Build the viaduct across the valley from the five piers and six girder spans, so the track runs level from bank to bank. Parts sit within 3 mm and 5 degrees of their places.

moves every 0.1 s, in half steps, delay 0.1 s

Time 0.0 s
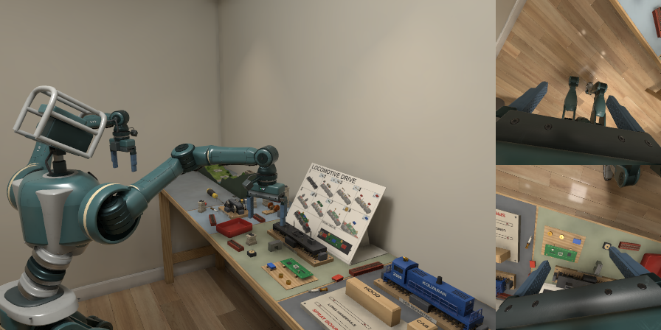C515 R510623527500600499417501556110e440576557 L364603623500600501583500444110e290560626

hold
R500496500 L500496500
R500484500e500484500 L500484500e500484500
R500468500e500466500 L500468500e500466500
R500454500e500456500 L500454500e500456500
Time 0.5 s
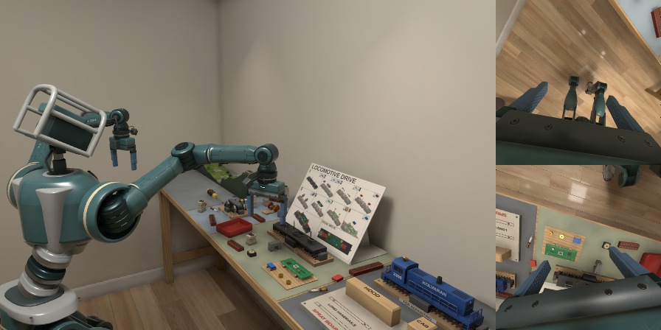C515 R510620527500600499417501556110e440574557 L364600623500600501583500444110e290559626

R500446500e500452497 L500446500e501454499
R500452500e500456497 L500452500e501456499
R499460499e500460500 L500460500e500460500
R500462500e500460500 L500462500e500460500
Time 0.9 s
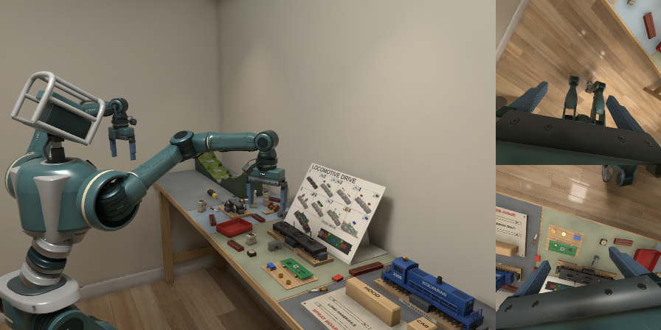C515 R509610527500600499417500556110e440564556 L364589623500600501583501444110e290549626

R500460500e500460500 L500460500e500460500
R500460500e500460500 L500460500e500460500
R500462500e500462500 L500462500e500460500
R500470500e501464501 L500470500e499464501
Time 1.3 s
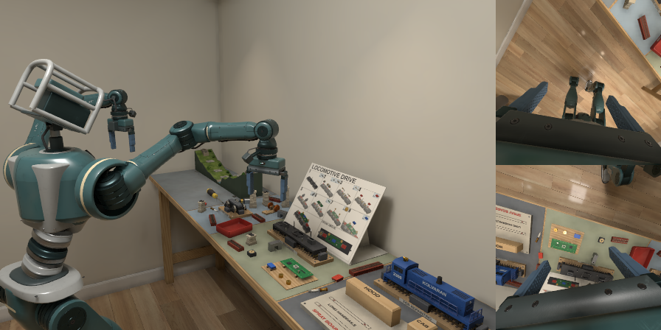C515 R510600527500600499417501556110e440554556 L364580623500600501583500444110e290539626

R500484500e500476503 L500484500e498474504
hold
hold
hold
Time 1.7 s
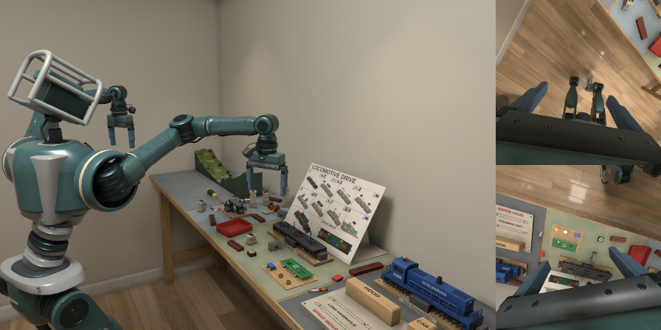C515 R509598527500600499417500556110e440550557 L364578623500600501583500444110e290535626

hold
hold
B502501499
B507504496
B514508492
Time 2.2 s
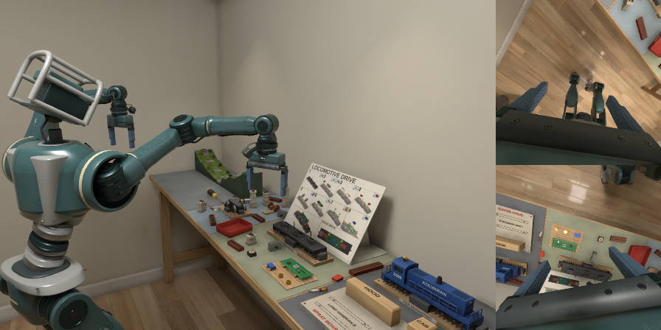C515 R510598527500600500417500556110e441551558 L364577624500600501583500444110e290535628

B521512489
B528515486
B533518482
B539521479
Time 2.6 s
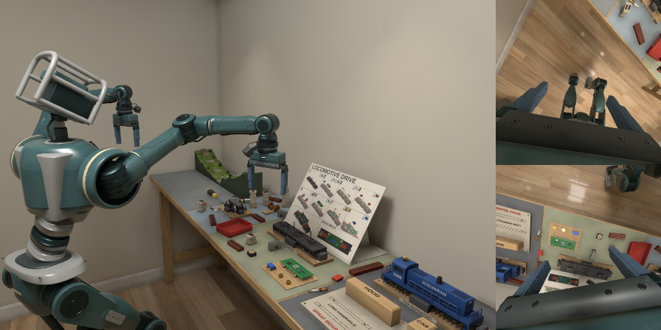C515 R510598531500600500419500558110e442551564 L368577632500600501581500442110e294535638

B544524477
B549526474
B552528472
B556530470
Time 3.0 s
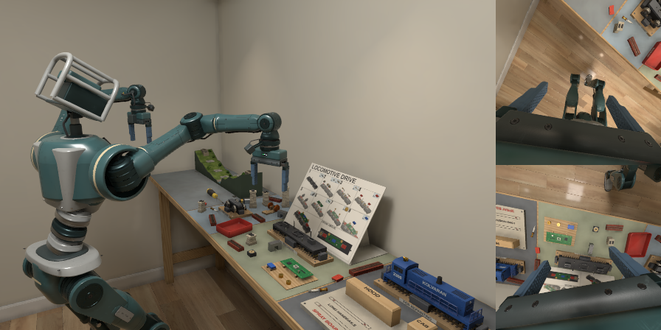C515 R513598540500600500423501564110e447551577 L378578651500600501577500436110e304535662

B560531468
B561532467
B562533467
B563534466
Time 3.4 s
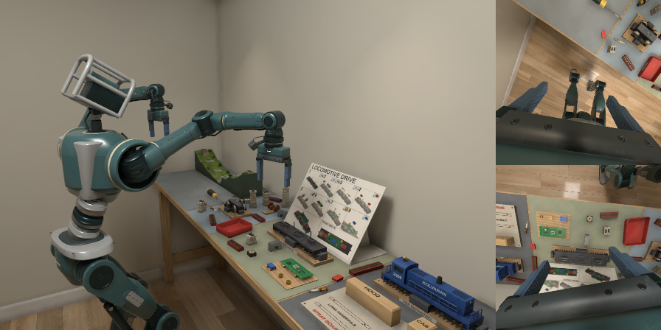C515 R517598553500600499429501571110e455551596 L394578676500600501571500429110e321535693

B564533466
B563533467
L501500498 B561532468
B558531469
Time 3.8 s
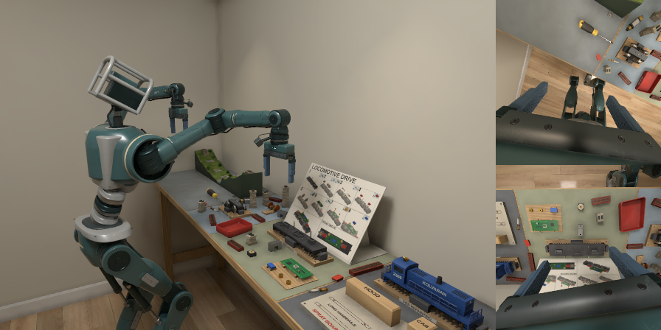C515 R524598567500600499438500578110e469551619 L416578704500600501562500422110e348535733

B556530470
B552528472
B548525474
B543523477
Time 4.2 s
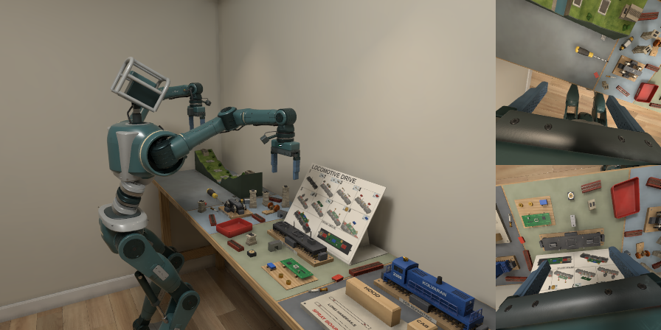C515 R530598576500600499444501583110e477551631 L432578721500600501556500417110e365535752

B538521480
B533518483
B526514486
B520511489
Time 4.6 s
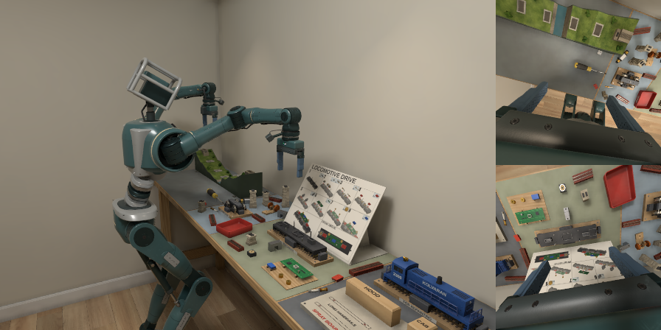C515 R535598584500600499450501586110e486551641 L447578734500600501550500414110e381535769

B513507492
B507504496
hold
hold
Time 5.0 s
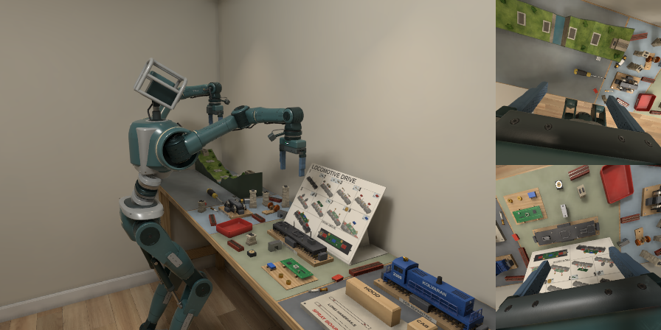C515 R537598586500600499452501588110e490551644 L453578739500600501548500412110e388535776

hold
hold
hold
E510503
E534510
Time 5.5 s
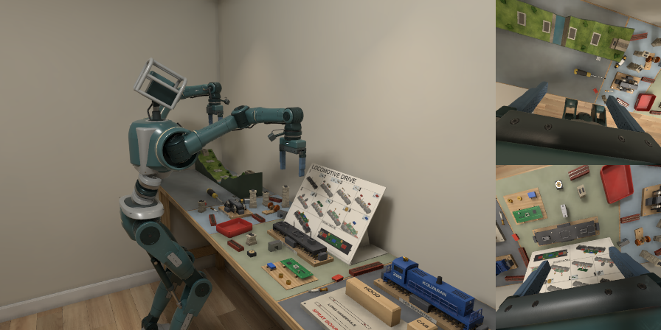C515 R537598586500600499452501588110e490551645 L452578738501600501548500412110e388535776

E562519
E579524
E573522
E548514
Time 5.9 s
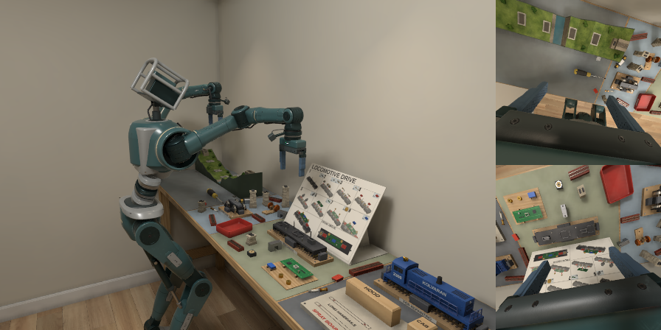C515 R537598586500600499452501588110e490551645 L452578738501600501548500412110e388535776

hold
hold
hold
hold
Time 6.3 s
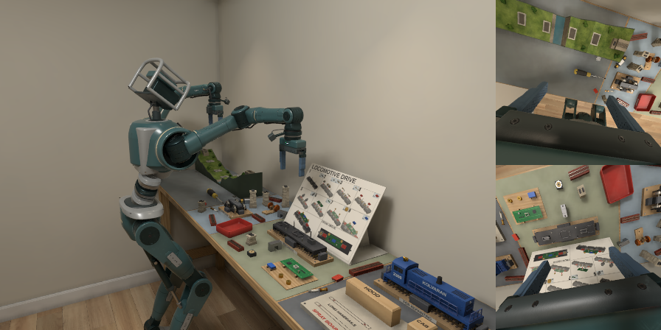C515 R537598586500600499452501588110e490551645 L452578738501600501548500412110e388535776

hold
hold
R496506499500494500460 L509510490500494500460
R490514499500488500460 L518524476500488500460
R484524497500480500460 L530538463500480500460
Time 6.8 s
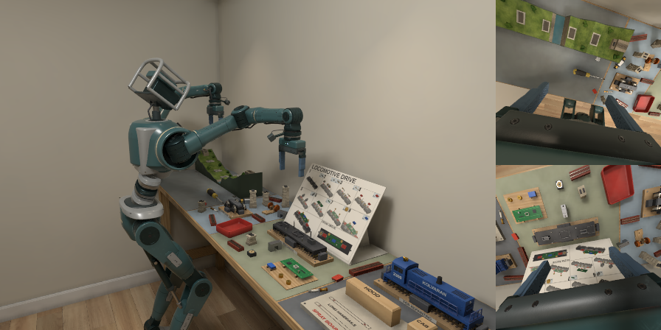C515 R536599586500600499448501586110e489551645 L454580736501600501552500415097e390535775

R479530497500472500500 L540550452500474500460
R474534496500468500500 L549560442500470500462e562494466
R471538493500466500500 L553564437500466500500e567496458
R471540493500464500460 L555566434500464500500e569502455
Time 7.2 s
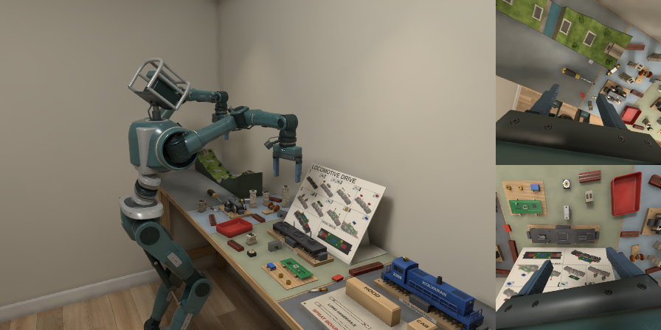C515 R531607585501600500430501571091e489552648 L464592724500600501570501428061e403534768

R471540493499462501460 L554566433499464499500e572508452
R470540495499462501500 L554566433499464499500e570512447
R470540495500464500500 L554568436500466500500e569518443
R470538495500464500500 L554568436500466500500e569522440
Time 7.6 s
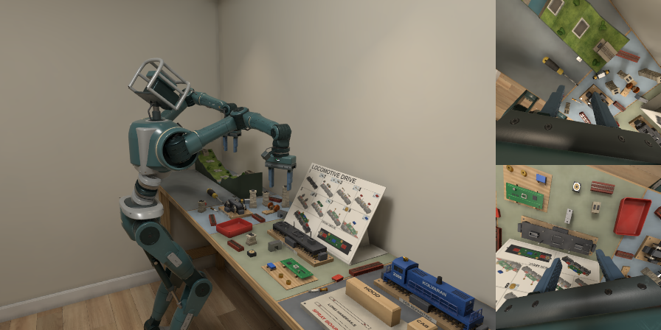C515 R524616584500600499413501549055e488553650 L476607710500600501586501449050e419537756

R471538493500462500500 L555566434499464499500e566528438
R471540493500462500500 L555568434499464499500e561534434
R471540493500464500500 L555568434499464499500
R470538495500464500500 L554566436500464500500
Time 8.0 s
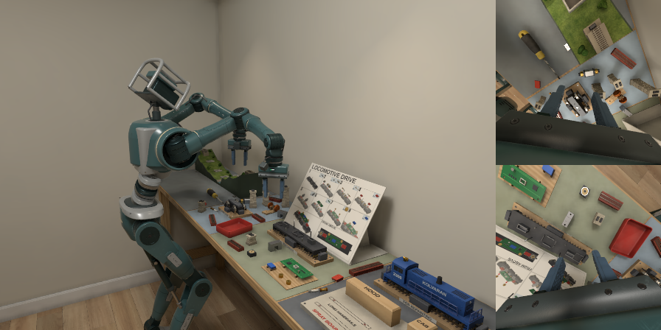C515 R519623582501600500404501526051e488553650 L486620698500600500596501471050e429542745

R470538495500462500500 L553566437500466500500
R470538495499462501500 L550562440500468500500
R473540495499464501500 L543554448500472497500e536564447
R471540493500464500500 L533540463500478497500e525560469
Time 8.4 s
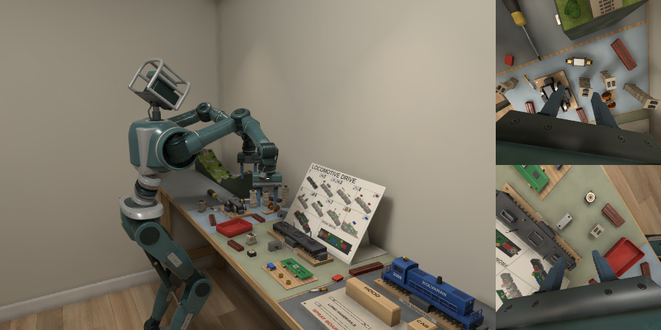C515 R513631581500600499400500499051e488554650 L497634684499600500600501495050e440554730

R470538495501462501500 L523526477500486500500e516548479
R470538495501462501500 L512512489500494500500
R471538493500464500500
R470538495500464500500e508502485 L500500500
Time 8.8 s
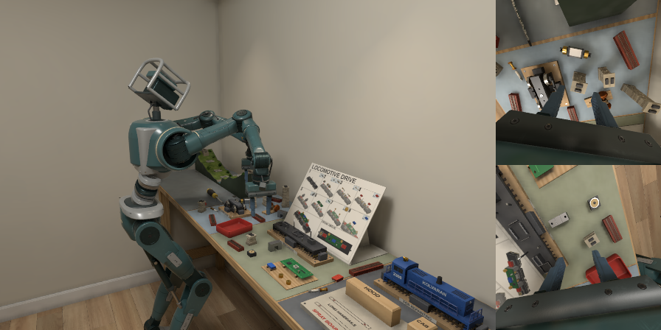C515 R506640580500600500404500471051e490556648 L501638680500600500600500504050e444564724

R471538496500464500500
R474536496500466500500
R477530496500470500500
R483522495500478500500
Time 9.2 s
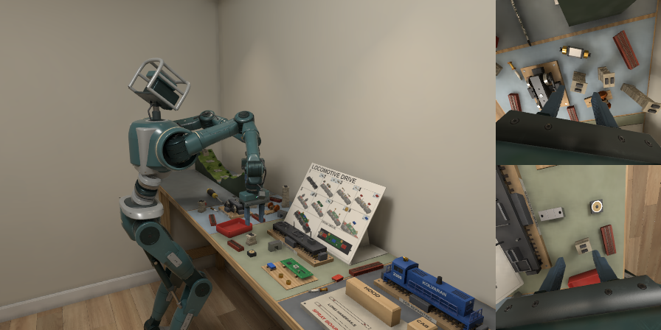C515 R500648579500600500415500448051e492557645 L501639680500600500600500504050e444564724

R490514496500486500500
R496508499
R497502500500498500500
hold
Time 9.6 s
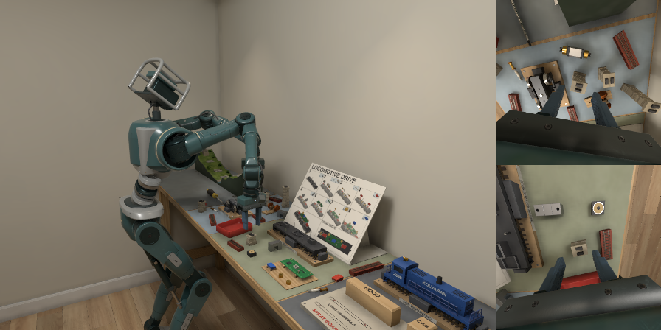C515 R498651578500600500420500440051e493558644 L501638680500600500600500504050e444564724

hold
hold
R500514500 L501514499
R499530499 L503528500
R499540499 L503538500500502500500
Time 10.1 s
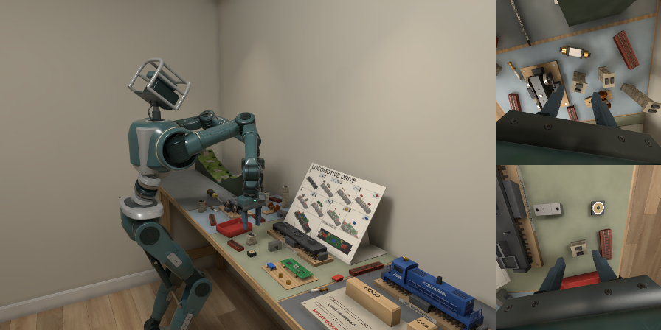C515 R498653578500600500420500440051e494560643 L501640679500600500600500504050e445566724

R497542500 L501538501e504530504
R497538500 L500536500e503532505
R500530500 L500528500e503526503
R500516500499502499500 L499516499e499512504
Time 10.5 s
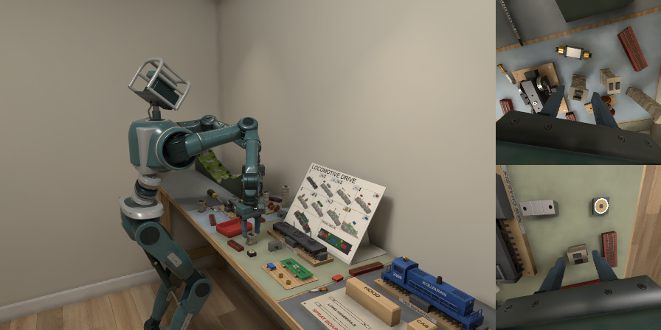C515 R498661578500600500420500440051e496564641 L502647680500600500600500503050e445570724

L500504500
R500500500500500500500
R500500500500500500460 L500500500500500500460
R500500500500500500460 L500500500500500500460
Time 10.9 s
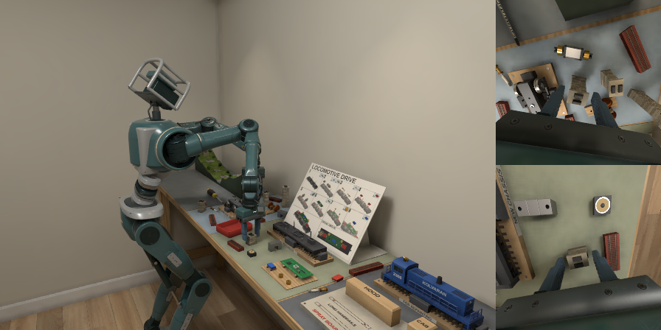C515 R498663578500600500420500440051e496565641 L502649680500600500600500503050e446572724

R500500500500500500460 L500500500500500500460
R500500500500500500460 L500500500500500500463
R500500500500500500466
hold
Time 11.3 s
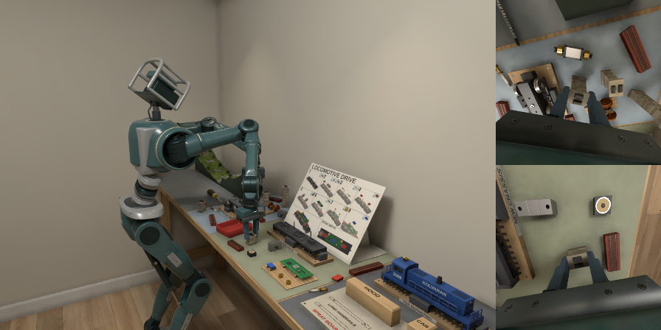C515 R498663578500600500420500441033e496566641 L502649680500600500600500503033e446572724

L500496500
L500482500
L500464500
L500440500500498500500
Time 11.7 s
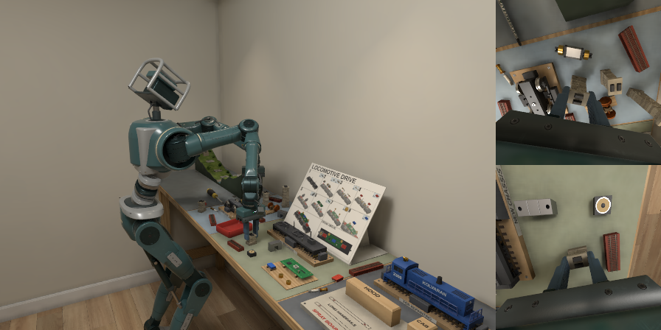C515 R498663578500600500420500441033e496565641 L502647680500600500600500503033e445571725

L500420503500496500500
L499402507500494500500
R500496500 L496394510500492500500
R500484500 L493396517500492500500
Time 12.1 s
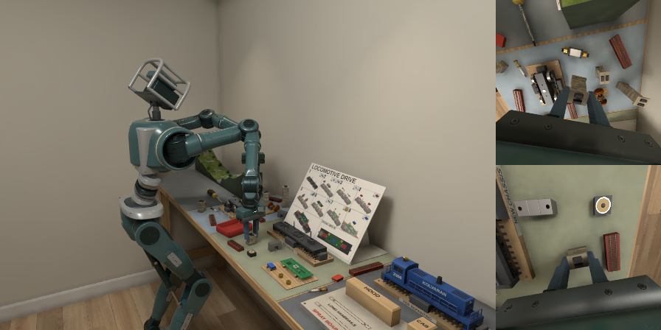C515 R498662578500600500420500440033e496565641 L501626681500600500600500507020e443559727

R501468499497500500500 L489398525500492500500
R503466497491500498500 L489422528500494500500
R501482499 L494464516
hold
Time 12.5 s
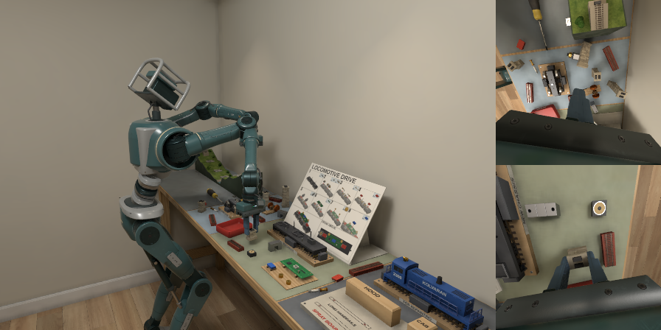C515 R498657578501600496420499440033e494563644 L499610685501600500599499511000e439551731

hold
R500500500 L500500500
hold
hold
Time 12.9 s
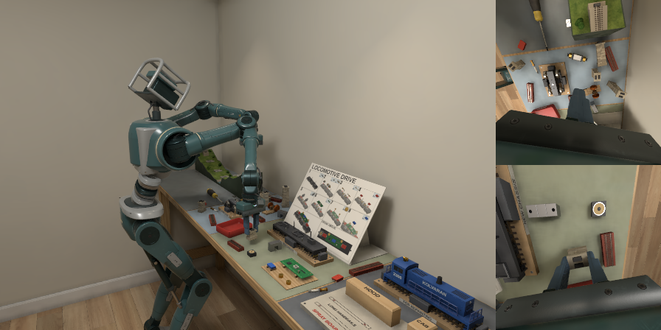C515 R498657578501600496420499441033e494562644 L499610685500600500599500511000e439551731

hold
L488508495503494500540
L474516493503488500540
L460524488504482501540
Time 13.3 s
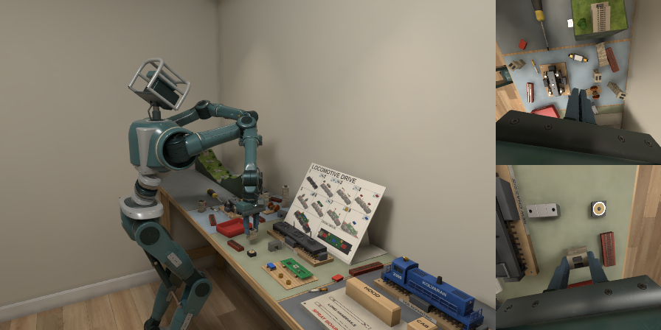C515 R498657578501600496420499441033e494562644 L498611685500600501599499514006e439551731

L447532485509478502540
L435540480510472504500
L426544478510468504500
L425544476512466505500
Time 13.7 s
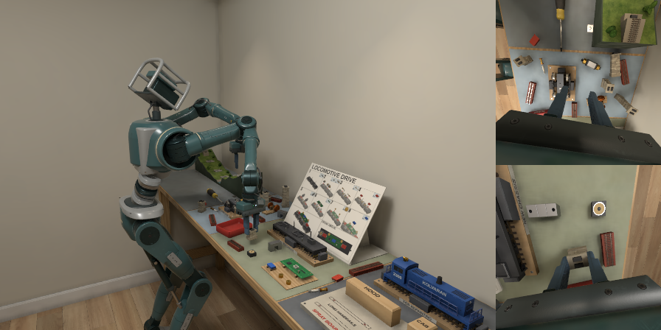C515 R498657578501600496420499441033e494562644 L485619681498600507595499532042e437548733

L422544477510466506500
L423546475510468506500e500488476
L423546475510468506500e500488470
L422544477509466508500
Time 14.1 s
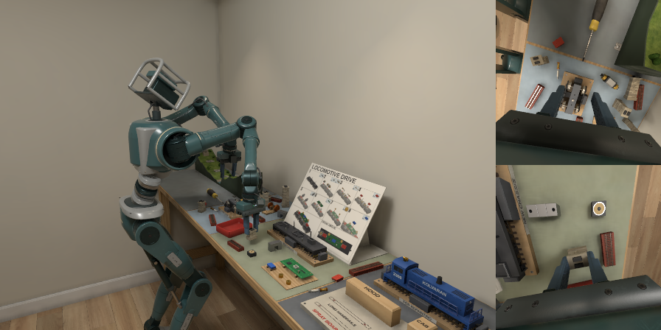C515 R498657578501600496420499441033e494562644 L469629676492599514584499554051e437545729

L421546475508466509500
L423544475508466509500
L423544475508466509500e516528485
L429540477506470508500e521548500
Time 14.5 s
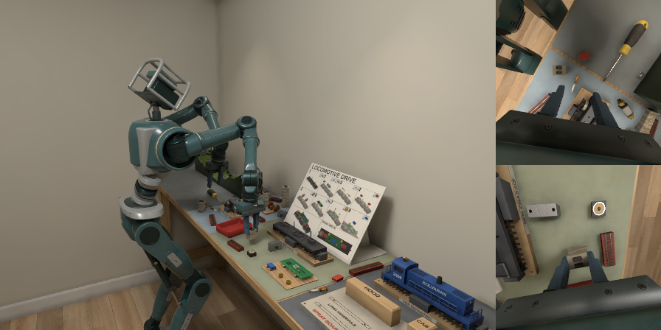C515 R498657578501600496420499441033e494562644 L449640671481597517565500576051e439547722

L442534481505476507500e519546503
L457526486503480505500e514538502
L471518490503486505500e510530506
L486508495e506522505
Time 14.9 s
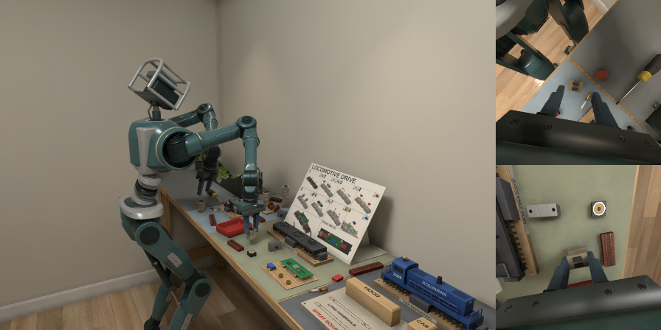C515 R498657578501600496420499441033e494562644 L440646668475595516553500585051e442554723

hold
hold
hold
L499516501
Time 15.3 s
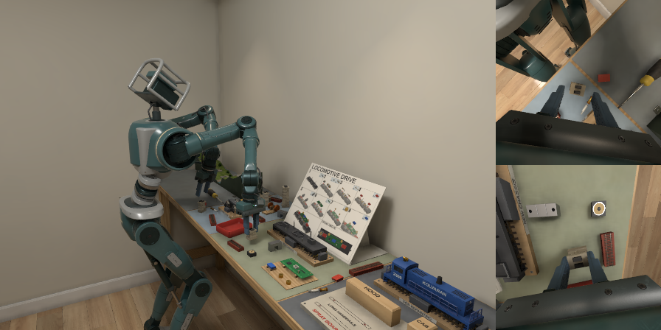C515 R498657578501600496420499441033e494562644 L439646667473595516552500585051e443557723

L497534503e509530502
L497544503e512548511
L497544503e511554512
L499542501e508554515
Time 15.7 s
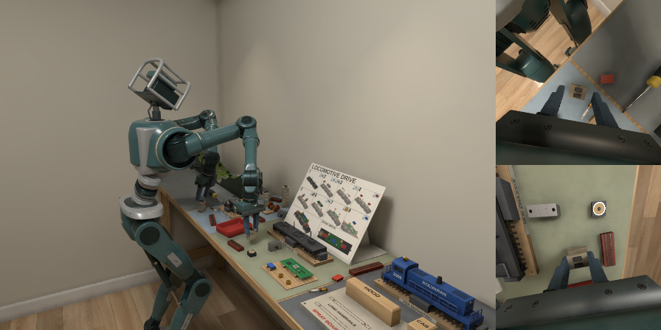C515 R498657578501600496420499441033e494562644 L438653668473595516552500585051e444563724

L500532500e505546512
L500518500e503528505
L500506500
hold
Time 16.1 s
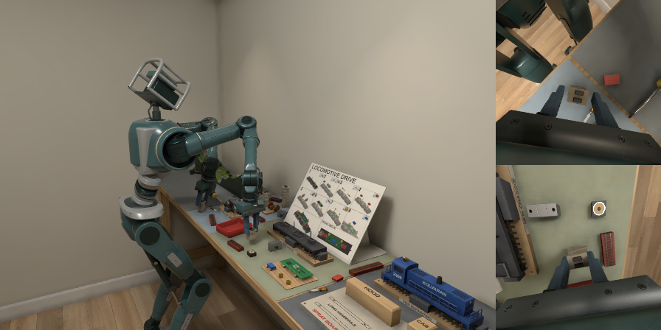C515 R498657578501600496420499441033e494562644 L438659668473595516552500585051e445573726

L500500500499500499460
L500500500499500499460
L500500500500500500460
L500500500500500500460
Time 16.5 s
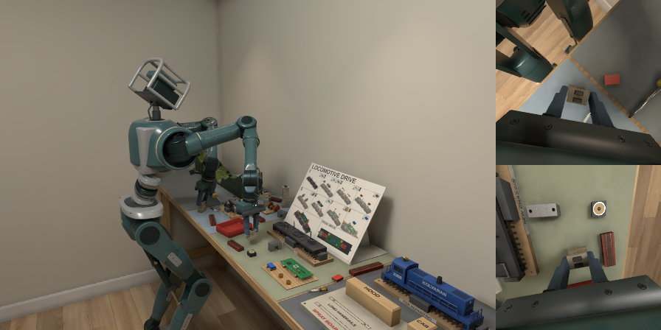C515 R498657578501600496420499441033e494562644 L438659668474595516552500585033e445573726

hold
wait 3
R500498500
R501492499494500498500
R501482496487500497500 L500496500
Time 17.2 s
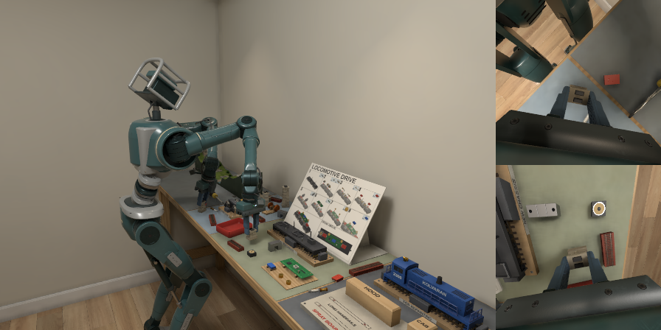C515 R498657578501600496420499441033e494562644 L438659668474595516552500585032e445573726

R502470494480500496500 L500482500
R504462490476500494500 L500464503
R509456487470500492500 L500442516500504500500
R513452482465500491500 L500426530500506500500
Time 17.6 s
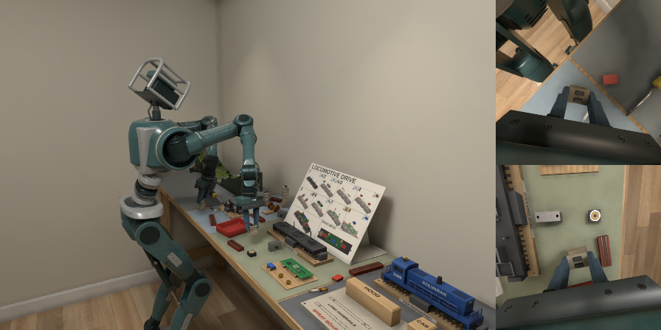C515 R499651576505598482420493441033e490561652 L438655668474595516552500585032e445570727

R516450479464500492500 L498430557501508501500
R520450475464500492500 L495446581501508501500
R522454472465500491500 L495466597500508500500
R526456470465500491500 L494482607500510500500
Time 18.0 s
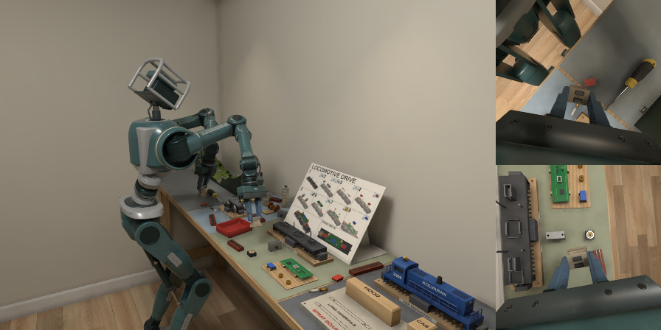C515 R503639571512588455419482445033e481564666 L438640682475595517557500582032e438560745

R529458470465500491500 L494492609501510501500
R531460468464500492500 L494494609501508501500
R532462467463500491500 L496494611500508500500
R535464467464500489500 L496492611501508499500
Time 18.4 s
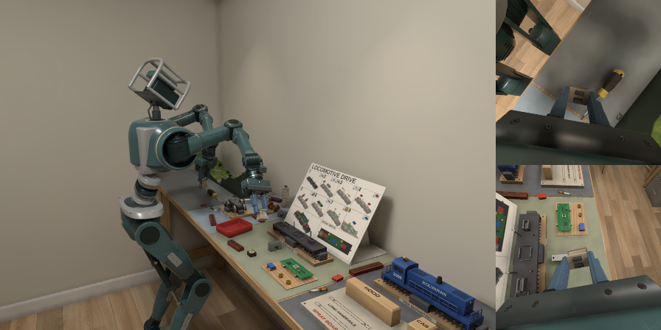C515 R508631565516575436417475450033e478570670 L437638703476595519562501578032e429558760

R535466467465500491500e498540506 L494494609503510500500
R536466465465500491500e501544501 L493494611501510501500
R533466465465500491500e501556499 L494492609500508500500
R535464467464500492500e501568496 L494492609500508500500e414500549
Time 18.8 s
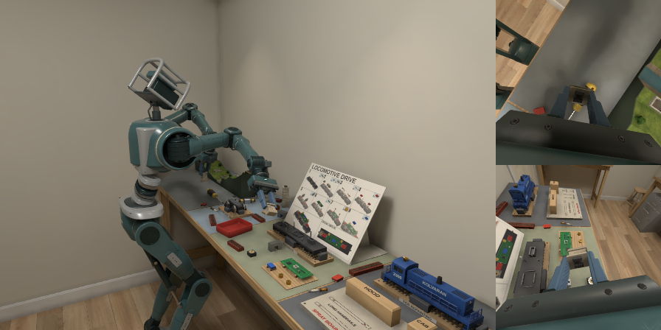C515 R517622557521552417415468458033e477583672 L435636730477595520568501573032e406558779

R535468467464500492500 L494494609503510500500e417500539
R535472467465500491500 L496494611503510500500e420506533
R534478471468500491500 L496492611500508500500e418510529
R530484475473500492500 L496492611500508500500
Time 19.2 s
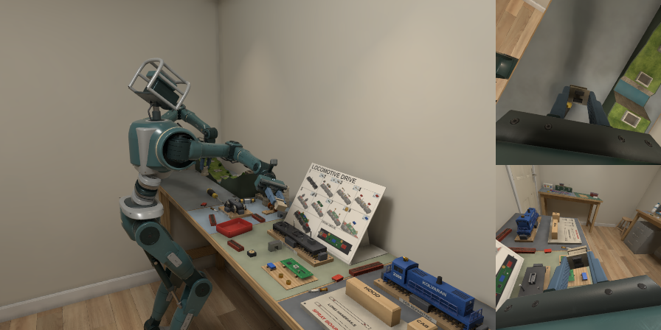C515 R523616551523530407413463466033e477596669 L434635751479595522572500569032e392558786

R520496483478500494500 L494494609501508501500
R509504490486500495500 L494494609503510500500
R503506497 L494492609501510499500
L494492609500508500500e455508506
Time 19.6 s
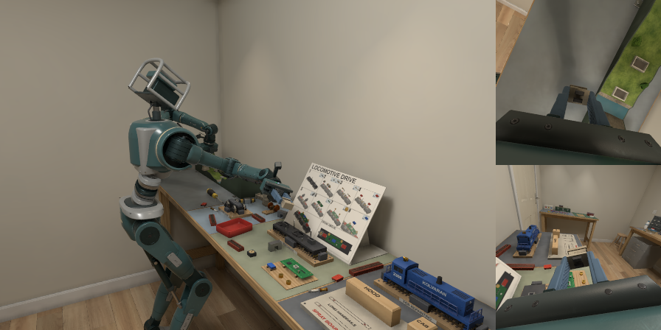C515 R528615547524514404412462473033e475614664 L433633775480595523576500564032e377562790

R500500500 L496494611501508501500e468508503
L496494611503510500500e472522505
L494492609501510499500
L494492609500510500500
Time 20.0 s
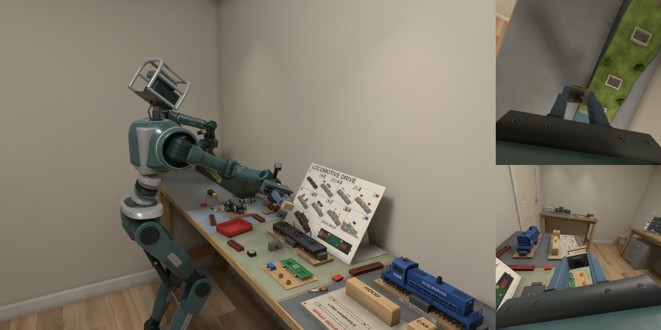C515 R528616547524513404411462473033e474615663 L432632799482595524580500559032e368565791

L495494608500510500500
L495494608501508501500
L497494609503508500500
L497496609501510499500
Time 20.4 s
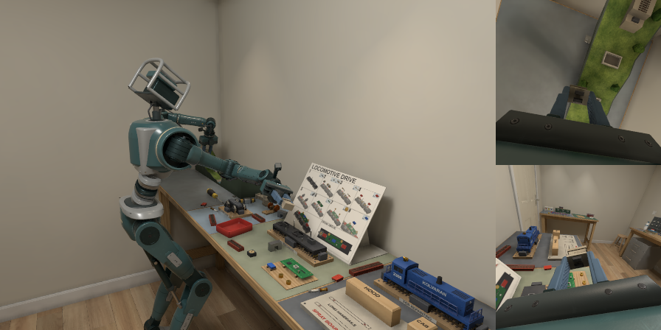C515 R528615547524513404411462473033e474614663 L431630823483595525584501554032e367567792

L498504599501510499500
L498512584501508499500
L499520558501506501500
L502524531
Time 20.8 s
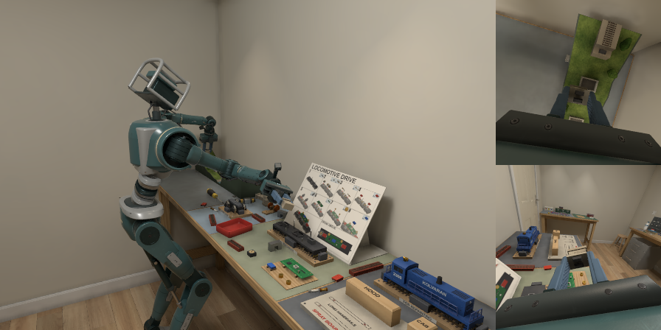C515 R528615547524513404411462473033e474614663 L430631844485595526587500549032e373569792

L504516511501502499500
L501506501
hold
hold
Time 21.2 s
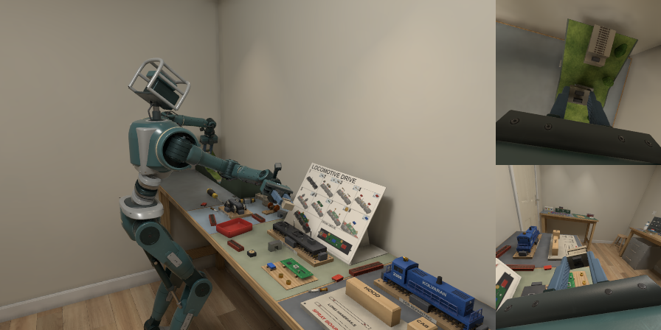C515 R528615547524513404411463473033e474614663 L430634849486595527588500547032e376571792

hold
R498482485496504496500 L511502502499502501500
R495460466490510491500 L522504506497502503500
R490438451485516484500 L522506506
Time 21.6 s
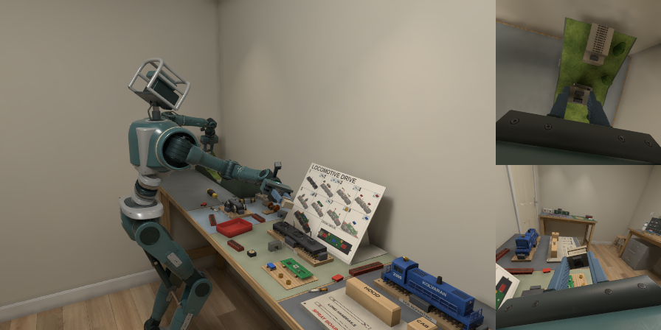C515 R528613544522510403410464476033e475615662 L431634849485595526589501547032e377571792

R484420443479518479500 L514506505
R475408443475518478500 L506508502
R471404451475518478500 L503510500
R468400461475518478500 L500512500
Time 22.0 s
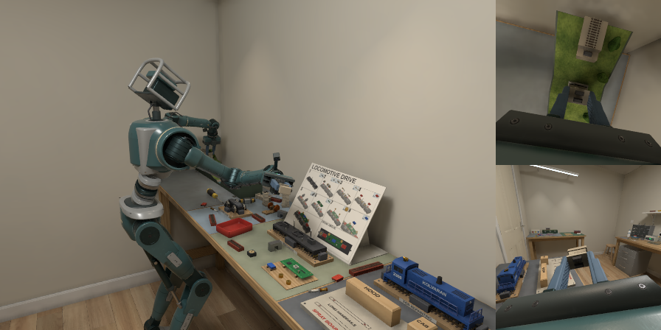C515 R524595533509492401403475493033e479622650 L434636850485595526589501546032e382572791

R463396470473516479500 L500512500
R456396480473516479500 L499510499
R451398486475518477500 L501510499500502500518
R447400496476518476500 L501510499
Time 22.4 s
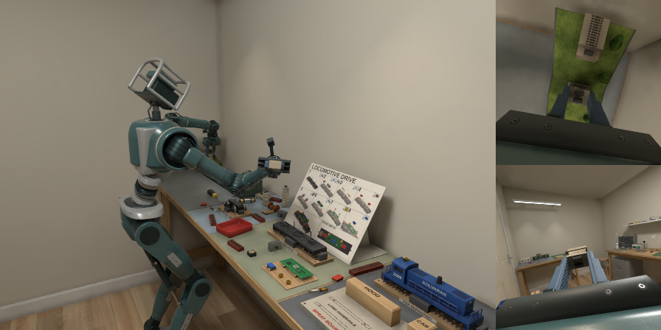C515 R515573527494473404401492509033e484625637 L434638850485595527589501546032e382573791

R442402502476518476500
R435404510476520476500
R433408518476520476500 L500496500
R431412527476520476500 L500484500
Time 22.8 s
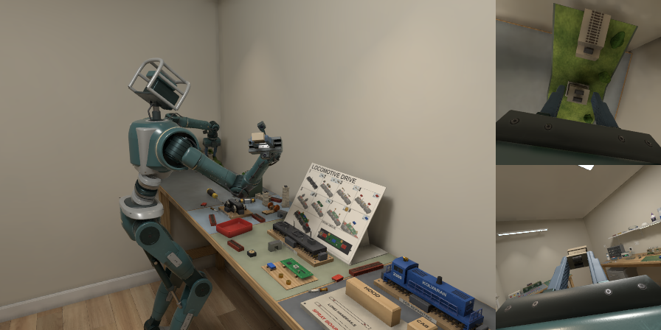C515 R502551528474459412403513522033e487624626 L434639849485595526589502546050e382573791

R430416531477520477500 L500470497500498500500
R432420538477520477500 L496464486499494501500e491478498
R432424547475518478500 L495466472497490500500e483476498
R435428555475518478500 L494476455497480497500e473480500
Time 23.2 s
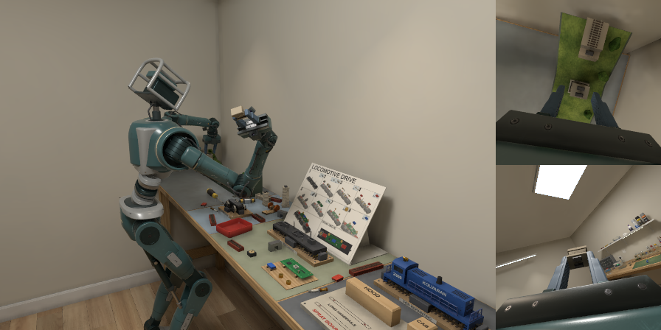C515 R485531537453451427413537532033e491620615 L434632846484595525587502549050e380569791

R436430561475520478500 L491482444496470496500
R440434567473520479500 L490486438496466496500
R445438574473518482500 L489490434496464496500
R448444583473518482500 L490492433494462495500
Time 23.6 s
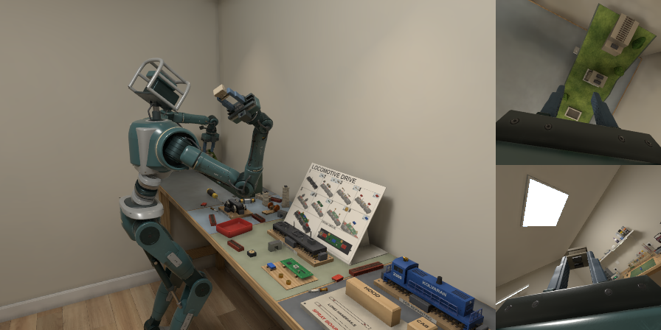C515 R473517552436447445425556534033e493615608 L431629833482597518573501569050e373567791

R452448588471520482500 L492494434494462495500
R459452592469520484500 L492496434494464495500
R465458597469520486500 L490494433497464495500
R471462602469518486500 L490494435497462495500
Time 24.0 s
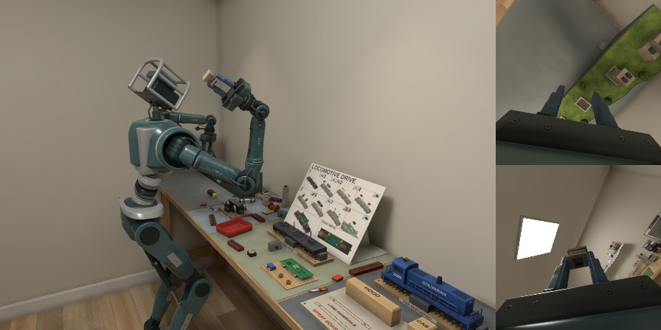C515 R463506572422446467437572530033e495610600 L429628819482598510551501586050e367567792

R478466606470518489500 L493494435495462493500
R486472610468520491500 L493494435495462493500
R489478613467520492500 L492494434498462493500
R493482614467520492500 L492494434500462494500
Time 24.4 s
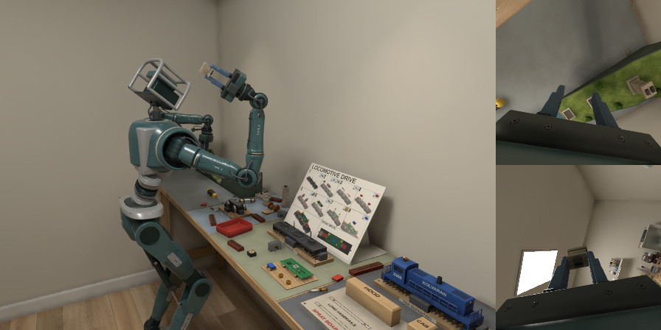C515 R460501593416448488446582521033e495605596 L428627806485599503529501596050e362568791

R497488615467520492500e505468488 L493494435500464494500e477500496
R503494615468520493500e505470491 L493496435498464493500e474498496
R507500616467518495500 L493496435498462493500
R510506616467520495500 L492494437501462493500
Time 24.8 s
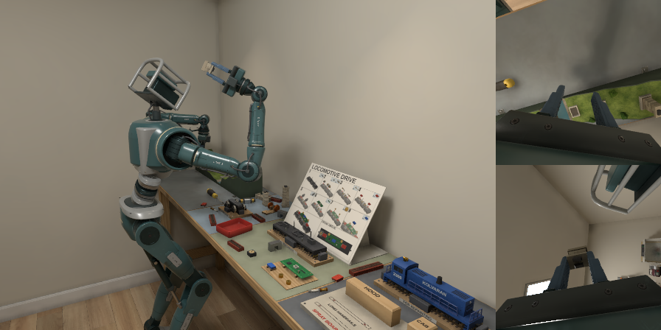C515 R459499618413452512453588507033e497598593 L426626792490600500501500600050e356568791

R513512613467520495500 L492494437501464493500
R517518611467520495500 L492494437501464493500
R520524611467520495500 L493494438501464493500
R521530609469520496500 L494496444501466496500
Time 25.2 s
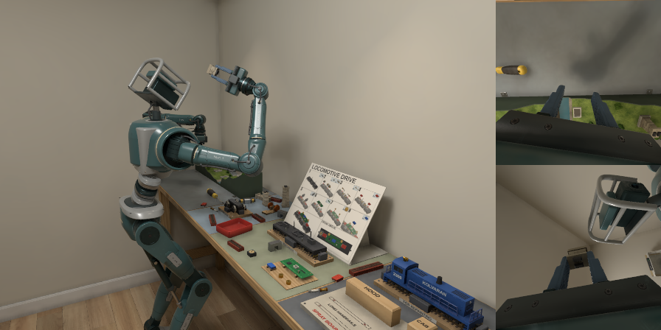C515 R462503643414462535457590490033e498591592 L424624778496600499474500597050e352570790

R524534606469520496500 L496496451501470496500
R528540605466520496500 L496498462501478496500
R529544600466520496500 L497498476500486497500
R529548597467520495500 L498500487500492500500
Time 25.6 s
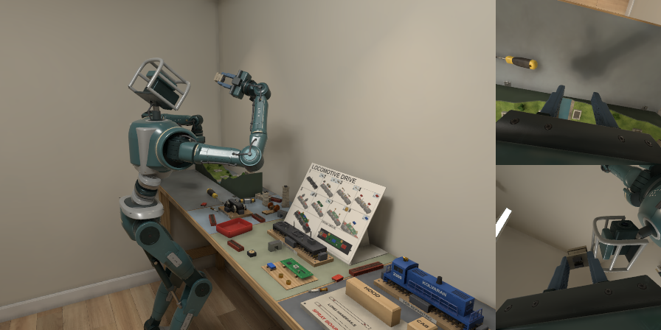C515 R468511665420476554457587474033e499585593 L423624769499600500456500590050e351570790

R531552594469520496500
R534558589469520496500
R535562584467520495500
R536566580467520495500
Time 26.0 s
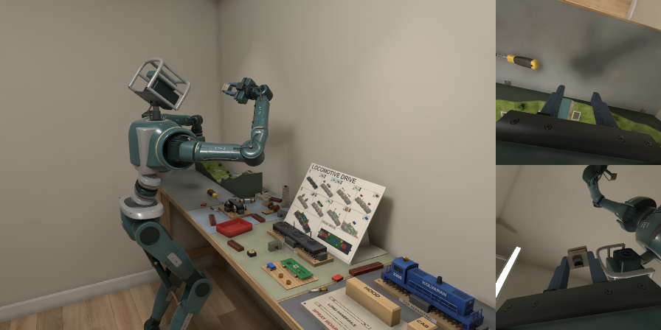C515 R475524685428494569455580460033e500580596 L423624768499600500454500589050e351570790

R537568576468520493500
R538570568468520493500
R538574566467520495500
R539578561467520495500
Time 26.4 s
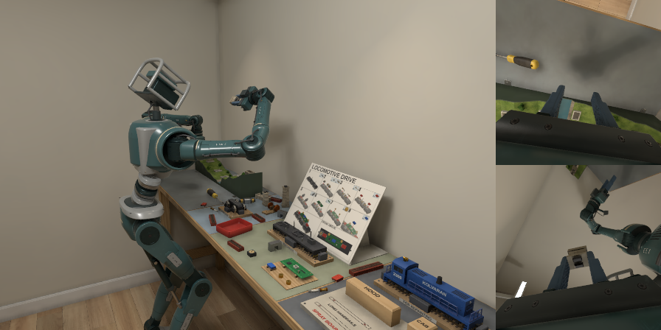C515 R483539701439515578452570448033e500576600 L423624768499600500454500589050e351570790

R539578556468520493500
R540580551467520492500
R540580549467518492500
R537580543468518493500
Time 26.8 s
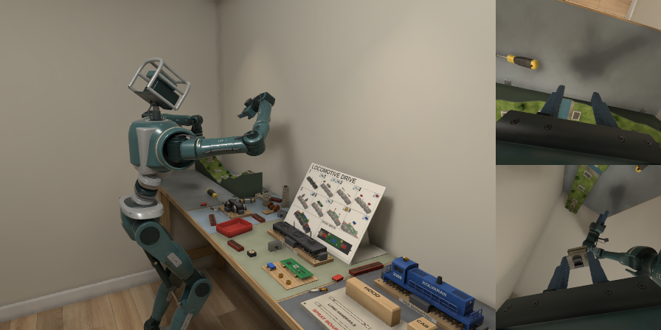C515 R492557713451537579446559439033e501572605 L423624768499600500454500589050e351570790

R538580539468520493500
R539580534467520492500
R535580533467518492500
R532578531467518492500
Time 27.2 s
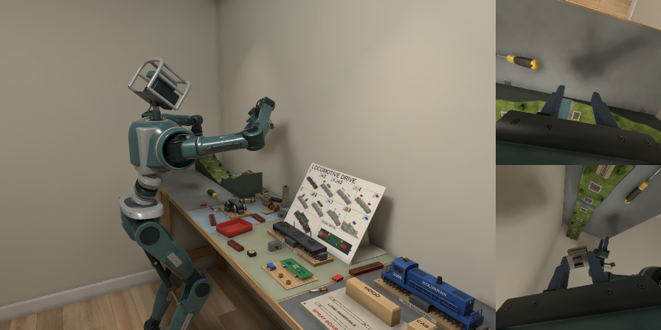C515 R500574721464558573440546434033e501569612 L423624768499600500454500589050e351570790

R530578526467518492500
R526576525468520493500
R523574525467520495500
R517572526467518495500
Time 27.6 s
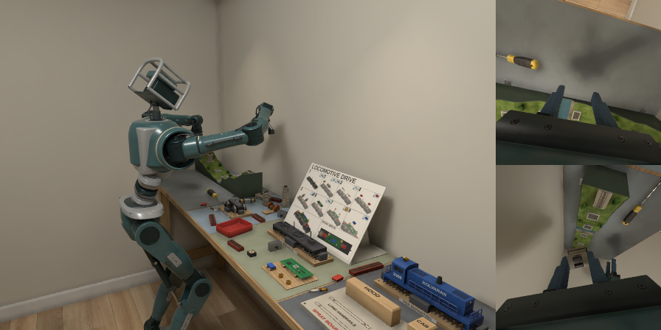C515 R507593727478578558432530433033e500565625 L423624768499600500454500589050e351570790

R509568526467518492500
R500564527467518492500
R495562527468518493500
R485560529467518495500
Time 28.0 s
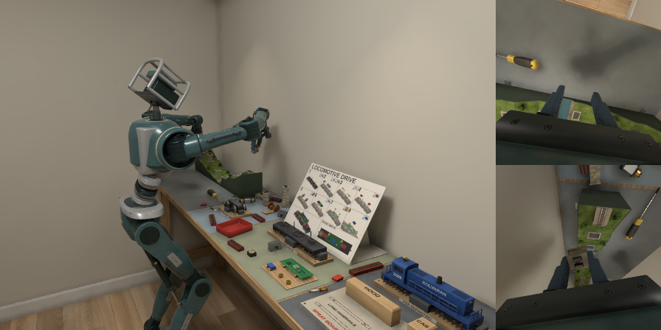C515 R507606732487590542425519436033e497563635 L423624768499600500454500589050e351570790

R472558531467518495500
R458552532467520495500
R447548533468520493500
R437546532467518492500
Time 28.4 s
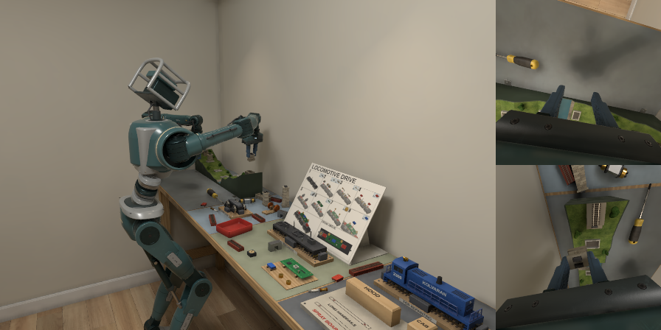C515 R501618739494598520417506445033e490564653 L423624768499600500454500589050e351570790

R432544528468516493500
R446546519478512494500
R471550509490506496500
R490546502
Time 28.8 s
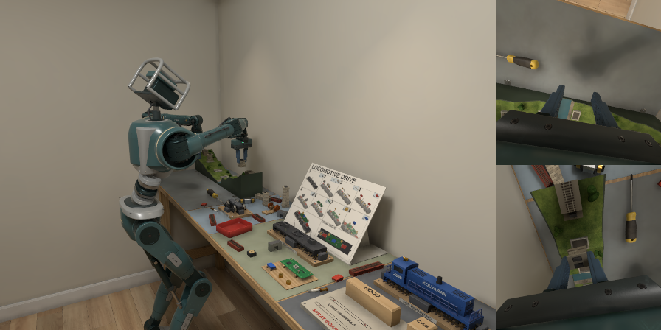C515 R488628745500600500412501453033e477567670 L423624768499600500454500589050e351570790

R497534500
R499518501500500500500
hold
hold
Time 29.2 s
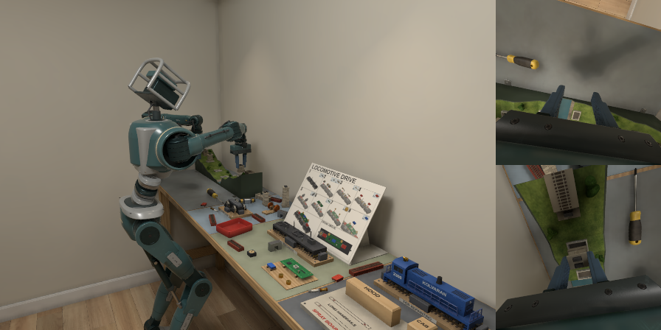C515 R488634745500600500411500454033e477571671 L423624768499600500454500589050e351570790

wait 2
R501510499499504499500
R503522497499506499500
R501522499499504499500
R501516499
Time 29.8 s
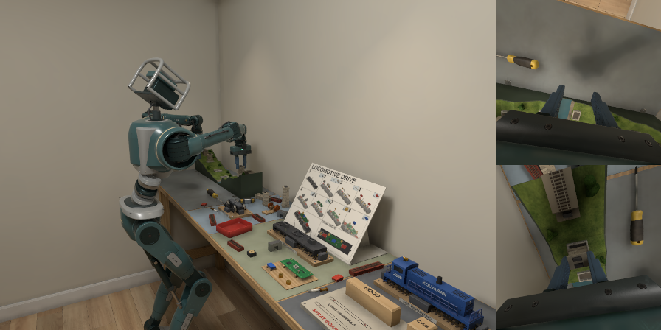C515 R488637745501600499410500456033e476572672 L423624768499600500454500589050e351570790

R500514500
R500512500
R500510500
R500508500500500500518
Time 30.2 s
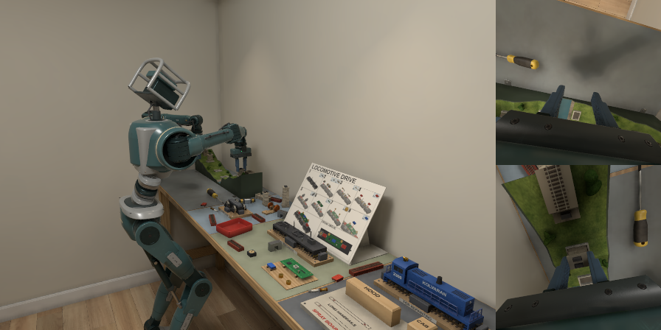C515 R488640745501600499410501456033e476574672 L423624768499600500454500589050e351570790

R500506500
hold
hold
hold
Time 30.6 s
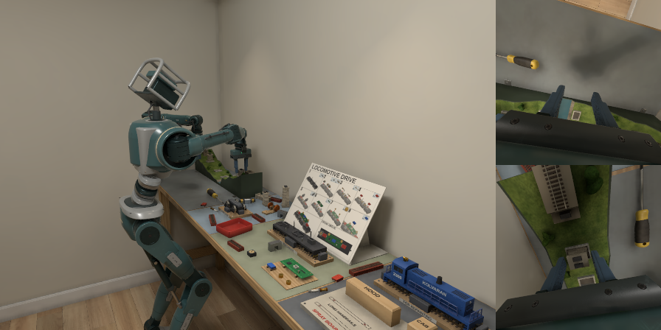C515 R488641745501600499410501456051e476574672 L423624768499600500454500589050e351570790

hold
R500496500
R500482500
R501464499 L503500500
R504442493501500501500 L514500493
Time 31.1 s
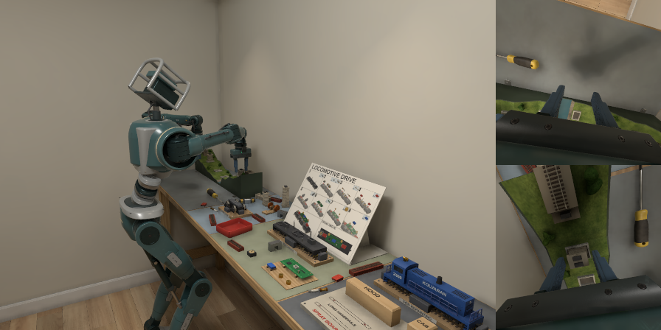C515 R488639745501600499410501456051e476573672 L423624768499600500454500589050e351570790

R506428481503500503491 L527500484
R514432459503498503500 L546498472e554466505
R522448439503496503500 L563498462
R527476418506496502500 L575498457
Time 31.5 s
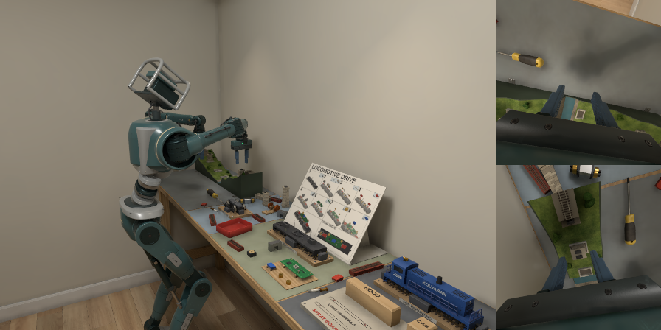C515 R489626740500600500410500456042e481565666 L428624764499600500454500589050e358566791

R531498405506498502500 L583500451500502497500
R531512399504498504500 L586500448
R528516396504496504500 L586500448
R523518395504496504500 L588498449e599476470
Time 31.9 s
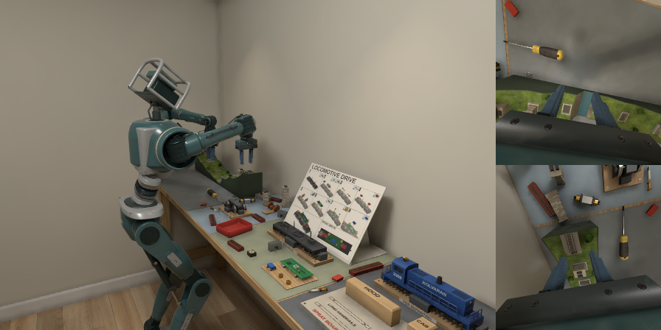C515 R496623721498600505411501454042e493560644 L446623754500600500455500589050e379559789

R518518395504496504500 L586498448500502500500
R510518394504496504500 L586498448
R505518395504496504500 L585500449
R499520395504496504500 L586500451
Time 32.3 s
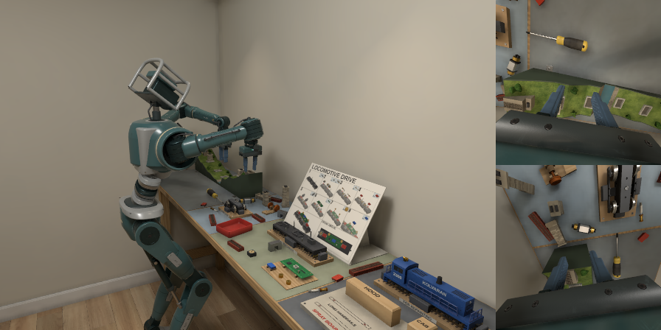C515 R499627698496600509413501451042e499561619 L464623743499600500455500590050e401556781

R495520394504496504500 L586500451
R488518396504496504500 L586500451
R482516396504496504500 L583498451500502497500
R477516397504496504500e460518388 L577498456
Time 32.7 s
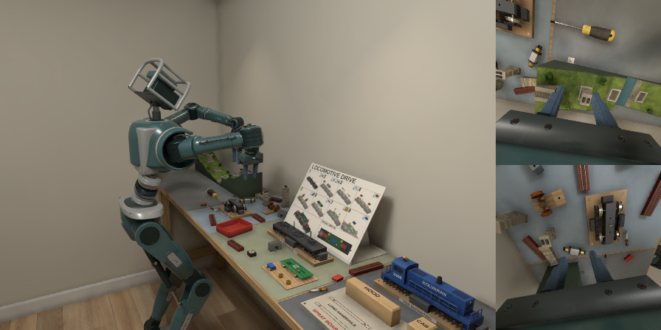C515 R498632675493599513414501449042e498565594 L483623732499600500455500590050e419557770

R471516397504498504500 L566500462
R465516400504498504500 L548500473
R461516402504496504500 L531500482500500500500
R457516403504496504500 L515500492
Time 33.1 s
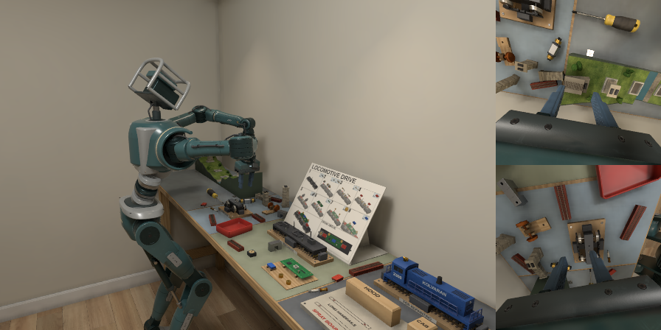C515 R492635652490598517415501447042e487571570 L497623723500600500456500590050e431560758

R451516404504496504500
R447514406504496504500
R447514406504498504500
R449516407503498505500e363552438
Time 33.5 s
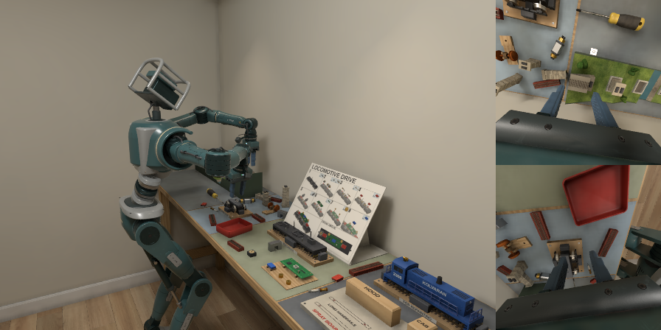C515 R481638632487597521417501444042e465581549 L499623722500600500456500590050e432560756

R450518408503496505500e358548455
R455522418503496503500e364540473
R460528430503498503500
R474530453502498504500 L500500500
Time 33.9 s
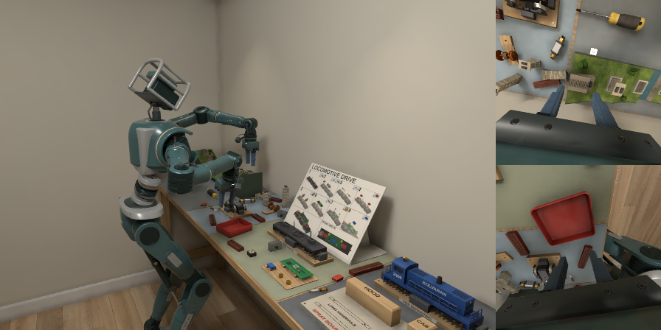C515 R470642612484596524418501442042e435591539 L499623722500600500456500590050e432560756

R488528474500498503500
R496516489
hold
R500500500
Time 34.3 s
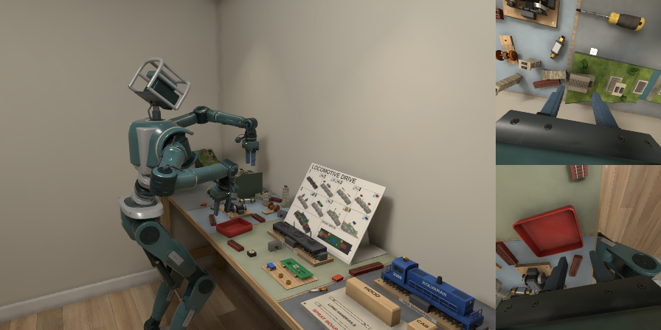C515 R466648605482595525419500441042e424591538 L499623722500600500456500590050e432560756

hold
hold
B500496499
B500490498
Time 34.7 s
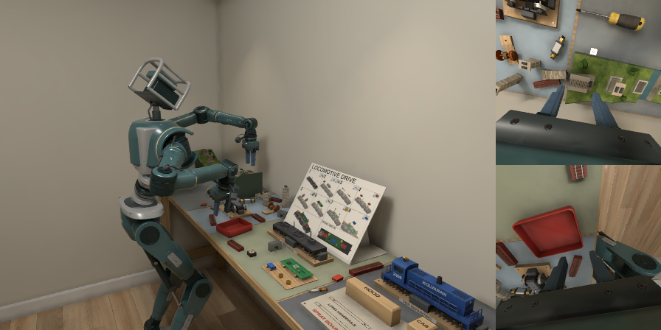C515 R466648605482595525419500441042e424591538 L499623722500600500456500590050e432560756

B500483496
B500477495
B500471494
B500468493
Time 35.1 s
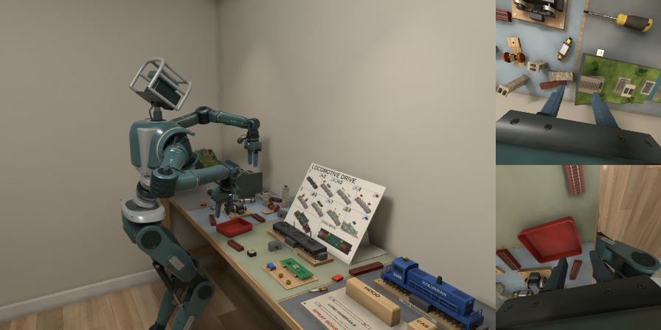C515 R468648599482595525419500442042e426591532 L503623715500600500457500590050e436560749

B500467492
B500467492
B500468493
B500471493
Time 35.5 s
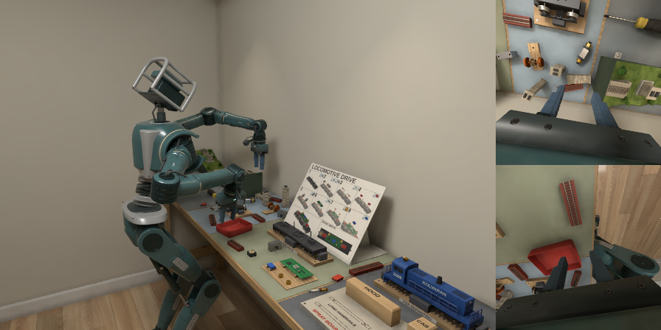C515 R474648584483595526417500444042e430591518 L511623700500600500459500591050e445560736

B500475494
B500481496
B500488498
hold
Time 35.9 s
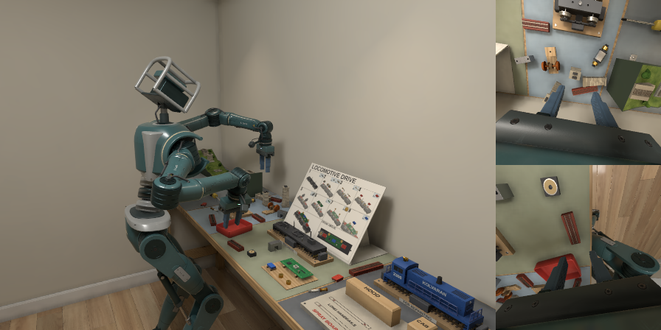C515 R478648573483595526416500445042e433591508 L517623687500600500461500592050e452560725

hold
hold
hold
hold
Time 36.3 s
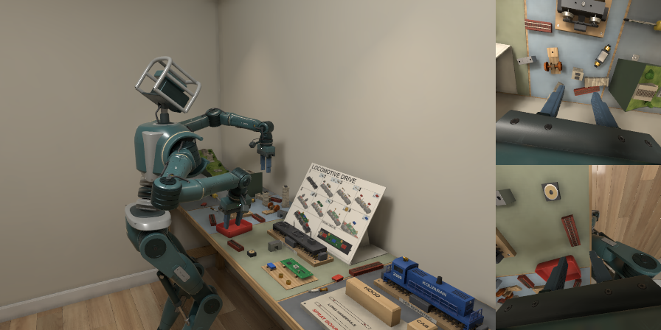C515 R478648572483595526416500446042e433591507 L518623687500600500461500592050e452560724

hold
hold
L500516500
L500534500
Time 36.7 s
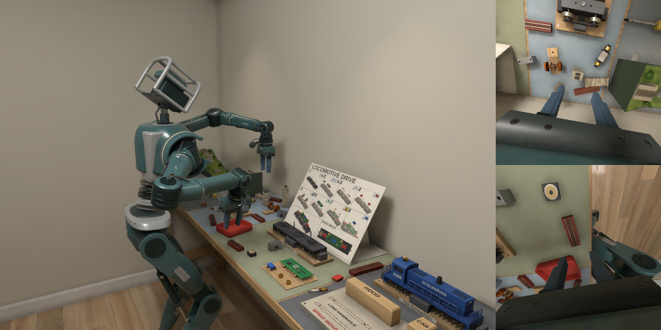C515 R478648572483595526416500445042e433591507 L518623687500600500461500592050e452560724

L500554500
L500566500500498500500
L500574500
L499576502500498500500
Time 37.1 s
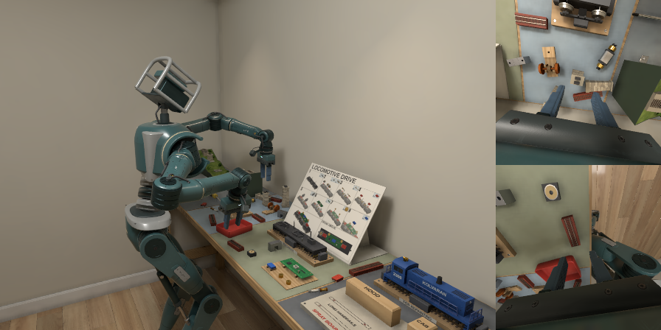C515 R478648572483595526416500445042e433591507 L518635687500600500460500592050e454565724

L499574502
L500568500
L500550500
L498534499
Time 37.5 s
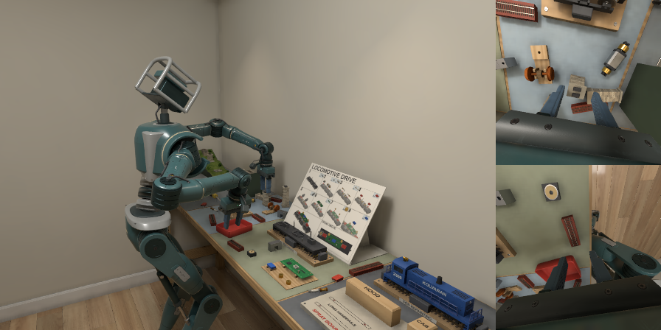C515 R478648572483595526416500445042e433591507 L518650687500600500460500592050e455574724

L500516500
L500506500
hold
L500500500500500500460
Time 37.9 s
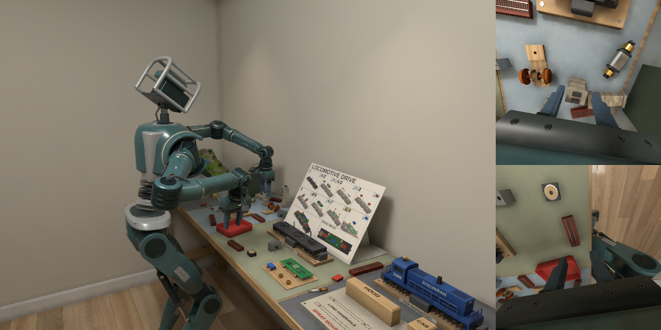C515 R478648572483595526416500445042e433591507 L518654687500600500460500592050e456576723

L500498500500500500460
L500498500500500500460
hold
L500500500500500500460
L500500500500500500460
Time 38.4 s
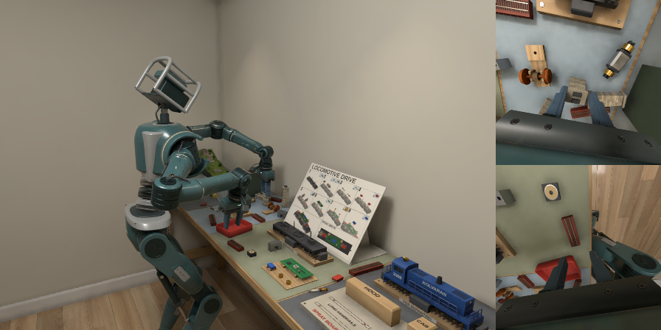C515 R478648572483595526416500445042e433591507 L518654687500600500460500592035e456576723

hold
hold
L500498500
L500484500
L500464500500502500500
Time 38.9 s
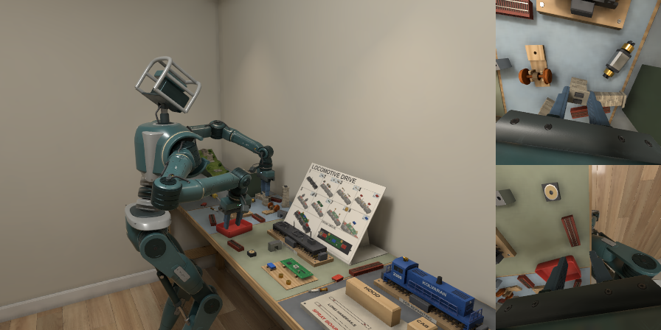C515 R478648572483595526416500445042e433591507 L518653687500600500460500592033e456576723

L500438503500512500500
L499418504500522500500
L497404508500530500500
L494396513500532500500
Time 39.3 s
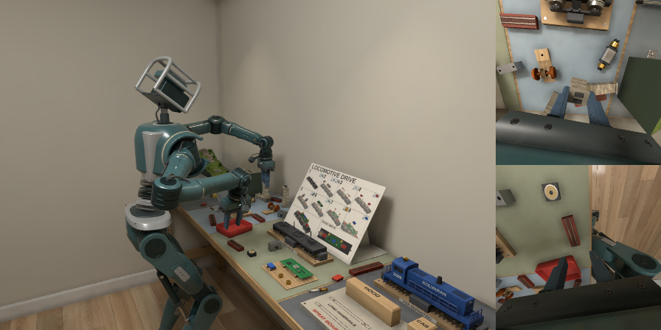C515 R478648572483595526416500445042e433591507 L518639687500600500470500596033e454570725

L489396520499534502500
L486400530499534502500
L478414544500532500500
L470428560500532500500
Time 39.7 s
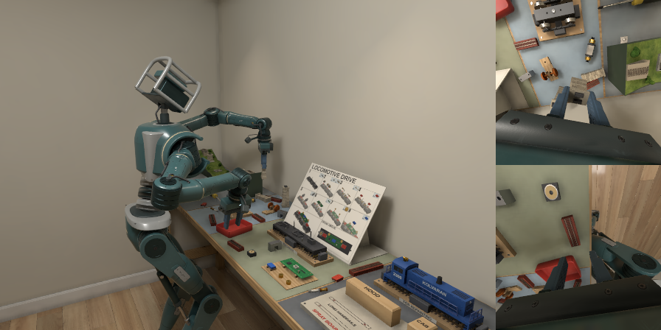C515 R478648572483595526416500445042e433591507 L515617693500600500495500600033e450560728

L460456576500532500500e450478550
L456482585500532500500e444490558
L453496591500532500500e440502560
L451502594500532500500e440510557
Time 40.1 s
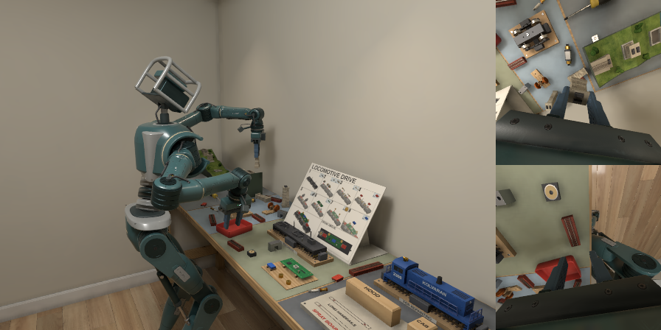C515 R478648572483595526416500445042e433591507 L506608709500600500520500598033e439555739

L450504595500534500500e435512553
L451502597500534500500
L451500597502534501500
L450500595502534501500
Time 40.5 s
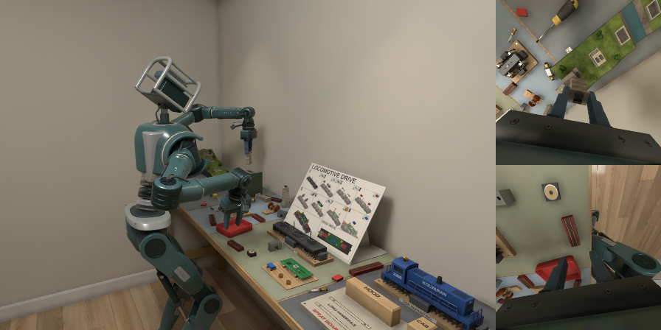C515 R478648572483595526416500445042e433591507 L496609730500600500544500590033e425558751

L450502595500534500500
L450504595500534500500
L451510594500534500500
L453522591500534500500e449516519
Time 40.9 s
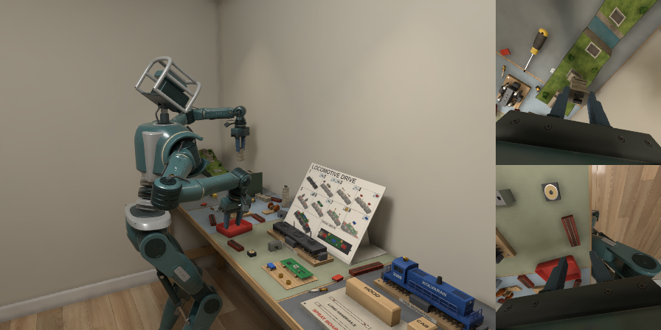C515 R478648572483595526416500445042e433591507 L485610751500600500565500576033e411562758

L459546577500532500500
L468568559500532500500
L479580539502530501500
L488578521502528501500
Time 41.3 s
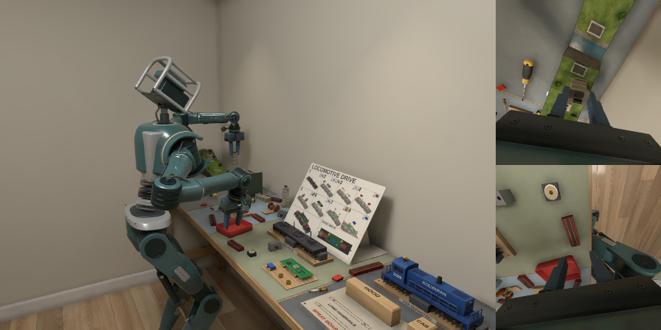C515 R478648572483595526416500446042e433591507 L477621767500600499581500558033e402567762

L495560509500520500500
L498540503500512500500
L500520500500506500500
hold
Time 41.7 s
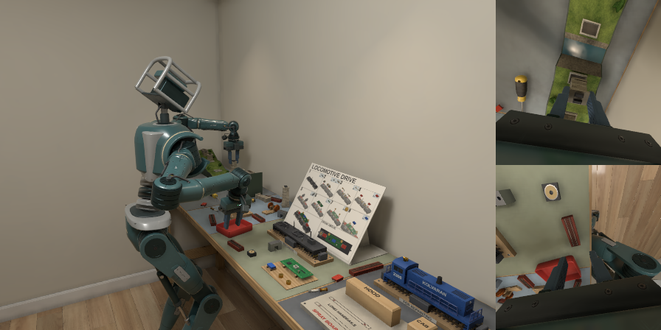C515 R478648572483595526416500445042e433591507 L476633769499600500588501547033e401572763

hold
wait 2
L497508498501502498500
L494516495500502497500
L494518498
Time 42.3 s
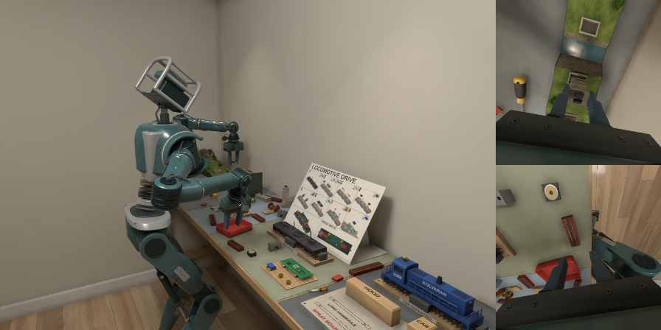C515 R478648572483595526416500445042e433591507 L475635768501600500589500546033e400573763

L500516500
L500514500
L500512500
L500510500
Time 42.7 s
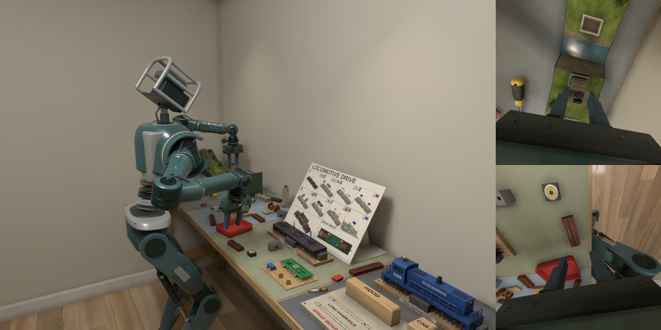C515 R478648572483595526416500445042e433591507 L475638768501600500589499546033e400574763

L500508500500500500518
L501504498
hold
L500500500
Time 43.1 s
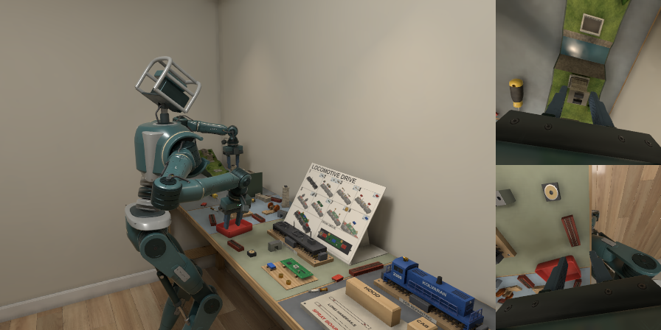C515 R478648572483595526416500445042e433591507 L475639768501600500589499546050e400575763

hold
hold
L500498500
L500484500
L501468498
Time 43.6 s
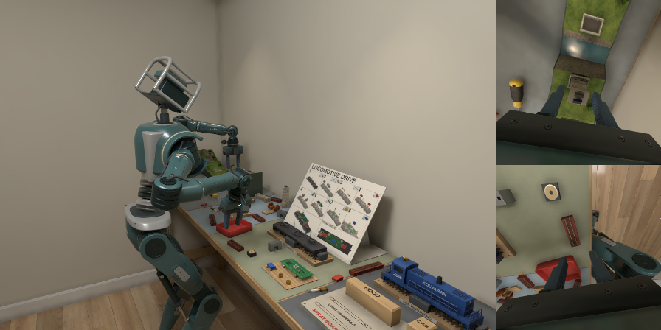C515 R478648572483595526416500445042e433591507 L475639768501600500589500546051e400574763

L507450491498496499500e504480498
L516442480497490498492e511474496
L532446456495482496500
L547460438494476498500
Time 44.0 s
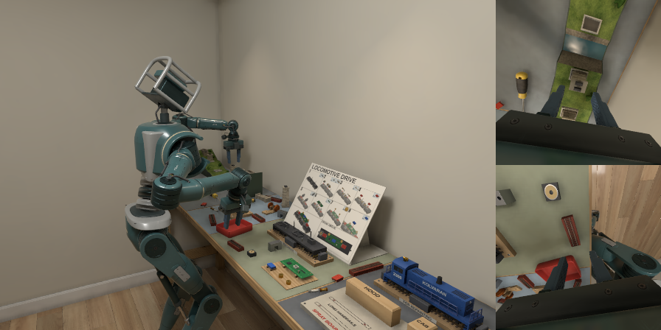C515 R478648572483595526416500445042e433591507 L478628765502600498586499550043e402570762

L558476424492474497500
L562490419492472494500
L563498417492470494500
L564498416492470494500e553488478
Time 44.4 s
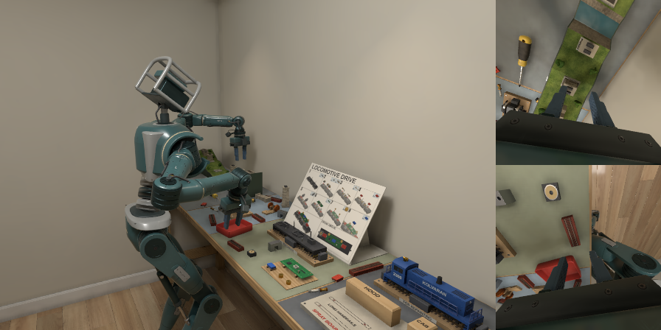C515 R478648572483595526416500445042e433591507 L488623750506600494576499565043e410568760

L564500416493472492500
L565498419495472491500
L565498419493470492500
L565498419493470492500
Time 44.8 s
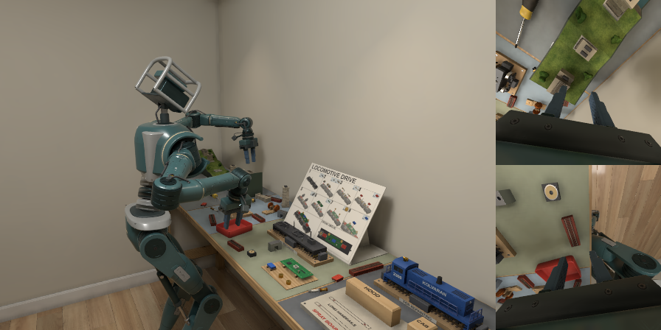C515 R478648572483595526416500445042e433591507 L502623732513599491560499580043e422566755

L564500416495472491500
L563500417496472489500
L563498420496470489500
L566498420496470492500
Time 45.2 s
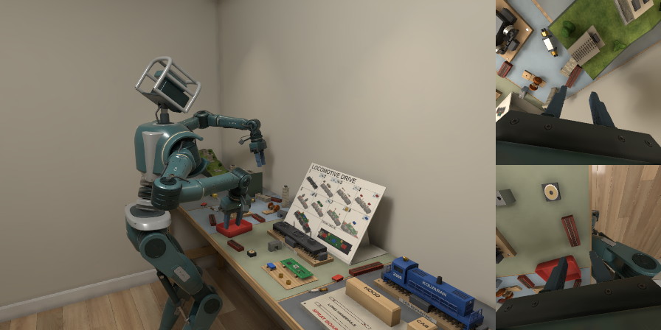C515 R478648572483595526416500445042e433591507 L516623714521597491542500591043e434566747

L565498419496470492500e559490439
L565498419497472490500
L563502420499472489500
L561512423499472489500
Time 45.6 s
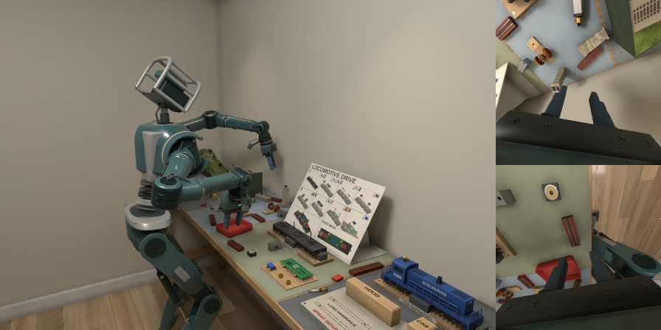C515 R478648572483595526416500445042e433591507 L530622696529596494520500598043e447565734

L554524435500474490500
L541536451501478493500
L524538473499482494500
L510532487499488494500
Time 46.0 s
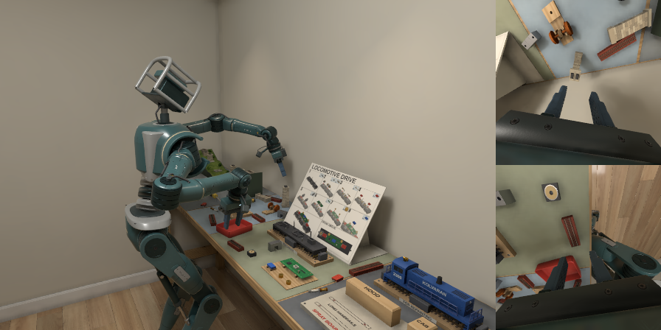C515 R478648572483595526416500445042e433591507 L542627682536593500501500600043e457567719

L502518497
hold
hold
hold
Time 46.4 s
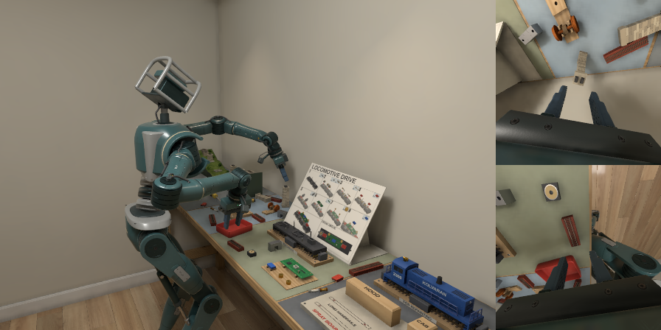C515 R478648572483595526416500445042e433591507 L543632680538593501496500600043e458570717

hold
L500516500
L500532500
L497542500
L497544500500498503500
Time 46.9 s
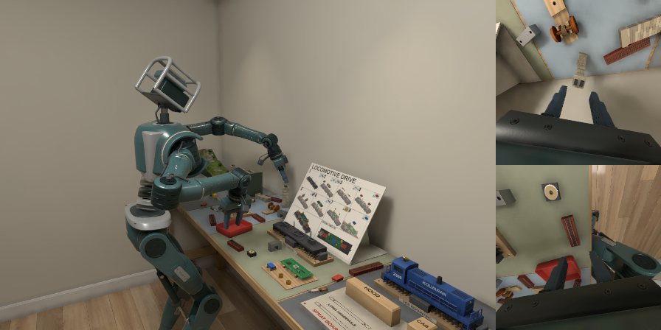C515 R478648572483595526416500445042e433591507 L543636680538592501496500600043e458572717

L500540500
L500534500500500500500
L500518500
L500506500
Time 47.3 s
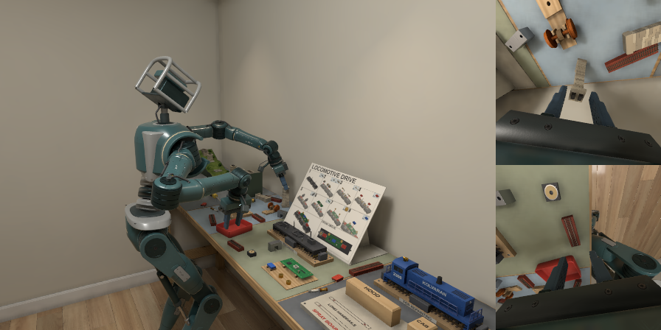C515 R478648572483595526416500445042e433591507 L543644680537593502495500600043e459576716

hold
L498500499500500500460
L498500499500500500460
L500500500500500500460
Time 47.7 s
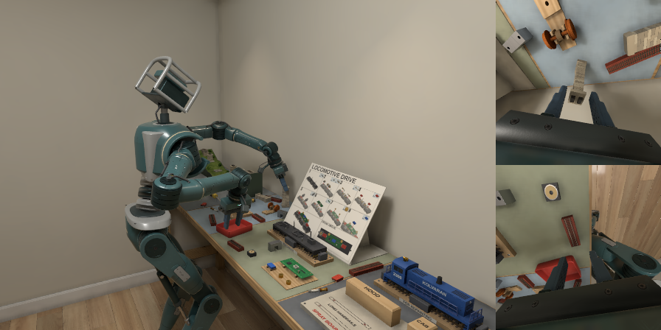C515 R478648572483595526416500445042e433591507 L543644680537593502496500600040e459576716

hold
hold
hold
L500498500
L500484500
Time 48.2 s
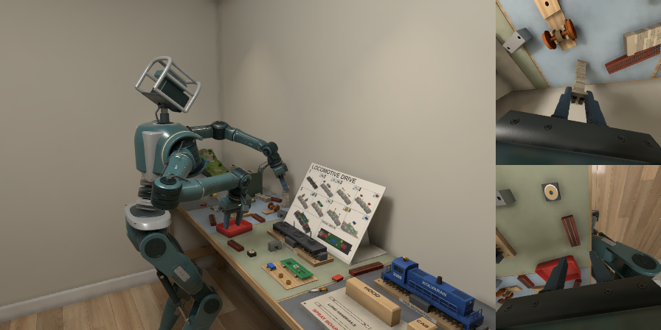C515 R478648572483595526416500445042e433591507 L543644680537593502496500600025e459576716

L500464500
L500438500500498500500
L499418504500496500500
L497404508500494500500
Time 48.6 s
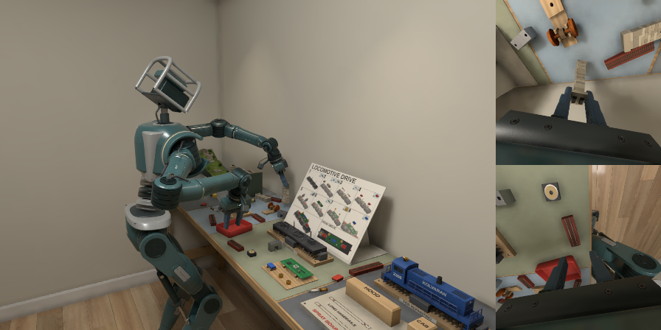C515 R478648572483595526416500445042e433591507 L543637680537593502495500600025e458572717

L494396511500492500500
L489396517500492500500
L484400526500494500500e477442513
L475408539500494500500
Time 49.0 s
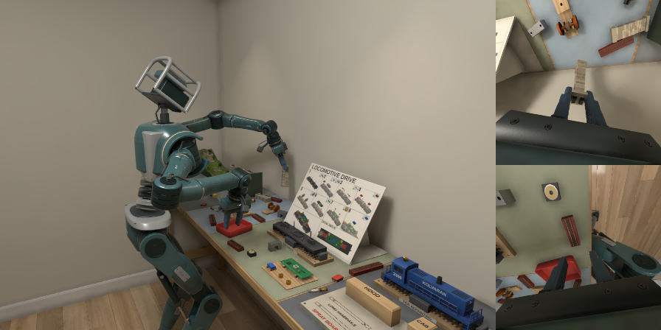C515 R478648572483595526416500445042e433591507 L541615683537593504490500599025e455561719

L465422551500494500500
L455450564500494500500
L449476574500494500500
L442494582500494500500
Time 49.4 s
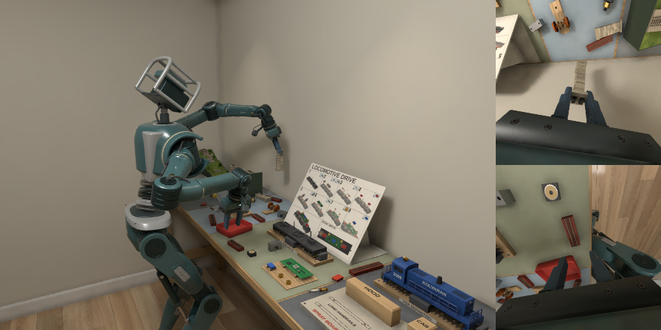C515 R478648572483595526416500445042e433591507 L534599693537593505485500599025e447552727

L439502587500492500500
L437506585500492503500
L436506587500494503500
L439504587500494500500
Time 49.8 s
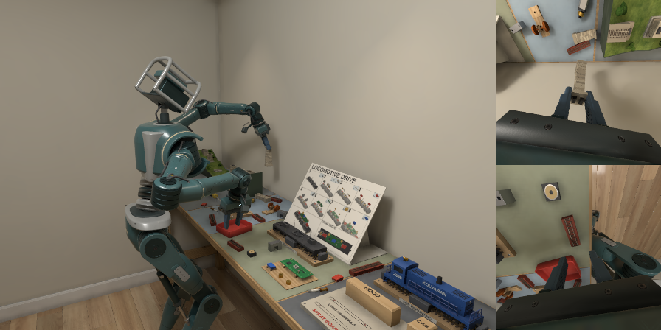C515 R478648572483595526416500445042e433591507 L521599712537593507480500598025e433551742

L438504588500492500500
L439504587502492501500e426508541
L439504587502494501500e425510537
L437504585500494500500e424516534
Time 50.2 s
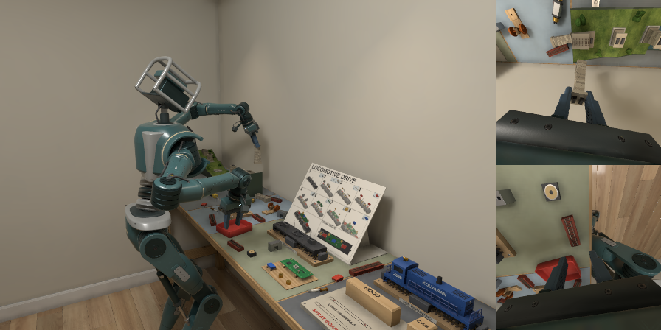C515 R478648572483595526416500445042e433591507 L506600733536593510475500597025e413554755

L436504587500494500500e425522530
L436506587500492500500e427522524
L439506587500492500500e429520518
L439504587502494501500
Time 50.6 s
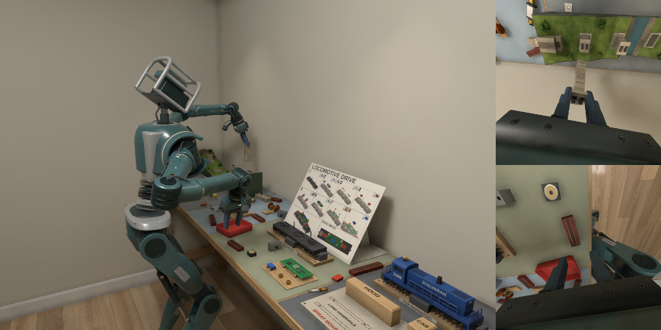C515 R478648572483595526416500445042e433591507 L494601750536593511470500595025e400558760

L438504588502494501500
L438504588500492500500
L436504587500492500500
L437506585500492500500
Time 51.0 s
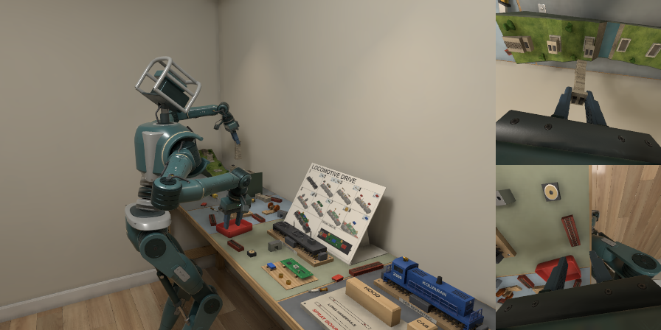C515 R478648572483595526416500445042e433591507 L480602769535593513466500594025e386563762

L438512584500494500500
L442530579500494500500
L450552570502492501500
L463574553502492501500
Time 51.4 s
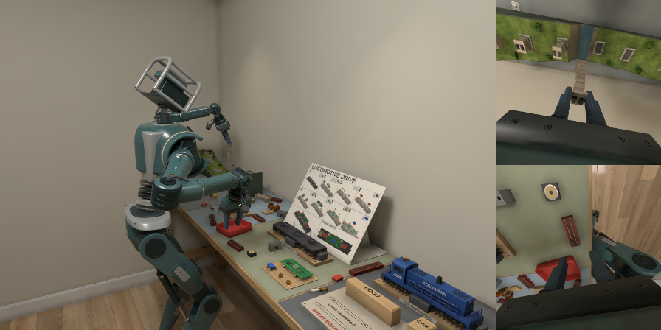C515 R478648572483595526416500445042e433591507 L467605787535593514461501592025e376569763

L474590536500494500500
L483590522500494500500
L490580513500494500500e496508499
L496560505500496500500
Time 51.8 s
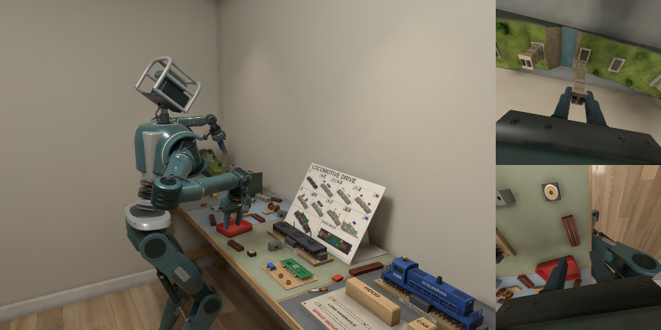C515 R478648572483595526416500445042e433591507 L461623796534593516456500590025e371575762

L500540500
L498520499
hold
L500498500
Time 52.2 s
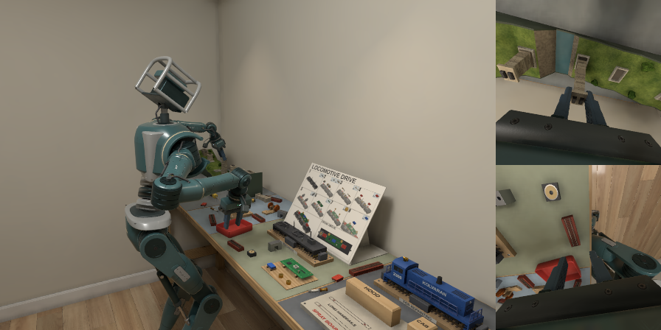C515 R478648572483595526416500445042e433591507 L460633797533593517455500589025e371576762

hold
hold
L503500500
L503502500499498502500
L503502500
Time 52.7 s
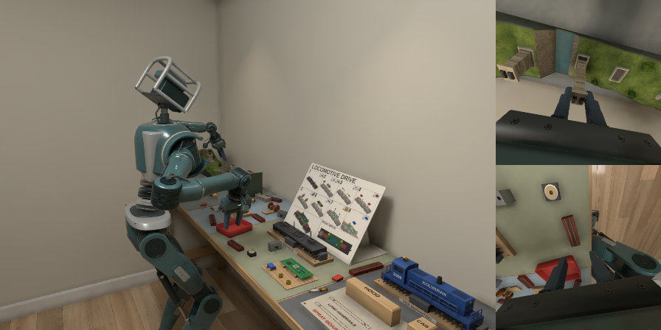C515 R478648572483595526416500445042e433591507 L461633797533593517455500589025e371576762

hold
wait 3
L497506500503502500500
L496514502504502501500
L497518500
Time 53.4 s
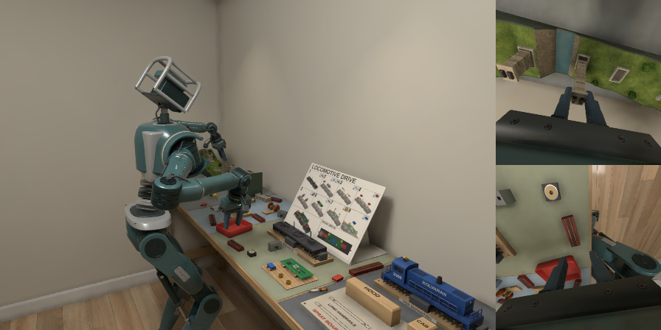C515 R478648572483595526416500445042e433591507 L461634797533593517454500589025e372576763

L500516500
L500512500
L500510500
L500510500
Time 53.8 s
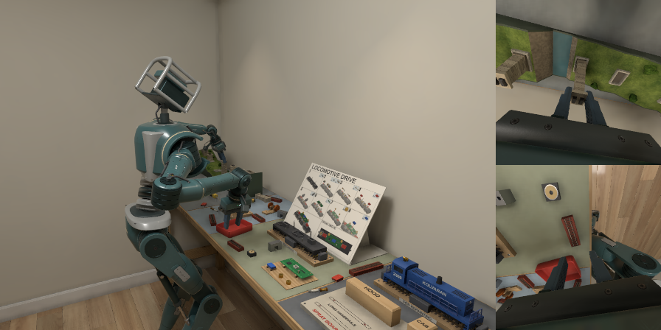C515 R478648572483595526416500445042e433591507 L461637797532593518455499589025e372576763

L500510500500500500518
hold
hold
hold
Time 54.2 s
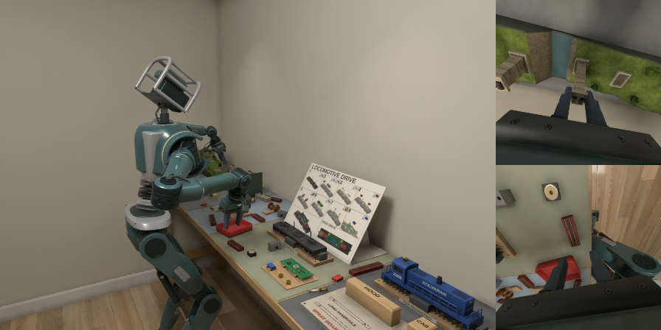C515 R478648572483595526416500445042e433591507 L461639797533593518455499589025e372576763

hold
hold
hold
hold
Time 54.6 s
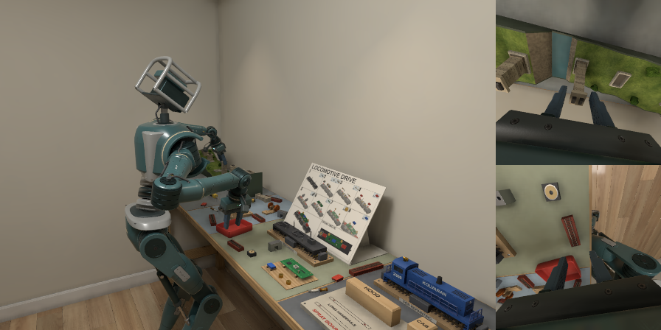C515 R478648572483595526416500445042e433591507 L461639797532593518455499589043e372576763

L500496500
L500482500
L502466497500502500500
L510450487500508500500
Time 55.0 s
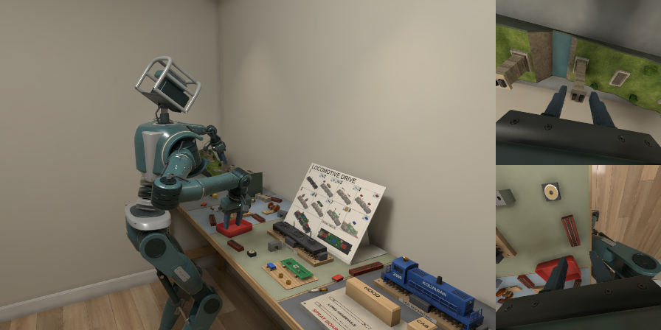C515 R478648572483595526416500445042e433591507 L461637797532593518455499589043e372576763

L522440472499516502500
L539448447498526503500
L554464428498534506500
L562482419498538506500e550476504
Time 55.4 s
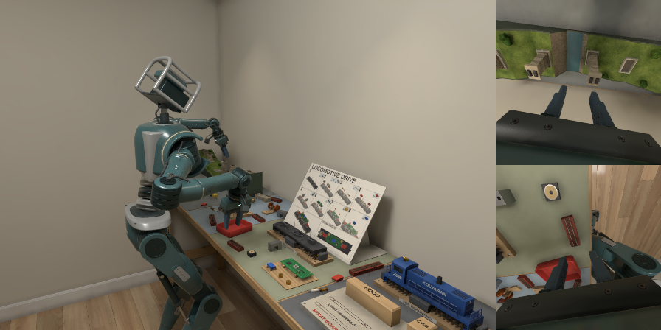C515 R478648572483595526416500445042e433591507 L468625786533594511472498596043e377573763

L564494416498538506500e557474502
L564498413499538504500
L564500413499538504500
L563500415499538504500
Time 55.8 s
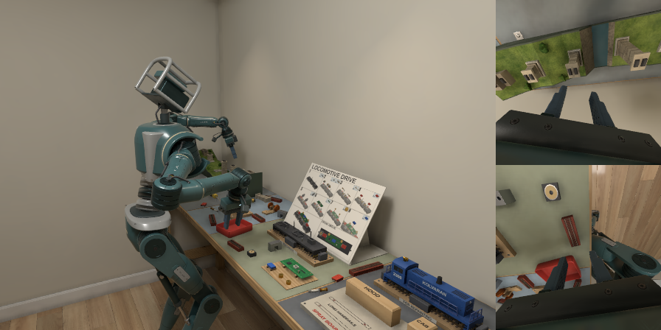C515 R478648572483595526416500445042e433592507 L480624770531595503497498600043e386569763

L563498417499538504500
L563500415499538504500
L563500415499538504500e582486481
L563500415501538506500
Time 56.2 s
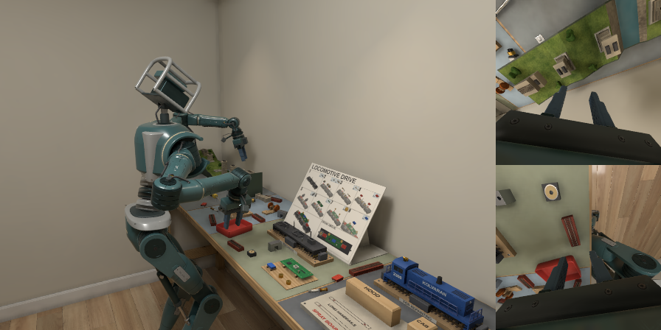C515 R478648572483595526416500445042e433592507 L494624751526596494525499597043e402567762

L563496417501538506500
L562498416501538506500
L562500416502536504500
L564500416502534504500
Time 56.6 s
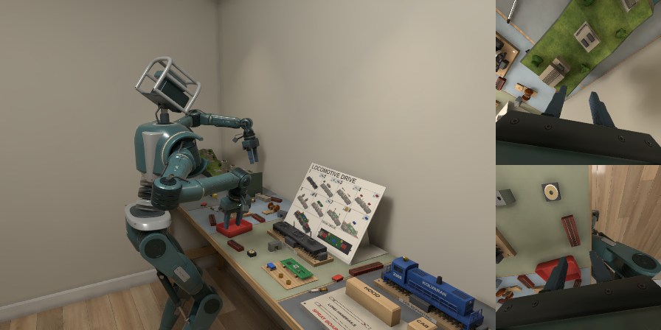C515 R478648572483595526416500445042e433592507 L507624733519597488552500585043e420565755

L563500417503530502500
L564502416502518501500
L563510417e571502436
L560532425
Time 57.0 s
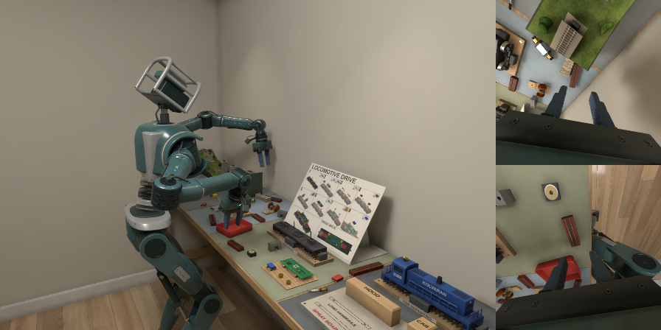C515 R478648572483595526416500445042e433592507 L521624714515598487566500575043e438566743

L550558437
L535584456
L524596470
L514596483
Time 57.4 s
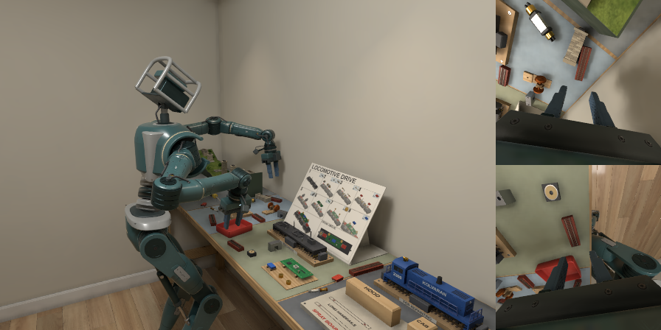C515 R478648572483595526416500445042e433591507 L531638702515598487566500575043e450572731

L506586492
L502566497
L501544498
L500520500
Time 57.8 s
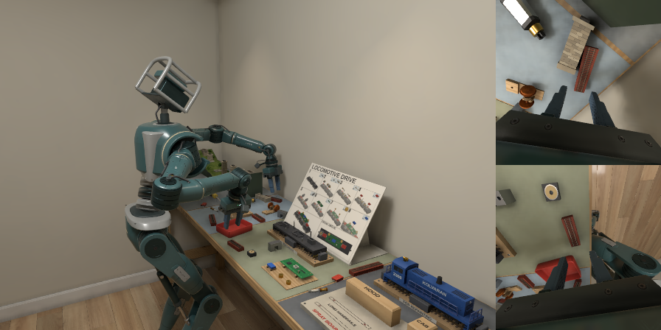C515 R478648572483595526416500445042e433591507 L532655700515598487566500575043e453583727

L498506499
hold
hold
hold
L506512502
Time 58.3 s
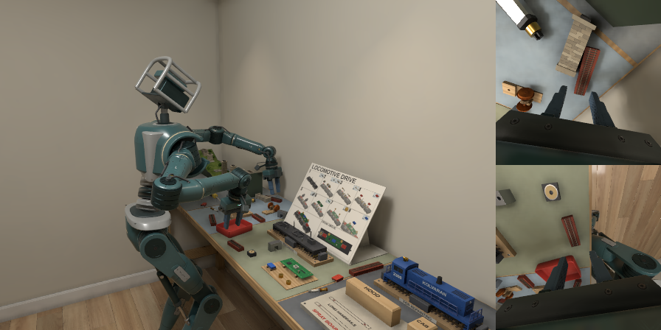C515 R478648572483595526416500445042e433591507 L532656700515598487566500575043e453584727

L509526502
L509536502
L508536503
L504532501
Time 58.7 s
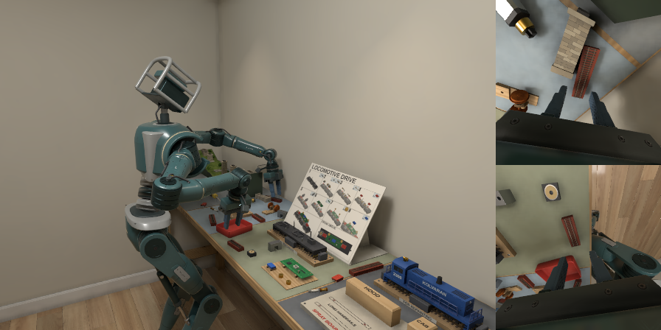C515 R478648572483595526416500445042e433591507 L534661700515598487566500575043e454587725

L500526500
L500516500
L500506500
hold
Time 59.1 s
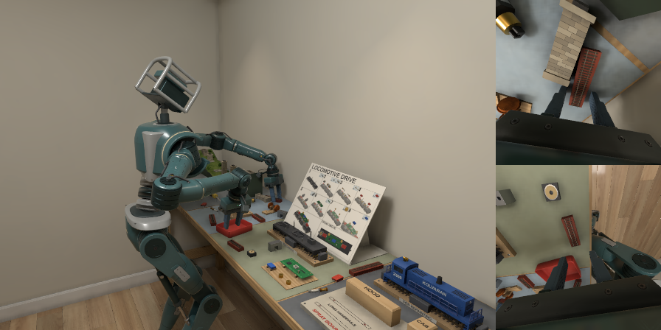C515 R478648572483595526416500445042e433591507 L534666701515598487566500575043e455591723

L500498500498500499460
L500500500498500499460
L500500500500500500461
hold
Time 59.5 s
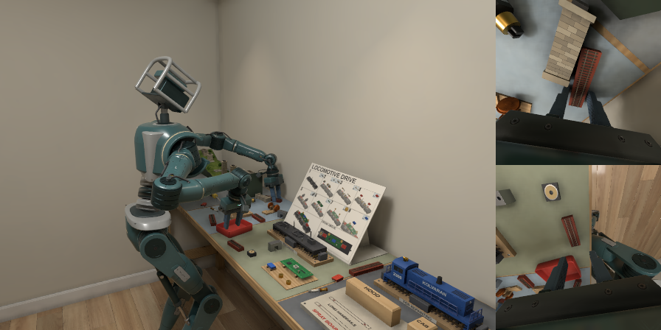C515 R478648572483595526416500445042e433591507 L534666701516598486566500575025e455591723

hold
hold
L500496500
L500484500
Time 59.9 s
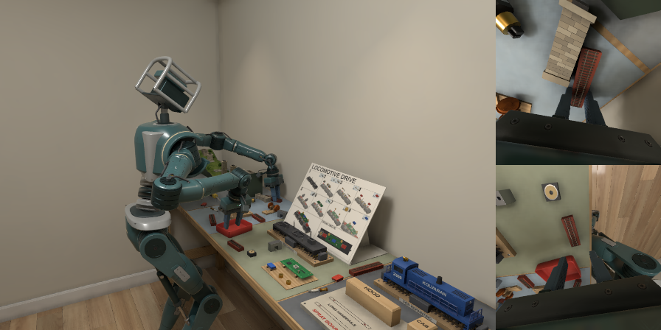C515 R478648572483595526416500445042e433591507 L534666701516598486566500575023e455591723

L500466500
L499444502500502500500
L499426504500506500500
L496410505500510500500
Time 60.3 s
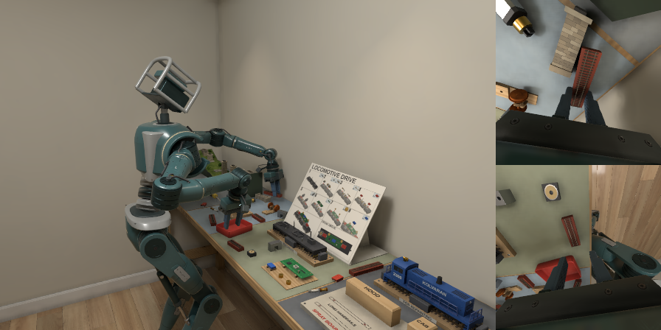C515 R478648572483595526416500445042e433591507 L534657701516598486567500574023e454587725

L493402505499510502500
L488400511499510502500
L484400518500510500500e483444522
L474406526500510500500e472444529
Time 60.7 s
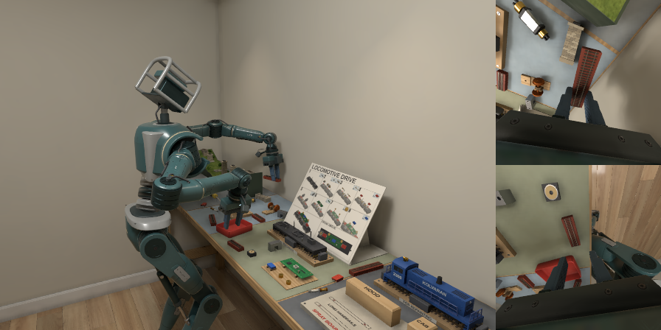C515 R478648572483595526416500445042e433591507 L532636703514598485572500569023e452576729

L465416534500510500500e467454535
L455440546500510500500e457468545
L447462557499510502500e446478552
L438486565499510502500
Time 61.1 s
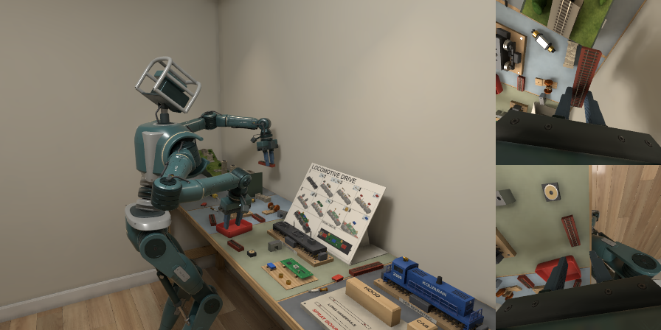C515 R478648572483595526416500445042e433591507 L524620711514598484577499563023e444566737

L431498571500510500500
L428506571500510500500
L429506574500510500500
L429504574500510503500
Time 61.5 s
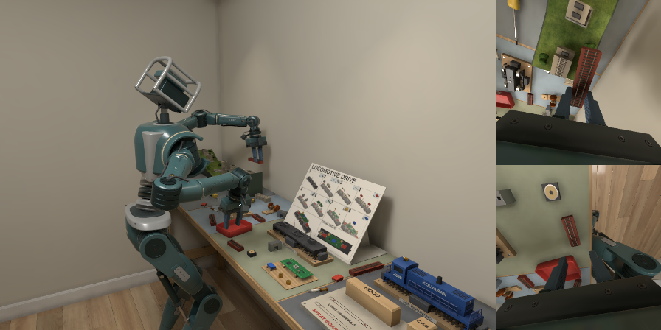C515 R478648572483595526416500445042e433591507 L509620727513598483582499557023e430565750

L429504574500510503500
L427506572500512500500
L428510571500510500500e429508528
L436518564500508500500e440510521
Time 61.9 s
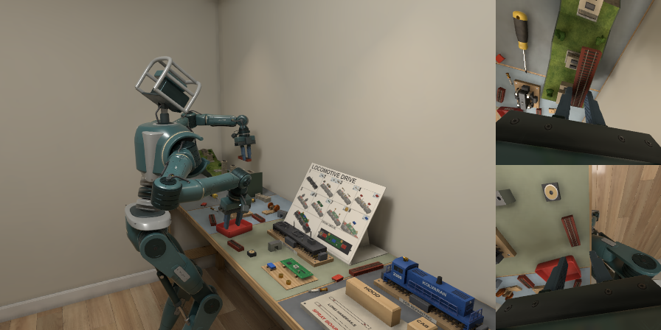C515 R478648572483595526416500445042e433591507 L493621743511598482586500550023e414568758

L451524553500508500500e453510514
L468528534502506501500
L484524518502504501500
L492516507
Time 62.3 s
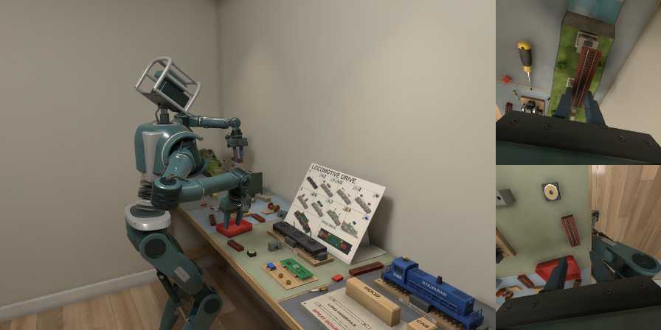C515 R478648572483595526416500445042e433592507 L484626752510598482589500546023e403570762

hold
hold
hold
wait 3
L504506488498500499500
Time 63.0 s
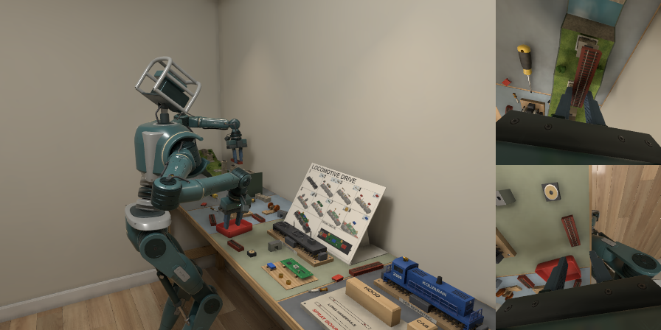C515 R478648572483595526416500445042e433592507 L483628753510598482589500546023e403571762

L509514479
L505520484
L501520496
L500516500
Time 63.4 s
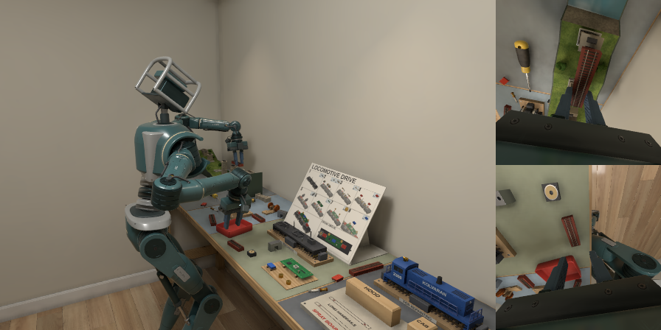C515 R478648572483595526416500445042e433592507 L485631750510598481589500546023e404571762

L500514500
L500512500
L500510500
L500508500
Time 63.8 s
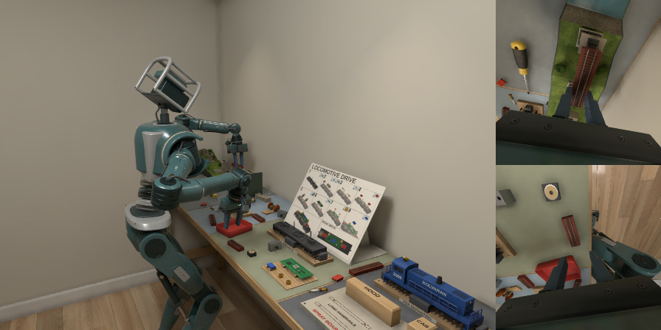C515 R478648572483595526416500445042e433592507 L485634750510598481589500546023e404573762

L500508500500502500519
hold
hold
hold
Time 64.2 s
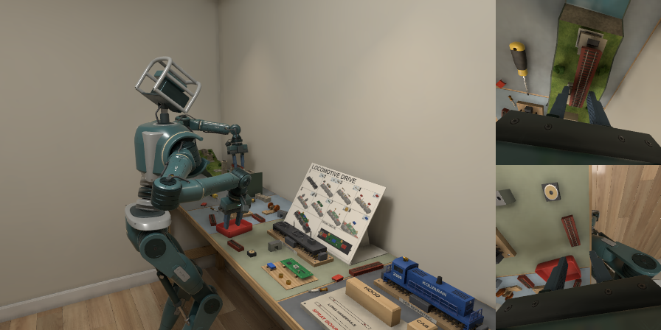C515 R478648572483595526416500445042e433592507 L485635750510598481589500545038e404573762

L500498500
L500484500
L501468498
L507454491500498500500
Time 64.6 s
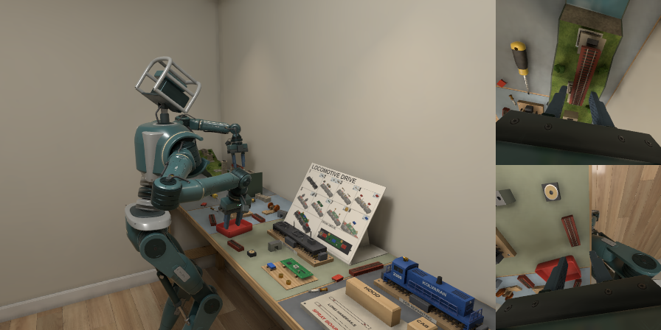C515 R478648572483595526416500445042e433592507 L485633750510598481589500545042e404573762

L517448478503496500509
L531456458506496502500
L546468439508494506500
L554482425508494506500e571476472
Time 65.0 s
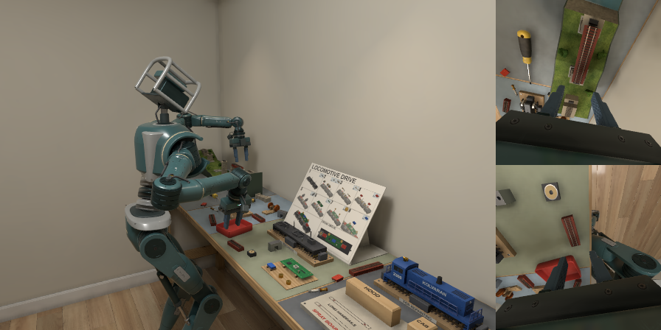C515 R478648572483595526416500445042e433591507 L489623743509598484588499547051e407569761

L558492421509492505500e577476464
L558500421509492505500e579480458
L558502421509492505500
L558508421508492506500
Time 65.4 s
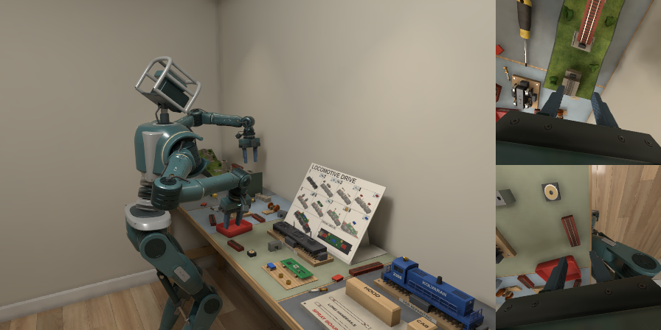C515 R478648572483595526416500445042e433591507 L502621726506599491585500552051e424564753

L554518425508494506500
L548540433508494506500
L538562446509492505500
L527580463508492503500
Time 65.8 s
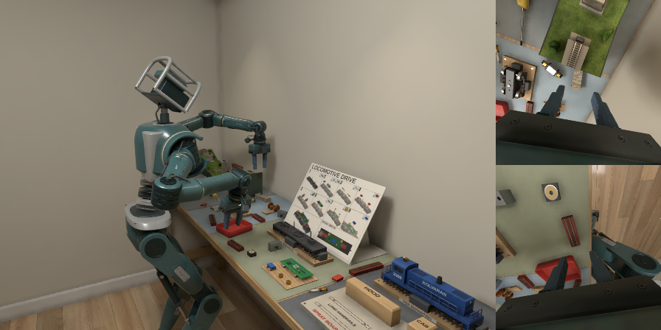C515 R478648572483595526416500445042e433591507 L513628711501600498582501557051e441565741

L517590475506494505500
L508588486508494506500
L503576492508494503500
L501556498506496502500
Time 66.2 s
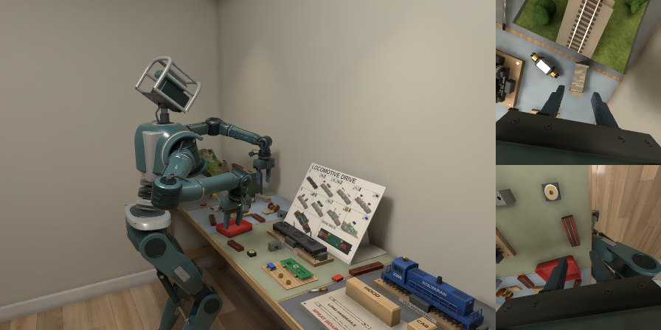C515 R478648572483595526416500445042e433591507 L516646706497600503579500561051e449573733

L500538500503498502500
L500520500
hold
hold
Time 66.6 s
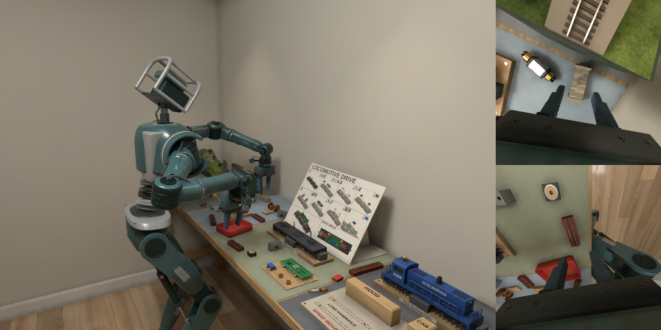C515 R478648572483595526416500445042e433591507 L516653706495600505578500562051e451578730

hold
L499516502
L498534503503498500500
L498546503
L500546503
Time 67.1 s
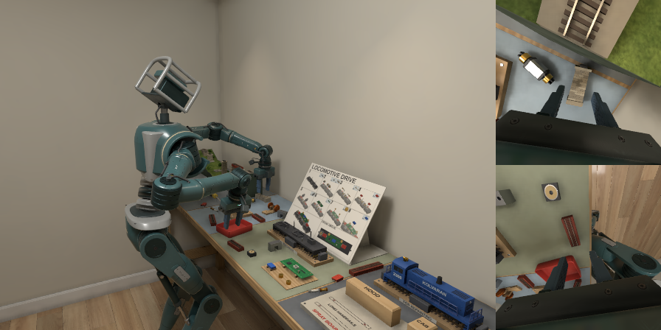C515 R478648572483595526416500445042e433591507 L516658706496600506578499563051e452581730

L502544501e506518489
L500536500
L500518500
hold
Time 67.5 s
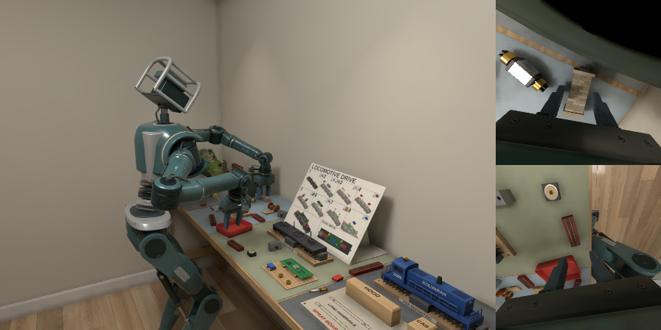C515 R478648572483595526416500445042e433592507 L516666706496600507578499563051e453584728

L500500500
L500500500500500500460
L500500500502500501460
L500500500502500501460
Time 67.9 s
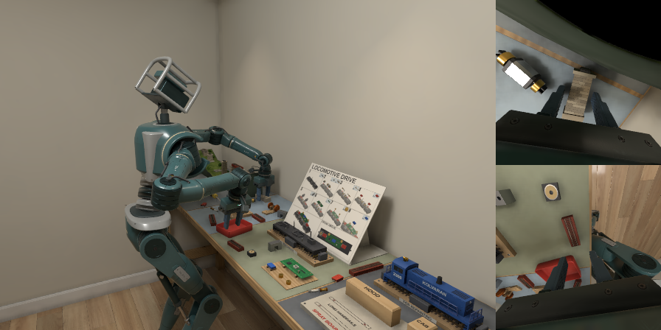C515 R478648572483595526416500445042e433592507 L516667706496600507578499563046e453585728

L500500500500500500463
L500500500
hold
L500492500
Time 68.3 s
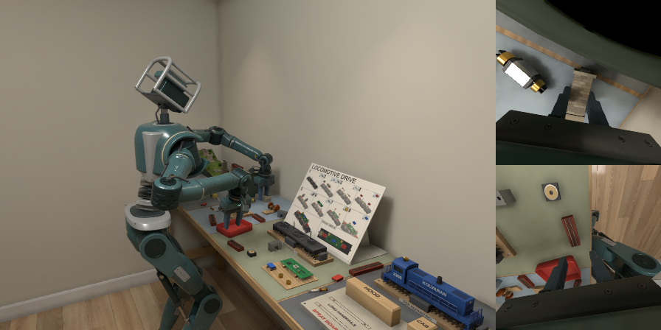C515 R478648572483595526416500445042e433592507 L516667706495600507578499563030e453585728

L501476498
L498454496
L493434492500502500500
L480426484
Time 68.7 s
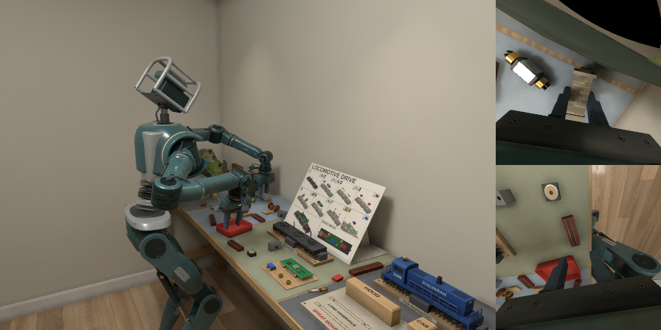C515 R478648572483595526416500445042e433592507 L516662706495600507578499563030e452582729

L461436472500504500500
L440454460
L423474452499502502500
L413490449499502502500
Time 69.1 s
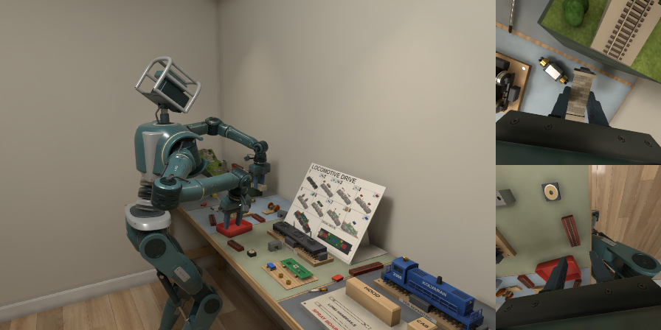C515 R478648572483595526416500445042e433592507 L508648700496600507579499561030e448572734

L409498448497504500500
L406500454e477478520
L404500467499502502500
L404500493499502502500
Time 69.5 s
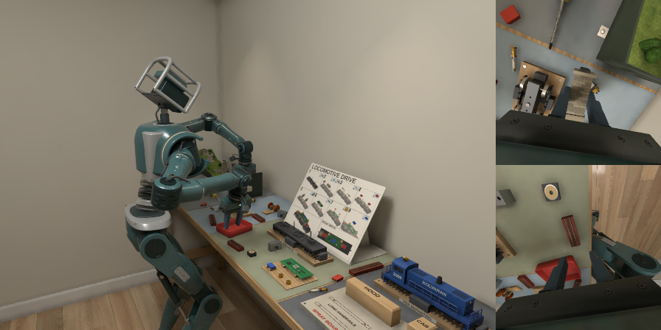C515 R478648572483595526416500445042e433592507 L488647690497600506581499559030e443567739

L409502522499504502500
L419502551
L434502573500502500500
L443502588500504500500e405496555
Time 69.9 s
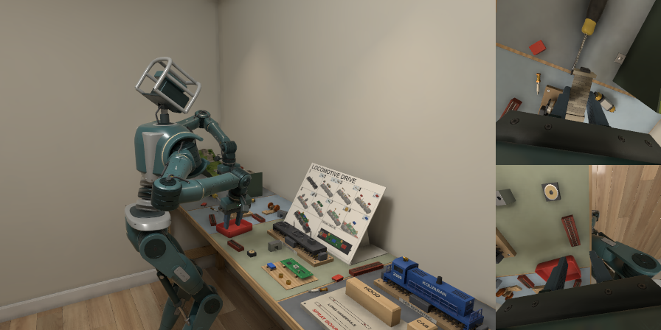C515 R478648572483595526416500445042e433592507 L467648696496600506582500557030e426565752

L448504591
L451504594500502503500
L453502595502504501500
L451502594500504500500
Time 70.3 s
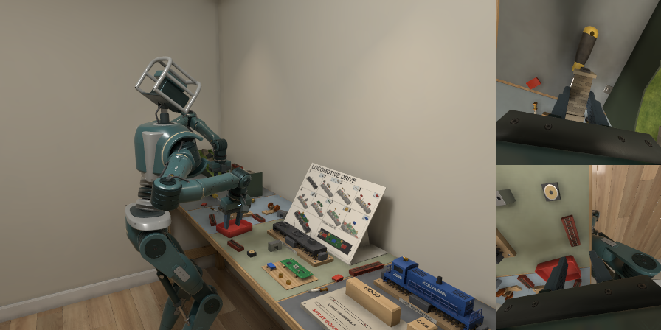C515 R478648572483595526416500446042e433592507 L457648713496600505583500556030e410566760

L452502592e383534519
L452502592502502501500
L453502595502504501500
L454506594
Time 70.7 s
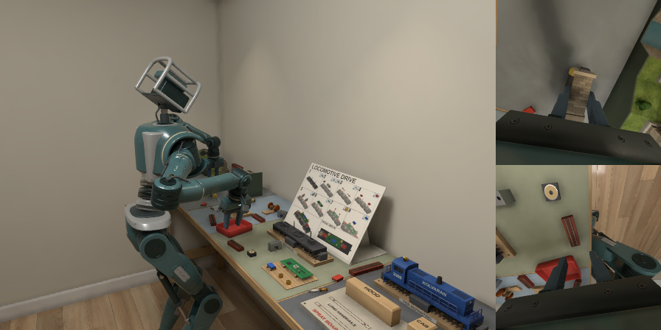C515 R478648572483595526416500445042e433592507 L447649733497600505584500554030e384572764

L452514592500502500500
L455526582500504500500
L466540562
L480546541502502501500
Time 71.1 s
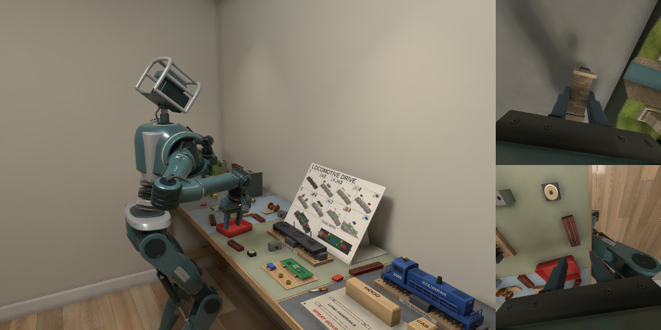C515 R478648572483595526416500445042e433592507 L437652753497600505586500552030e366578761

L489540520
L498526506
L500512500
hold
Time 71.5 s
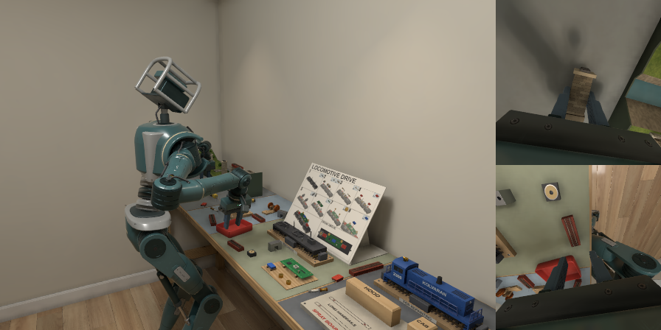C515 R478648572483595526416500445042e433592507 L434660758496600505586501551030e365580761

hold
L500512500
L500526500500502500500
L500530500
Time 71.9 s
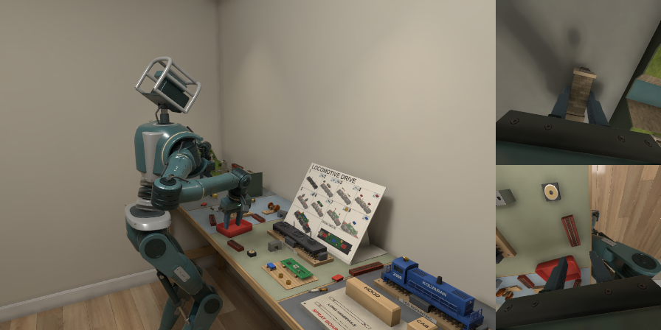C515 R478648572483595526416500445042e433592507 L434662758496600505586501551030e366580761

L500524500500502500521
L500514500
hold
hold
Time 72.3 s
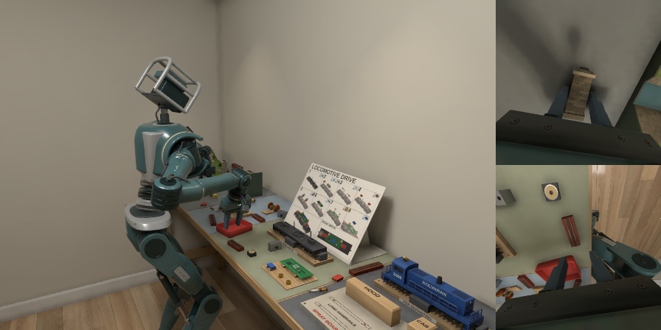C515 R478648572483595526416500445042e433592507 L434667759496600505587501550041e368580762

L500500500498500499500
L499498502491498495500
L496496505482498491500
L497494508476500486500
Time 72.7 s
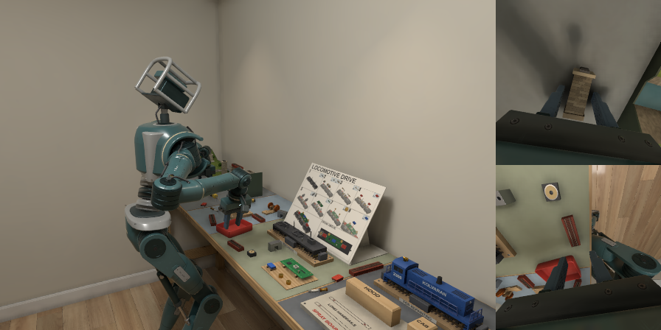C515 R478648572483595526416500445042e433592507 L434667759498600503587501550051e367581761

L495494509469500481500
L495494509468500479500
L494494508467500481500
L494496508467500481500
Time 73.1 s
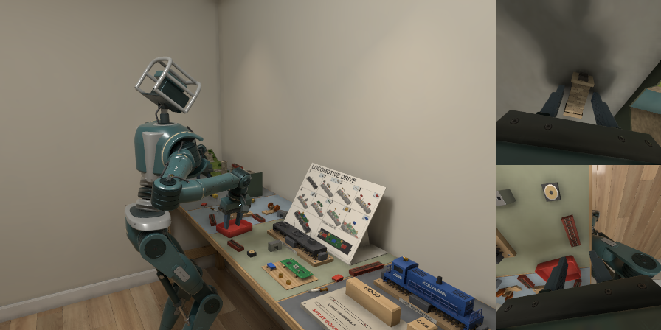C515 R478648572483595526416500445042e433592507 L433665760510598481587501550051e359582759

L495498509467498481500
L495498509467500481500
L495498509468500479500
L495498509468500479500
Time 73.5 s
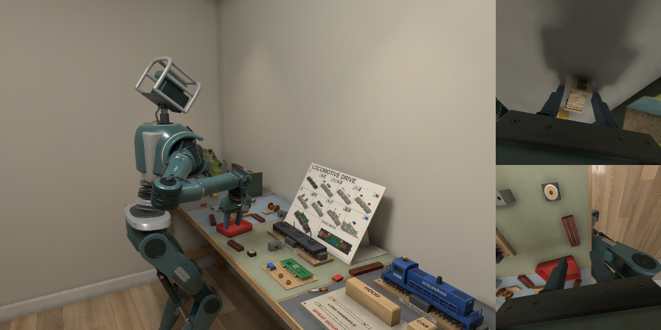C515 R478648572483595526416500445042e433592507 L432665762523588458587501550051e357583758

L494498508467500481500
L494498508467500481500
L495500509468498479500
L497500508475498483500
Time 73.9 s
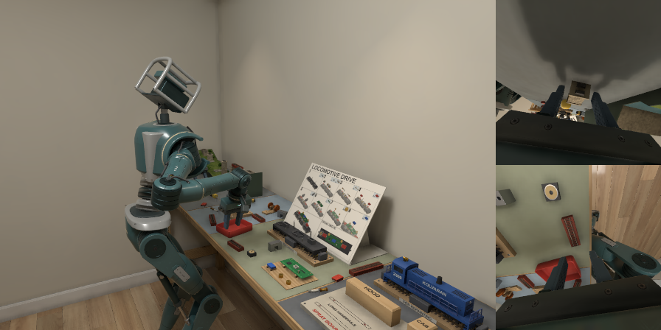C515 R478648572483595526416500445042e433592507 L430664765535570438587501550051e362583760

L499500504482500488500
L500498503491500493500
L502500501497500498500
hold
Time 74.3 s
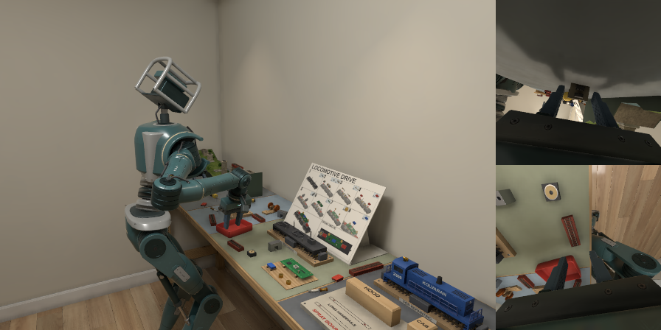C515 R478648572483595526416500445042e433592507 L430665766542557429586500550051e368585762

L500500500500500500460
L500500500500500500460
L500500500500500500460
L500500500500500500460
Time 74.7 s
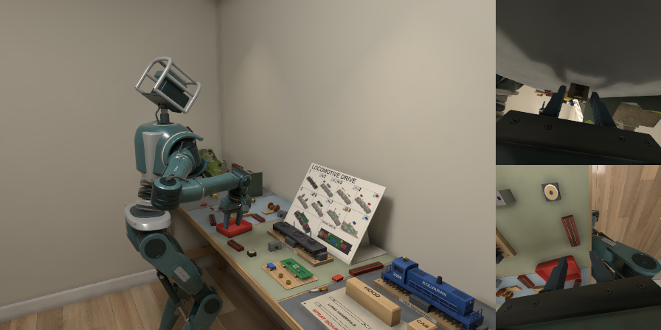C515 R478648572483595526416500445042e433592507 L430665766542557429586500550037e368585762

L500500500500500500466
hold
L500498500
L500484500
L500468500503500502500
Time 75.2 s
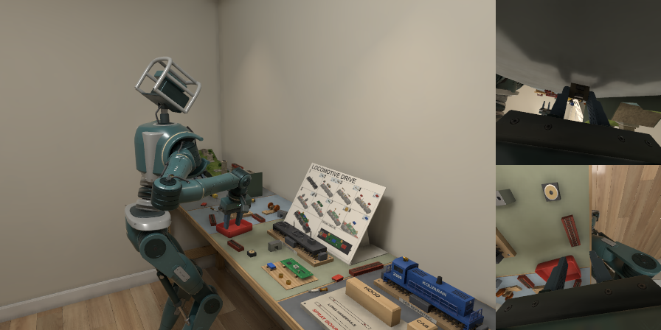C515 R478648572483595526416500445042e433592507 L430664766542557429586500550033e368585762

L501452506512500507500
L503440510518502512500
L506432518526502516500
L507428526529502518500
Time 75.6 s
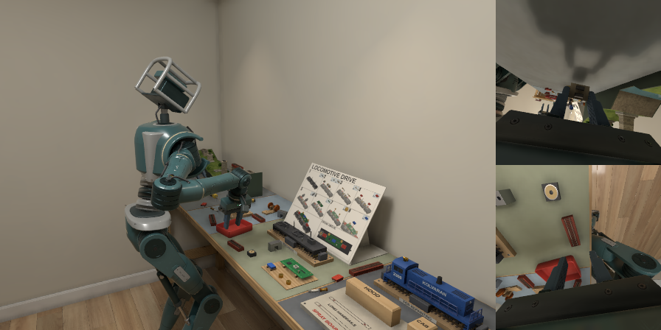C515 R478648572483595526416500445042e433592507 L430655767538564434587500550033e360583759

L511428537531500519500
L515434545532500518500
L519438551530502516500
L522442556529502518500
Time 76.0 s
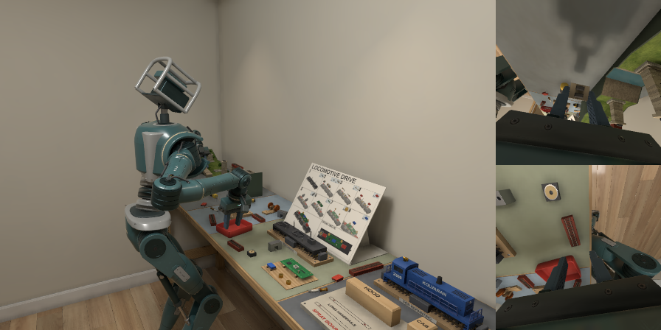C515 R478648572483595526416500445042e433592507 L433638776527584453587500549033e358581759

L524444560531502519500
L526444561532502518500
L526444561532502518500
L524444560532502518500
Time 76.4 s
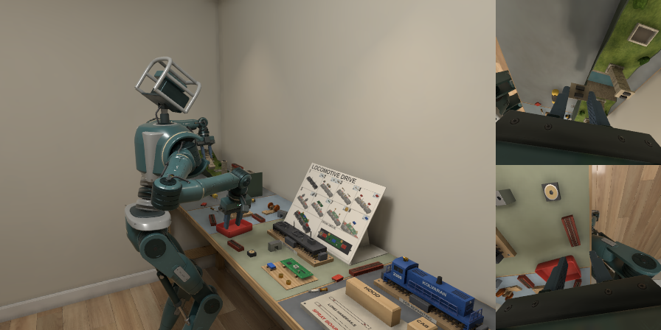C515 R478648572483595526416500445042e433592507 L437627787516595471587500549033e366578761

L526444561532502518500
L524444563532502518500
L524444563530502516500
L524450560530502516500
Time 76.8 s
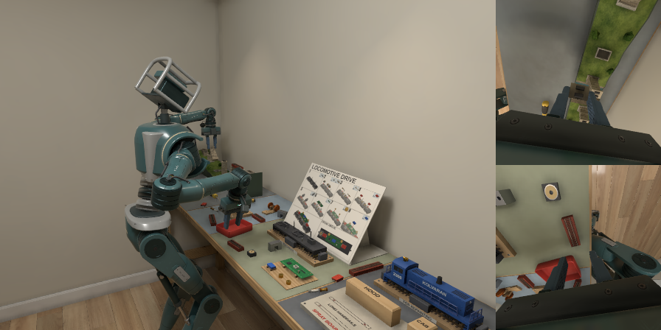C515 R478648572483595526416500445042e433592507 L443614801502600495588500548033e378572763

L522472556527502514500
L519500551524502511500
L515534542524502511500
L511558534527502514500
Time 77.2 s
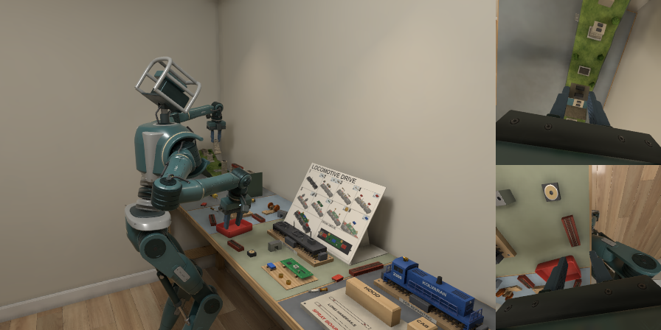C515 R478648572483595526416500445042e433592507 L447608813492599515588500547033e390567763

L506572525530502516500
L501576518530502516500
L500572513529502515500
L498562509524502511500e509512502
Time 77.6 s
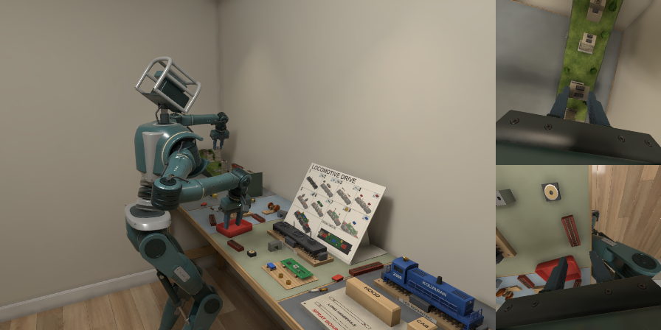C515 R478648572483595526416500445042e433592507 L449622819481591536589500546033e393571764

L499546504518500509500
L499530502512500504500
L500516500506500502500
hold
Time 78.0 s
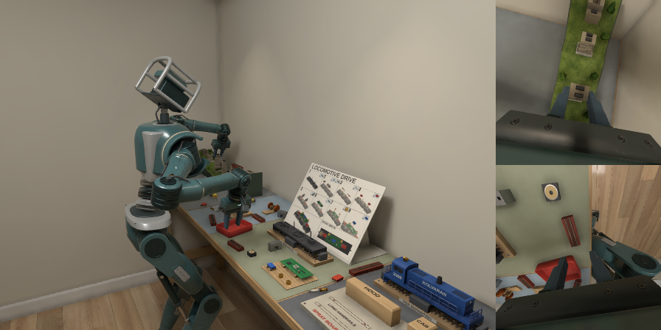C515 R478648572483595526416500445042e433591507 L449633820475584549589500545033e394574764

hold
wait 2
L501502498
L501506498501502498500
L501510498
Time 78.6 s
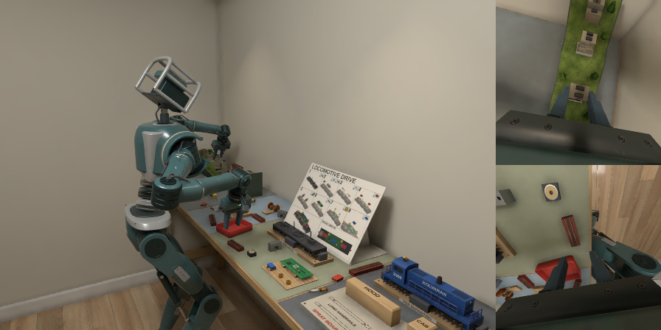C515 R478648572483595526416500445042e433591507 L449634820475583549589500546033e394574764

L498512499
L498512499
L500512500
L500510500
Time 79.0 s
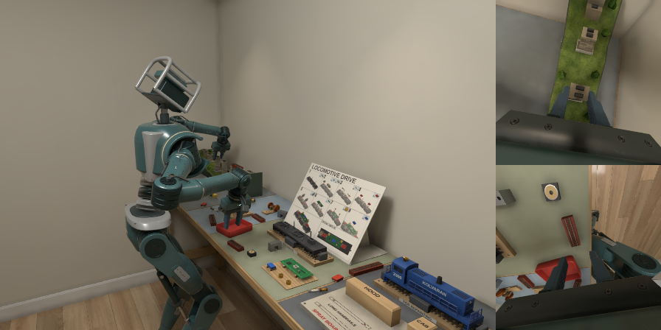C515 R478648572483595526416500445042e433591507 L449636820476583550589499545033e394575764

L500510500500498500518
hold
hold
hold
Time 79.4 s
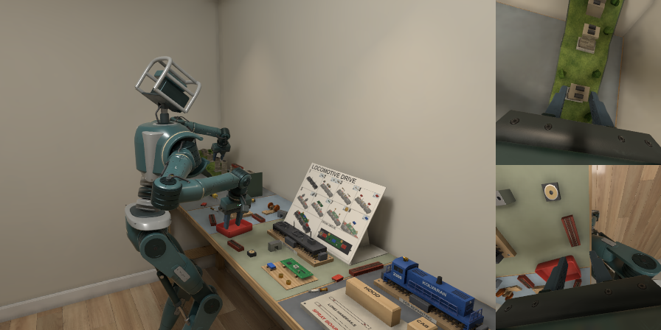C515 R478648572483595526416500445042e433591507 L449638820475583550589499546046e395575764

L500496500
L500484500
L501466498
L502442494498500499500
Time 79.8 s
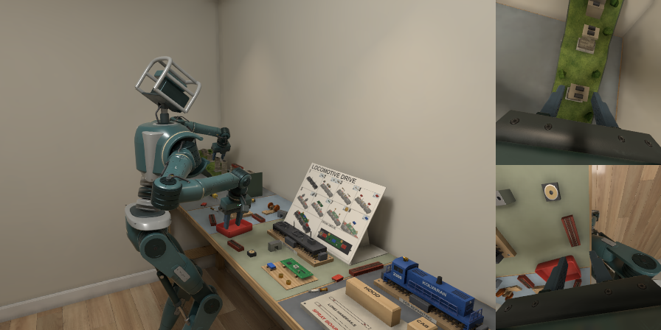C515 R478648572483595526416500445042e433591507 L449636820475583550589499546051e394574764

L507426485498500499491
L512426466496500499500
L519434444494500498500
L525456423494500498500
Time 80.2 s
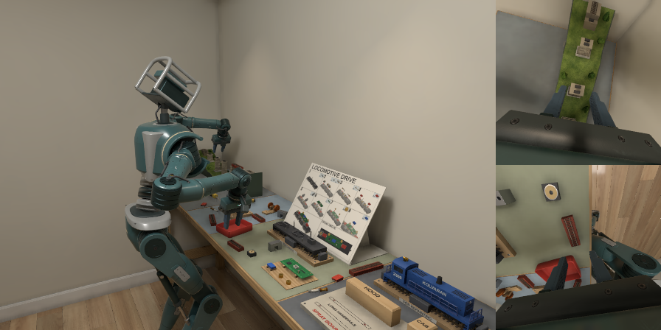C515 R478648572483595526416500445042e433591507 L450623816476584548589499545042e393571764

L531480410494500498500
L534496399494498498500e515488497
L535504398494498498500e521488496
L532508398494500498500e524490496
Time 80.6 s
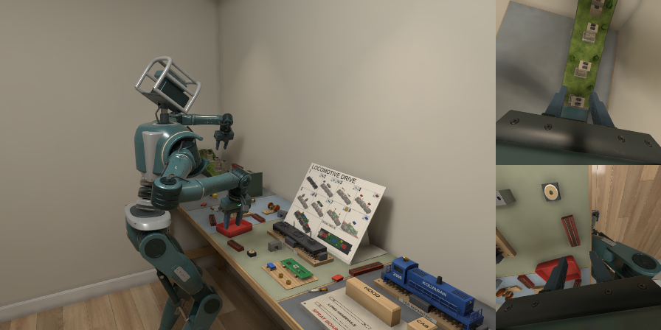C515 R478648572483595526416500445042e433591507 L457617794478587544589499546042e395567763

L534510397494500498500
L534508399494498498500
L534508399492498497500
L534508399492500497500
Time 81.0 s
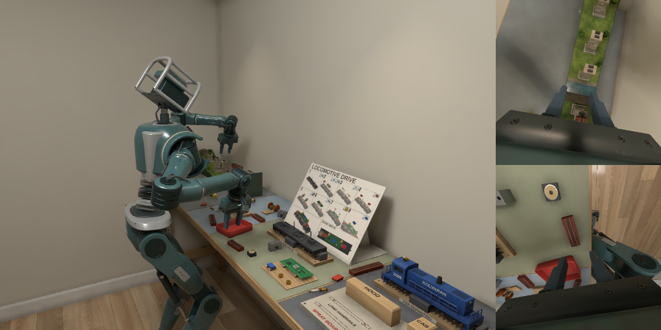C515 R478648572483595526416500445042e433591507 L464618775479589541589499546042e400566762

L534508399494500498500
L534508397494500498500
L534506397492500497500e555488480
L534506399492500497500e558474472
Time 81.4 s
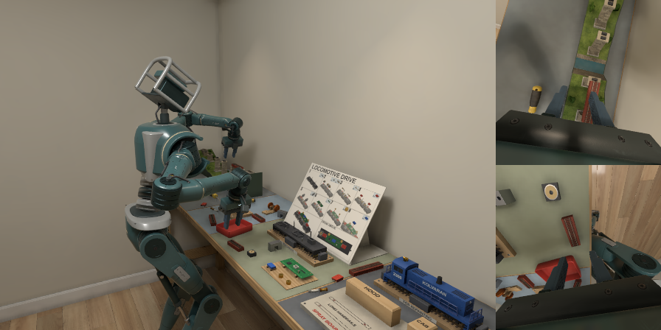C515 R478648572483595526416500445042e433591507 L471620752481591537589499546042e411566759

L534506399494498498500e562476467
L534508397494498498500e564488464
L534508397492500497500
L534508399492500497500
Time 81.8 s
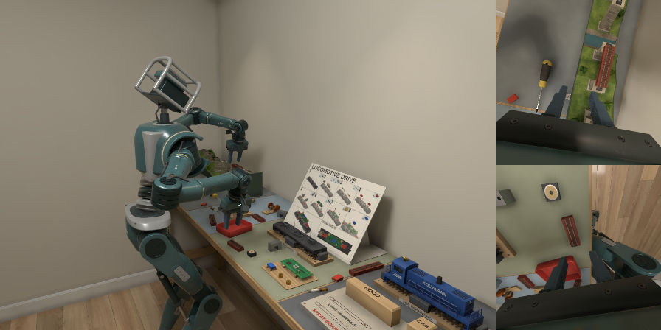C515 R478648572483595526416500445042e433591507 L478621730482593533588500547042e424561752

L534506399494500495500
L532508398495500496500
L532506398494500498500
L534506399492498497500
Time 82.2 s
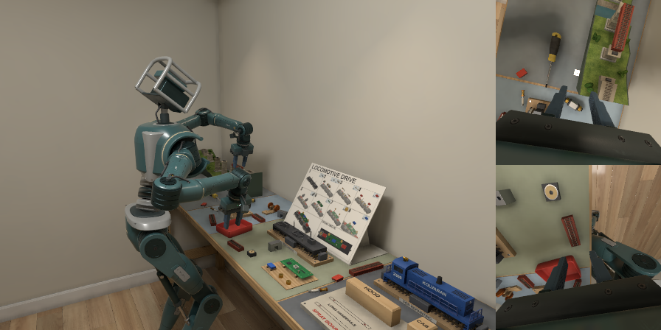C515 R478648572483595526416500445042e433591507 L486623705485595529588499547042e441563739

L535508398492498497500
L534508399492500497500e552502431
L532508398
L532506398495500496500
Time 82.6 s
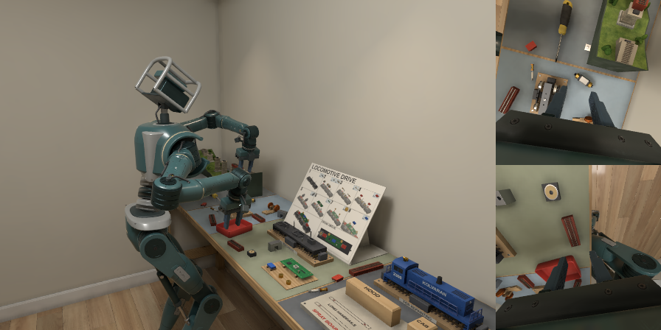C515 R478648572483595526416500445042e433591507 L493625683487596524588500548042e453564724

L532506398492500497500
L534508399492500497500
L534512399494500495500
L532528405494500495500
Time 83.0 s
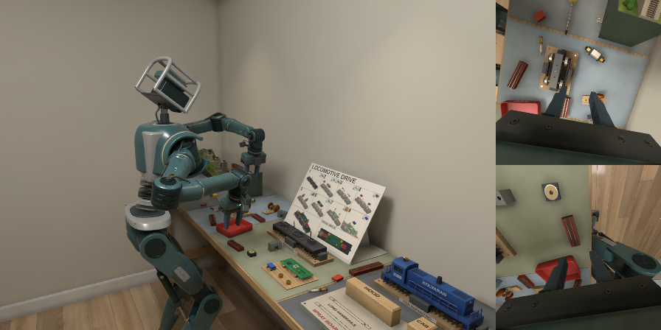C515 R478648572483595526416500445042e433591507 L499626663488597521588500548042e459566711

L529548416494500495500
L521572435494498498500e515556443
L515590453494498498500
L508592473495500496500
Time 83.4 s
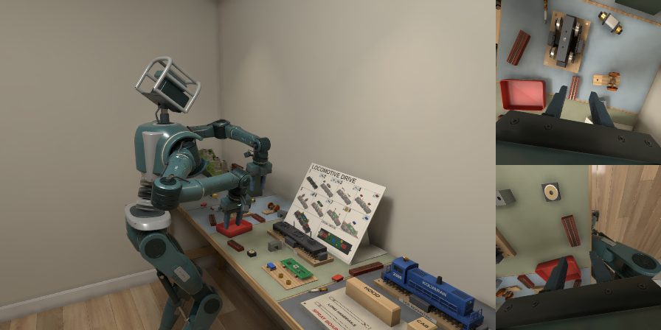C515 R478648572483595526416500445042e433591507 L505636645491598516588500548042e464574695

L506582487495500496500
L502562494497500498500
L501542498497500498500
L500520500
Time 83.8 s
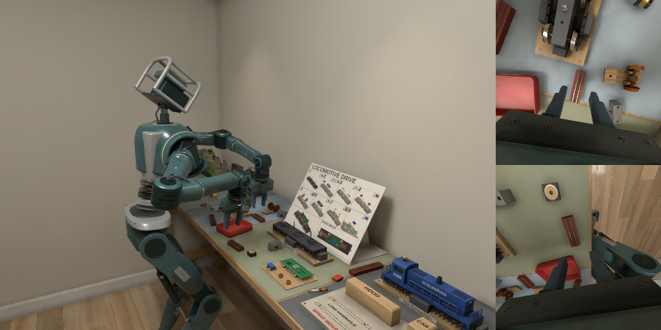C515 R478648572483595526416500445042e433591507 L507653641492599513587500548042e465584691

L499506502
hold
hold
R507514498
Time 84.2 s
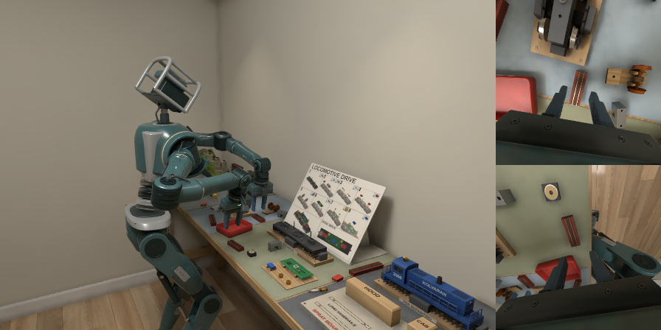C515 R478648572483595526416500445042e433591507 L507656641493599512588500548042e464586692

R512530497 L500502500
R514546496 L500514500
R514558496500498500500e521500499 L500528500
R510562497 L502536501
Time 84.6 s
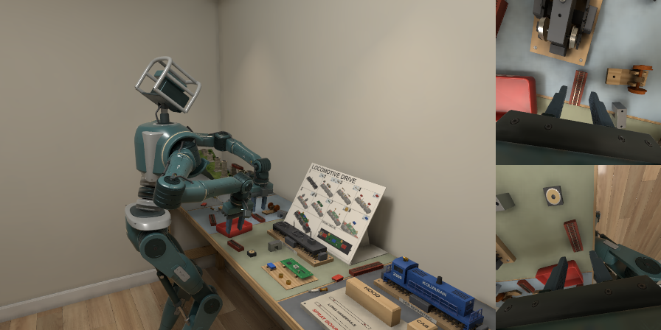C515 R480654571483595526416500445042e436590507 L507657641493599512588500548042e464586691

R506558499 L501540498
R501546498e524486499 L501536498
R500532500e522480497 L498528499
R500516500 L500514500
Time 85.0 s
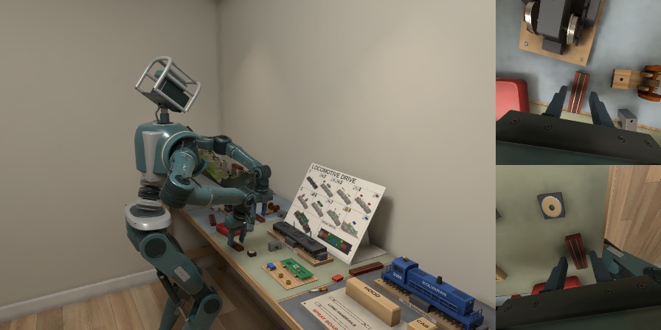C515 R482667571483595526417500445042e443588507 L507666641493599512588500548042e464592689

hold
hold
R500498500500500500460 L500500500500500500460
R500500500500500500460 L500500500500500500460
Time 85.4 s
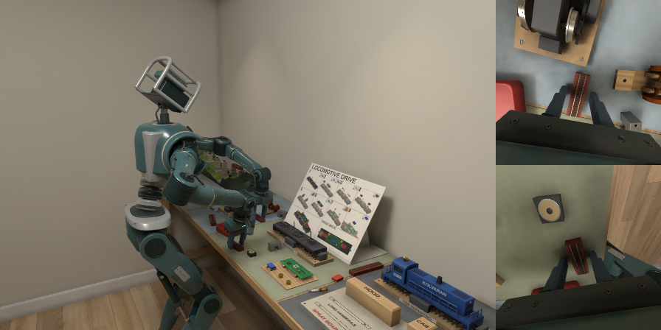C515 R482668571483595525417500445042e443588507 L507667641493599512588500548042e464592689

R500500500500500500460 L500500500500500500461
hold
hold
hold
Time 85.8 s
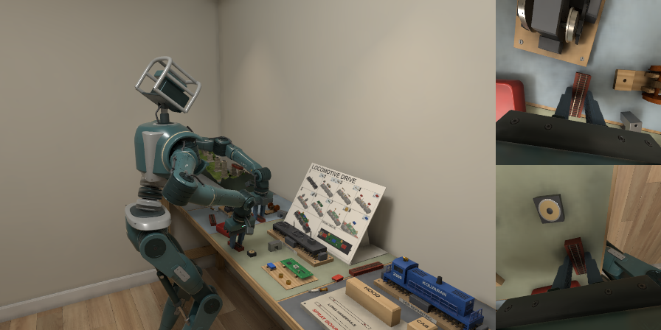C515 R482668571483595525417500445023e443588507 L507667641493599512588500548023e464592689

R499498502 L500498500
R499484502e498490499 L500484500
R500468503e492486497 L500464500
R503448512e494492498 L500440503
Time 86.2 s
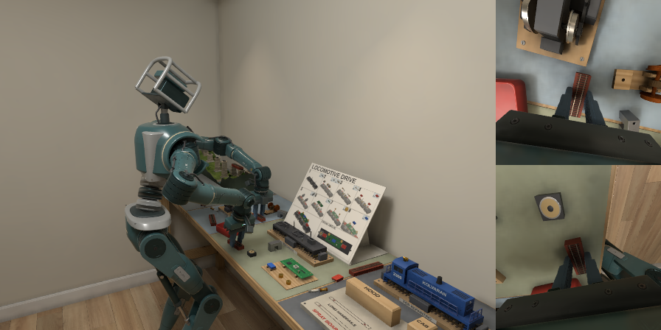C515 R482666571483595525417500445023e443587506 L507665640493599512588500548023e464591690

R506434528500502500500e506496499 L501420506
R510434552e539498503 L498406512
R514444572500502500500e574500510 L495400519
R517458588500502500500 L491400531
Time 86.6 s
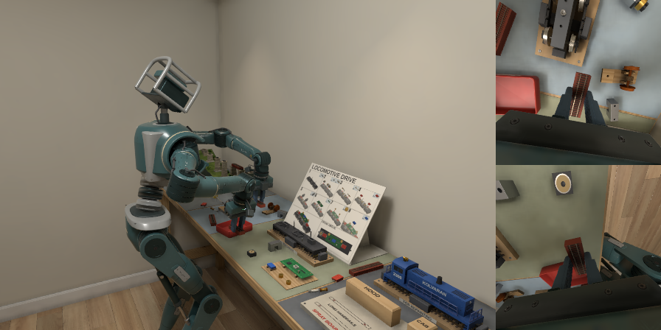C515 R484651581483595525416500446023e450586507 L506644643493599512588500548023e464579695

R518468596502502501500 L485406544500502500500
R518474599502504501500 L480424563
R520476597 L475446580
R520478597501504498500 L471468592
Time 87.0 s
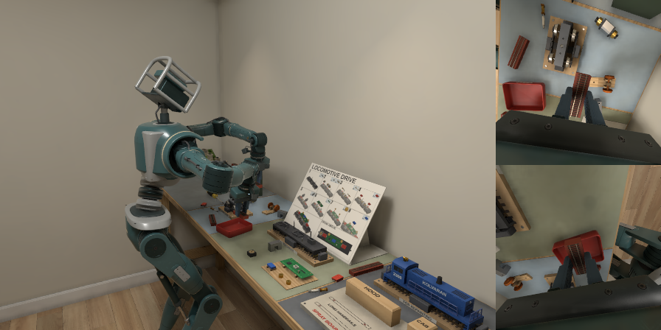C515 R488646600483595526415499448023e471582514 L503629653494599512588499547023e462570705

R518478599 L470482599
R520478597500502500500 L469490600
R520476597502502501500 L468490602
R520476597502504501500e567468592 L468490602502502501500
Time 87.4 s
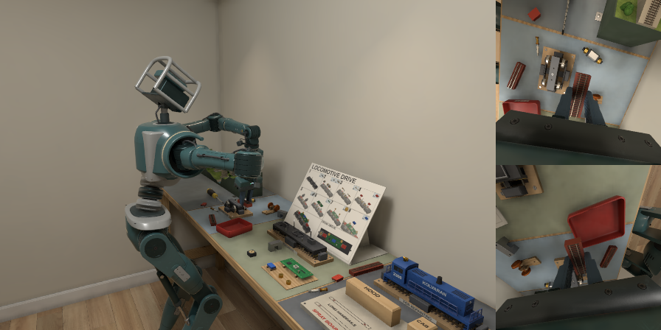C515 R492641621484595526414500449023e494576531 L496625675494599512588500547023e454567725

R520478597e558466597 L468488602
R520478597501502498500e547464599 L467488599
R520476597501502498500 L467490599
R520476597500504500500 L468490602
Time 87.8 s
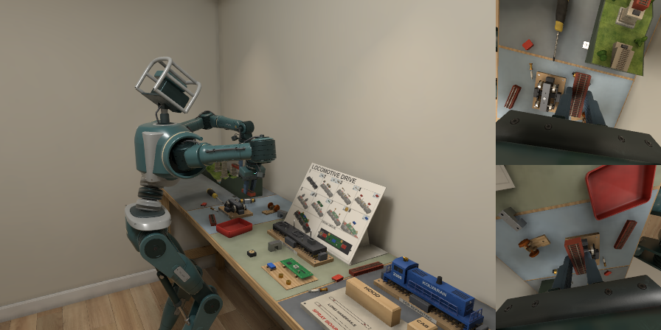C515 R497636643485595527413500451023e507568552 L489622697494599512588500547023e441566741

R520478597 L469490600
R520478600501502498500 L469488600500502500500
R518478599501504498500 L468488602e426498541
R518478596 L469488600e430496534
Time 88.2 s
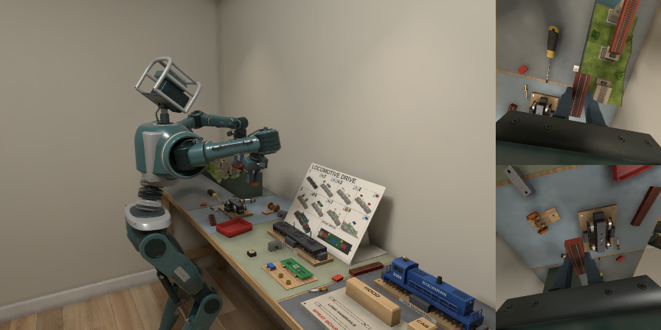C515 R501631664486595527412500453023e513565574 L483620719494599512589500546023e425567753

R520476597502504501500 L469490600
R521478599 L468490602
R521478596501502498500 L468488602
R517482588501502498500 L467488599
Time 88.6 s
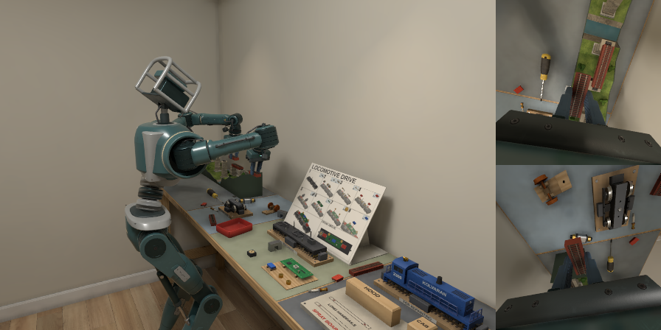C515 R506626686485595527411499455023e513564594 L476617741494599512589500546023e410567760

R516486576501502498500 L469490600502502501500
R514492557 L469490600
R510498536500502500500 L469488600
R505500517 L467488599e466498504
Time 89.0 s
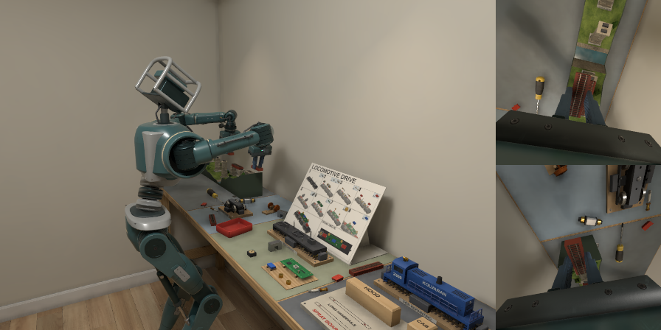C515 R509623700486595528410500456023e509565610 L469615763493599512589500545023e399569763

L467488599
R500500500 L469488600
L469490600
L469490600501502498500
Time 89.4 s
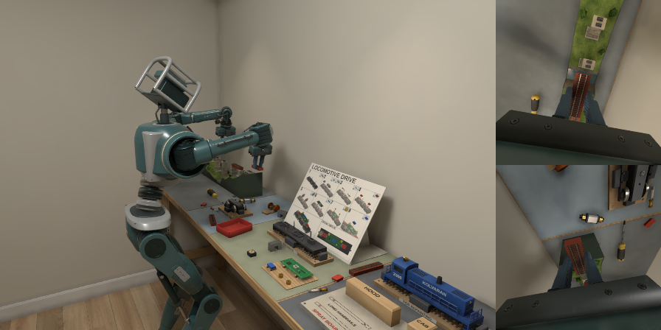C515 R509623702486595528410500456023e508566612 L462612785493599512589500545023e392569763

L468490602
L467490599
L469494600
L473508596502502501500
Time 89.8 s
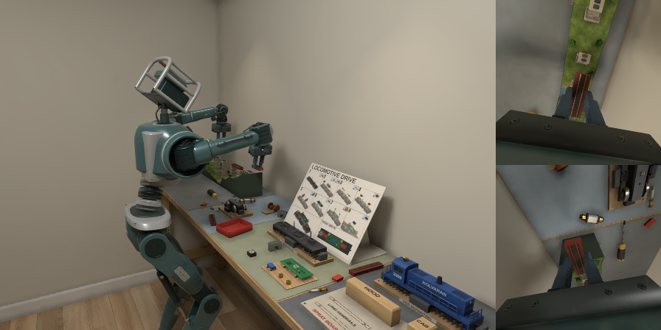C515 R509623702486595528410500456023e508566612 L454610810494599512590500544023e394569763

L474524587
L479544565
L486556543
L495552522
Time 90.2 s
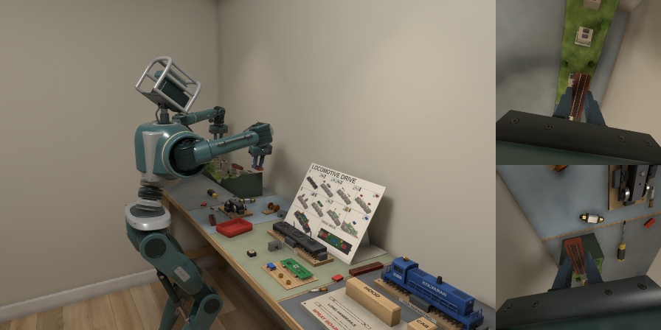C515 R509623702486595528410500456023e508566612 L449617824494599512590500544023e400571763

L501538508
L502520501
hold
hold
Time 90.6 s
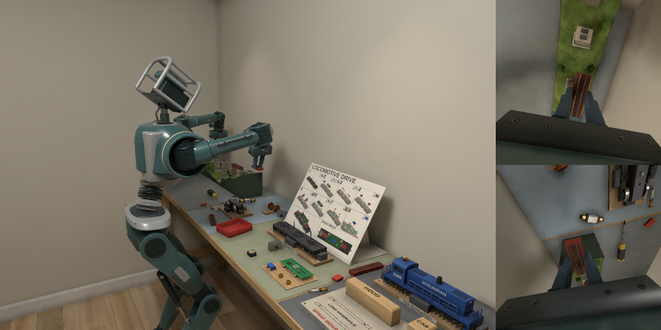C515 R509623702486595528410500456023e508566612 L449624826494599513590500544023e402574763

hold
B500504500
B500509501
L499502502 B500516501
B500521501
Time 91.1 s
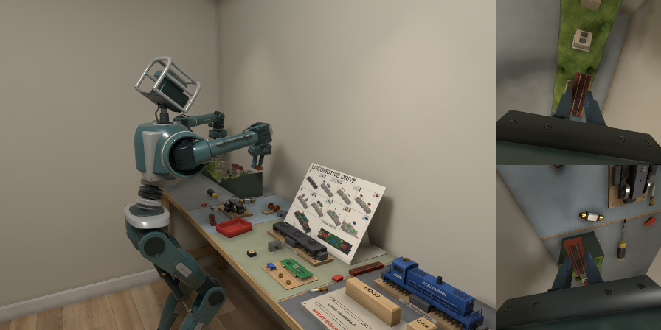C515 R508623704486595528410500456023e507566614 L448623828494599513590500544023e401574764

B500526502
B500530502
B501533502
B501535502
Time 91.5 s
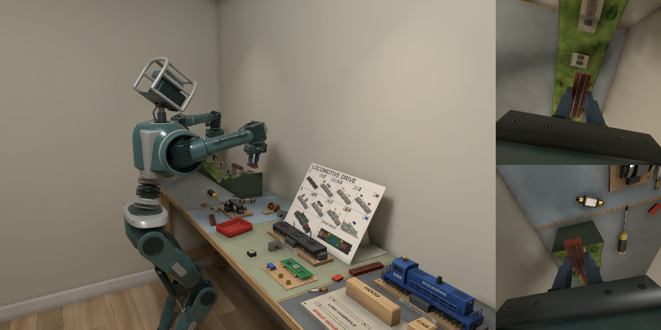C515 R502623715486595528410500456023e503566624 L442624839494599513590500544023e396574774

B500535503
B500534503
B500531502
B500528501
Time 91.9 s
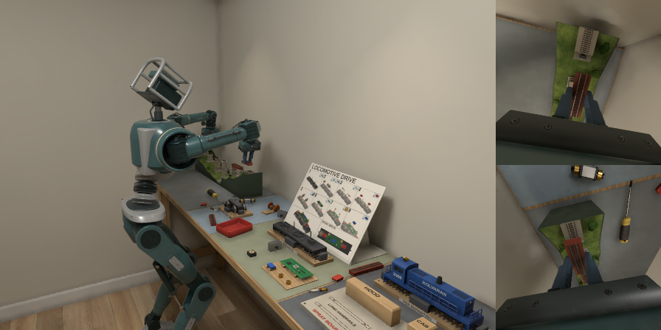C515 R494623731486595527411500455023e495566642 L433624854494599513589500545023e386574791

B500523501
B500518502
R501500498 B500512501
B500506500
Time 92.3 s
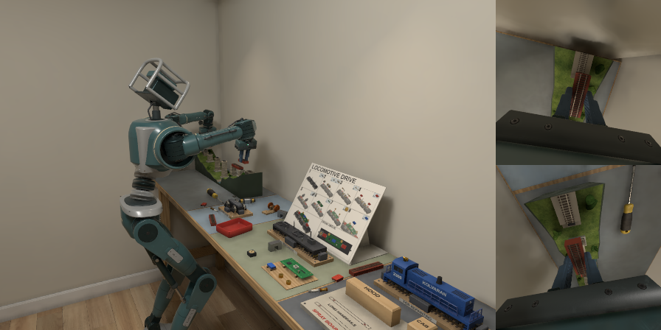C515 R491623739486595527411500455023e492566649 L428624861494599513589500545023e383574797

hold
hold
hold
hold
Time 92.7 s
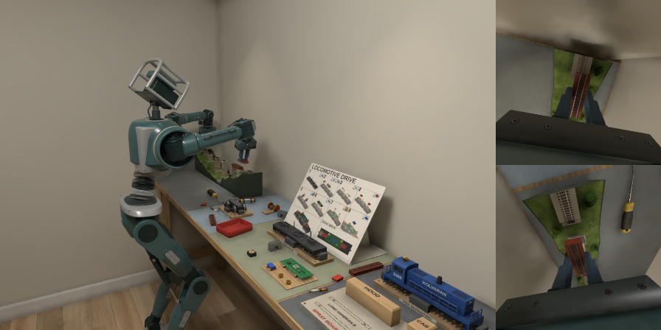C515 R491623739486595527411500455023e491566650 L428624862494599513589500545023e382574798

R503512497 L500508497
R506522492500502500500 L501516493
R506526492498504499500 L501520493
R504524493 L501516493
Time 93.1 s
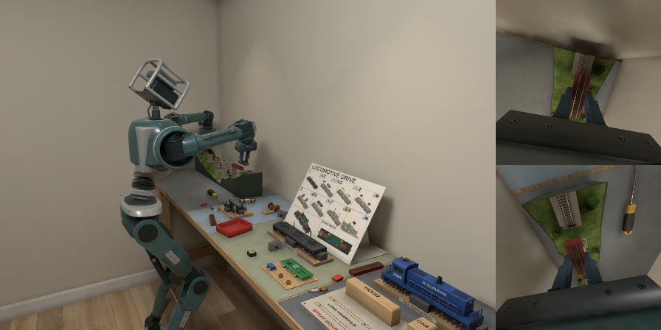C515 R491627738486595527410500456023e491567649 L428626861494599513589500545023e381575798

R501514496 L501510496
hold
hold
R500500500
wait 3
R503508497513500506500
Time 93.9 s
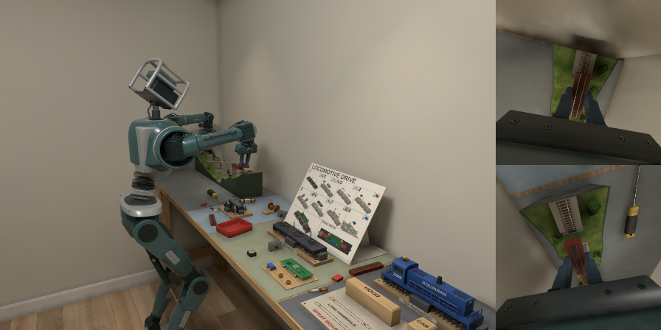C515 R492629737487595527410500456023e492568649 L429628860494599513589500545023e380576799

R504516493524500512500
R505514488518500510500 L502504491
R505508491503500503500 L507512485
R501506496493500496500 L503520490
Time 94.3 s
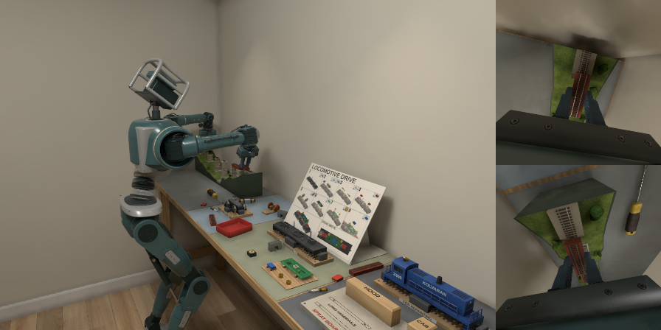C515 R493632735482591538410500456023e495572641 L429628859494599513589500545023e379576799

R500508500488500495500 L500520497
R502510501488500493500 L499516502
R500512500488500493500 L499514504
R500512500 L500512503
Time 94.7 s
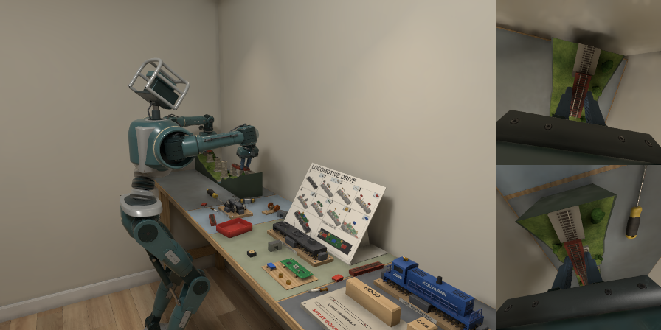C515 R493633735485594531410500456023e494571645 L429632858494599513589500545023e378577799

R500510500496500499500 L499510502
R500510500 L499508502
R500508500500500500519 L499508502500500500519
R500506500
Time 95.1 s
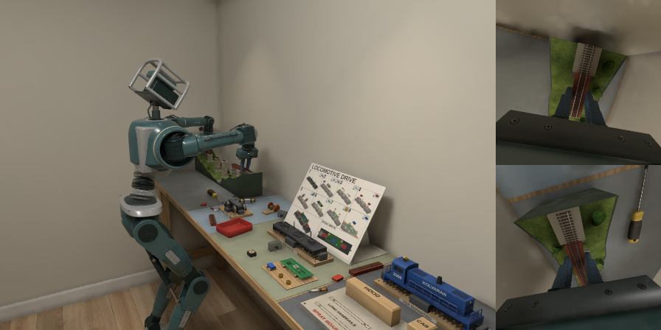C515 R493636735487595527410500456023e493571647 L429634859494599513589500545023e379578799

hold
hold
hold
hold
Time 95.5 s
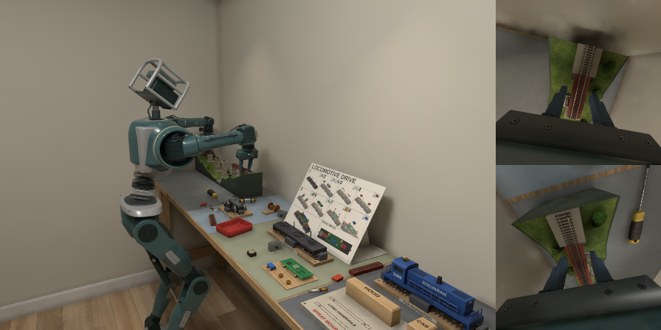C515 R493636735487595528410500456042e493572647 L429635859494599513589500545042e379579799

R500496500 L500498500
R500482500 L500484500
R500466497 L501468496
R500458482498500499500 L502460481
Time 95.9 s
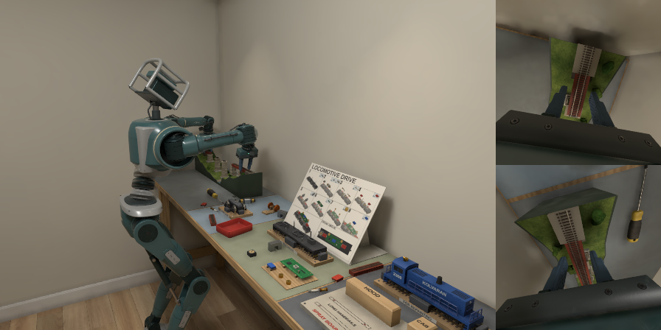C515 R493634735487595528410500456042e493571647 L429633859494599513589500545042e379578799

R499456460 L505462463498500499500
R499464429496500499500 L508474437497502497500
R500476406494500498500 L510488412494504498500
R500490393493500496500 L513500399493504496500
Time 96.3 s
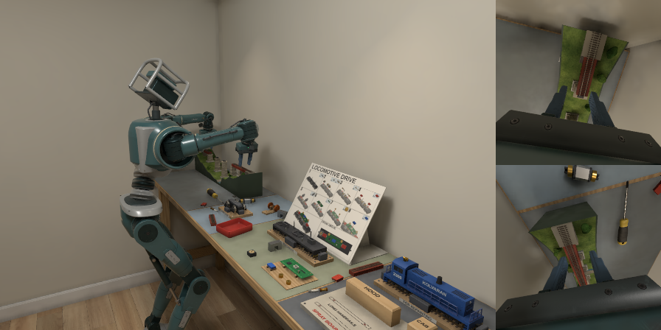C515 R492625724488596526410500456042e495565638 L430626848495599511590499544042e372576799

R499500391493500496500 L514508395493502496500
R499502391493500496500 L514512392491504498500
R499502391493500496500 L513514389491504498500
R499502391493500499500 L514512392493504496500
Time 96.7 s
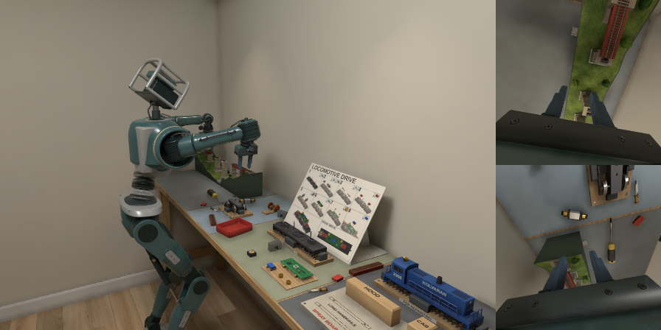C515 R492625701491597521410501456042e496561618 L433628826497600506591500542042e363577799

R501502389491500498500 L514512392491504495500e488500498
R499502388493500496500 L515514391490504497500e496496499
R499502391493500496500 L514514392491504498500
R499502391493500496500e463508407 L513512394491504498500
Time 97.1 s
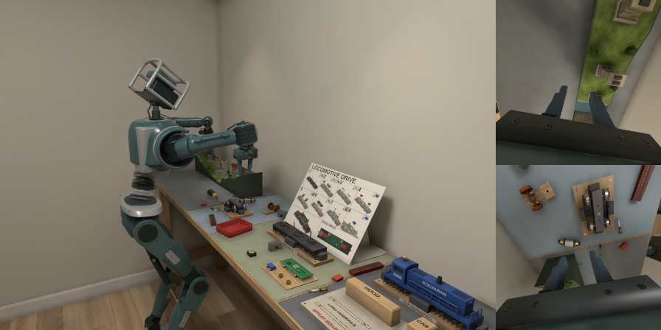C515 R491625677493598517410501457042e492562596 L436631802500600501592500539042e360577799

R499500391493500496500 L514512395491504495500
R499502391491500498500 L514512392493504496500
R499502391491500498500 L514512392491504498500
R502502390493500496500 L515512393491504498500
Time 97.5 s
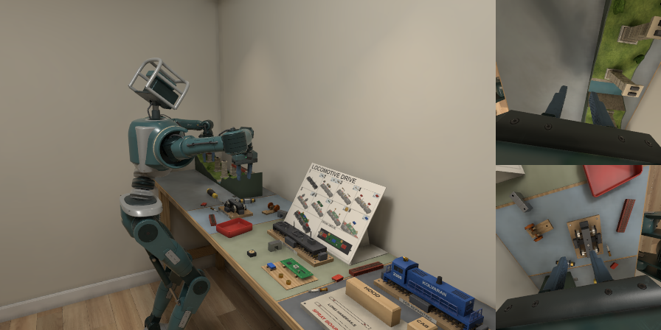C515 R491625653495599512410500457042e483566576 L439633779502600496593500536042e363577799

R501500389493500496500 L514510395493504496500
R501500389493500496500 L514512392493504496500
R501500392493500496500 L512512394491504498500e558500496
R502500390491500498500 L514512392491504498500e565496494
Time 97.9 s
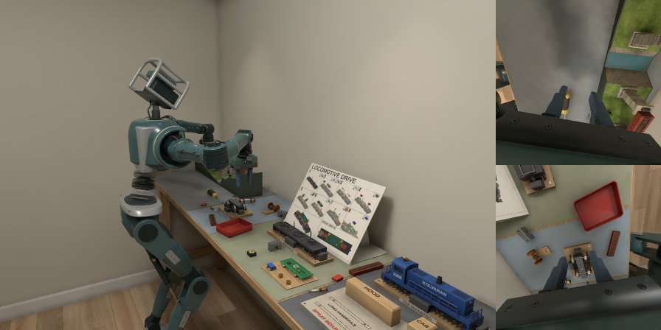C515 R491625629497600507410501457042e467575558 L441636755504599490594500533042e373578799

R501500392491500498500 L514510395493504496500
R500502399493500496500 L515510393493504496500
R500502412493500496500e434542479 L514510392491504498500
R501502433494500498500 L512512394490504497500
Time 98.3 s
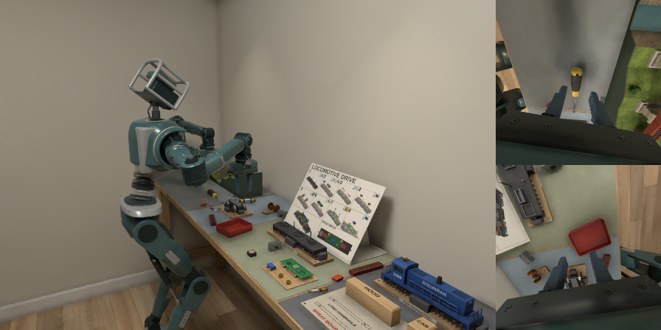C515 R490626607499600503410501456042e449586548 L444638732505599485595500531042e388579797

R503502456 L514512395490504497500
R502502478497500500500 L513512394491504498500
R502500494 L514510395493504496500
R501500498 L514512392493504496500
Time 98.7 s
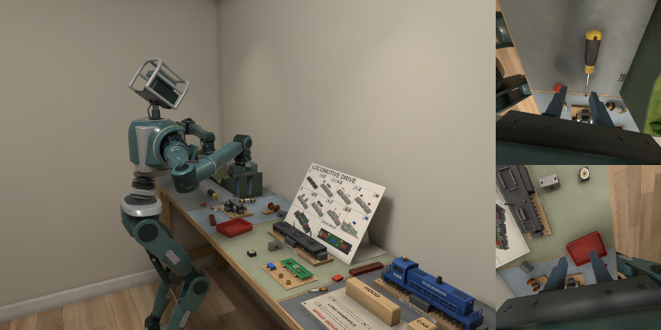C515 R490626599500600501410500456042e441591546 L447641706506597478596500527042e412583787

L514510392491504498500
L513510394491504498500e575516427
L513510394491504498500e568514427
L512510394491504498500
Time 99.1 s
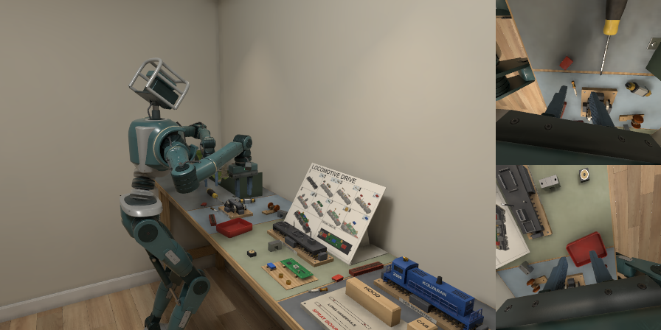C515 R490626599500600500410500456042e441591546 L450644686507596473597500525042e425586776

L513512394491504498500
L511512395491504498500
L514512395493504496500
L514514395493502496500
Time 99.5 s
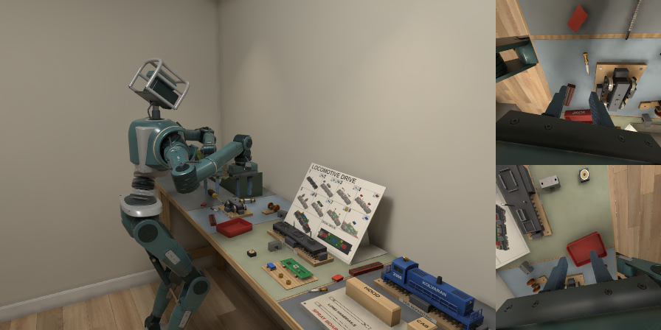C515 R490626599500600500410500456042e441591546 L452646662507594467598501522042e437590758

L513516396491504498500
L510524410493504499500
L509530427493502499500
L505532453494502498500
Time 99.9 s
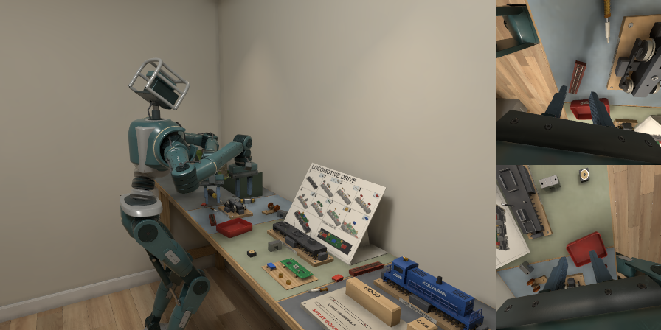C515 R490626599500600500410500456042e441591546 L454651641507592462598501519042e443595739

L503530477
L502518494
L500508500
hold
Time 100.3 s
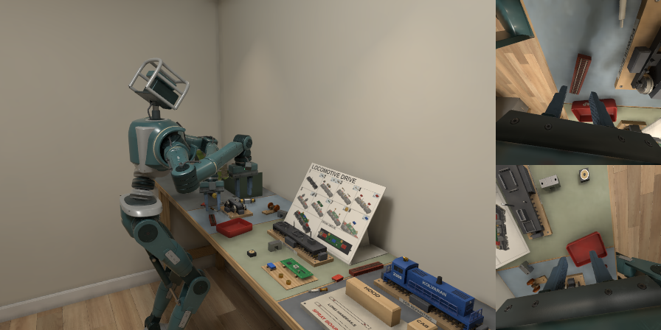C515 R490626599500600500410500456042e441591546 L455656636507592460598500518042e443599733

hold
hold
L498512499
L497528497
L495538496
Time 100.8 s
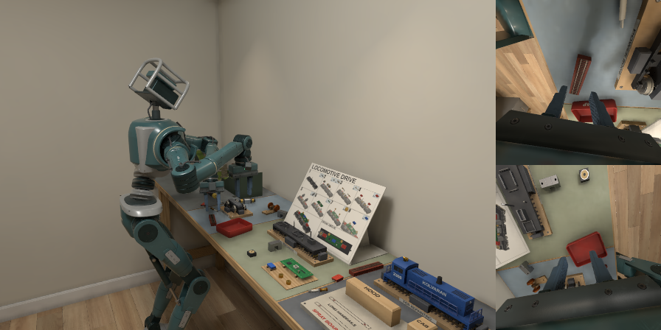C515 R490626599500600500410500456042e441591546 L455658636507591460598500518042e443601733

L495542496498502499500
L497538497
L499530502
L499516502
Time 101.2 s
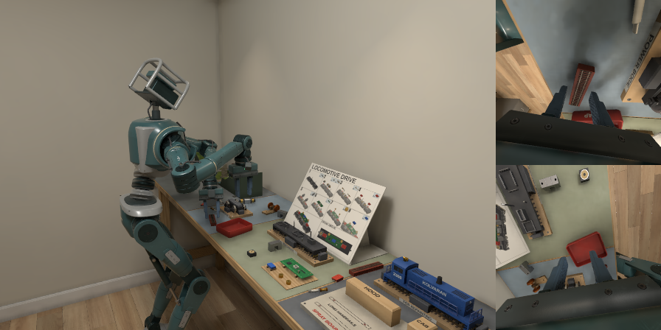C515 R490626599500600500410500456042e441591546 L454665636507591460598500517042e442604732

hold
L500500500
L500500500499500502460
L500500500499500502460
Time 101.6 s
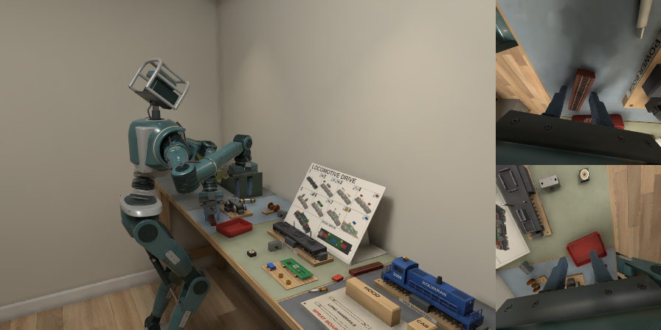C515 R490626599500600500410500456042e441591546 L454667636507591459598500517042e441605732

L500500500500500500462
hold
hold
hold
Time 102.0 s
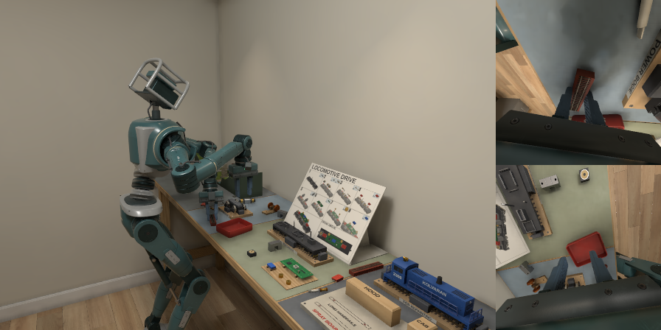C515 R490626599500600500410500456042e441591546 L454667636507591459598500517023e441605732

L500496500
L500482500
L500464503
L501444514500498500500
L501430530500496500500
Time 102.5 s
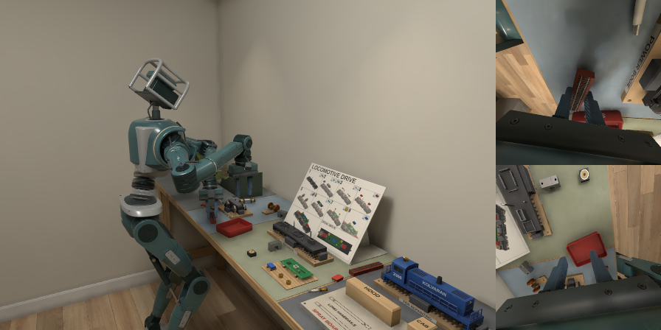C515 R490626599500600500410500456042e441591546 L454663636507591459598500517023e442603733

L503432557500496500500
L499442580502494501500
L499460595
L498476602500496500500
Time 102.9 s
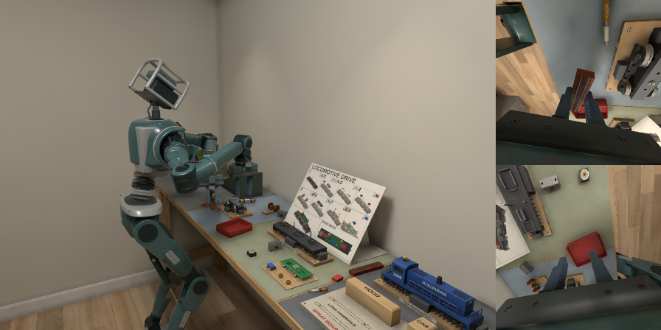C515 R490626599500600500410500456042e441591546 L454648650509591460598500521023e440594750

L499484605500496500500e455478598
L499486608500496500500
L499486608502494501500
L499486608502494501500
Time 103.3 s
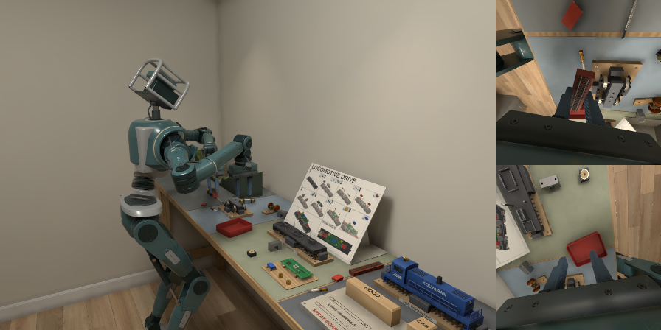C515 R490626599500600500410500456042e441592546 L454644673510591460597500525023e428590771

L499486605502496501500
L497486607500496500500
L499486608500496500500
L499486608500496500500
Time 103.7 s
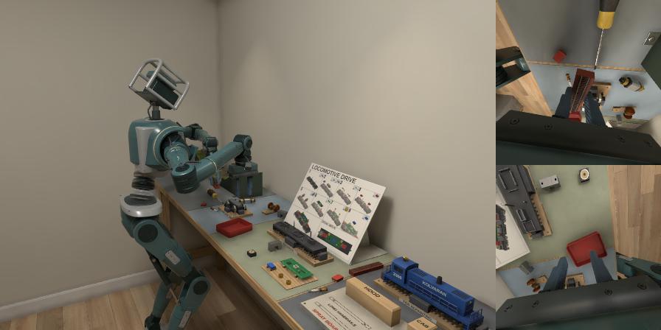C515 R490626599500600500410500456042e441592546 L454641693511591460596500528023e415588784

L500486607502494501500
L497486607502494501500e413482540
L497486607502496501500e416484532
L499486608500496500500e424484523
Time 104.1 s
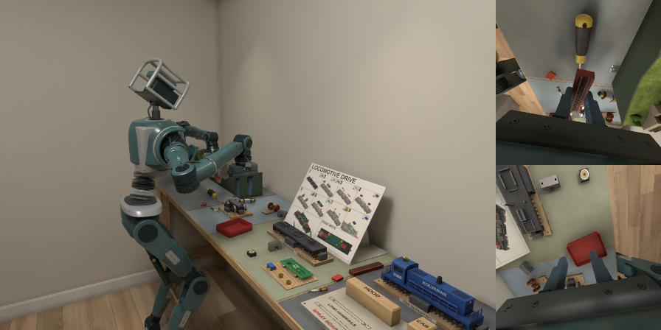C515 R490626599500600500410500456042e441591546 L454638717513591461595500532023e396585795

L500488607500494500500e428490518
L500486607
L499484608502496501500
L497486607502494501500
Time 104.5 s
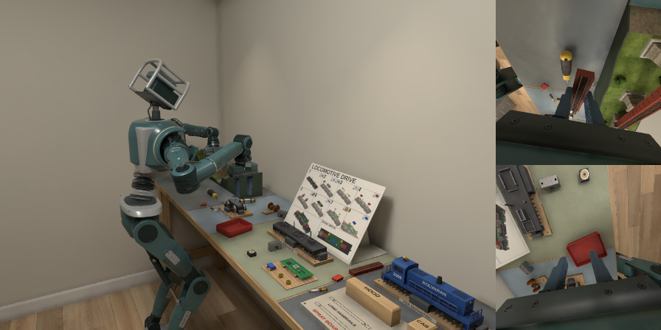C515 R490626599500600500410500456042e441592546 L454635740514591461594500535023e380583799

L497486607
L499486608500496500500
L499486608500494500500
L497486607502494501500
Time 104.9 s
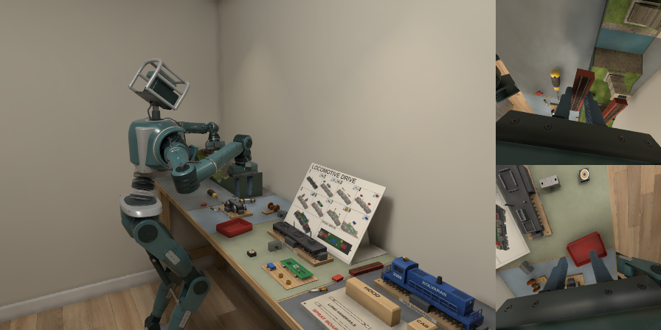C515 R490626599500600500410500456042e441592546 L453631764515591461593500538023e370582800

L497486607502494501500
L500486607e497490500
L500486607501496498500
L500486604501494498500
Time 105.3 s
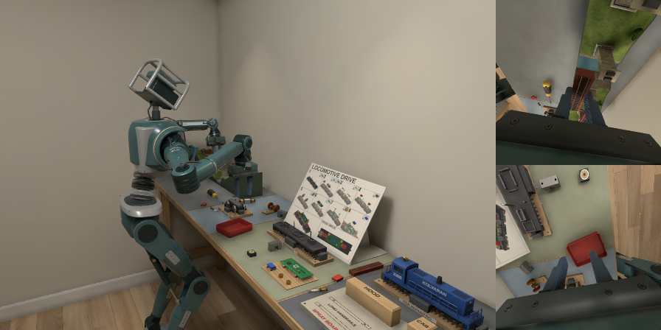C515 R490626599500600500410500456042e441592546 L453628787517591462591501541023e369581800

L498492597502494501500
L500498585502496501500
L502506561
L501514537
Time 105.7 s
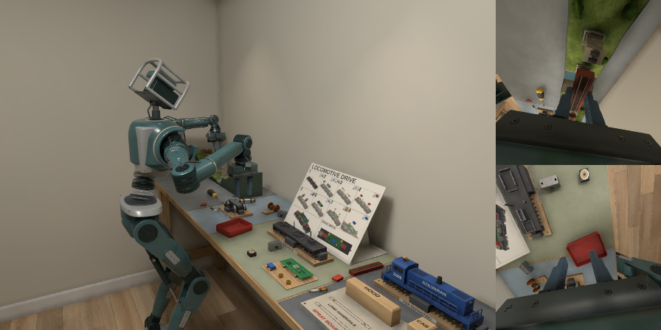C515 R490626599500600500410500456042e441591546 L453626808518591463589501545023e373581799

L500510516
L499504504500498500500
L500500500
hold
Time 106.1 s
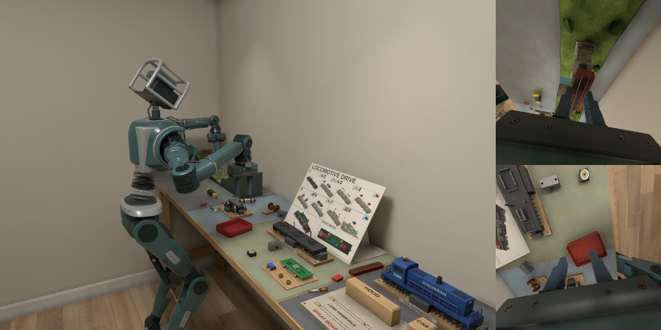C515 R490626599500600500410500456042e441591546 L453628813518591463589500545023e375581799

hold
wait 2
L506502487
L509504476501502498500
L508506478
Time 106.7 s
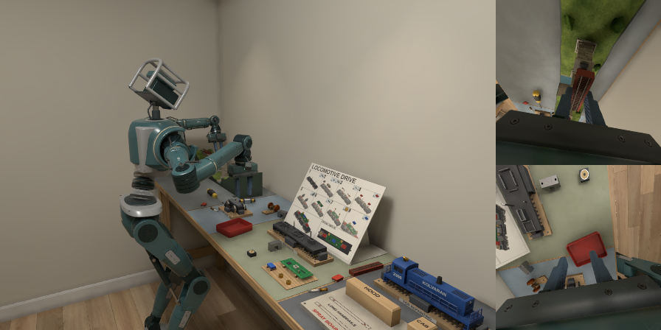C515 R490626599500600500410500456042e441591546 L454628811518591463589500545023e375581799

L504508485501500498500
L504512493
L501516498
L500518500
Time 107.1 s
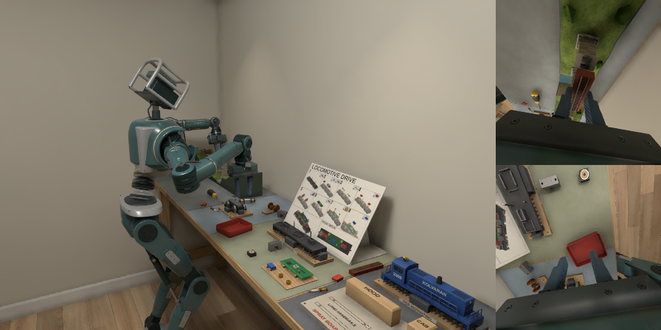C515 R490626599500600500410500456042e441591546 L455630809519591464589499545023e374582799

L500514500
L500512500
L500510500
L500508500
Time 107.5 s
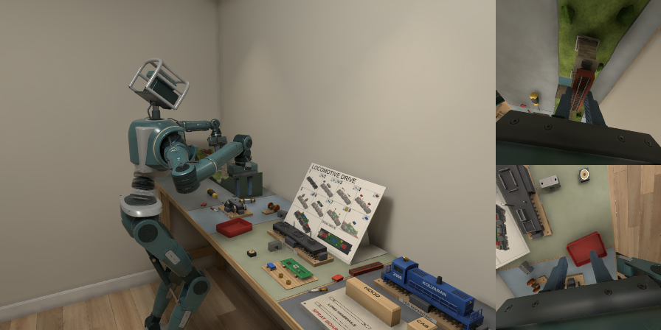C515 R490626599500600500410500456042e441591546 L455634809519591464589499545023e374583799

L500506500500500500519
L500504500
hold
hold
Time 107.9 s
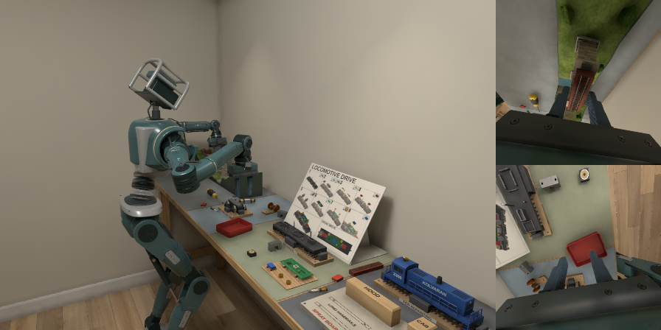C515 R490626599500600500410500456042e441591546 L455635809519591464589499545042e374584799

L500498500
L500486500
L500472497
L499466486502502501500
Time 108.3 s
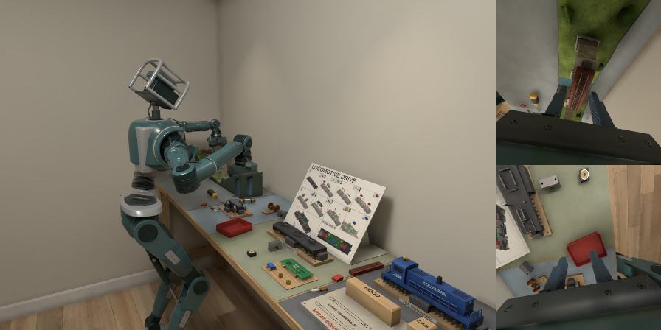C515 R490626599500600500410500456042e441591546 L455633809519591464589499545042e374583799

L500470469503504503500
L500476446509512505500e493484502
L499482426515520507500e497484500
L497488412518526507500e503488500
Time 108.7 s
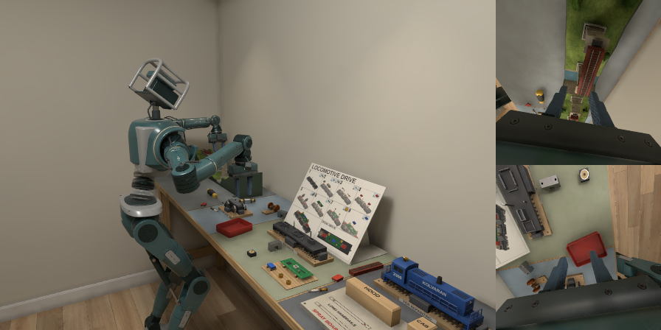C515 R490626599500600500410500456042e441591546 L454627800515593468592499539042e373581799

L498494408519526508500e511490499
L498496405521526507500e523488498
L499494403521528507500
L498494405520528504500
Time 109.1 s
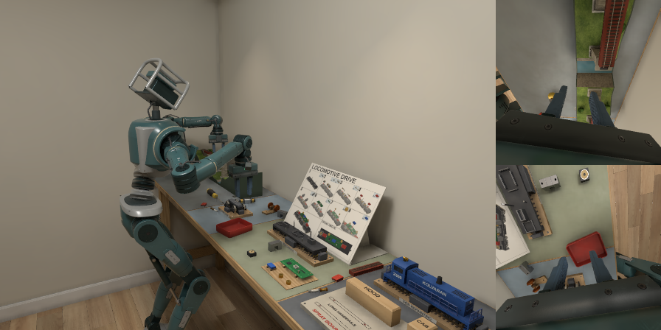C515 R490626599500600500410500456042e441591546 L454625779505598481598499520042e375578799

L500496409519526502500
L501498418517524501500
L500498428516520503500
L500498446512514502500
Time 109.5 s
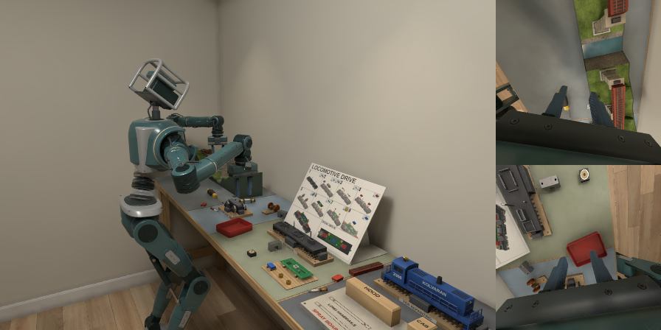C515 R490626599500600500410500456042e441592546 L453624761500600495600500501042e385576798

L501500464507510501500
L500500484503506500500
L501500496
hold
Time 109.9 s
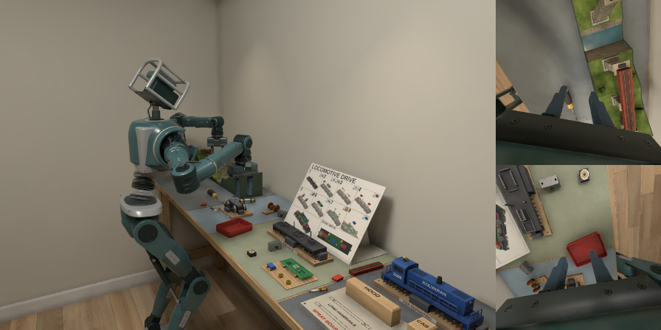C515 R490626599500600500410500456042e441592546 L453624754500600500600500495042e391575796

hold
hold
B500499500
B500497500
B500495500
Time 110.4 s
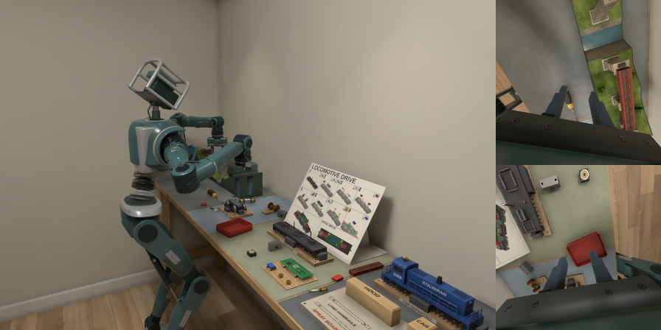C515 R490626598500600500410500456042e442592545 L454624754500600500600500495042e391575796

B500494500
B500492500
B500490500
B500488500
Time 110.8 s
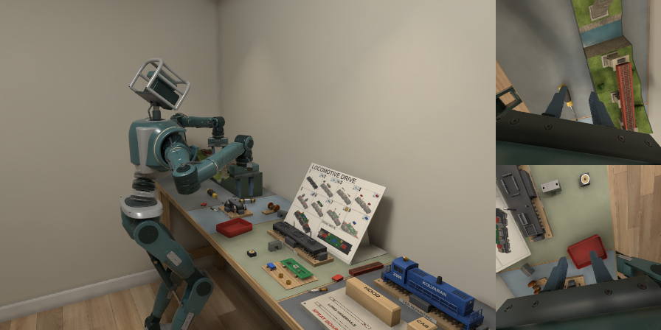C515 R492626596500600500410500456042e443592543 L455624751500600500600500495042e392575794

B500487500
B500485500
B500483500
B500481500
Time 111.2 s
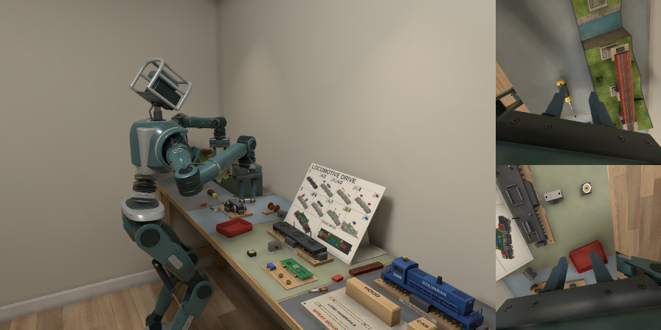C515 R494626591500600500410500456042e445592538 L458624746500600500600500495042e395575789

B500480500
B500479500
B500477500
B500475500
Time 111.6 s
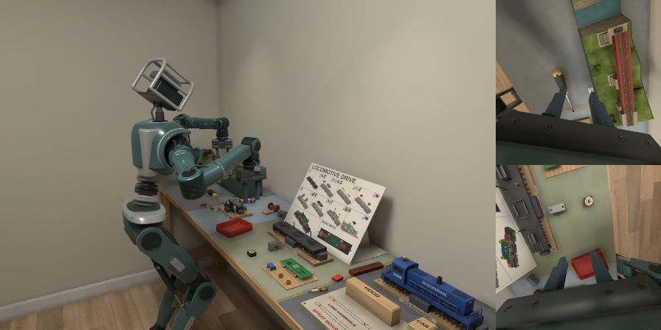C515 R498626583500600500410500456042e449592531 L462624738500600500600500495042e399575781

B500474500
B500473500
B500471500
B500470500
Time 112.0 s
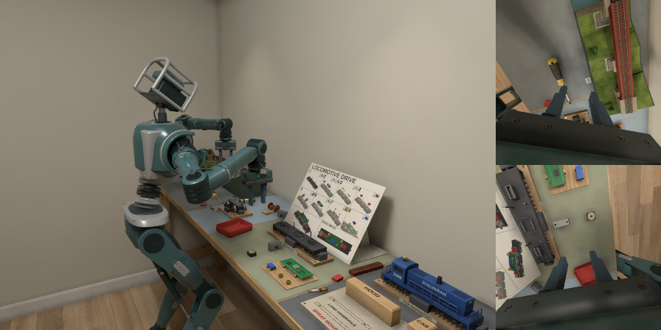C515 R504626572500600500410500456042e454592521 L467624728500600500600500495042e404575771

B500469500
B500467500
B500466500
B500466500
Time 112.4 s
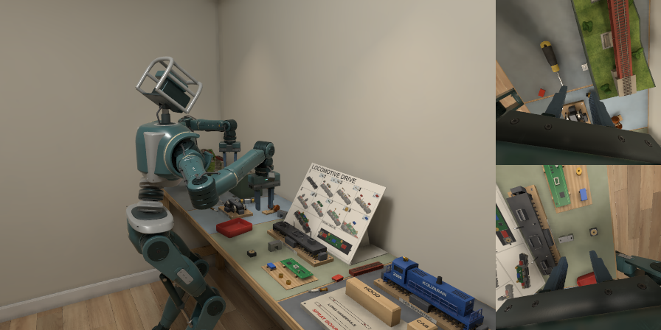C515 R510626560500600500410500456042e460592508 L473624715500600500600500495042e410575759

B500465500
B500464500
B500463500
B500462500
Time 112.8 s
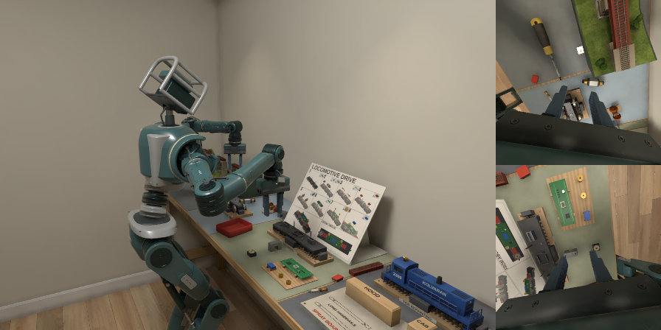C515 R517626546500600500410500456042e467592495 L480624701500600500600500495042e417575745

B500461500
B500461500
B500460500
B500460500
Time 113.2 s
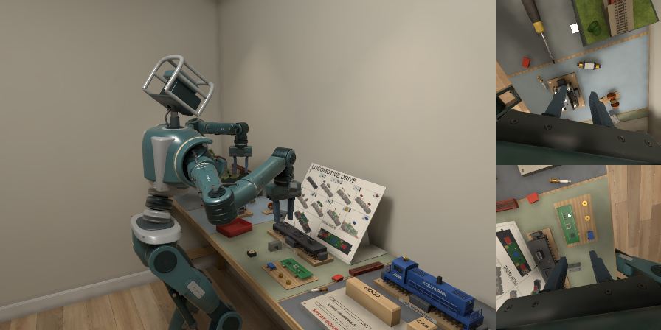C515 R525626531500600500410500456042e475592480 L488624686500600500600500495042e424575730

B500459500
B500459500
B500459500
B501459500
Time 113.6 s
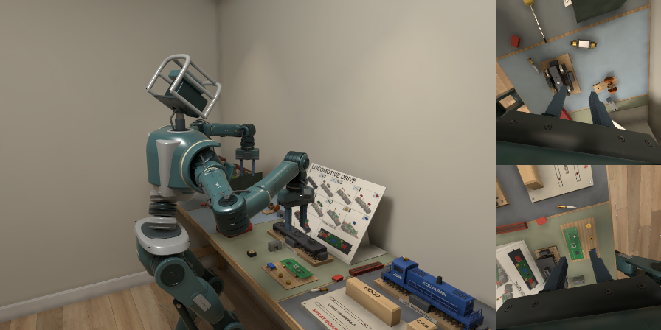C515 R533626515500600500410500456042e483592464 L496624670500600500600500495042e432575714

B501459500
B500459500
B500459500
B500460500
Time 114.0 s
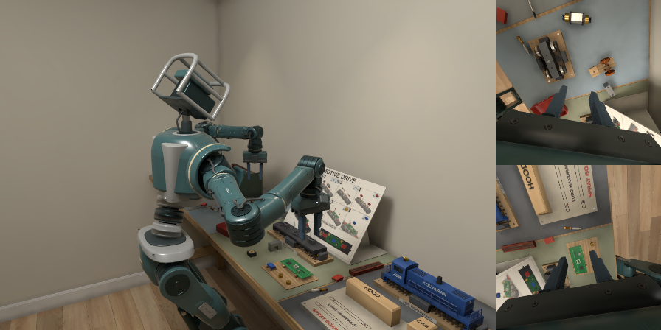C515 R541626499500600500410500456042e491592448 L504624655500600500600500495042e441575699

B500460500
B500460500
B500460500
B500461500
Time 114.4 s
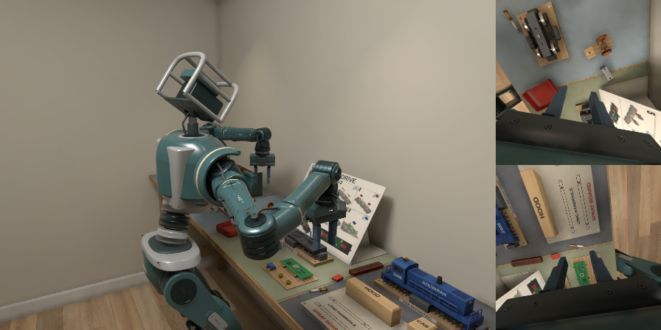C515 R549626484500600500410500456042e499592433 L512624639500600500600500495042e449575683

B500462500
B500463501
B500464500
B500464500
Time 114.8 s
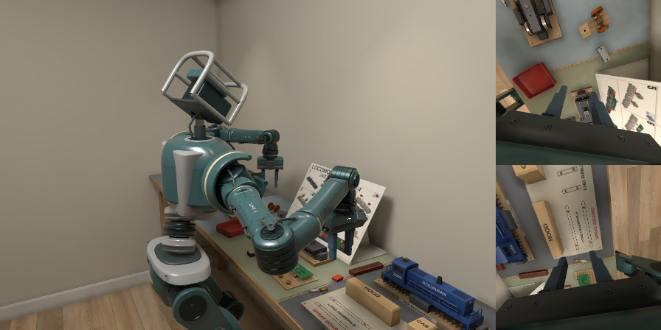C515 R557626469500600500410500456042e507592418 L520624624500600500600500495042e456575668

B500465500
B500466500
B500467500
B500468500
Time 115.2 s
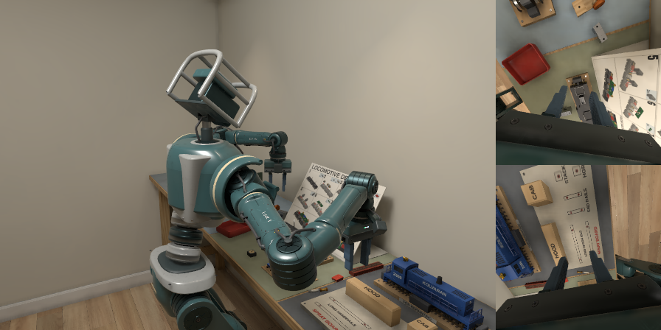C515 R564626454500600500410500456042e515592401 L528624609500600500600500495042e465575651

B500470500
B500471500
B500472500
B500473500
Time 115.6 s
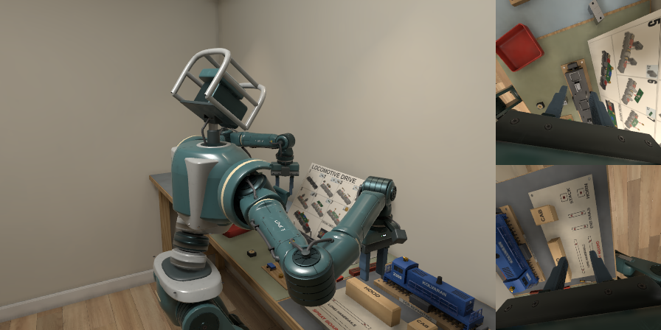C515 R569626444500600500410500456042e520592392 L533624599500600500600500495042e469575642

B500475500
B500476500
B500478500
B500480500
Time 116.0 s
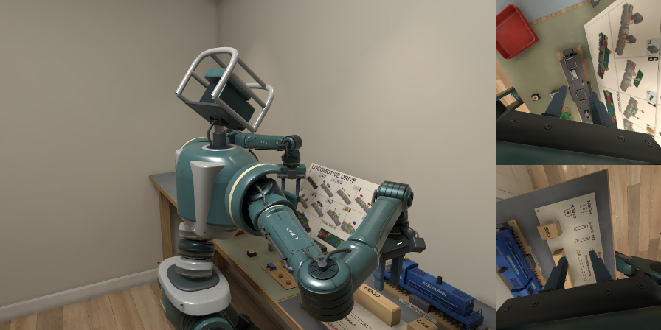C515 R575626433500600500410500456042e526592380 L538624588500600500600500495042e475575630

B500481500
B500482500
B500484500
B500486500
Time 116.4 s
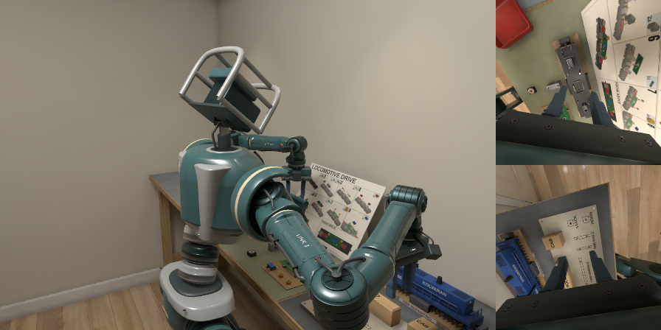C515 R578626427500600500410500456042e529592375 L541624582500600500600500495042e478575625

B500488500
B500490500
B500491500
B500493500
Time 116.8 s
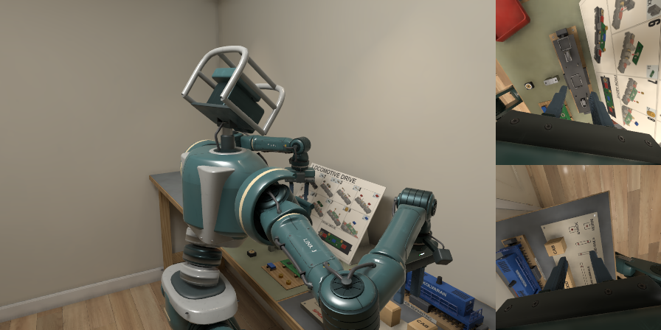C515 R580626422500600500410500456042e532592369 L544624577500600500600500495042e481575619

B500495500
B500497500
hold
hold
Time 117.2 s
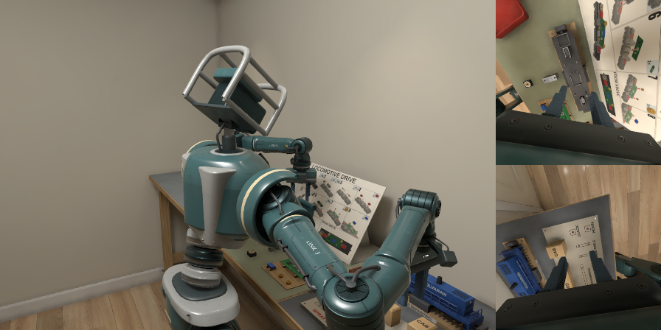C515 R581626421500600500410500456042e532592368 L544624576500600500600500495042e482575618

hold
L508504491500506500500
L519506480503512500500
L531514466504518498500
L541520453504526498500
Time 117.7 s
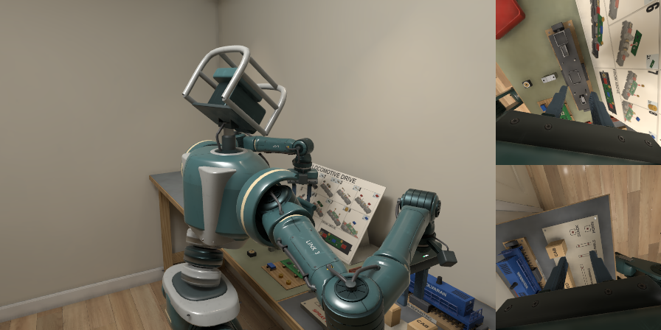C515 R581626421500600500410500456042e532592368 L546625574500600501600500490042e485575617

L550524445506532499500
L554526441507534498500
L557528438505534497500
L555528439505534497500
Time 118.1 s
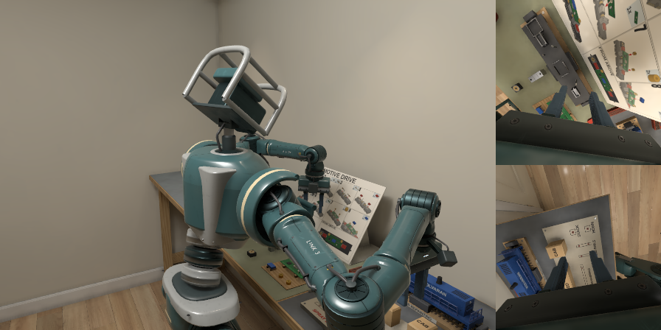C515 R581626421500600500410500456042e532592368 L556630563501600505595500469042e499577610

L557528438505536497500
L557528438505536497500
L558528439505536494500
L558528439505536494500
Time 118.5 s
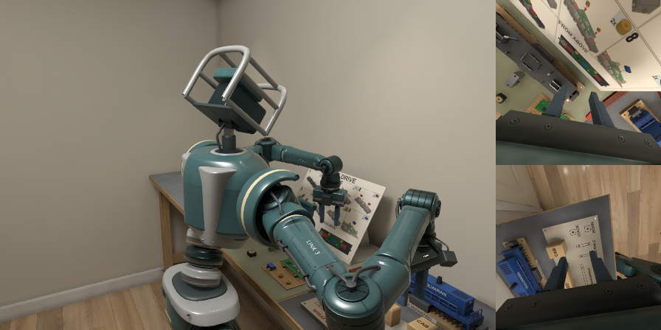C515 R581626421500600500410500456042e532592368 L569636549505600508583501445042e514579599

L557528438504534495500
L557530438504534495500
L555534439504536493500
L551540441504536493500
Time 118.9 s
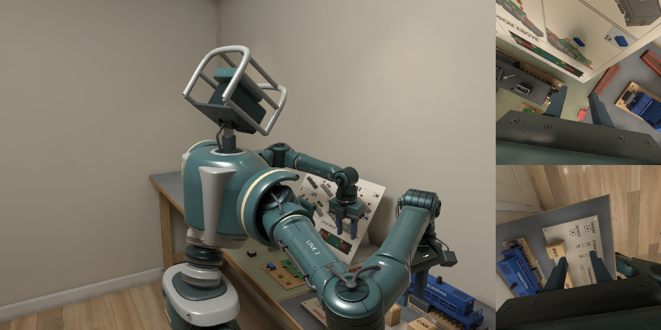C515 R581626421500600500410500456042e532592368 L581642536511599510566501425042e525582586

L542544452502532494500
L534546466502526494500
L519540480501520496500
L508530491501514496500
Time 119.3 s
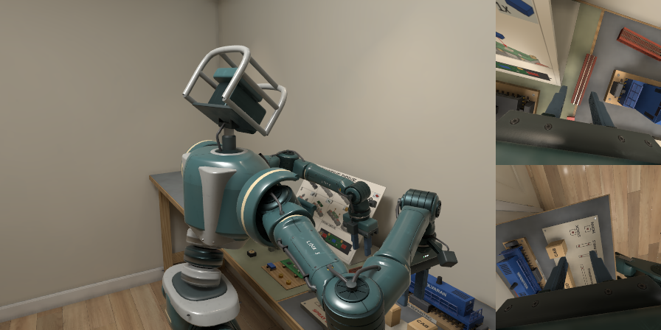C515 R581626421500600500410500456042e532592368 L591652525517598509546500411042e530587575

L501516498
hold
L502500501500500500500
L500500500
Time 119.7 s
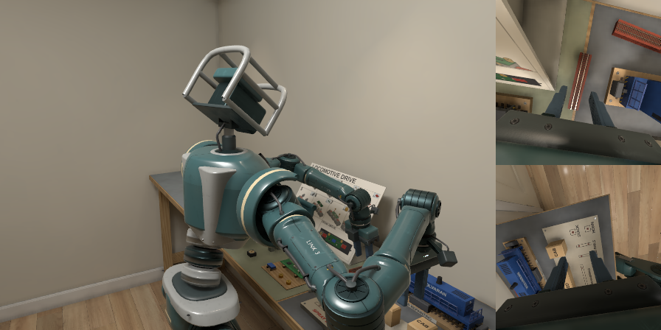C515 R581626421500600500410500456042e532592368 L592656524519598509540500409042e531589574

hold
hold
R507494511502500501494 L500514500
R515488526504502501500 L498528499
R529490547504502501500 L497538497499500502500
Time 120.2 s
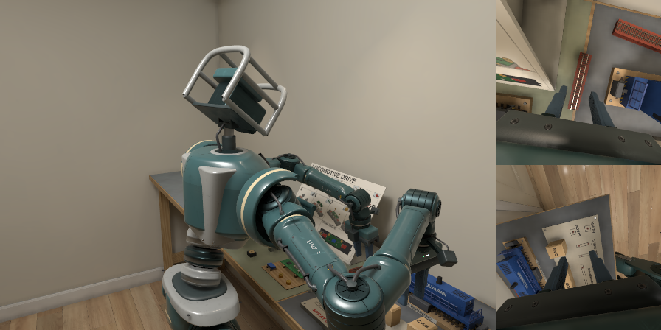C515 R582625422499600501410500457036e535590368 L592658524519598509541500409042e531591574

R542498566506502502500 L497540497
R552504579509502502500 L499536502
R556508586512502502500 L499528502500500500460
R557510588512504502500 L500514500500500500460
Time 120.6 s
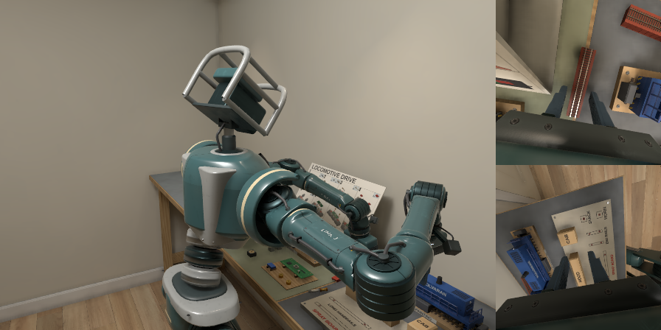C515 R590625434498600505409501458036e547582372 L591665524519598508541500409042e530594573

R555512590510504503500 L500504497500500500460
R555512590510502503500e571456561
R558510590512502502500 L500500500
R558508590513504500500
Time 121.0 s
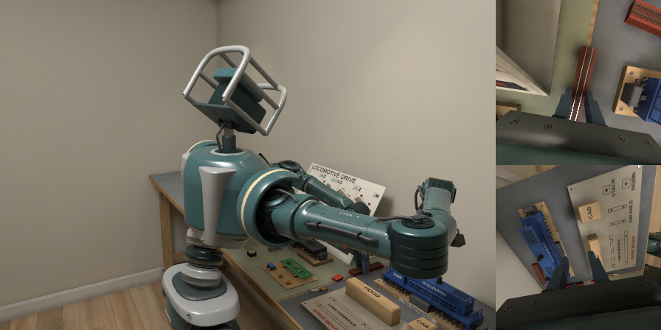C515 R603627454496599512408501460036e564572384 L591667523519598508541500409023e530595572

R557512591512504502500 L500498500
R558512590510504500500 L500484500
R558510590510504500500 L500464500
R558510590512502502500e543494583 L499438502499500502500
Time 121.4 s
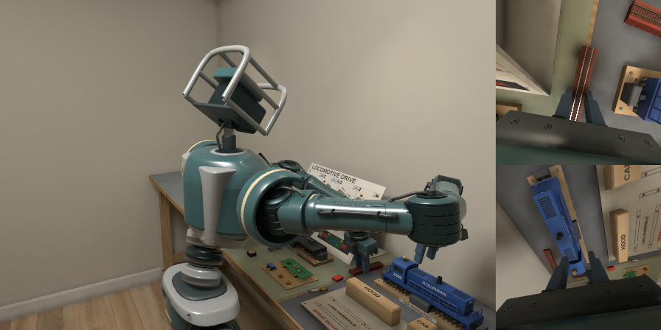C515 R615630473495598520407503463036e576568400 L591666523519598508541500409023e530594572

R558512590512502502500 L500418503497500503500
R558522587510504500500 L499406504499498504500
R555536581511504499500 L497398503499498504500
R543558567513504500500 L493394505498500506500
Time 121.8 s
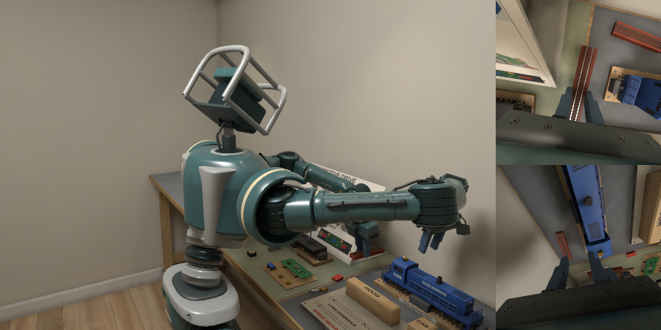C515 R628633492494596527406504465036e585569419 L591649524517598507541500409023e531586575

R535576552512504502500 L492392509498500506500
R522582533510504500500 L490394512498498506500
R513576519508502499500 L486394517
R506558508506502499500 L478400523499498504500
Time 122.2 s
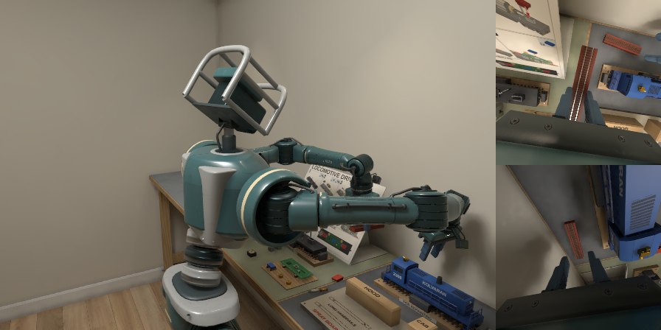C515 R635648504494594534405506468036e589578432 L589626526513599506542500409023e529574577

R503540503506502499500 L472408531498498506500
R500520500 L463432542
L455460551497500503500
L448490560498498506500
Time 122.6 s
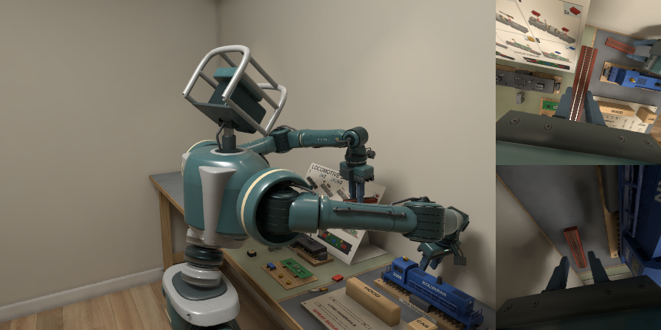C515 R636657505495592538405507470036e589584433 L583607532510599505543500410023e525565583

L440512570498498506500
L433524575498498506500
L431524578
L431524578498498506500
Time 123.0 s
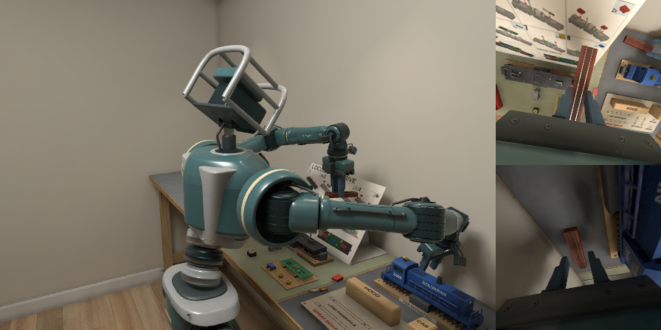C515 R636657505495592538405507470036e589584433 L570608547507600503544499410023e513567598

L429524579
L431526578498500506500
L430530575498500506500e415518546
L441538565498498506500e424518536
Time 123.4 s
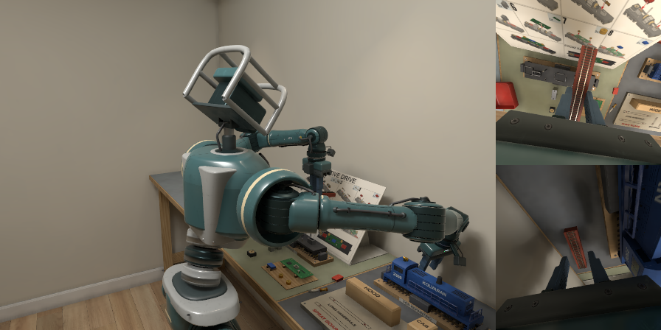C515 R636657505495592538405507470036e589584433 L553614566503600501544499410023e491573614

L454544550499498504500e437520526
L472542531
L487532515500500503500
L496518505
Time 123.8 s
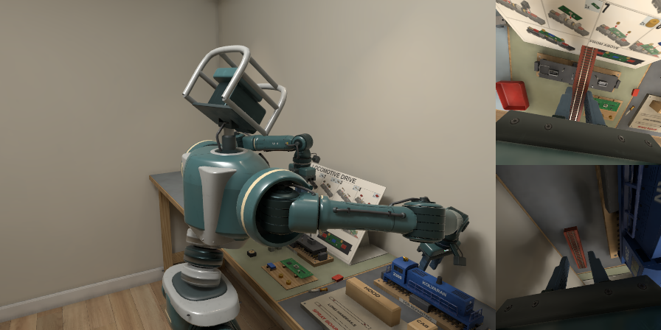C515 R636657505495592538405507470036e589584433 L545622575501600500545499411023e482576618

L499506502
hold
hold
hold
R504514501
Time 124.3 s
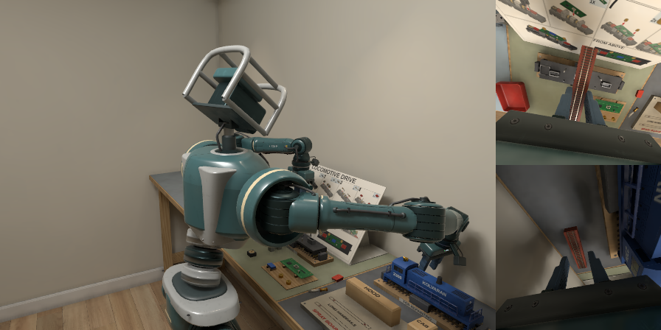C515 R636657505495592538405507470036e589584433 L544624576500600500545500411023e482577618

R509528502
R509538502
R506540502499500502500
R503534503
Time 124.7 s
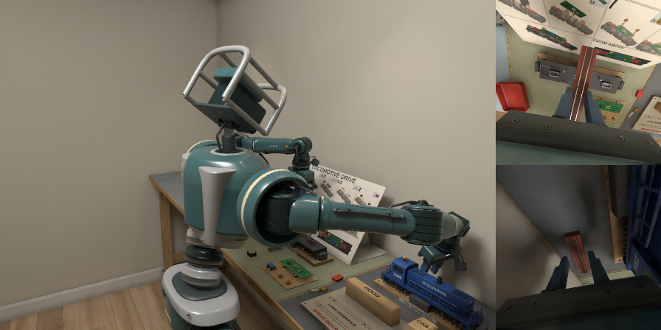C515 R637662505495592538405507470036e589587435 L544624576500600500545500411023e482577618

R502528501
R497516497500500503500
R494506498498500506500
R491500498496500507500
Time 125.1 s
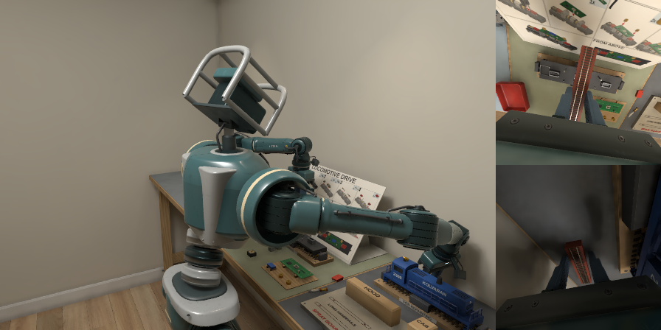C515 R638668505493593537405506469036e588591438 L544624576500600500545500411023e482577618

R491500498498500509500
R497500497498500506500
hold
hold
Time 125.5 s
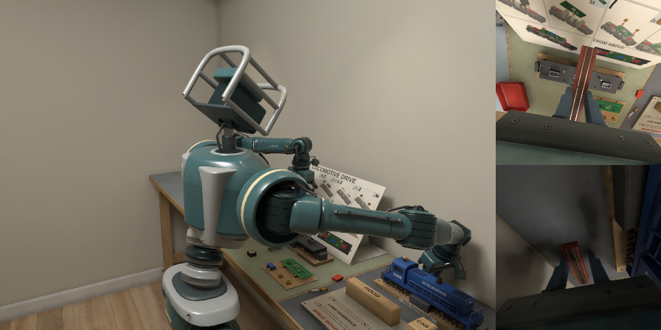C515 R636668504488593536405500469036e588592440 L544624576500600500545500411023e482577618

R500498500500500500464
hold
R500500500
hold
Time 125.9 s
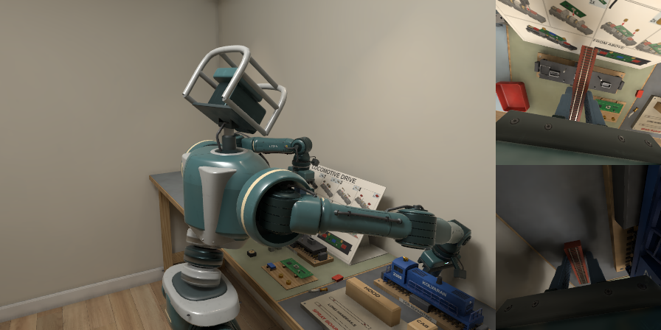C515 R636668505488593535405499469025e589591440 L544624576500600500545500411023e482577618

hold
hold
R500498500
R500484500
R501464498500498500500
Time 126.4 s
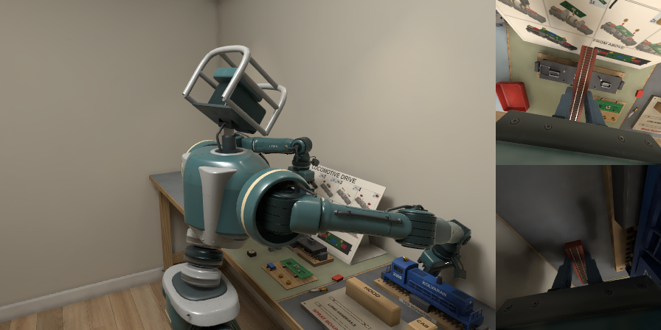C515 R636668505488593535405499469023e589591440 L544624576500600500545500411023e482577618

R497438497494490498500
R491420495490480497500
R484404492488476495500
R472400487487474494500
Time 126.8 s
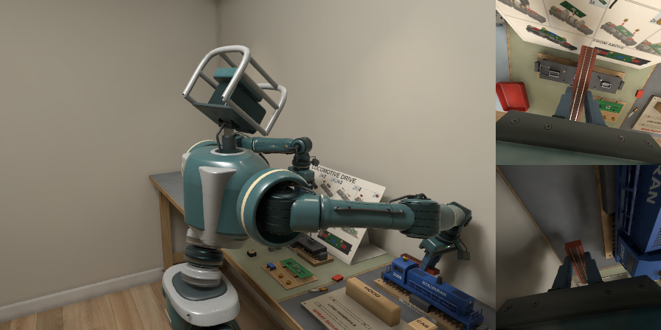C515 R635653504487595530408500460023e589584438 L544624576500600500545500411023e482577618

R459404484486474491500e495430472
R442412483486472491500e491434467
R425428477488474493500e488442459
R414444476488474493500e484454453
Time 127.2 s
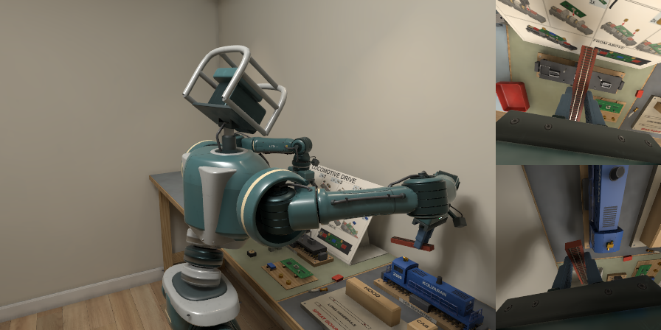C515 R625633501488598518418501443023e588570432 L544624576500600500545500411023e482577618

R408454473488474493500e483462455
R402458474488472493500
R402464474489474491500
R407472475490474490500
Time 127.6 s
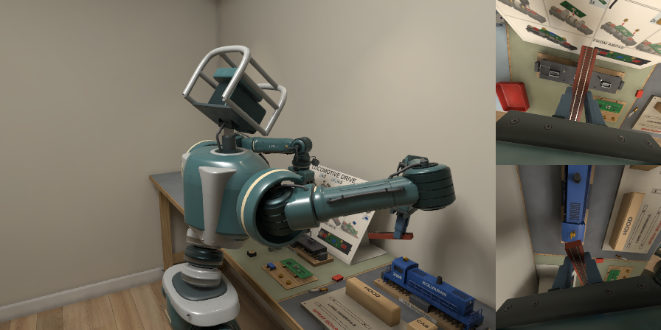C515 R604623495492599507431500428023e584561422 L544624576500600500545500411023e482577618

R418492479492478491500
R437512485492482494500
R462526492495486496500
R483530496497490497500
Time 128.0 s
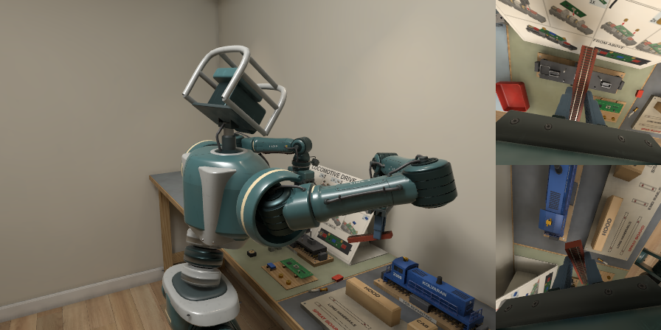C515 R589622491499600500443500418023e582557418 L544624576500600500545500411023e482577618

R496520499
hold
R500500500
hold
R500500500
hold
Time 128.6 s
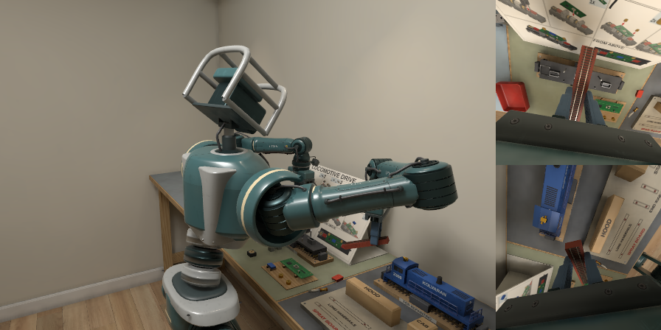C515 R588626491500600500445499416023e582559418 L544624576500600500545500411023e482577618

B500502500
B500505500
B500507500
B500508500
B500509500
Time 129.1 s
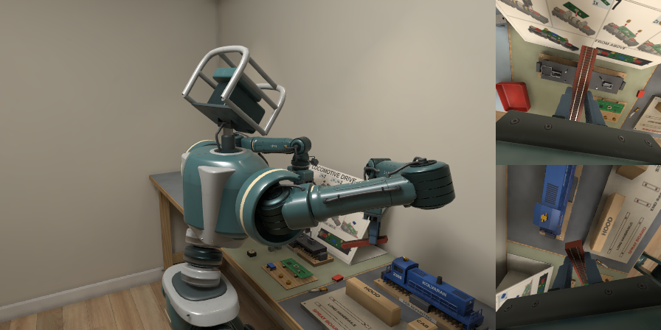C515 R587626493500600500445499416023e582559419 L544624578500600500545500411023e481577620

B500511500
B500512500
B500514500
B500516500
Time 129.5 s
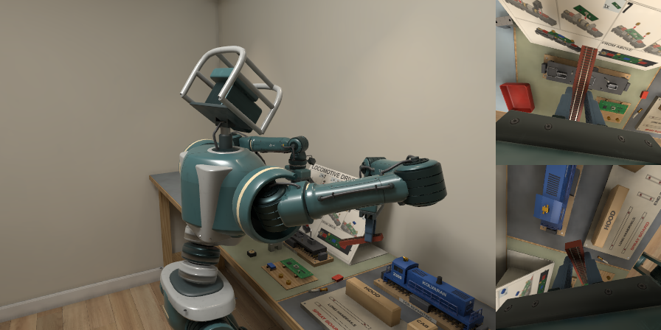C515 R585626497500600500445499416023e580559424 L542624582500600500545500411023e479577624

B501518500
B501519501
B500521501
B500522500
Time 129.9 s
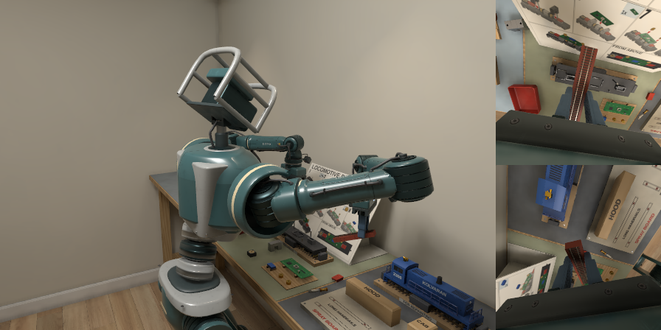C515 R582626504500600500445499416023e576559430 L538624589500600500545500411023e476577631

B500524500
B500525500
B500526500
B500528500
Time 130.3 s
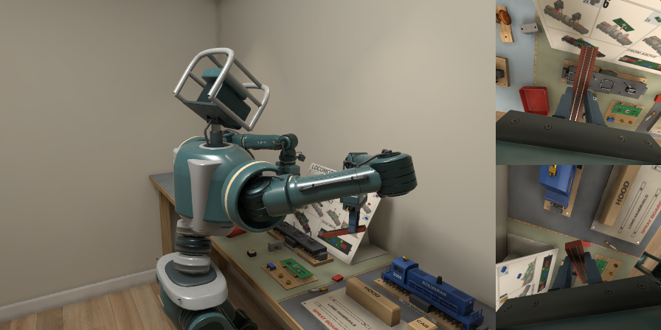C515 R576626514500600500446499416023e570559442 L533624599500600500545500411023e469577642

B500529501
B501530501
B501531500
B500532500
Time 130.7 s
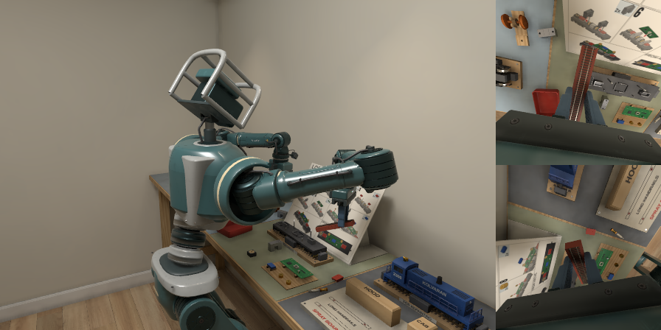C515 R571626524500600500446499416023e566559451 L528624609500600500546500411023e465577651

B500533500
B500534500
B501536500
B501537501
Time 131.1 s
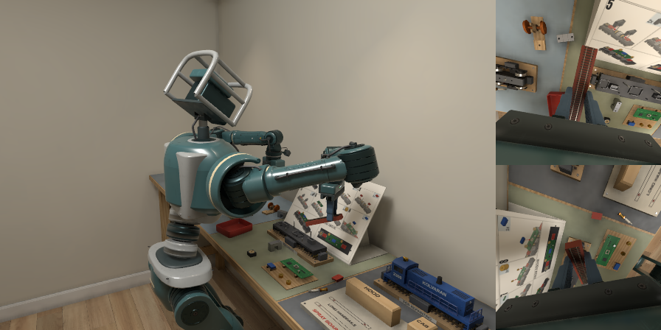C515 R565626537500600500446499416023e560559464 L521624622500600500545500411023e459577664

B500537501
B500538500
B500538500
B501539500
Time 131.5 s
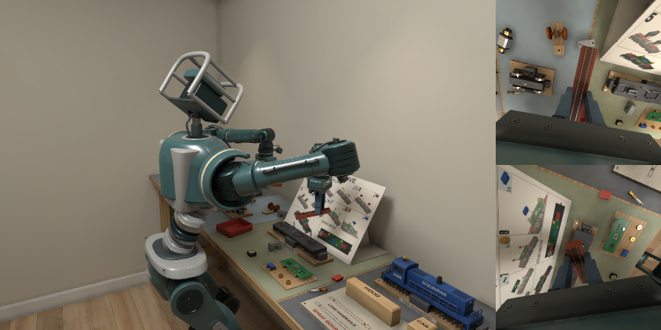C515 R557626554500600500446499416023e551559482 L513624638500600500546500411023e449577682

B501539501
B500540501
B500540500
B500541500
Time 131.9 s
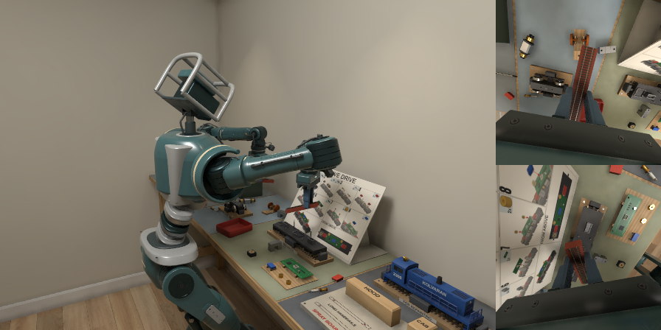C515 R549626569499600500446499416023e543559498 L505624654500600500546500411023e441577698

B501541500
B501541501
B500541501
B500541500
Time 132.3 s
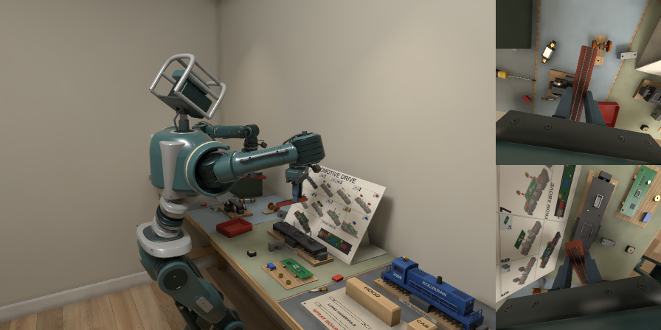C515 R542626583500600500446499416023e537559510 L498624668500600500546500411023e435577710

B500541500
B501541500
B501541501
B500541501
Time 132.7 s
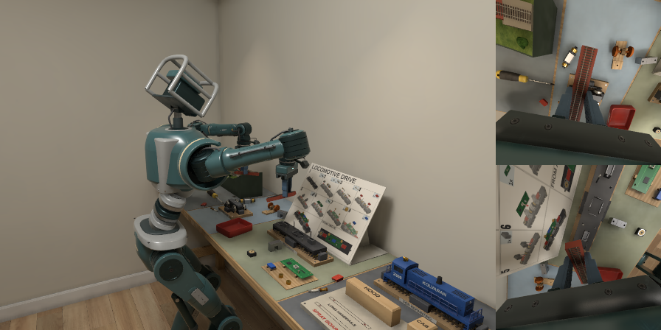C515 R534626599500600500446499416023e529559526 L490624684500600500546500411023e427577725

B500540500
B500539500
B501539500
B501539501
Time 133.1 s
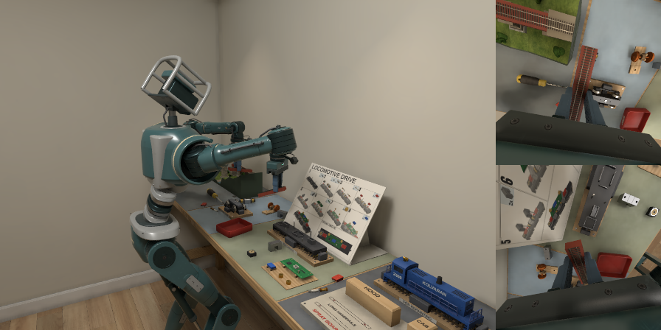C515 R526626615500600500446499416023e521559542 L482624699500600500546500411023e419577741

B500538501
B500537500
B500536500
B501536500
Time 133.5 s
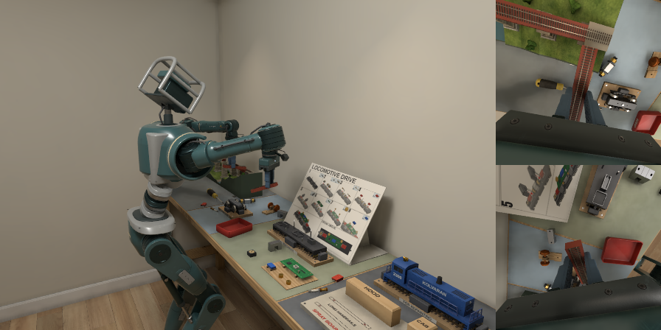C515 R517626632500600500446499416023e512559560 L473624716500600500546500411023e409577759

B501535501
B500534500
B500532500
B500531500
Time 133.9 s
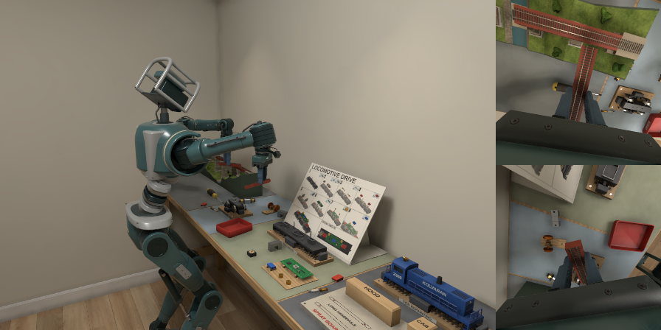C515 R511626644500600500446499416023e507559571 L467624728500600500546500411023e404577770

B500530501
B500529501
B501528500
B501527500
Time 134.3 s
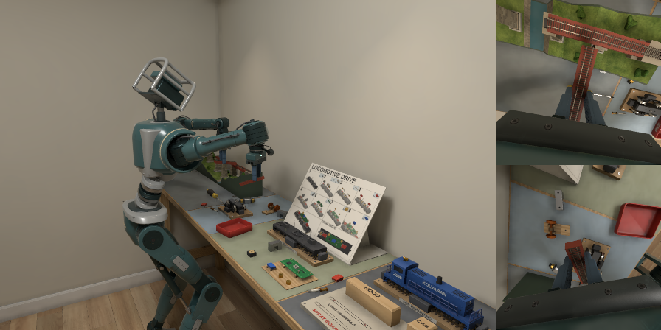C515 R505626656500600500447499416023e501559582 L461624740500600500546500411023e398577781

B500526500
B500524500
B500522500
B500521500
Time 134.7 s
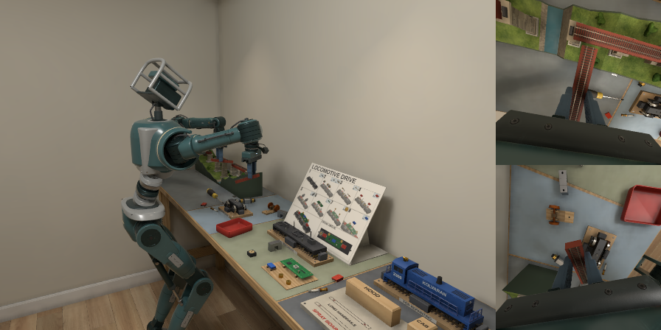C515 R500626666500600500446499416023e496559592 L456624750500600500546500411023e393577791

B500520500
B500518501
B500516501
B500514500
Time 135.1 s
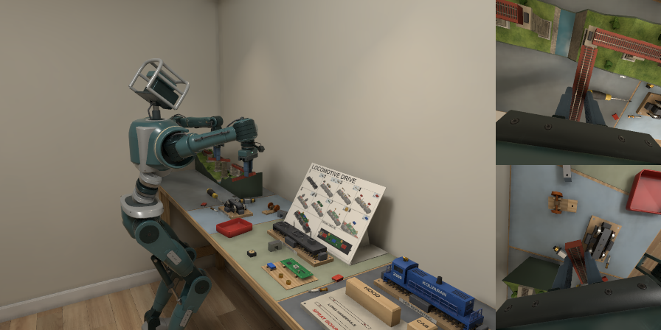C515 R496626674500600500447499415023e492559600 L452624758500600500546500411023e388577799

B501513500
B501511500
B500510500
B500508500
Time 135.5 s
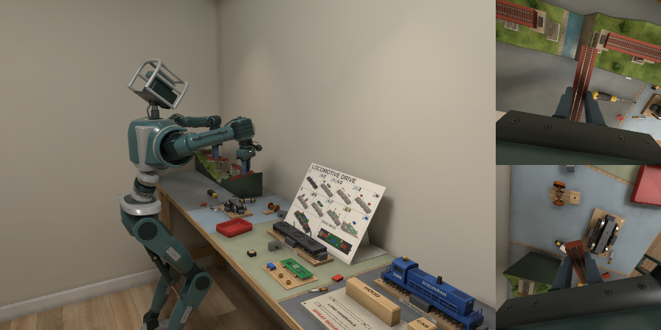C515 R493626679500600500447499415023e489559606 L449624764500600500547500411023e385577805

B500506500
B500504500
B500503500
hold
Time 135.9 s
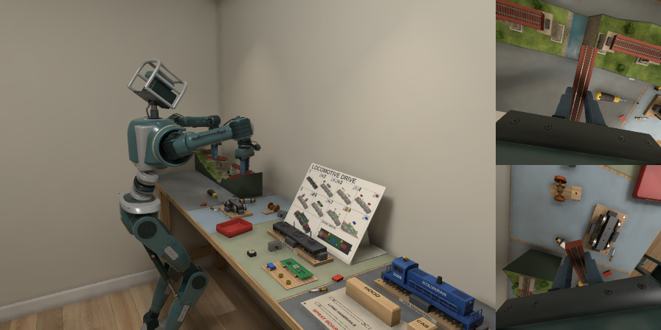C515 R492626681500600500447499415023e488559608 L448624765500600500547500411023e385577807

hold
hold
R498486509502502501500 L499492504500494500500
R494476526502506504500 L500486513501488498500
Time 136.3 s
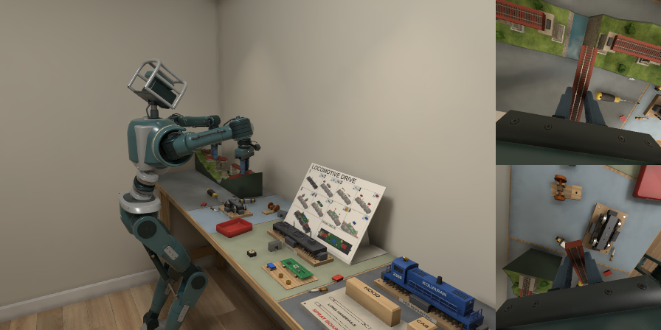C515 R492626682500600500447499415023e488559608 L448624766500600500547500411023e384577807

R487476552503510505500 L499486526503480497500
R482486577505514507500 L498490540503472497500
R476496596508516509500 L497496550503468497500
R475502607509516511500 L496500554503466497500
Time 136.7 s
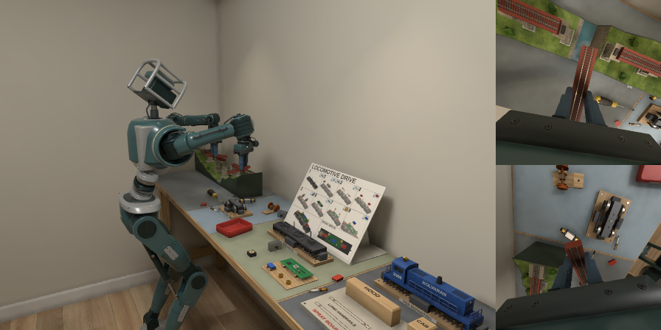C515 R490621692496600502441499419023e490556617 L447621771501600501559500419023e381576808

R474506611508518509500 L496502557504464495500
R475508610509518508500 L496504557505464497500
R475508610511518509500e494506587 L495504556505464497500
R475508610511518509500 L495504556504462498500
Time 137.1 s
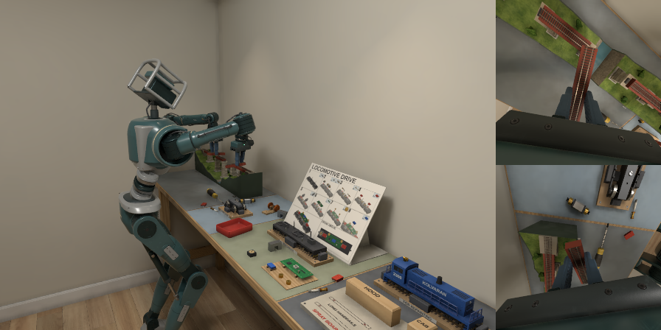C515 R485622716490599509431499428023e491558637 L447622783504600504578500437023e375577809

R475506610510518506500 L496504557504462498500
R476506611510518506500 L495506556505464497500
R478508610512518508500 L495504556507464498500
R478508610512518508500 L495504559506464500500
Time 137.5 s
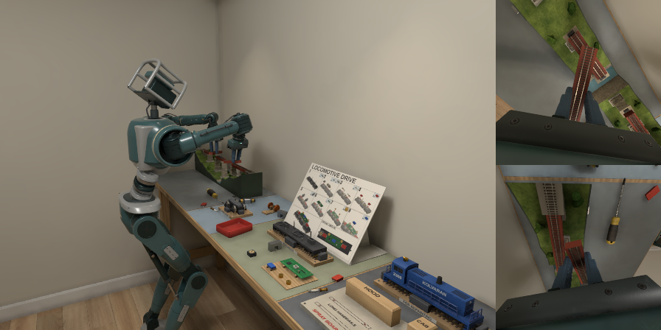C515 R479624740486597517422500438023e488560656 L446623795504600508592500462023e371577809

R476506611512518508500 L496506557506464500500
R478508610510516506500 L495506556506464500500
R480510601510516503500 L493504554506464500500
R483510588510514503500 L493504554506464500500
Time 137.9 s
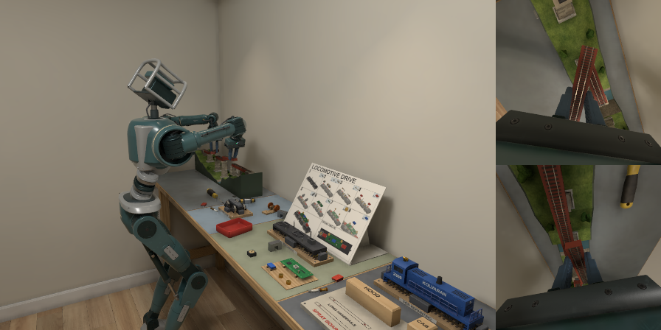C515 R474626764483595527414499448023e480566675 L445624808501599513599500488023e369578810

R490512565509512502500 L493506554506464500500e503494500
R495514540506508502500 L493506557506464500500
R500508518 L495506556506464500500
L494506553506464502500
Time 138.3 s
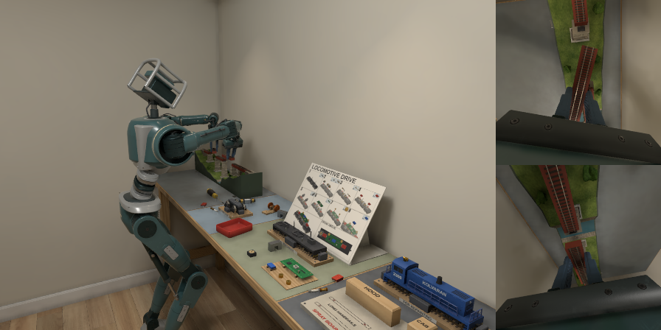C515 R471628778483593533410500456023e471571686 L443625820498599516599500516023e369577810

R501500498501500498500 L495506549506468502500
R501500498 L493508542504472501500
L495510530504478501500
L497508519502486501500
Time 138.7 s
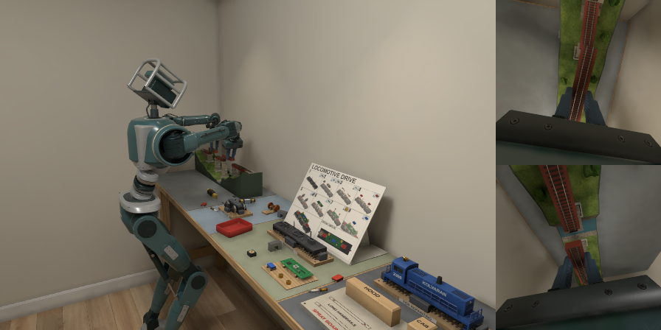C515 R472629779484593534410500456023e471572686 L442627831492598518592500540023e372578809

L501504508502494501500
hold
L500500500
hold
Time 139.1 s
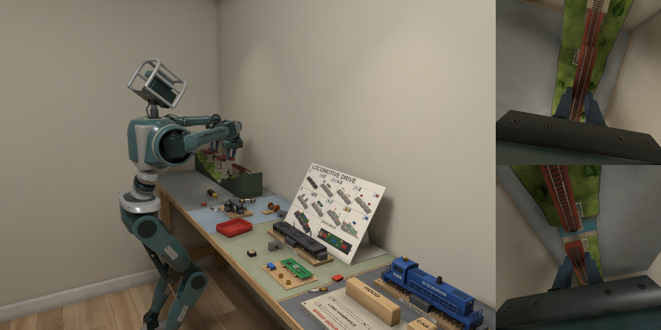C515 R472629779484593534410500456023e471572686 L442628833490598519589500546023e373578809

hold
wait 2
R500510494506500505500 L502510494504500501500
R500520487513500509500 L505520488509500502500
R505518485 L506516487509500502500
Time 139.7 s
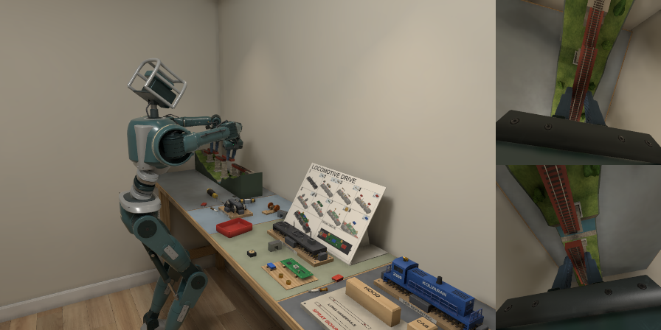C515 R472631778481590538410500456023e475573682 L442630832490597522589499546023e373579809

R505508488 L505508488503500500500
R500506494496500499500 L502508494497500497500
R500508497493500496500 L500510497493500496500
R500508500493500496500 L499510502493500496500
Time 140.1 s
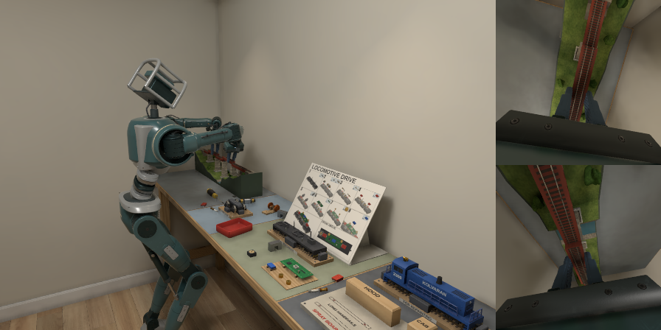C515 R472633776481591538410499456023e476574681 L443632831490597522589499546023e373580809

R499508502493500496500 L499508502493500496500
R500510503 L499508502
R499510502 L500510500498500499500
R500508500 L500510500
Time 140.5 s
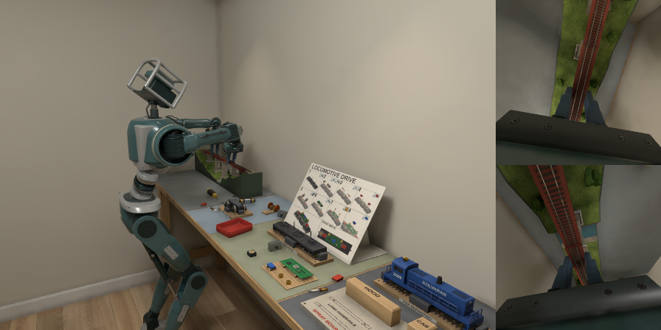C515 R472635776483592534410499456023e474574684 L443634831492598518589499546023e372580809

R500506500500500500513 L500506500500500500519
R500504500 L500504500
R500502500
hold
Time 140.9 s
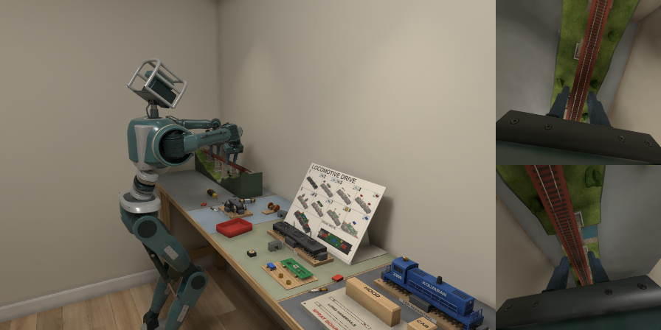C515 R472636776483592534410499456036e474575684 L443635831492598518589499546042e372581809

R500498500 L500496500
R500486500 L500486500
R498472499 L500472500
R494462495 L493462496
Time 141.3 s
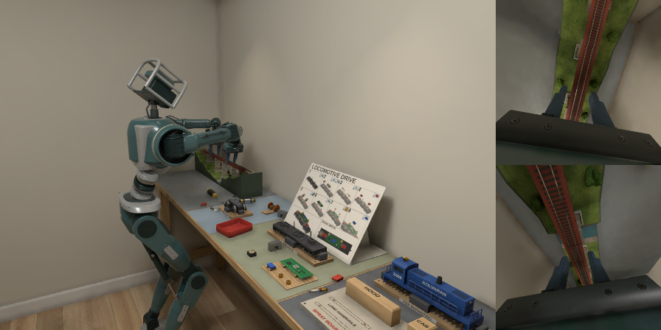C515 R472634776483592534410499456036e474574684 L443633831493598518589499546042e372581809

R485454493 L485454493
R473442488 L475442486
R466430481498500499500 L467430483
R461422478 L460422479
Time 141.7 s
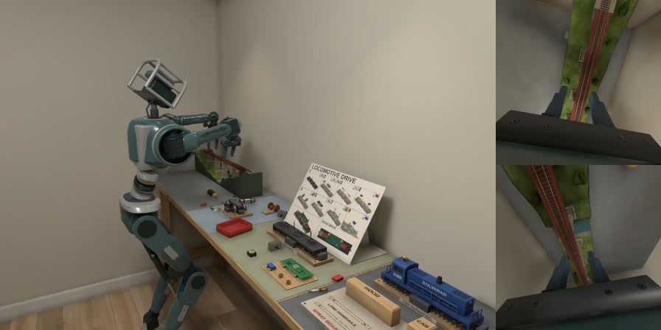C515 R467621774483593534410500456036e475565680 L438620828493598518589498546042e367577810

R457422479 L458422478
R460430482 L463430482
R467442483 L469442484
R476458488 L476458488
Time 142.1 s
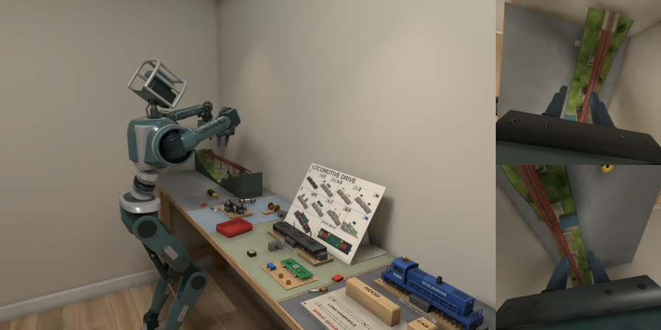C515 R459607770483593534410500456036e475556677 L430606825493598518589498546042e362574810

R484470491 L484472491
R493486496 L493486496
L497496500
hold
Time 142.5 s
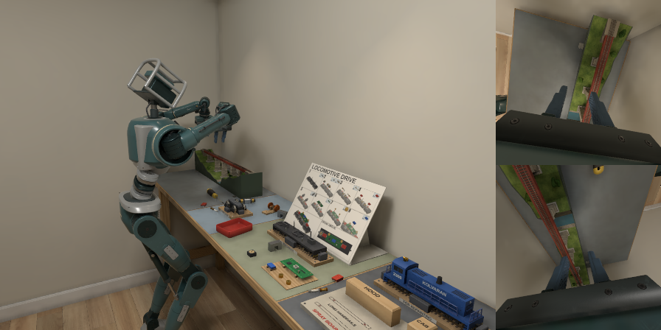C515 R456601769483593534410499456036e474552676 L427601823493598518589498546042e360572809

hold
hold
hold
hold
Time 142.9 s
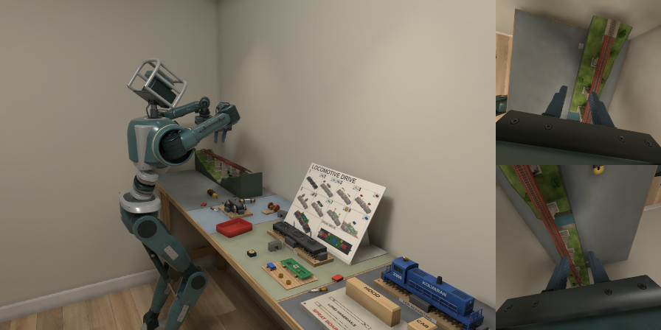C515 R456601769483593534410499456036e474552676 L427601823492598518589499546042e360572809

hold
hold
hold
hold
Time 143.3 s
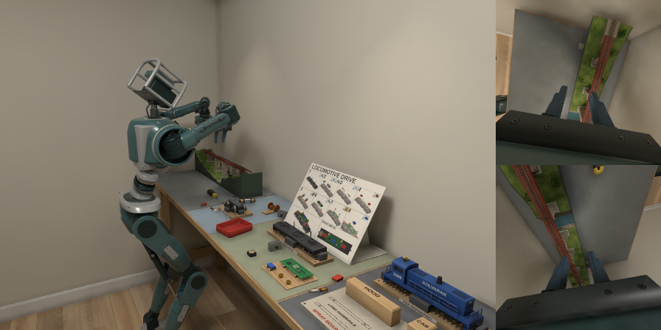C515 R456601769483593534410499456036e474552676 L427601823492598518589499546042e360572809

done
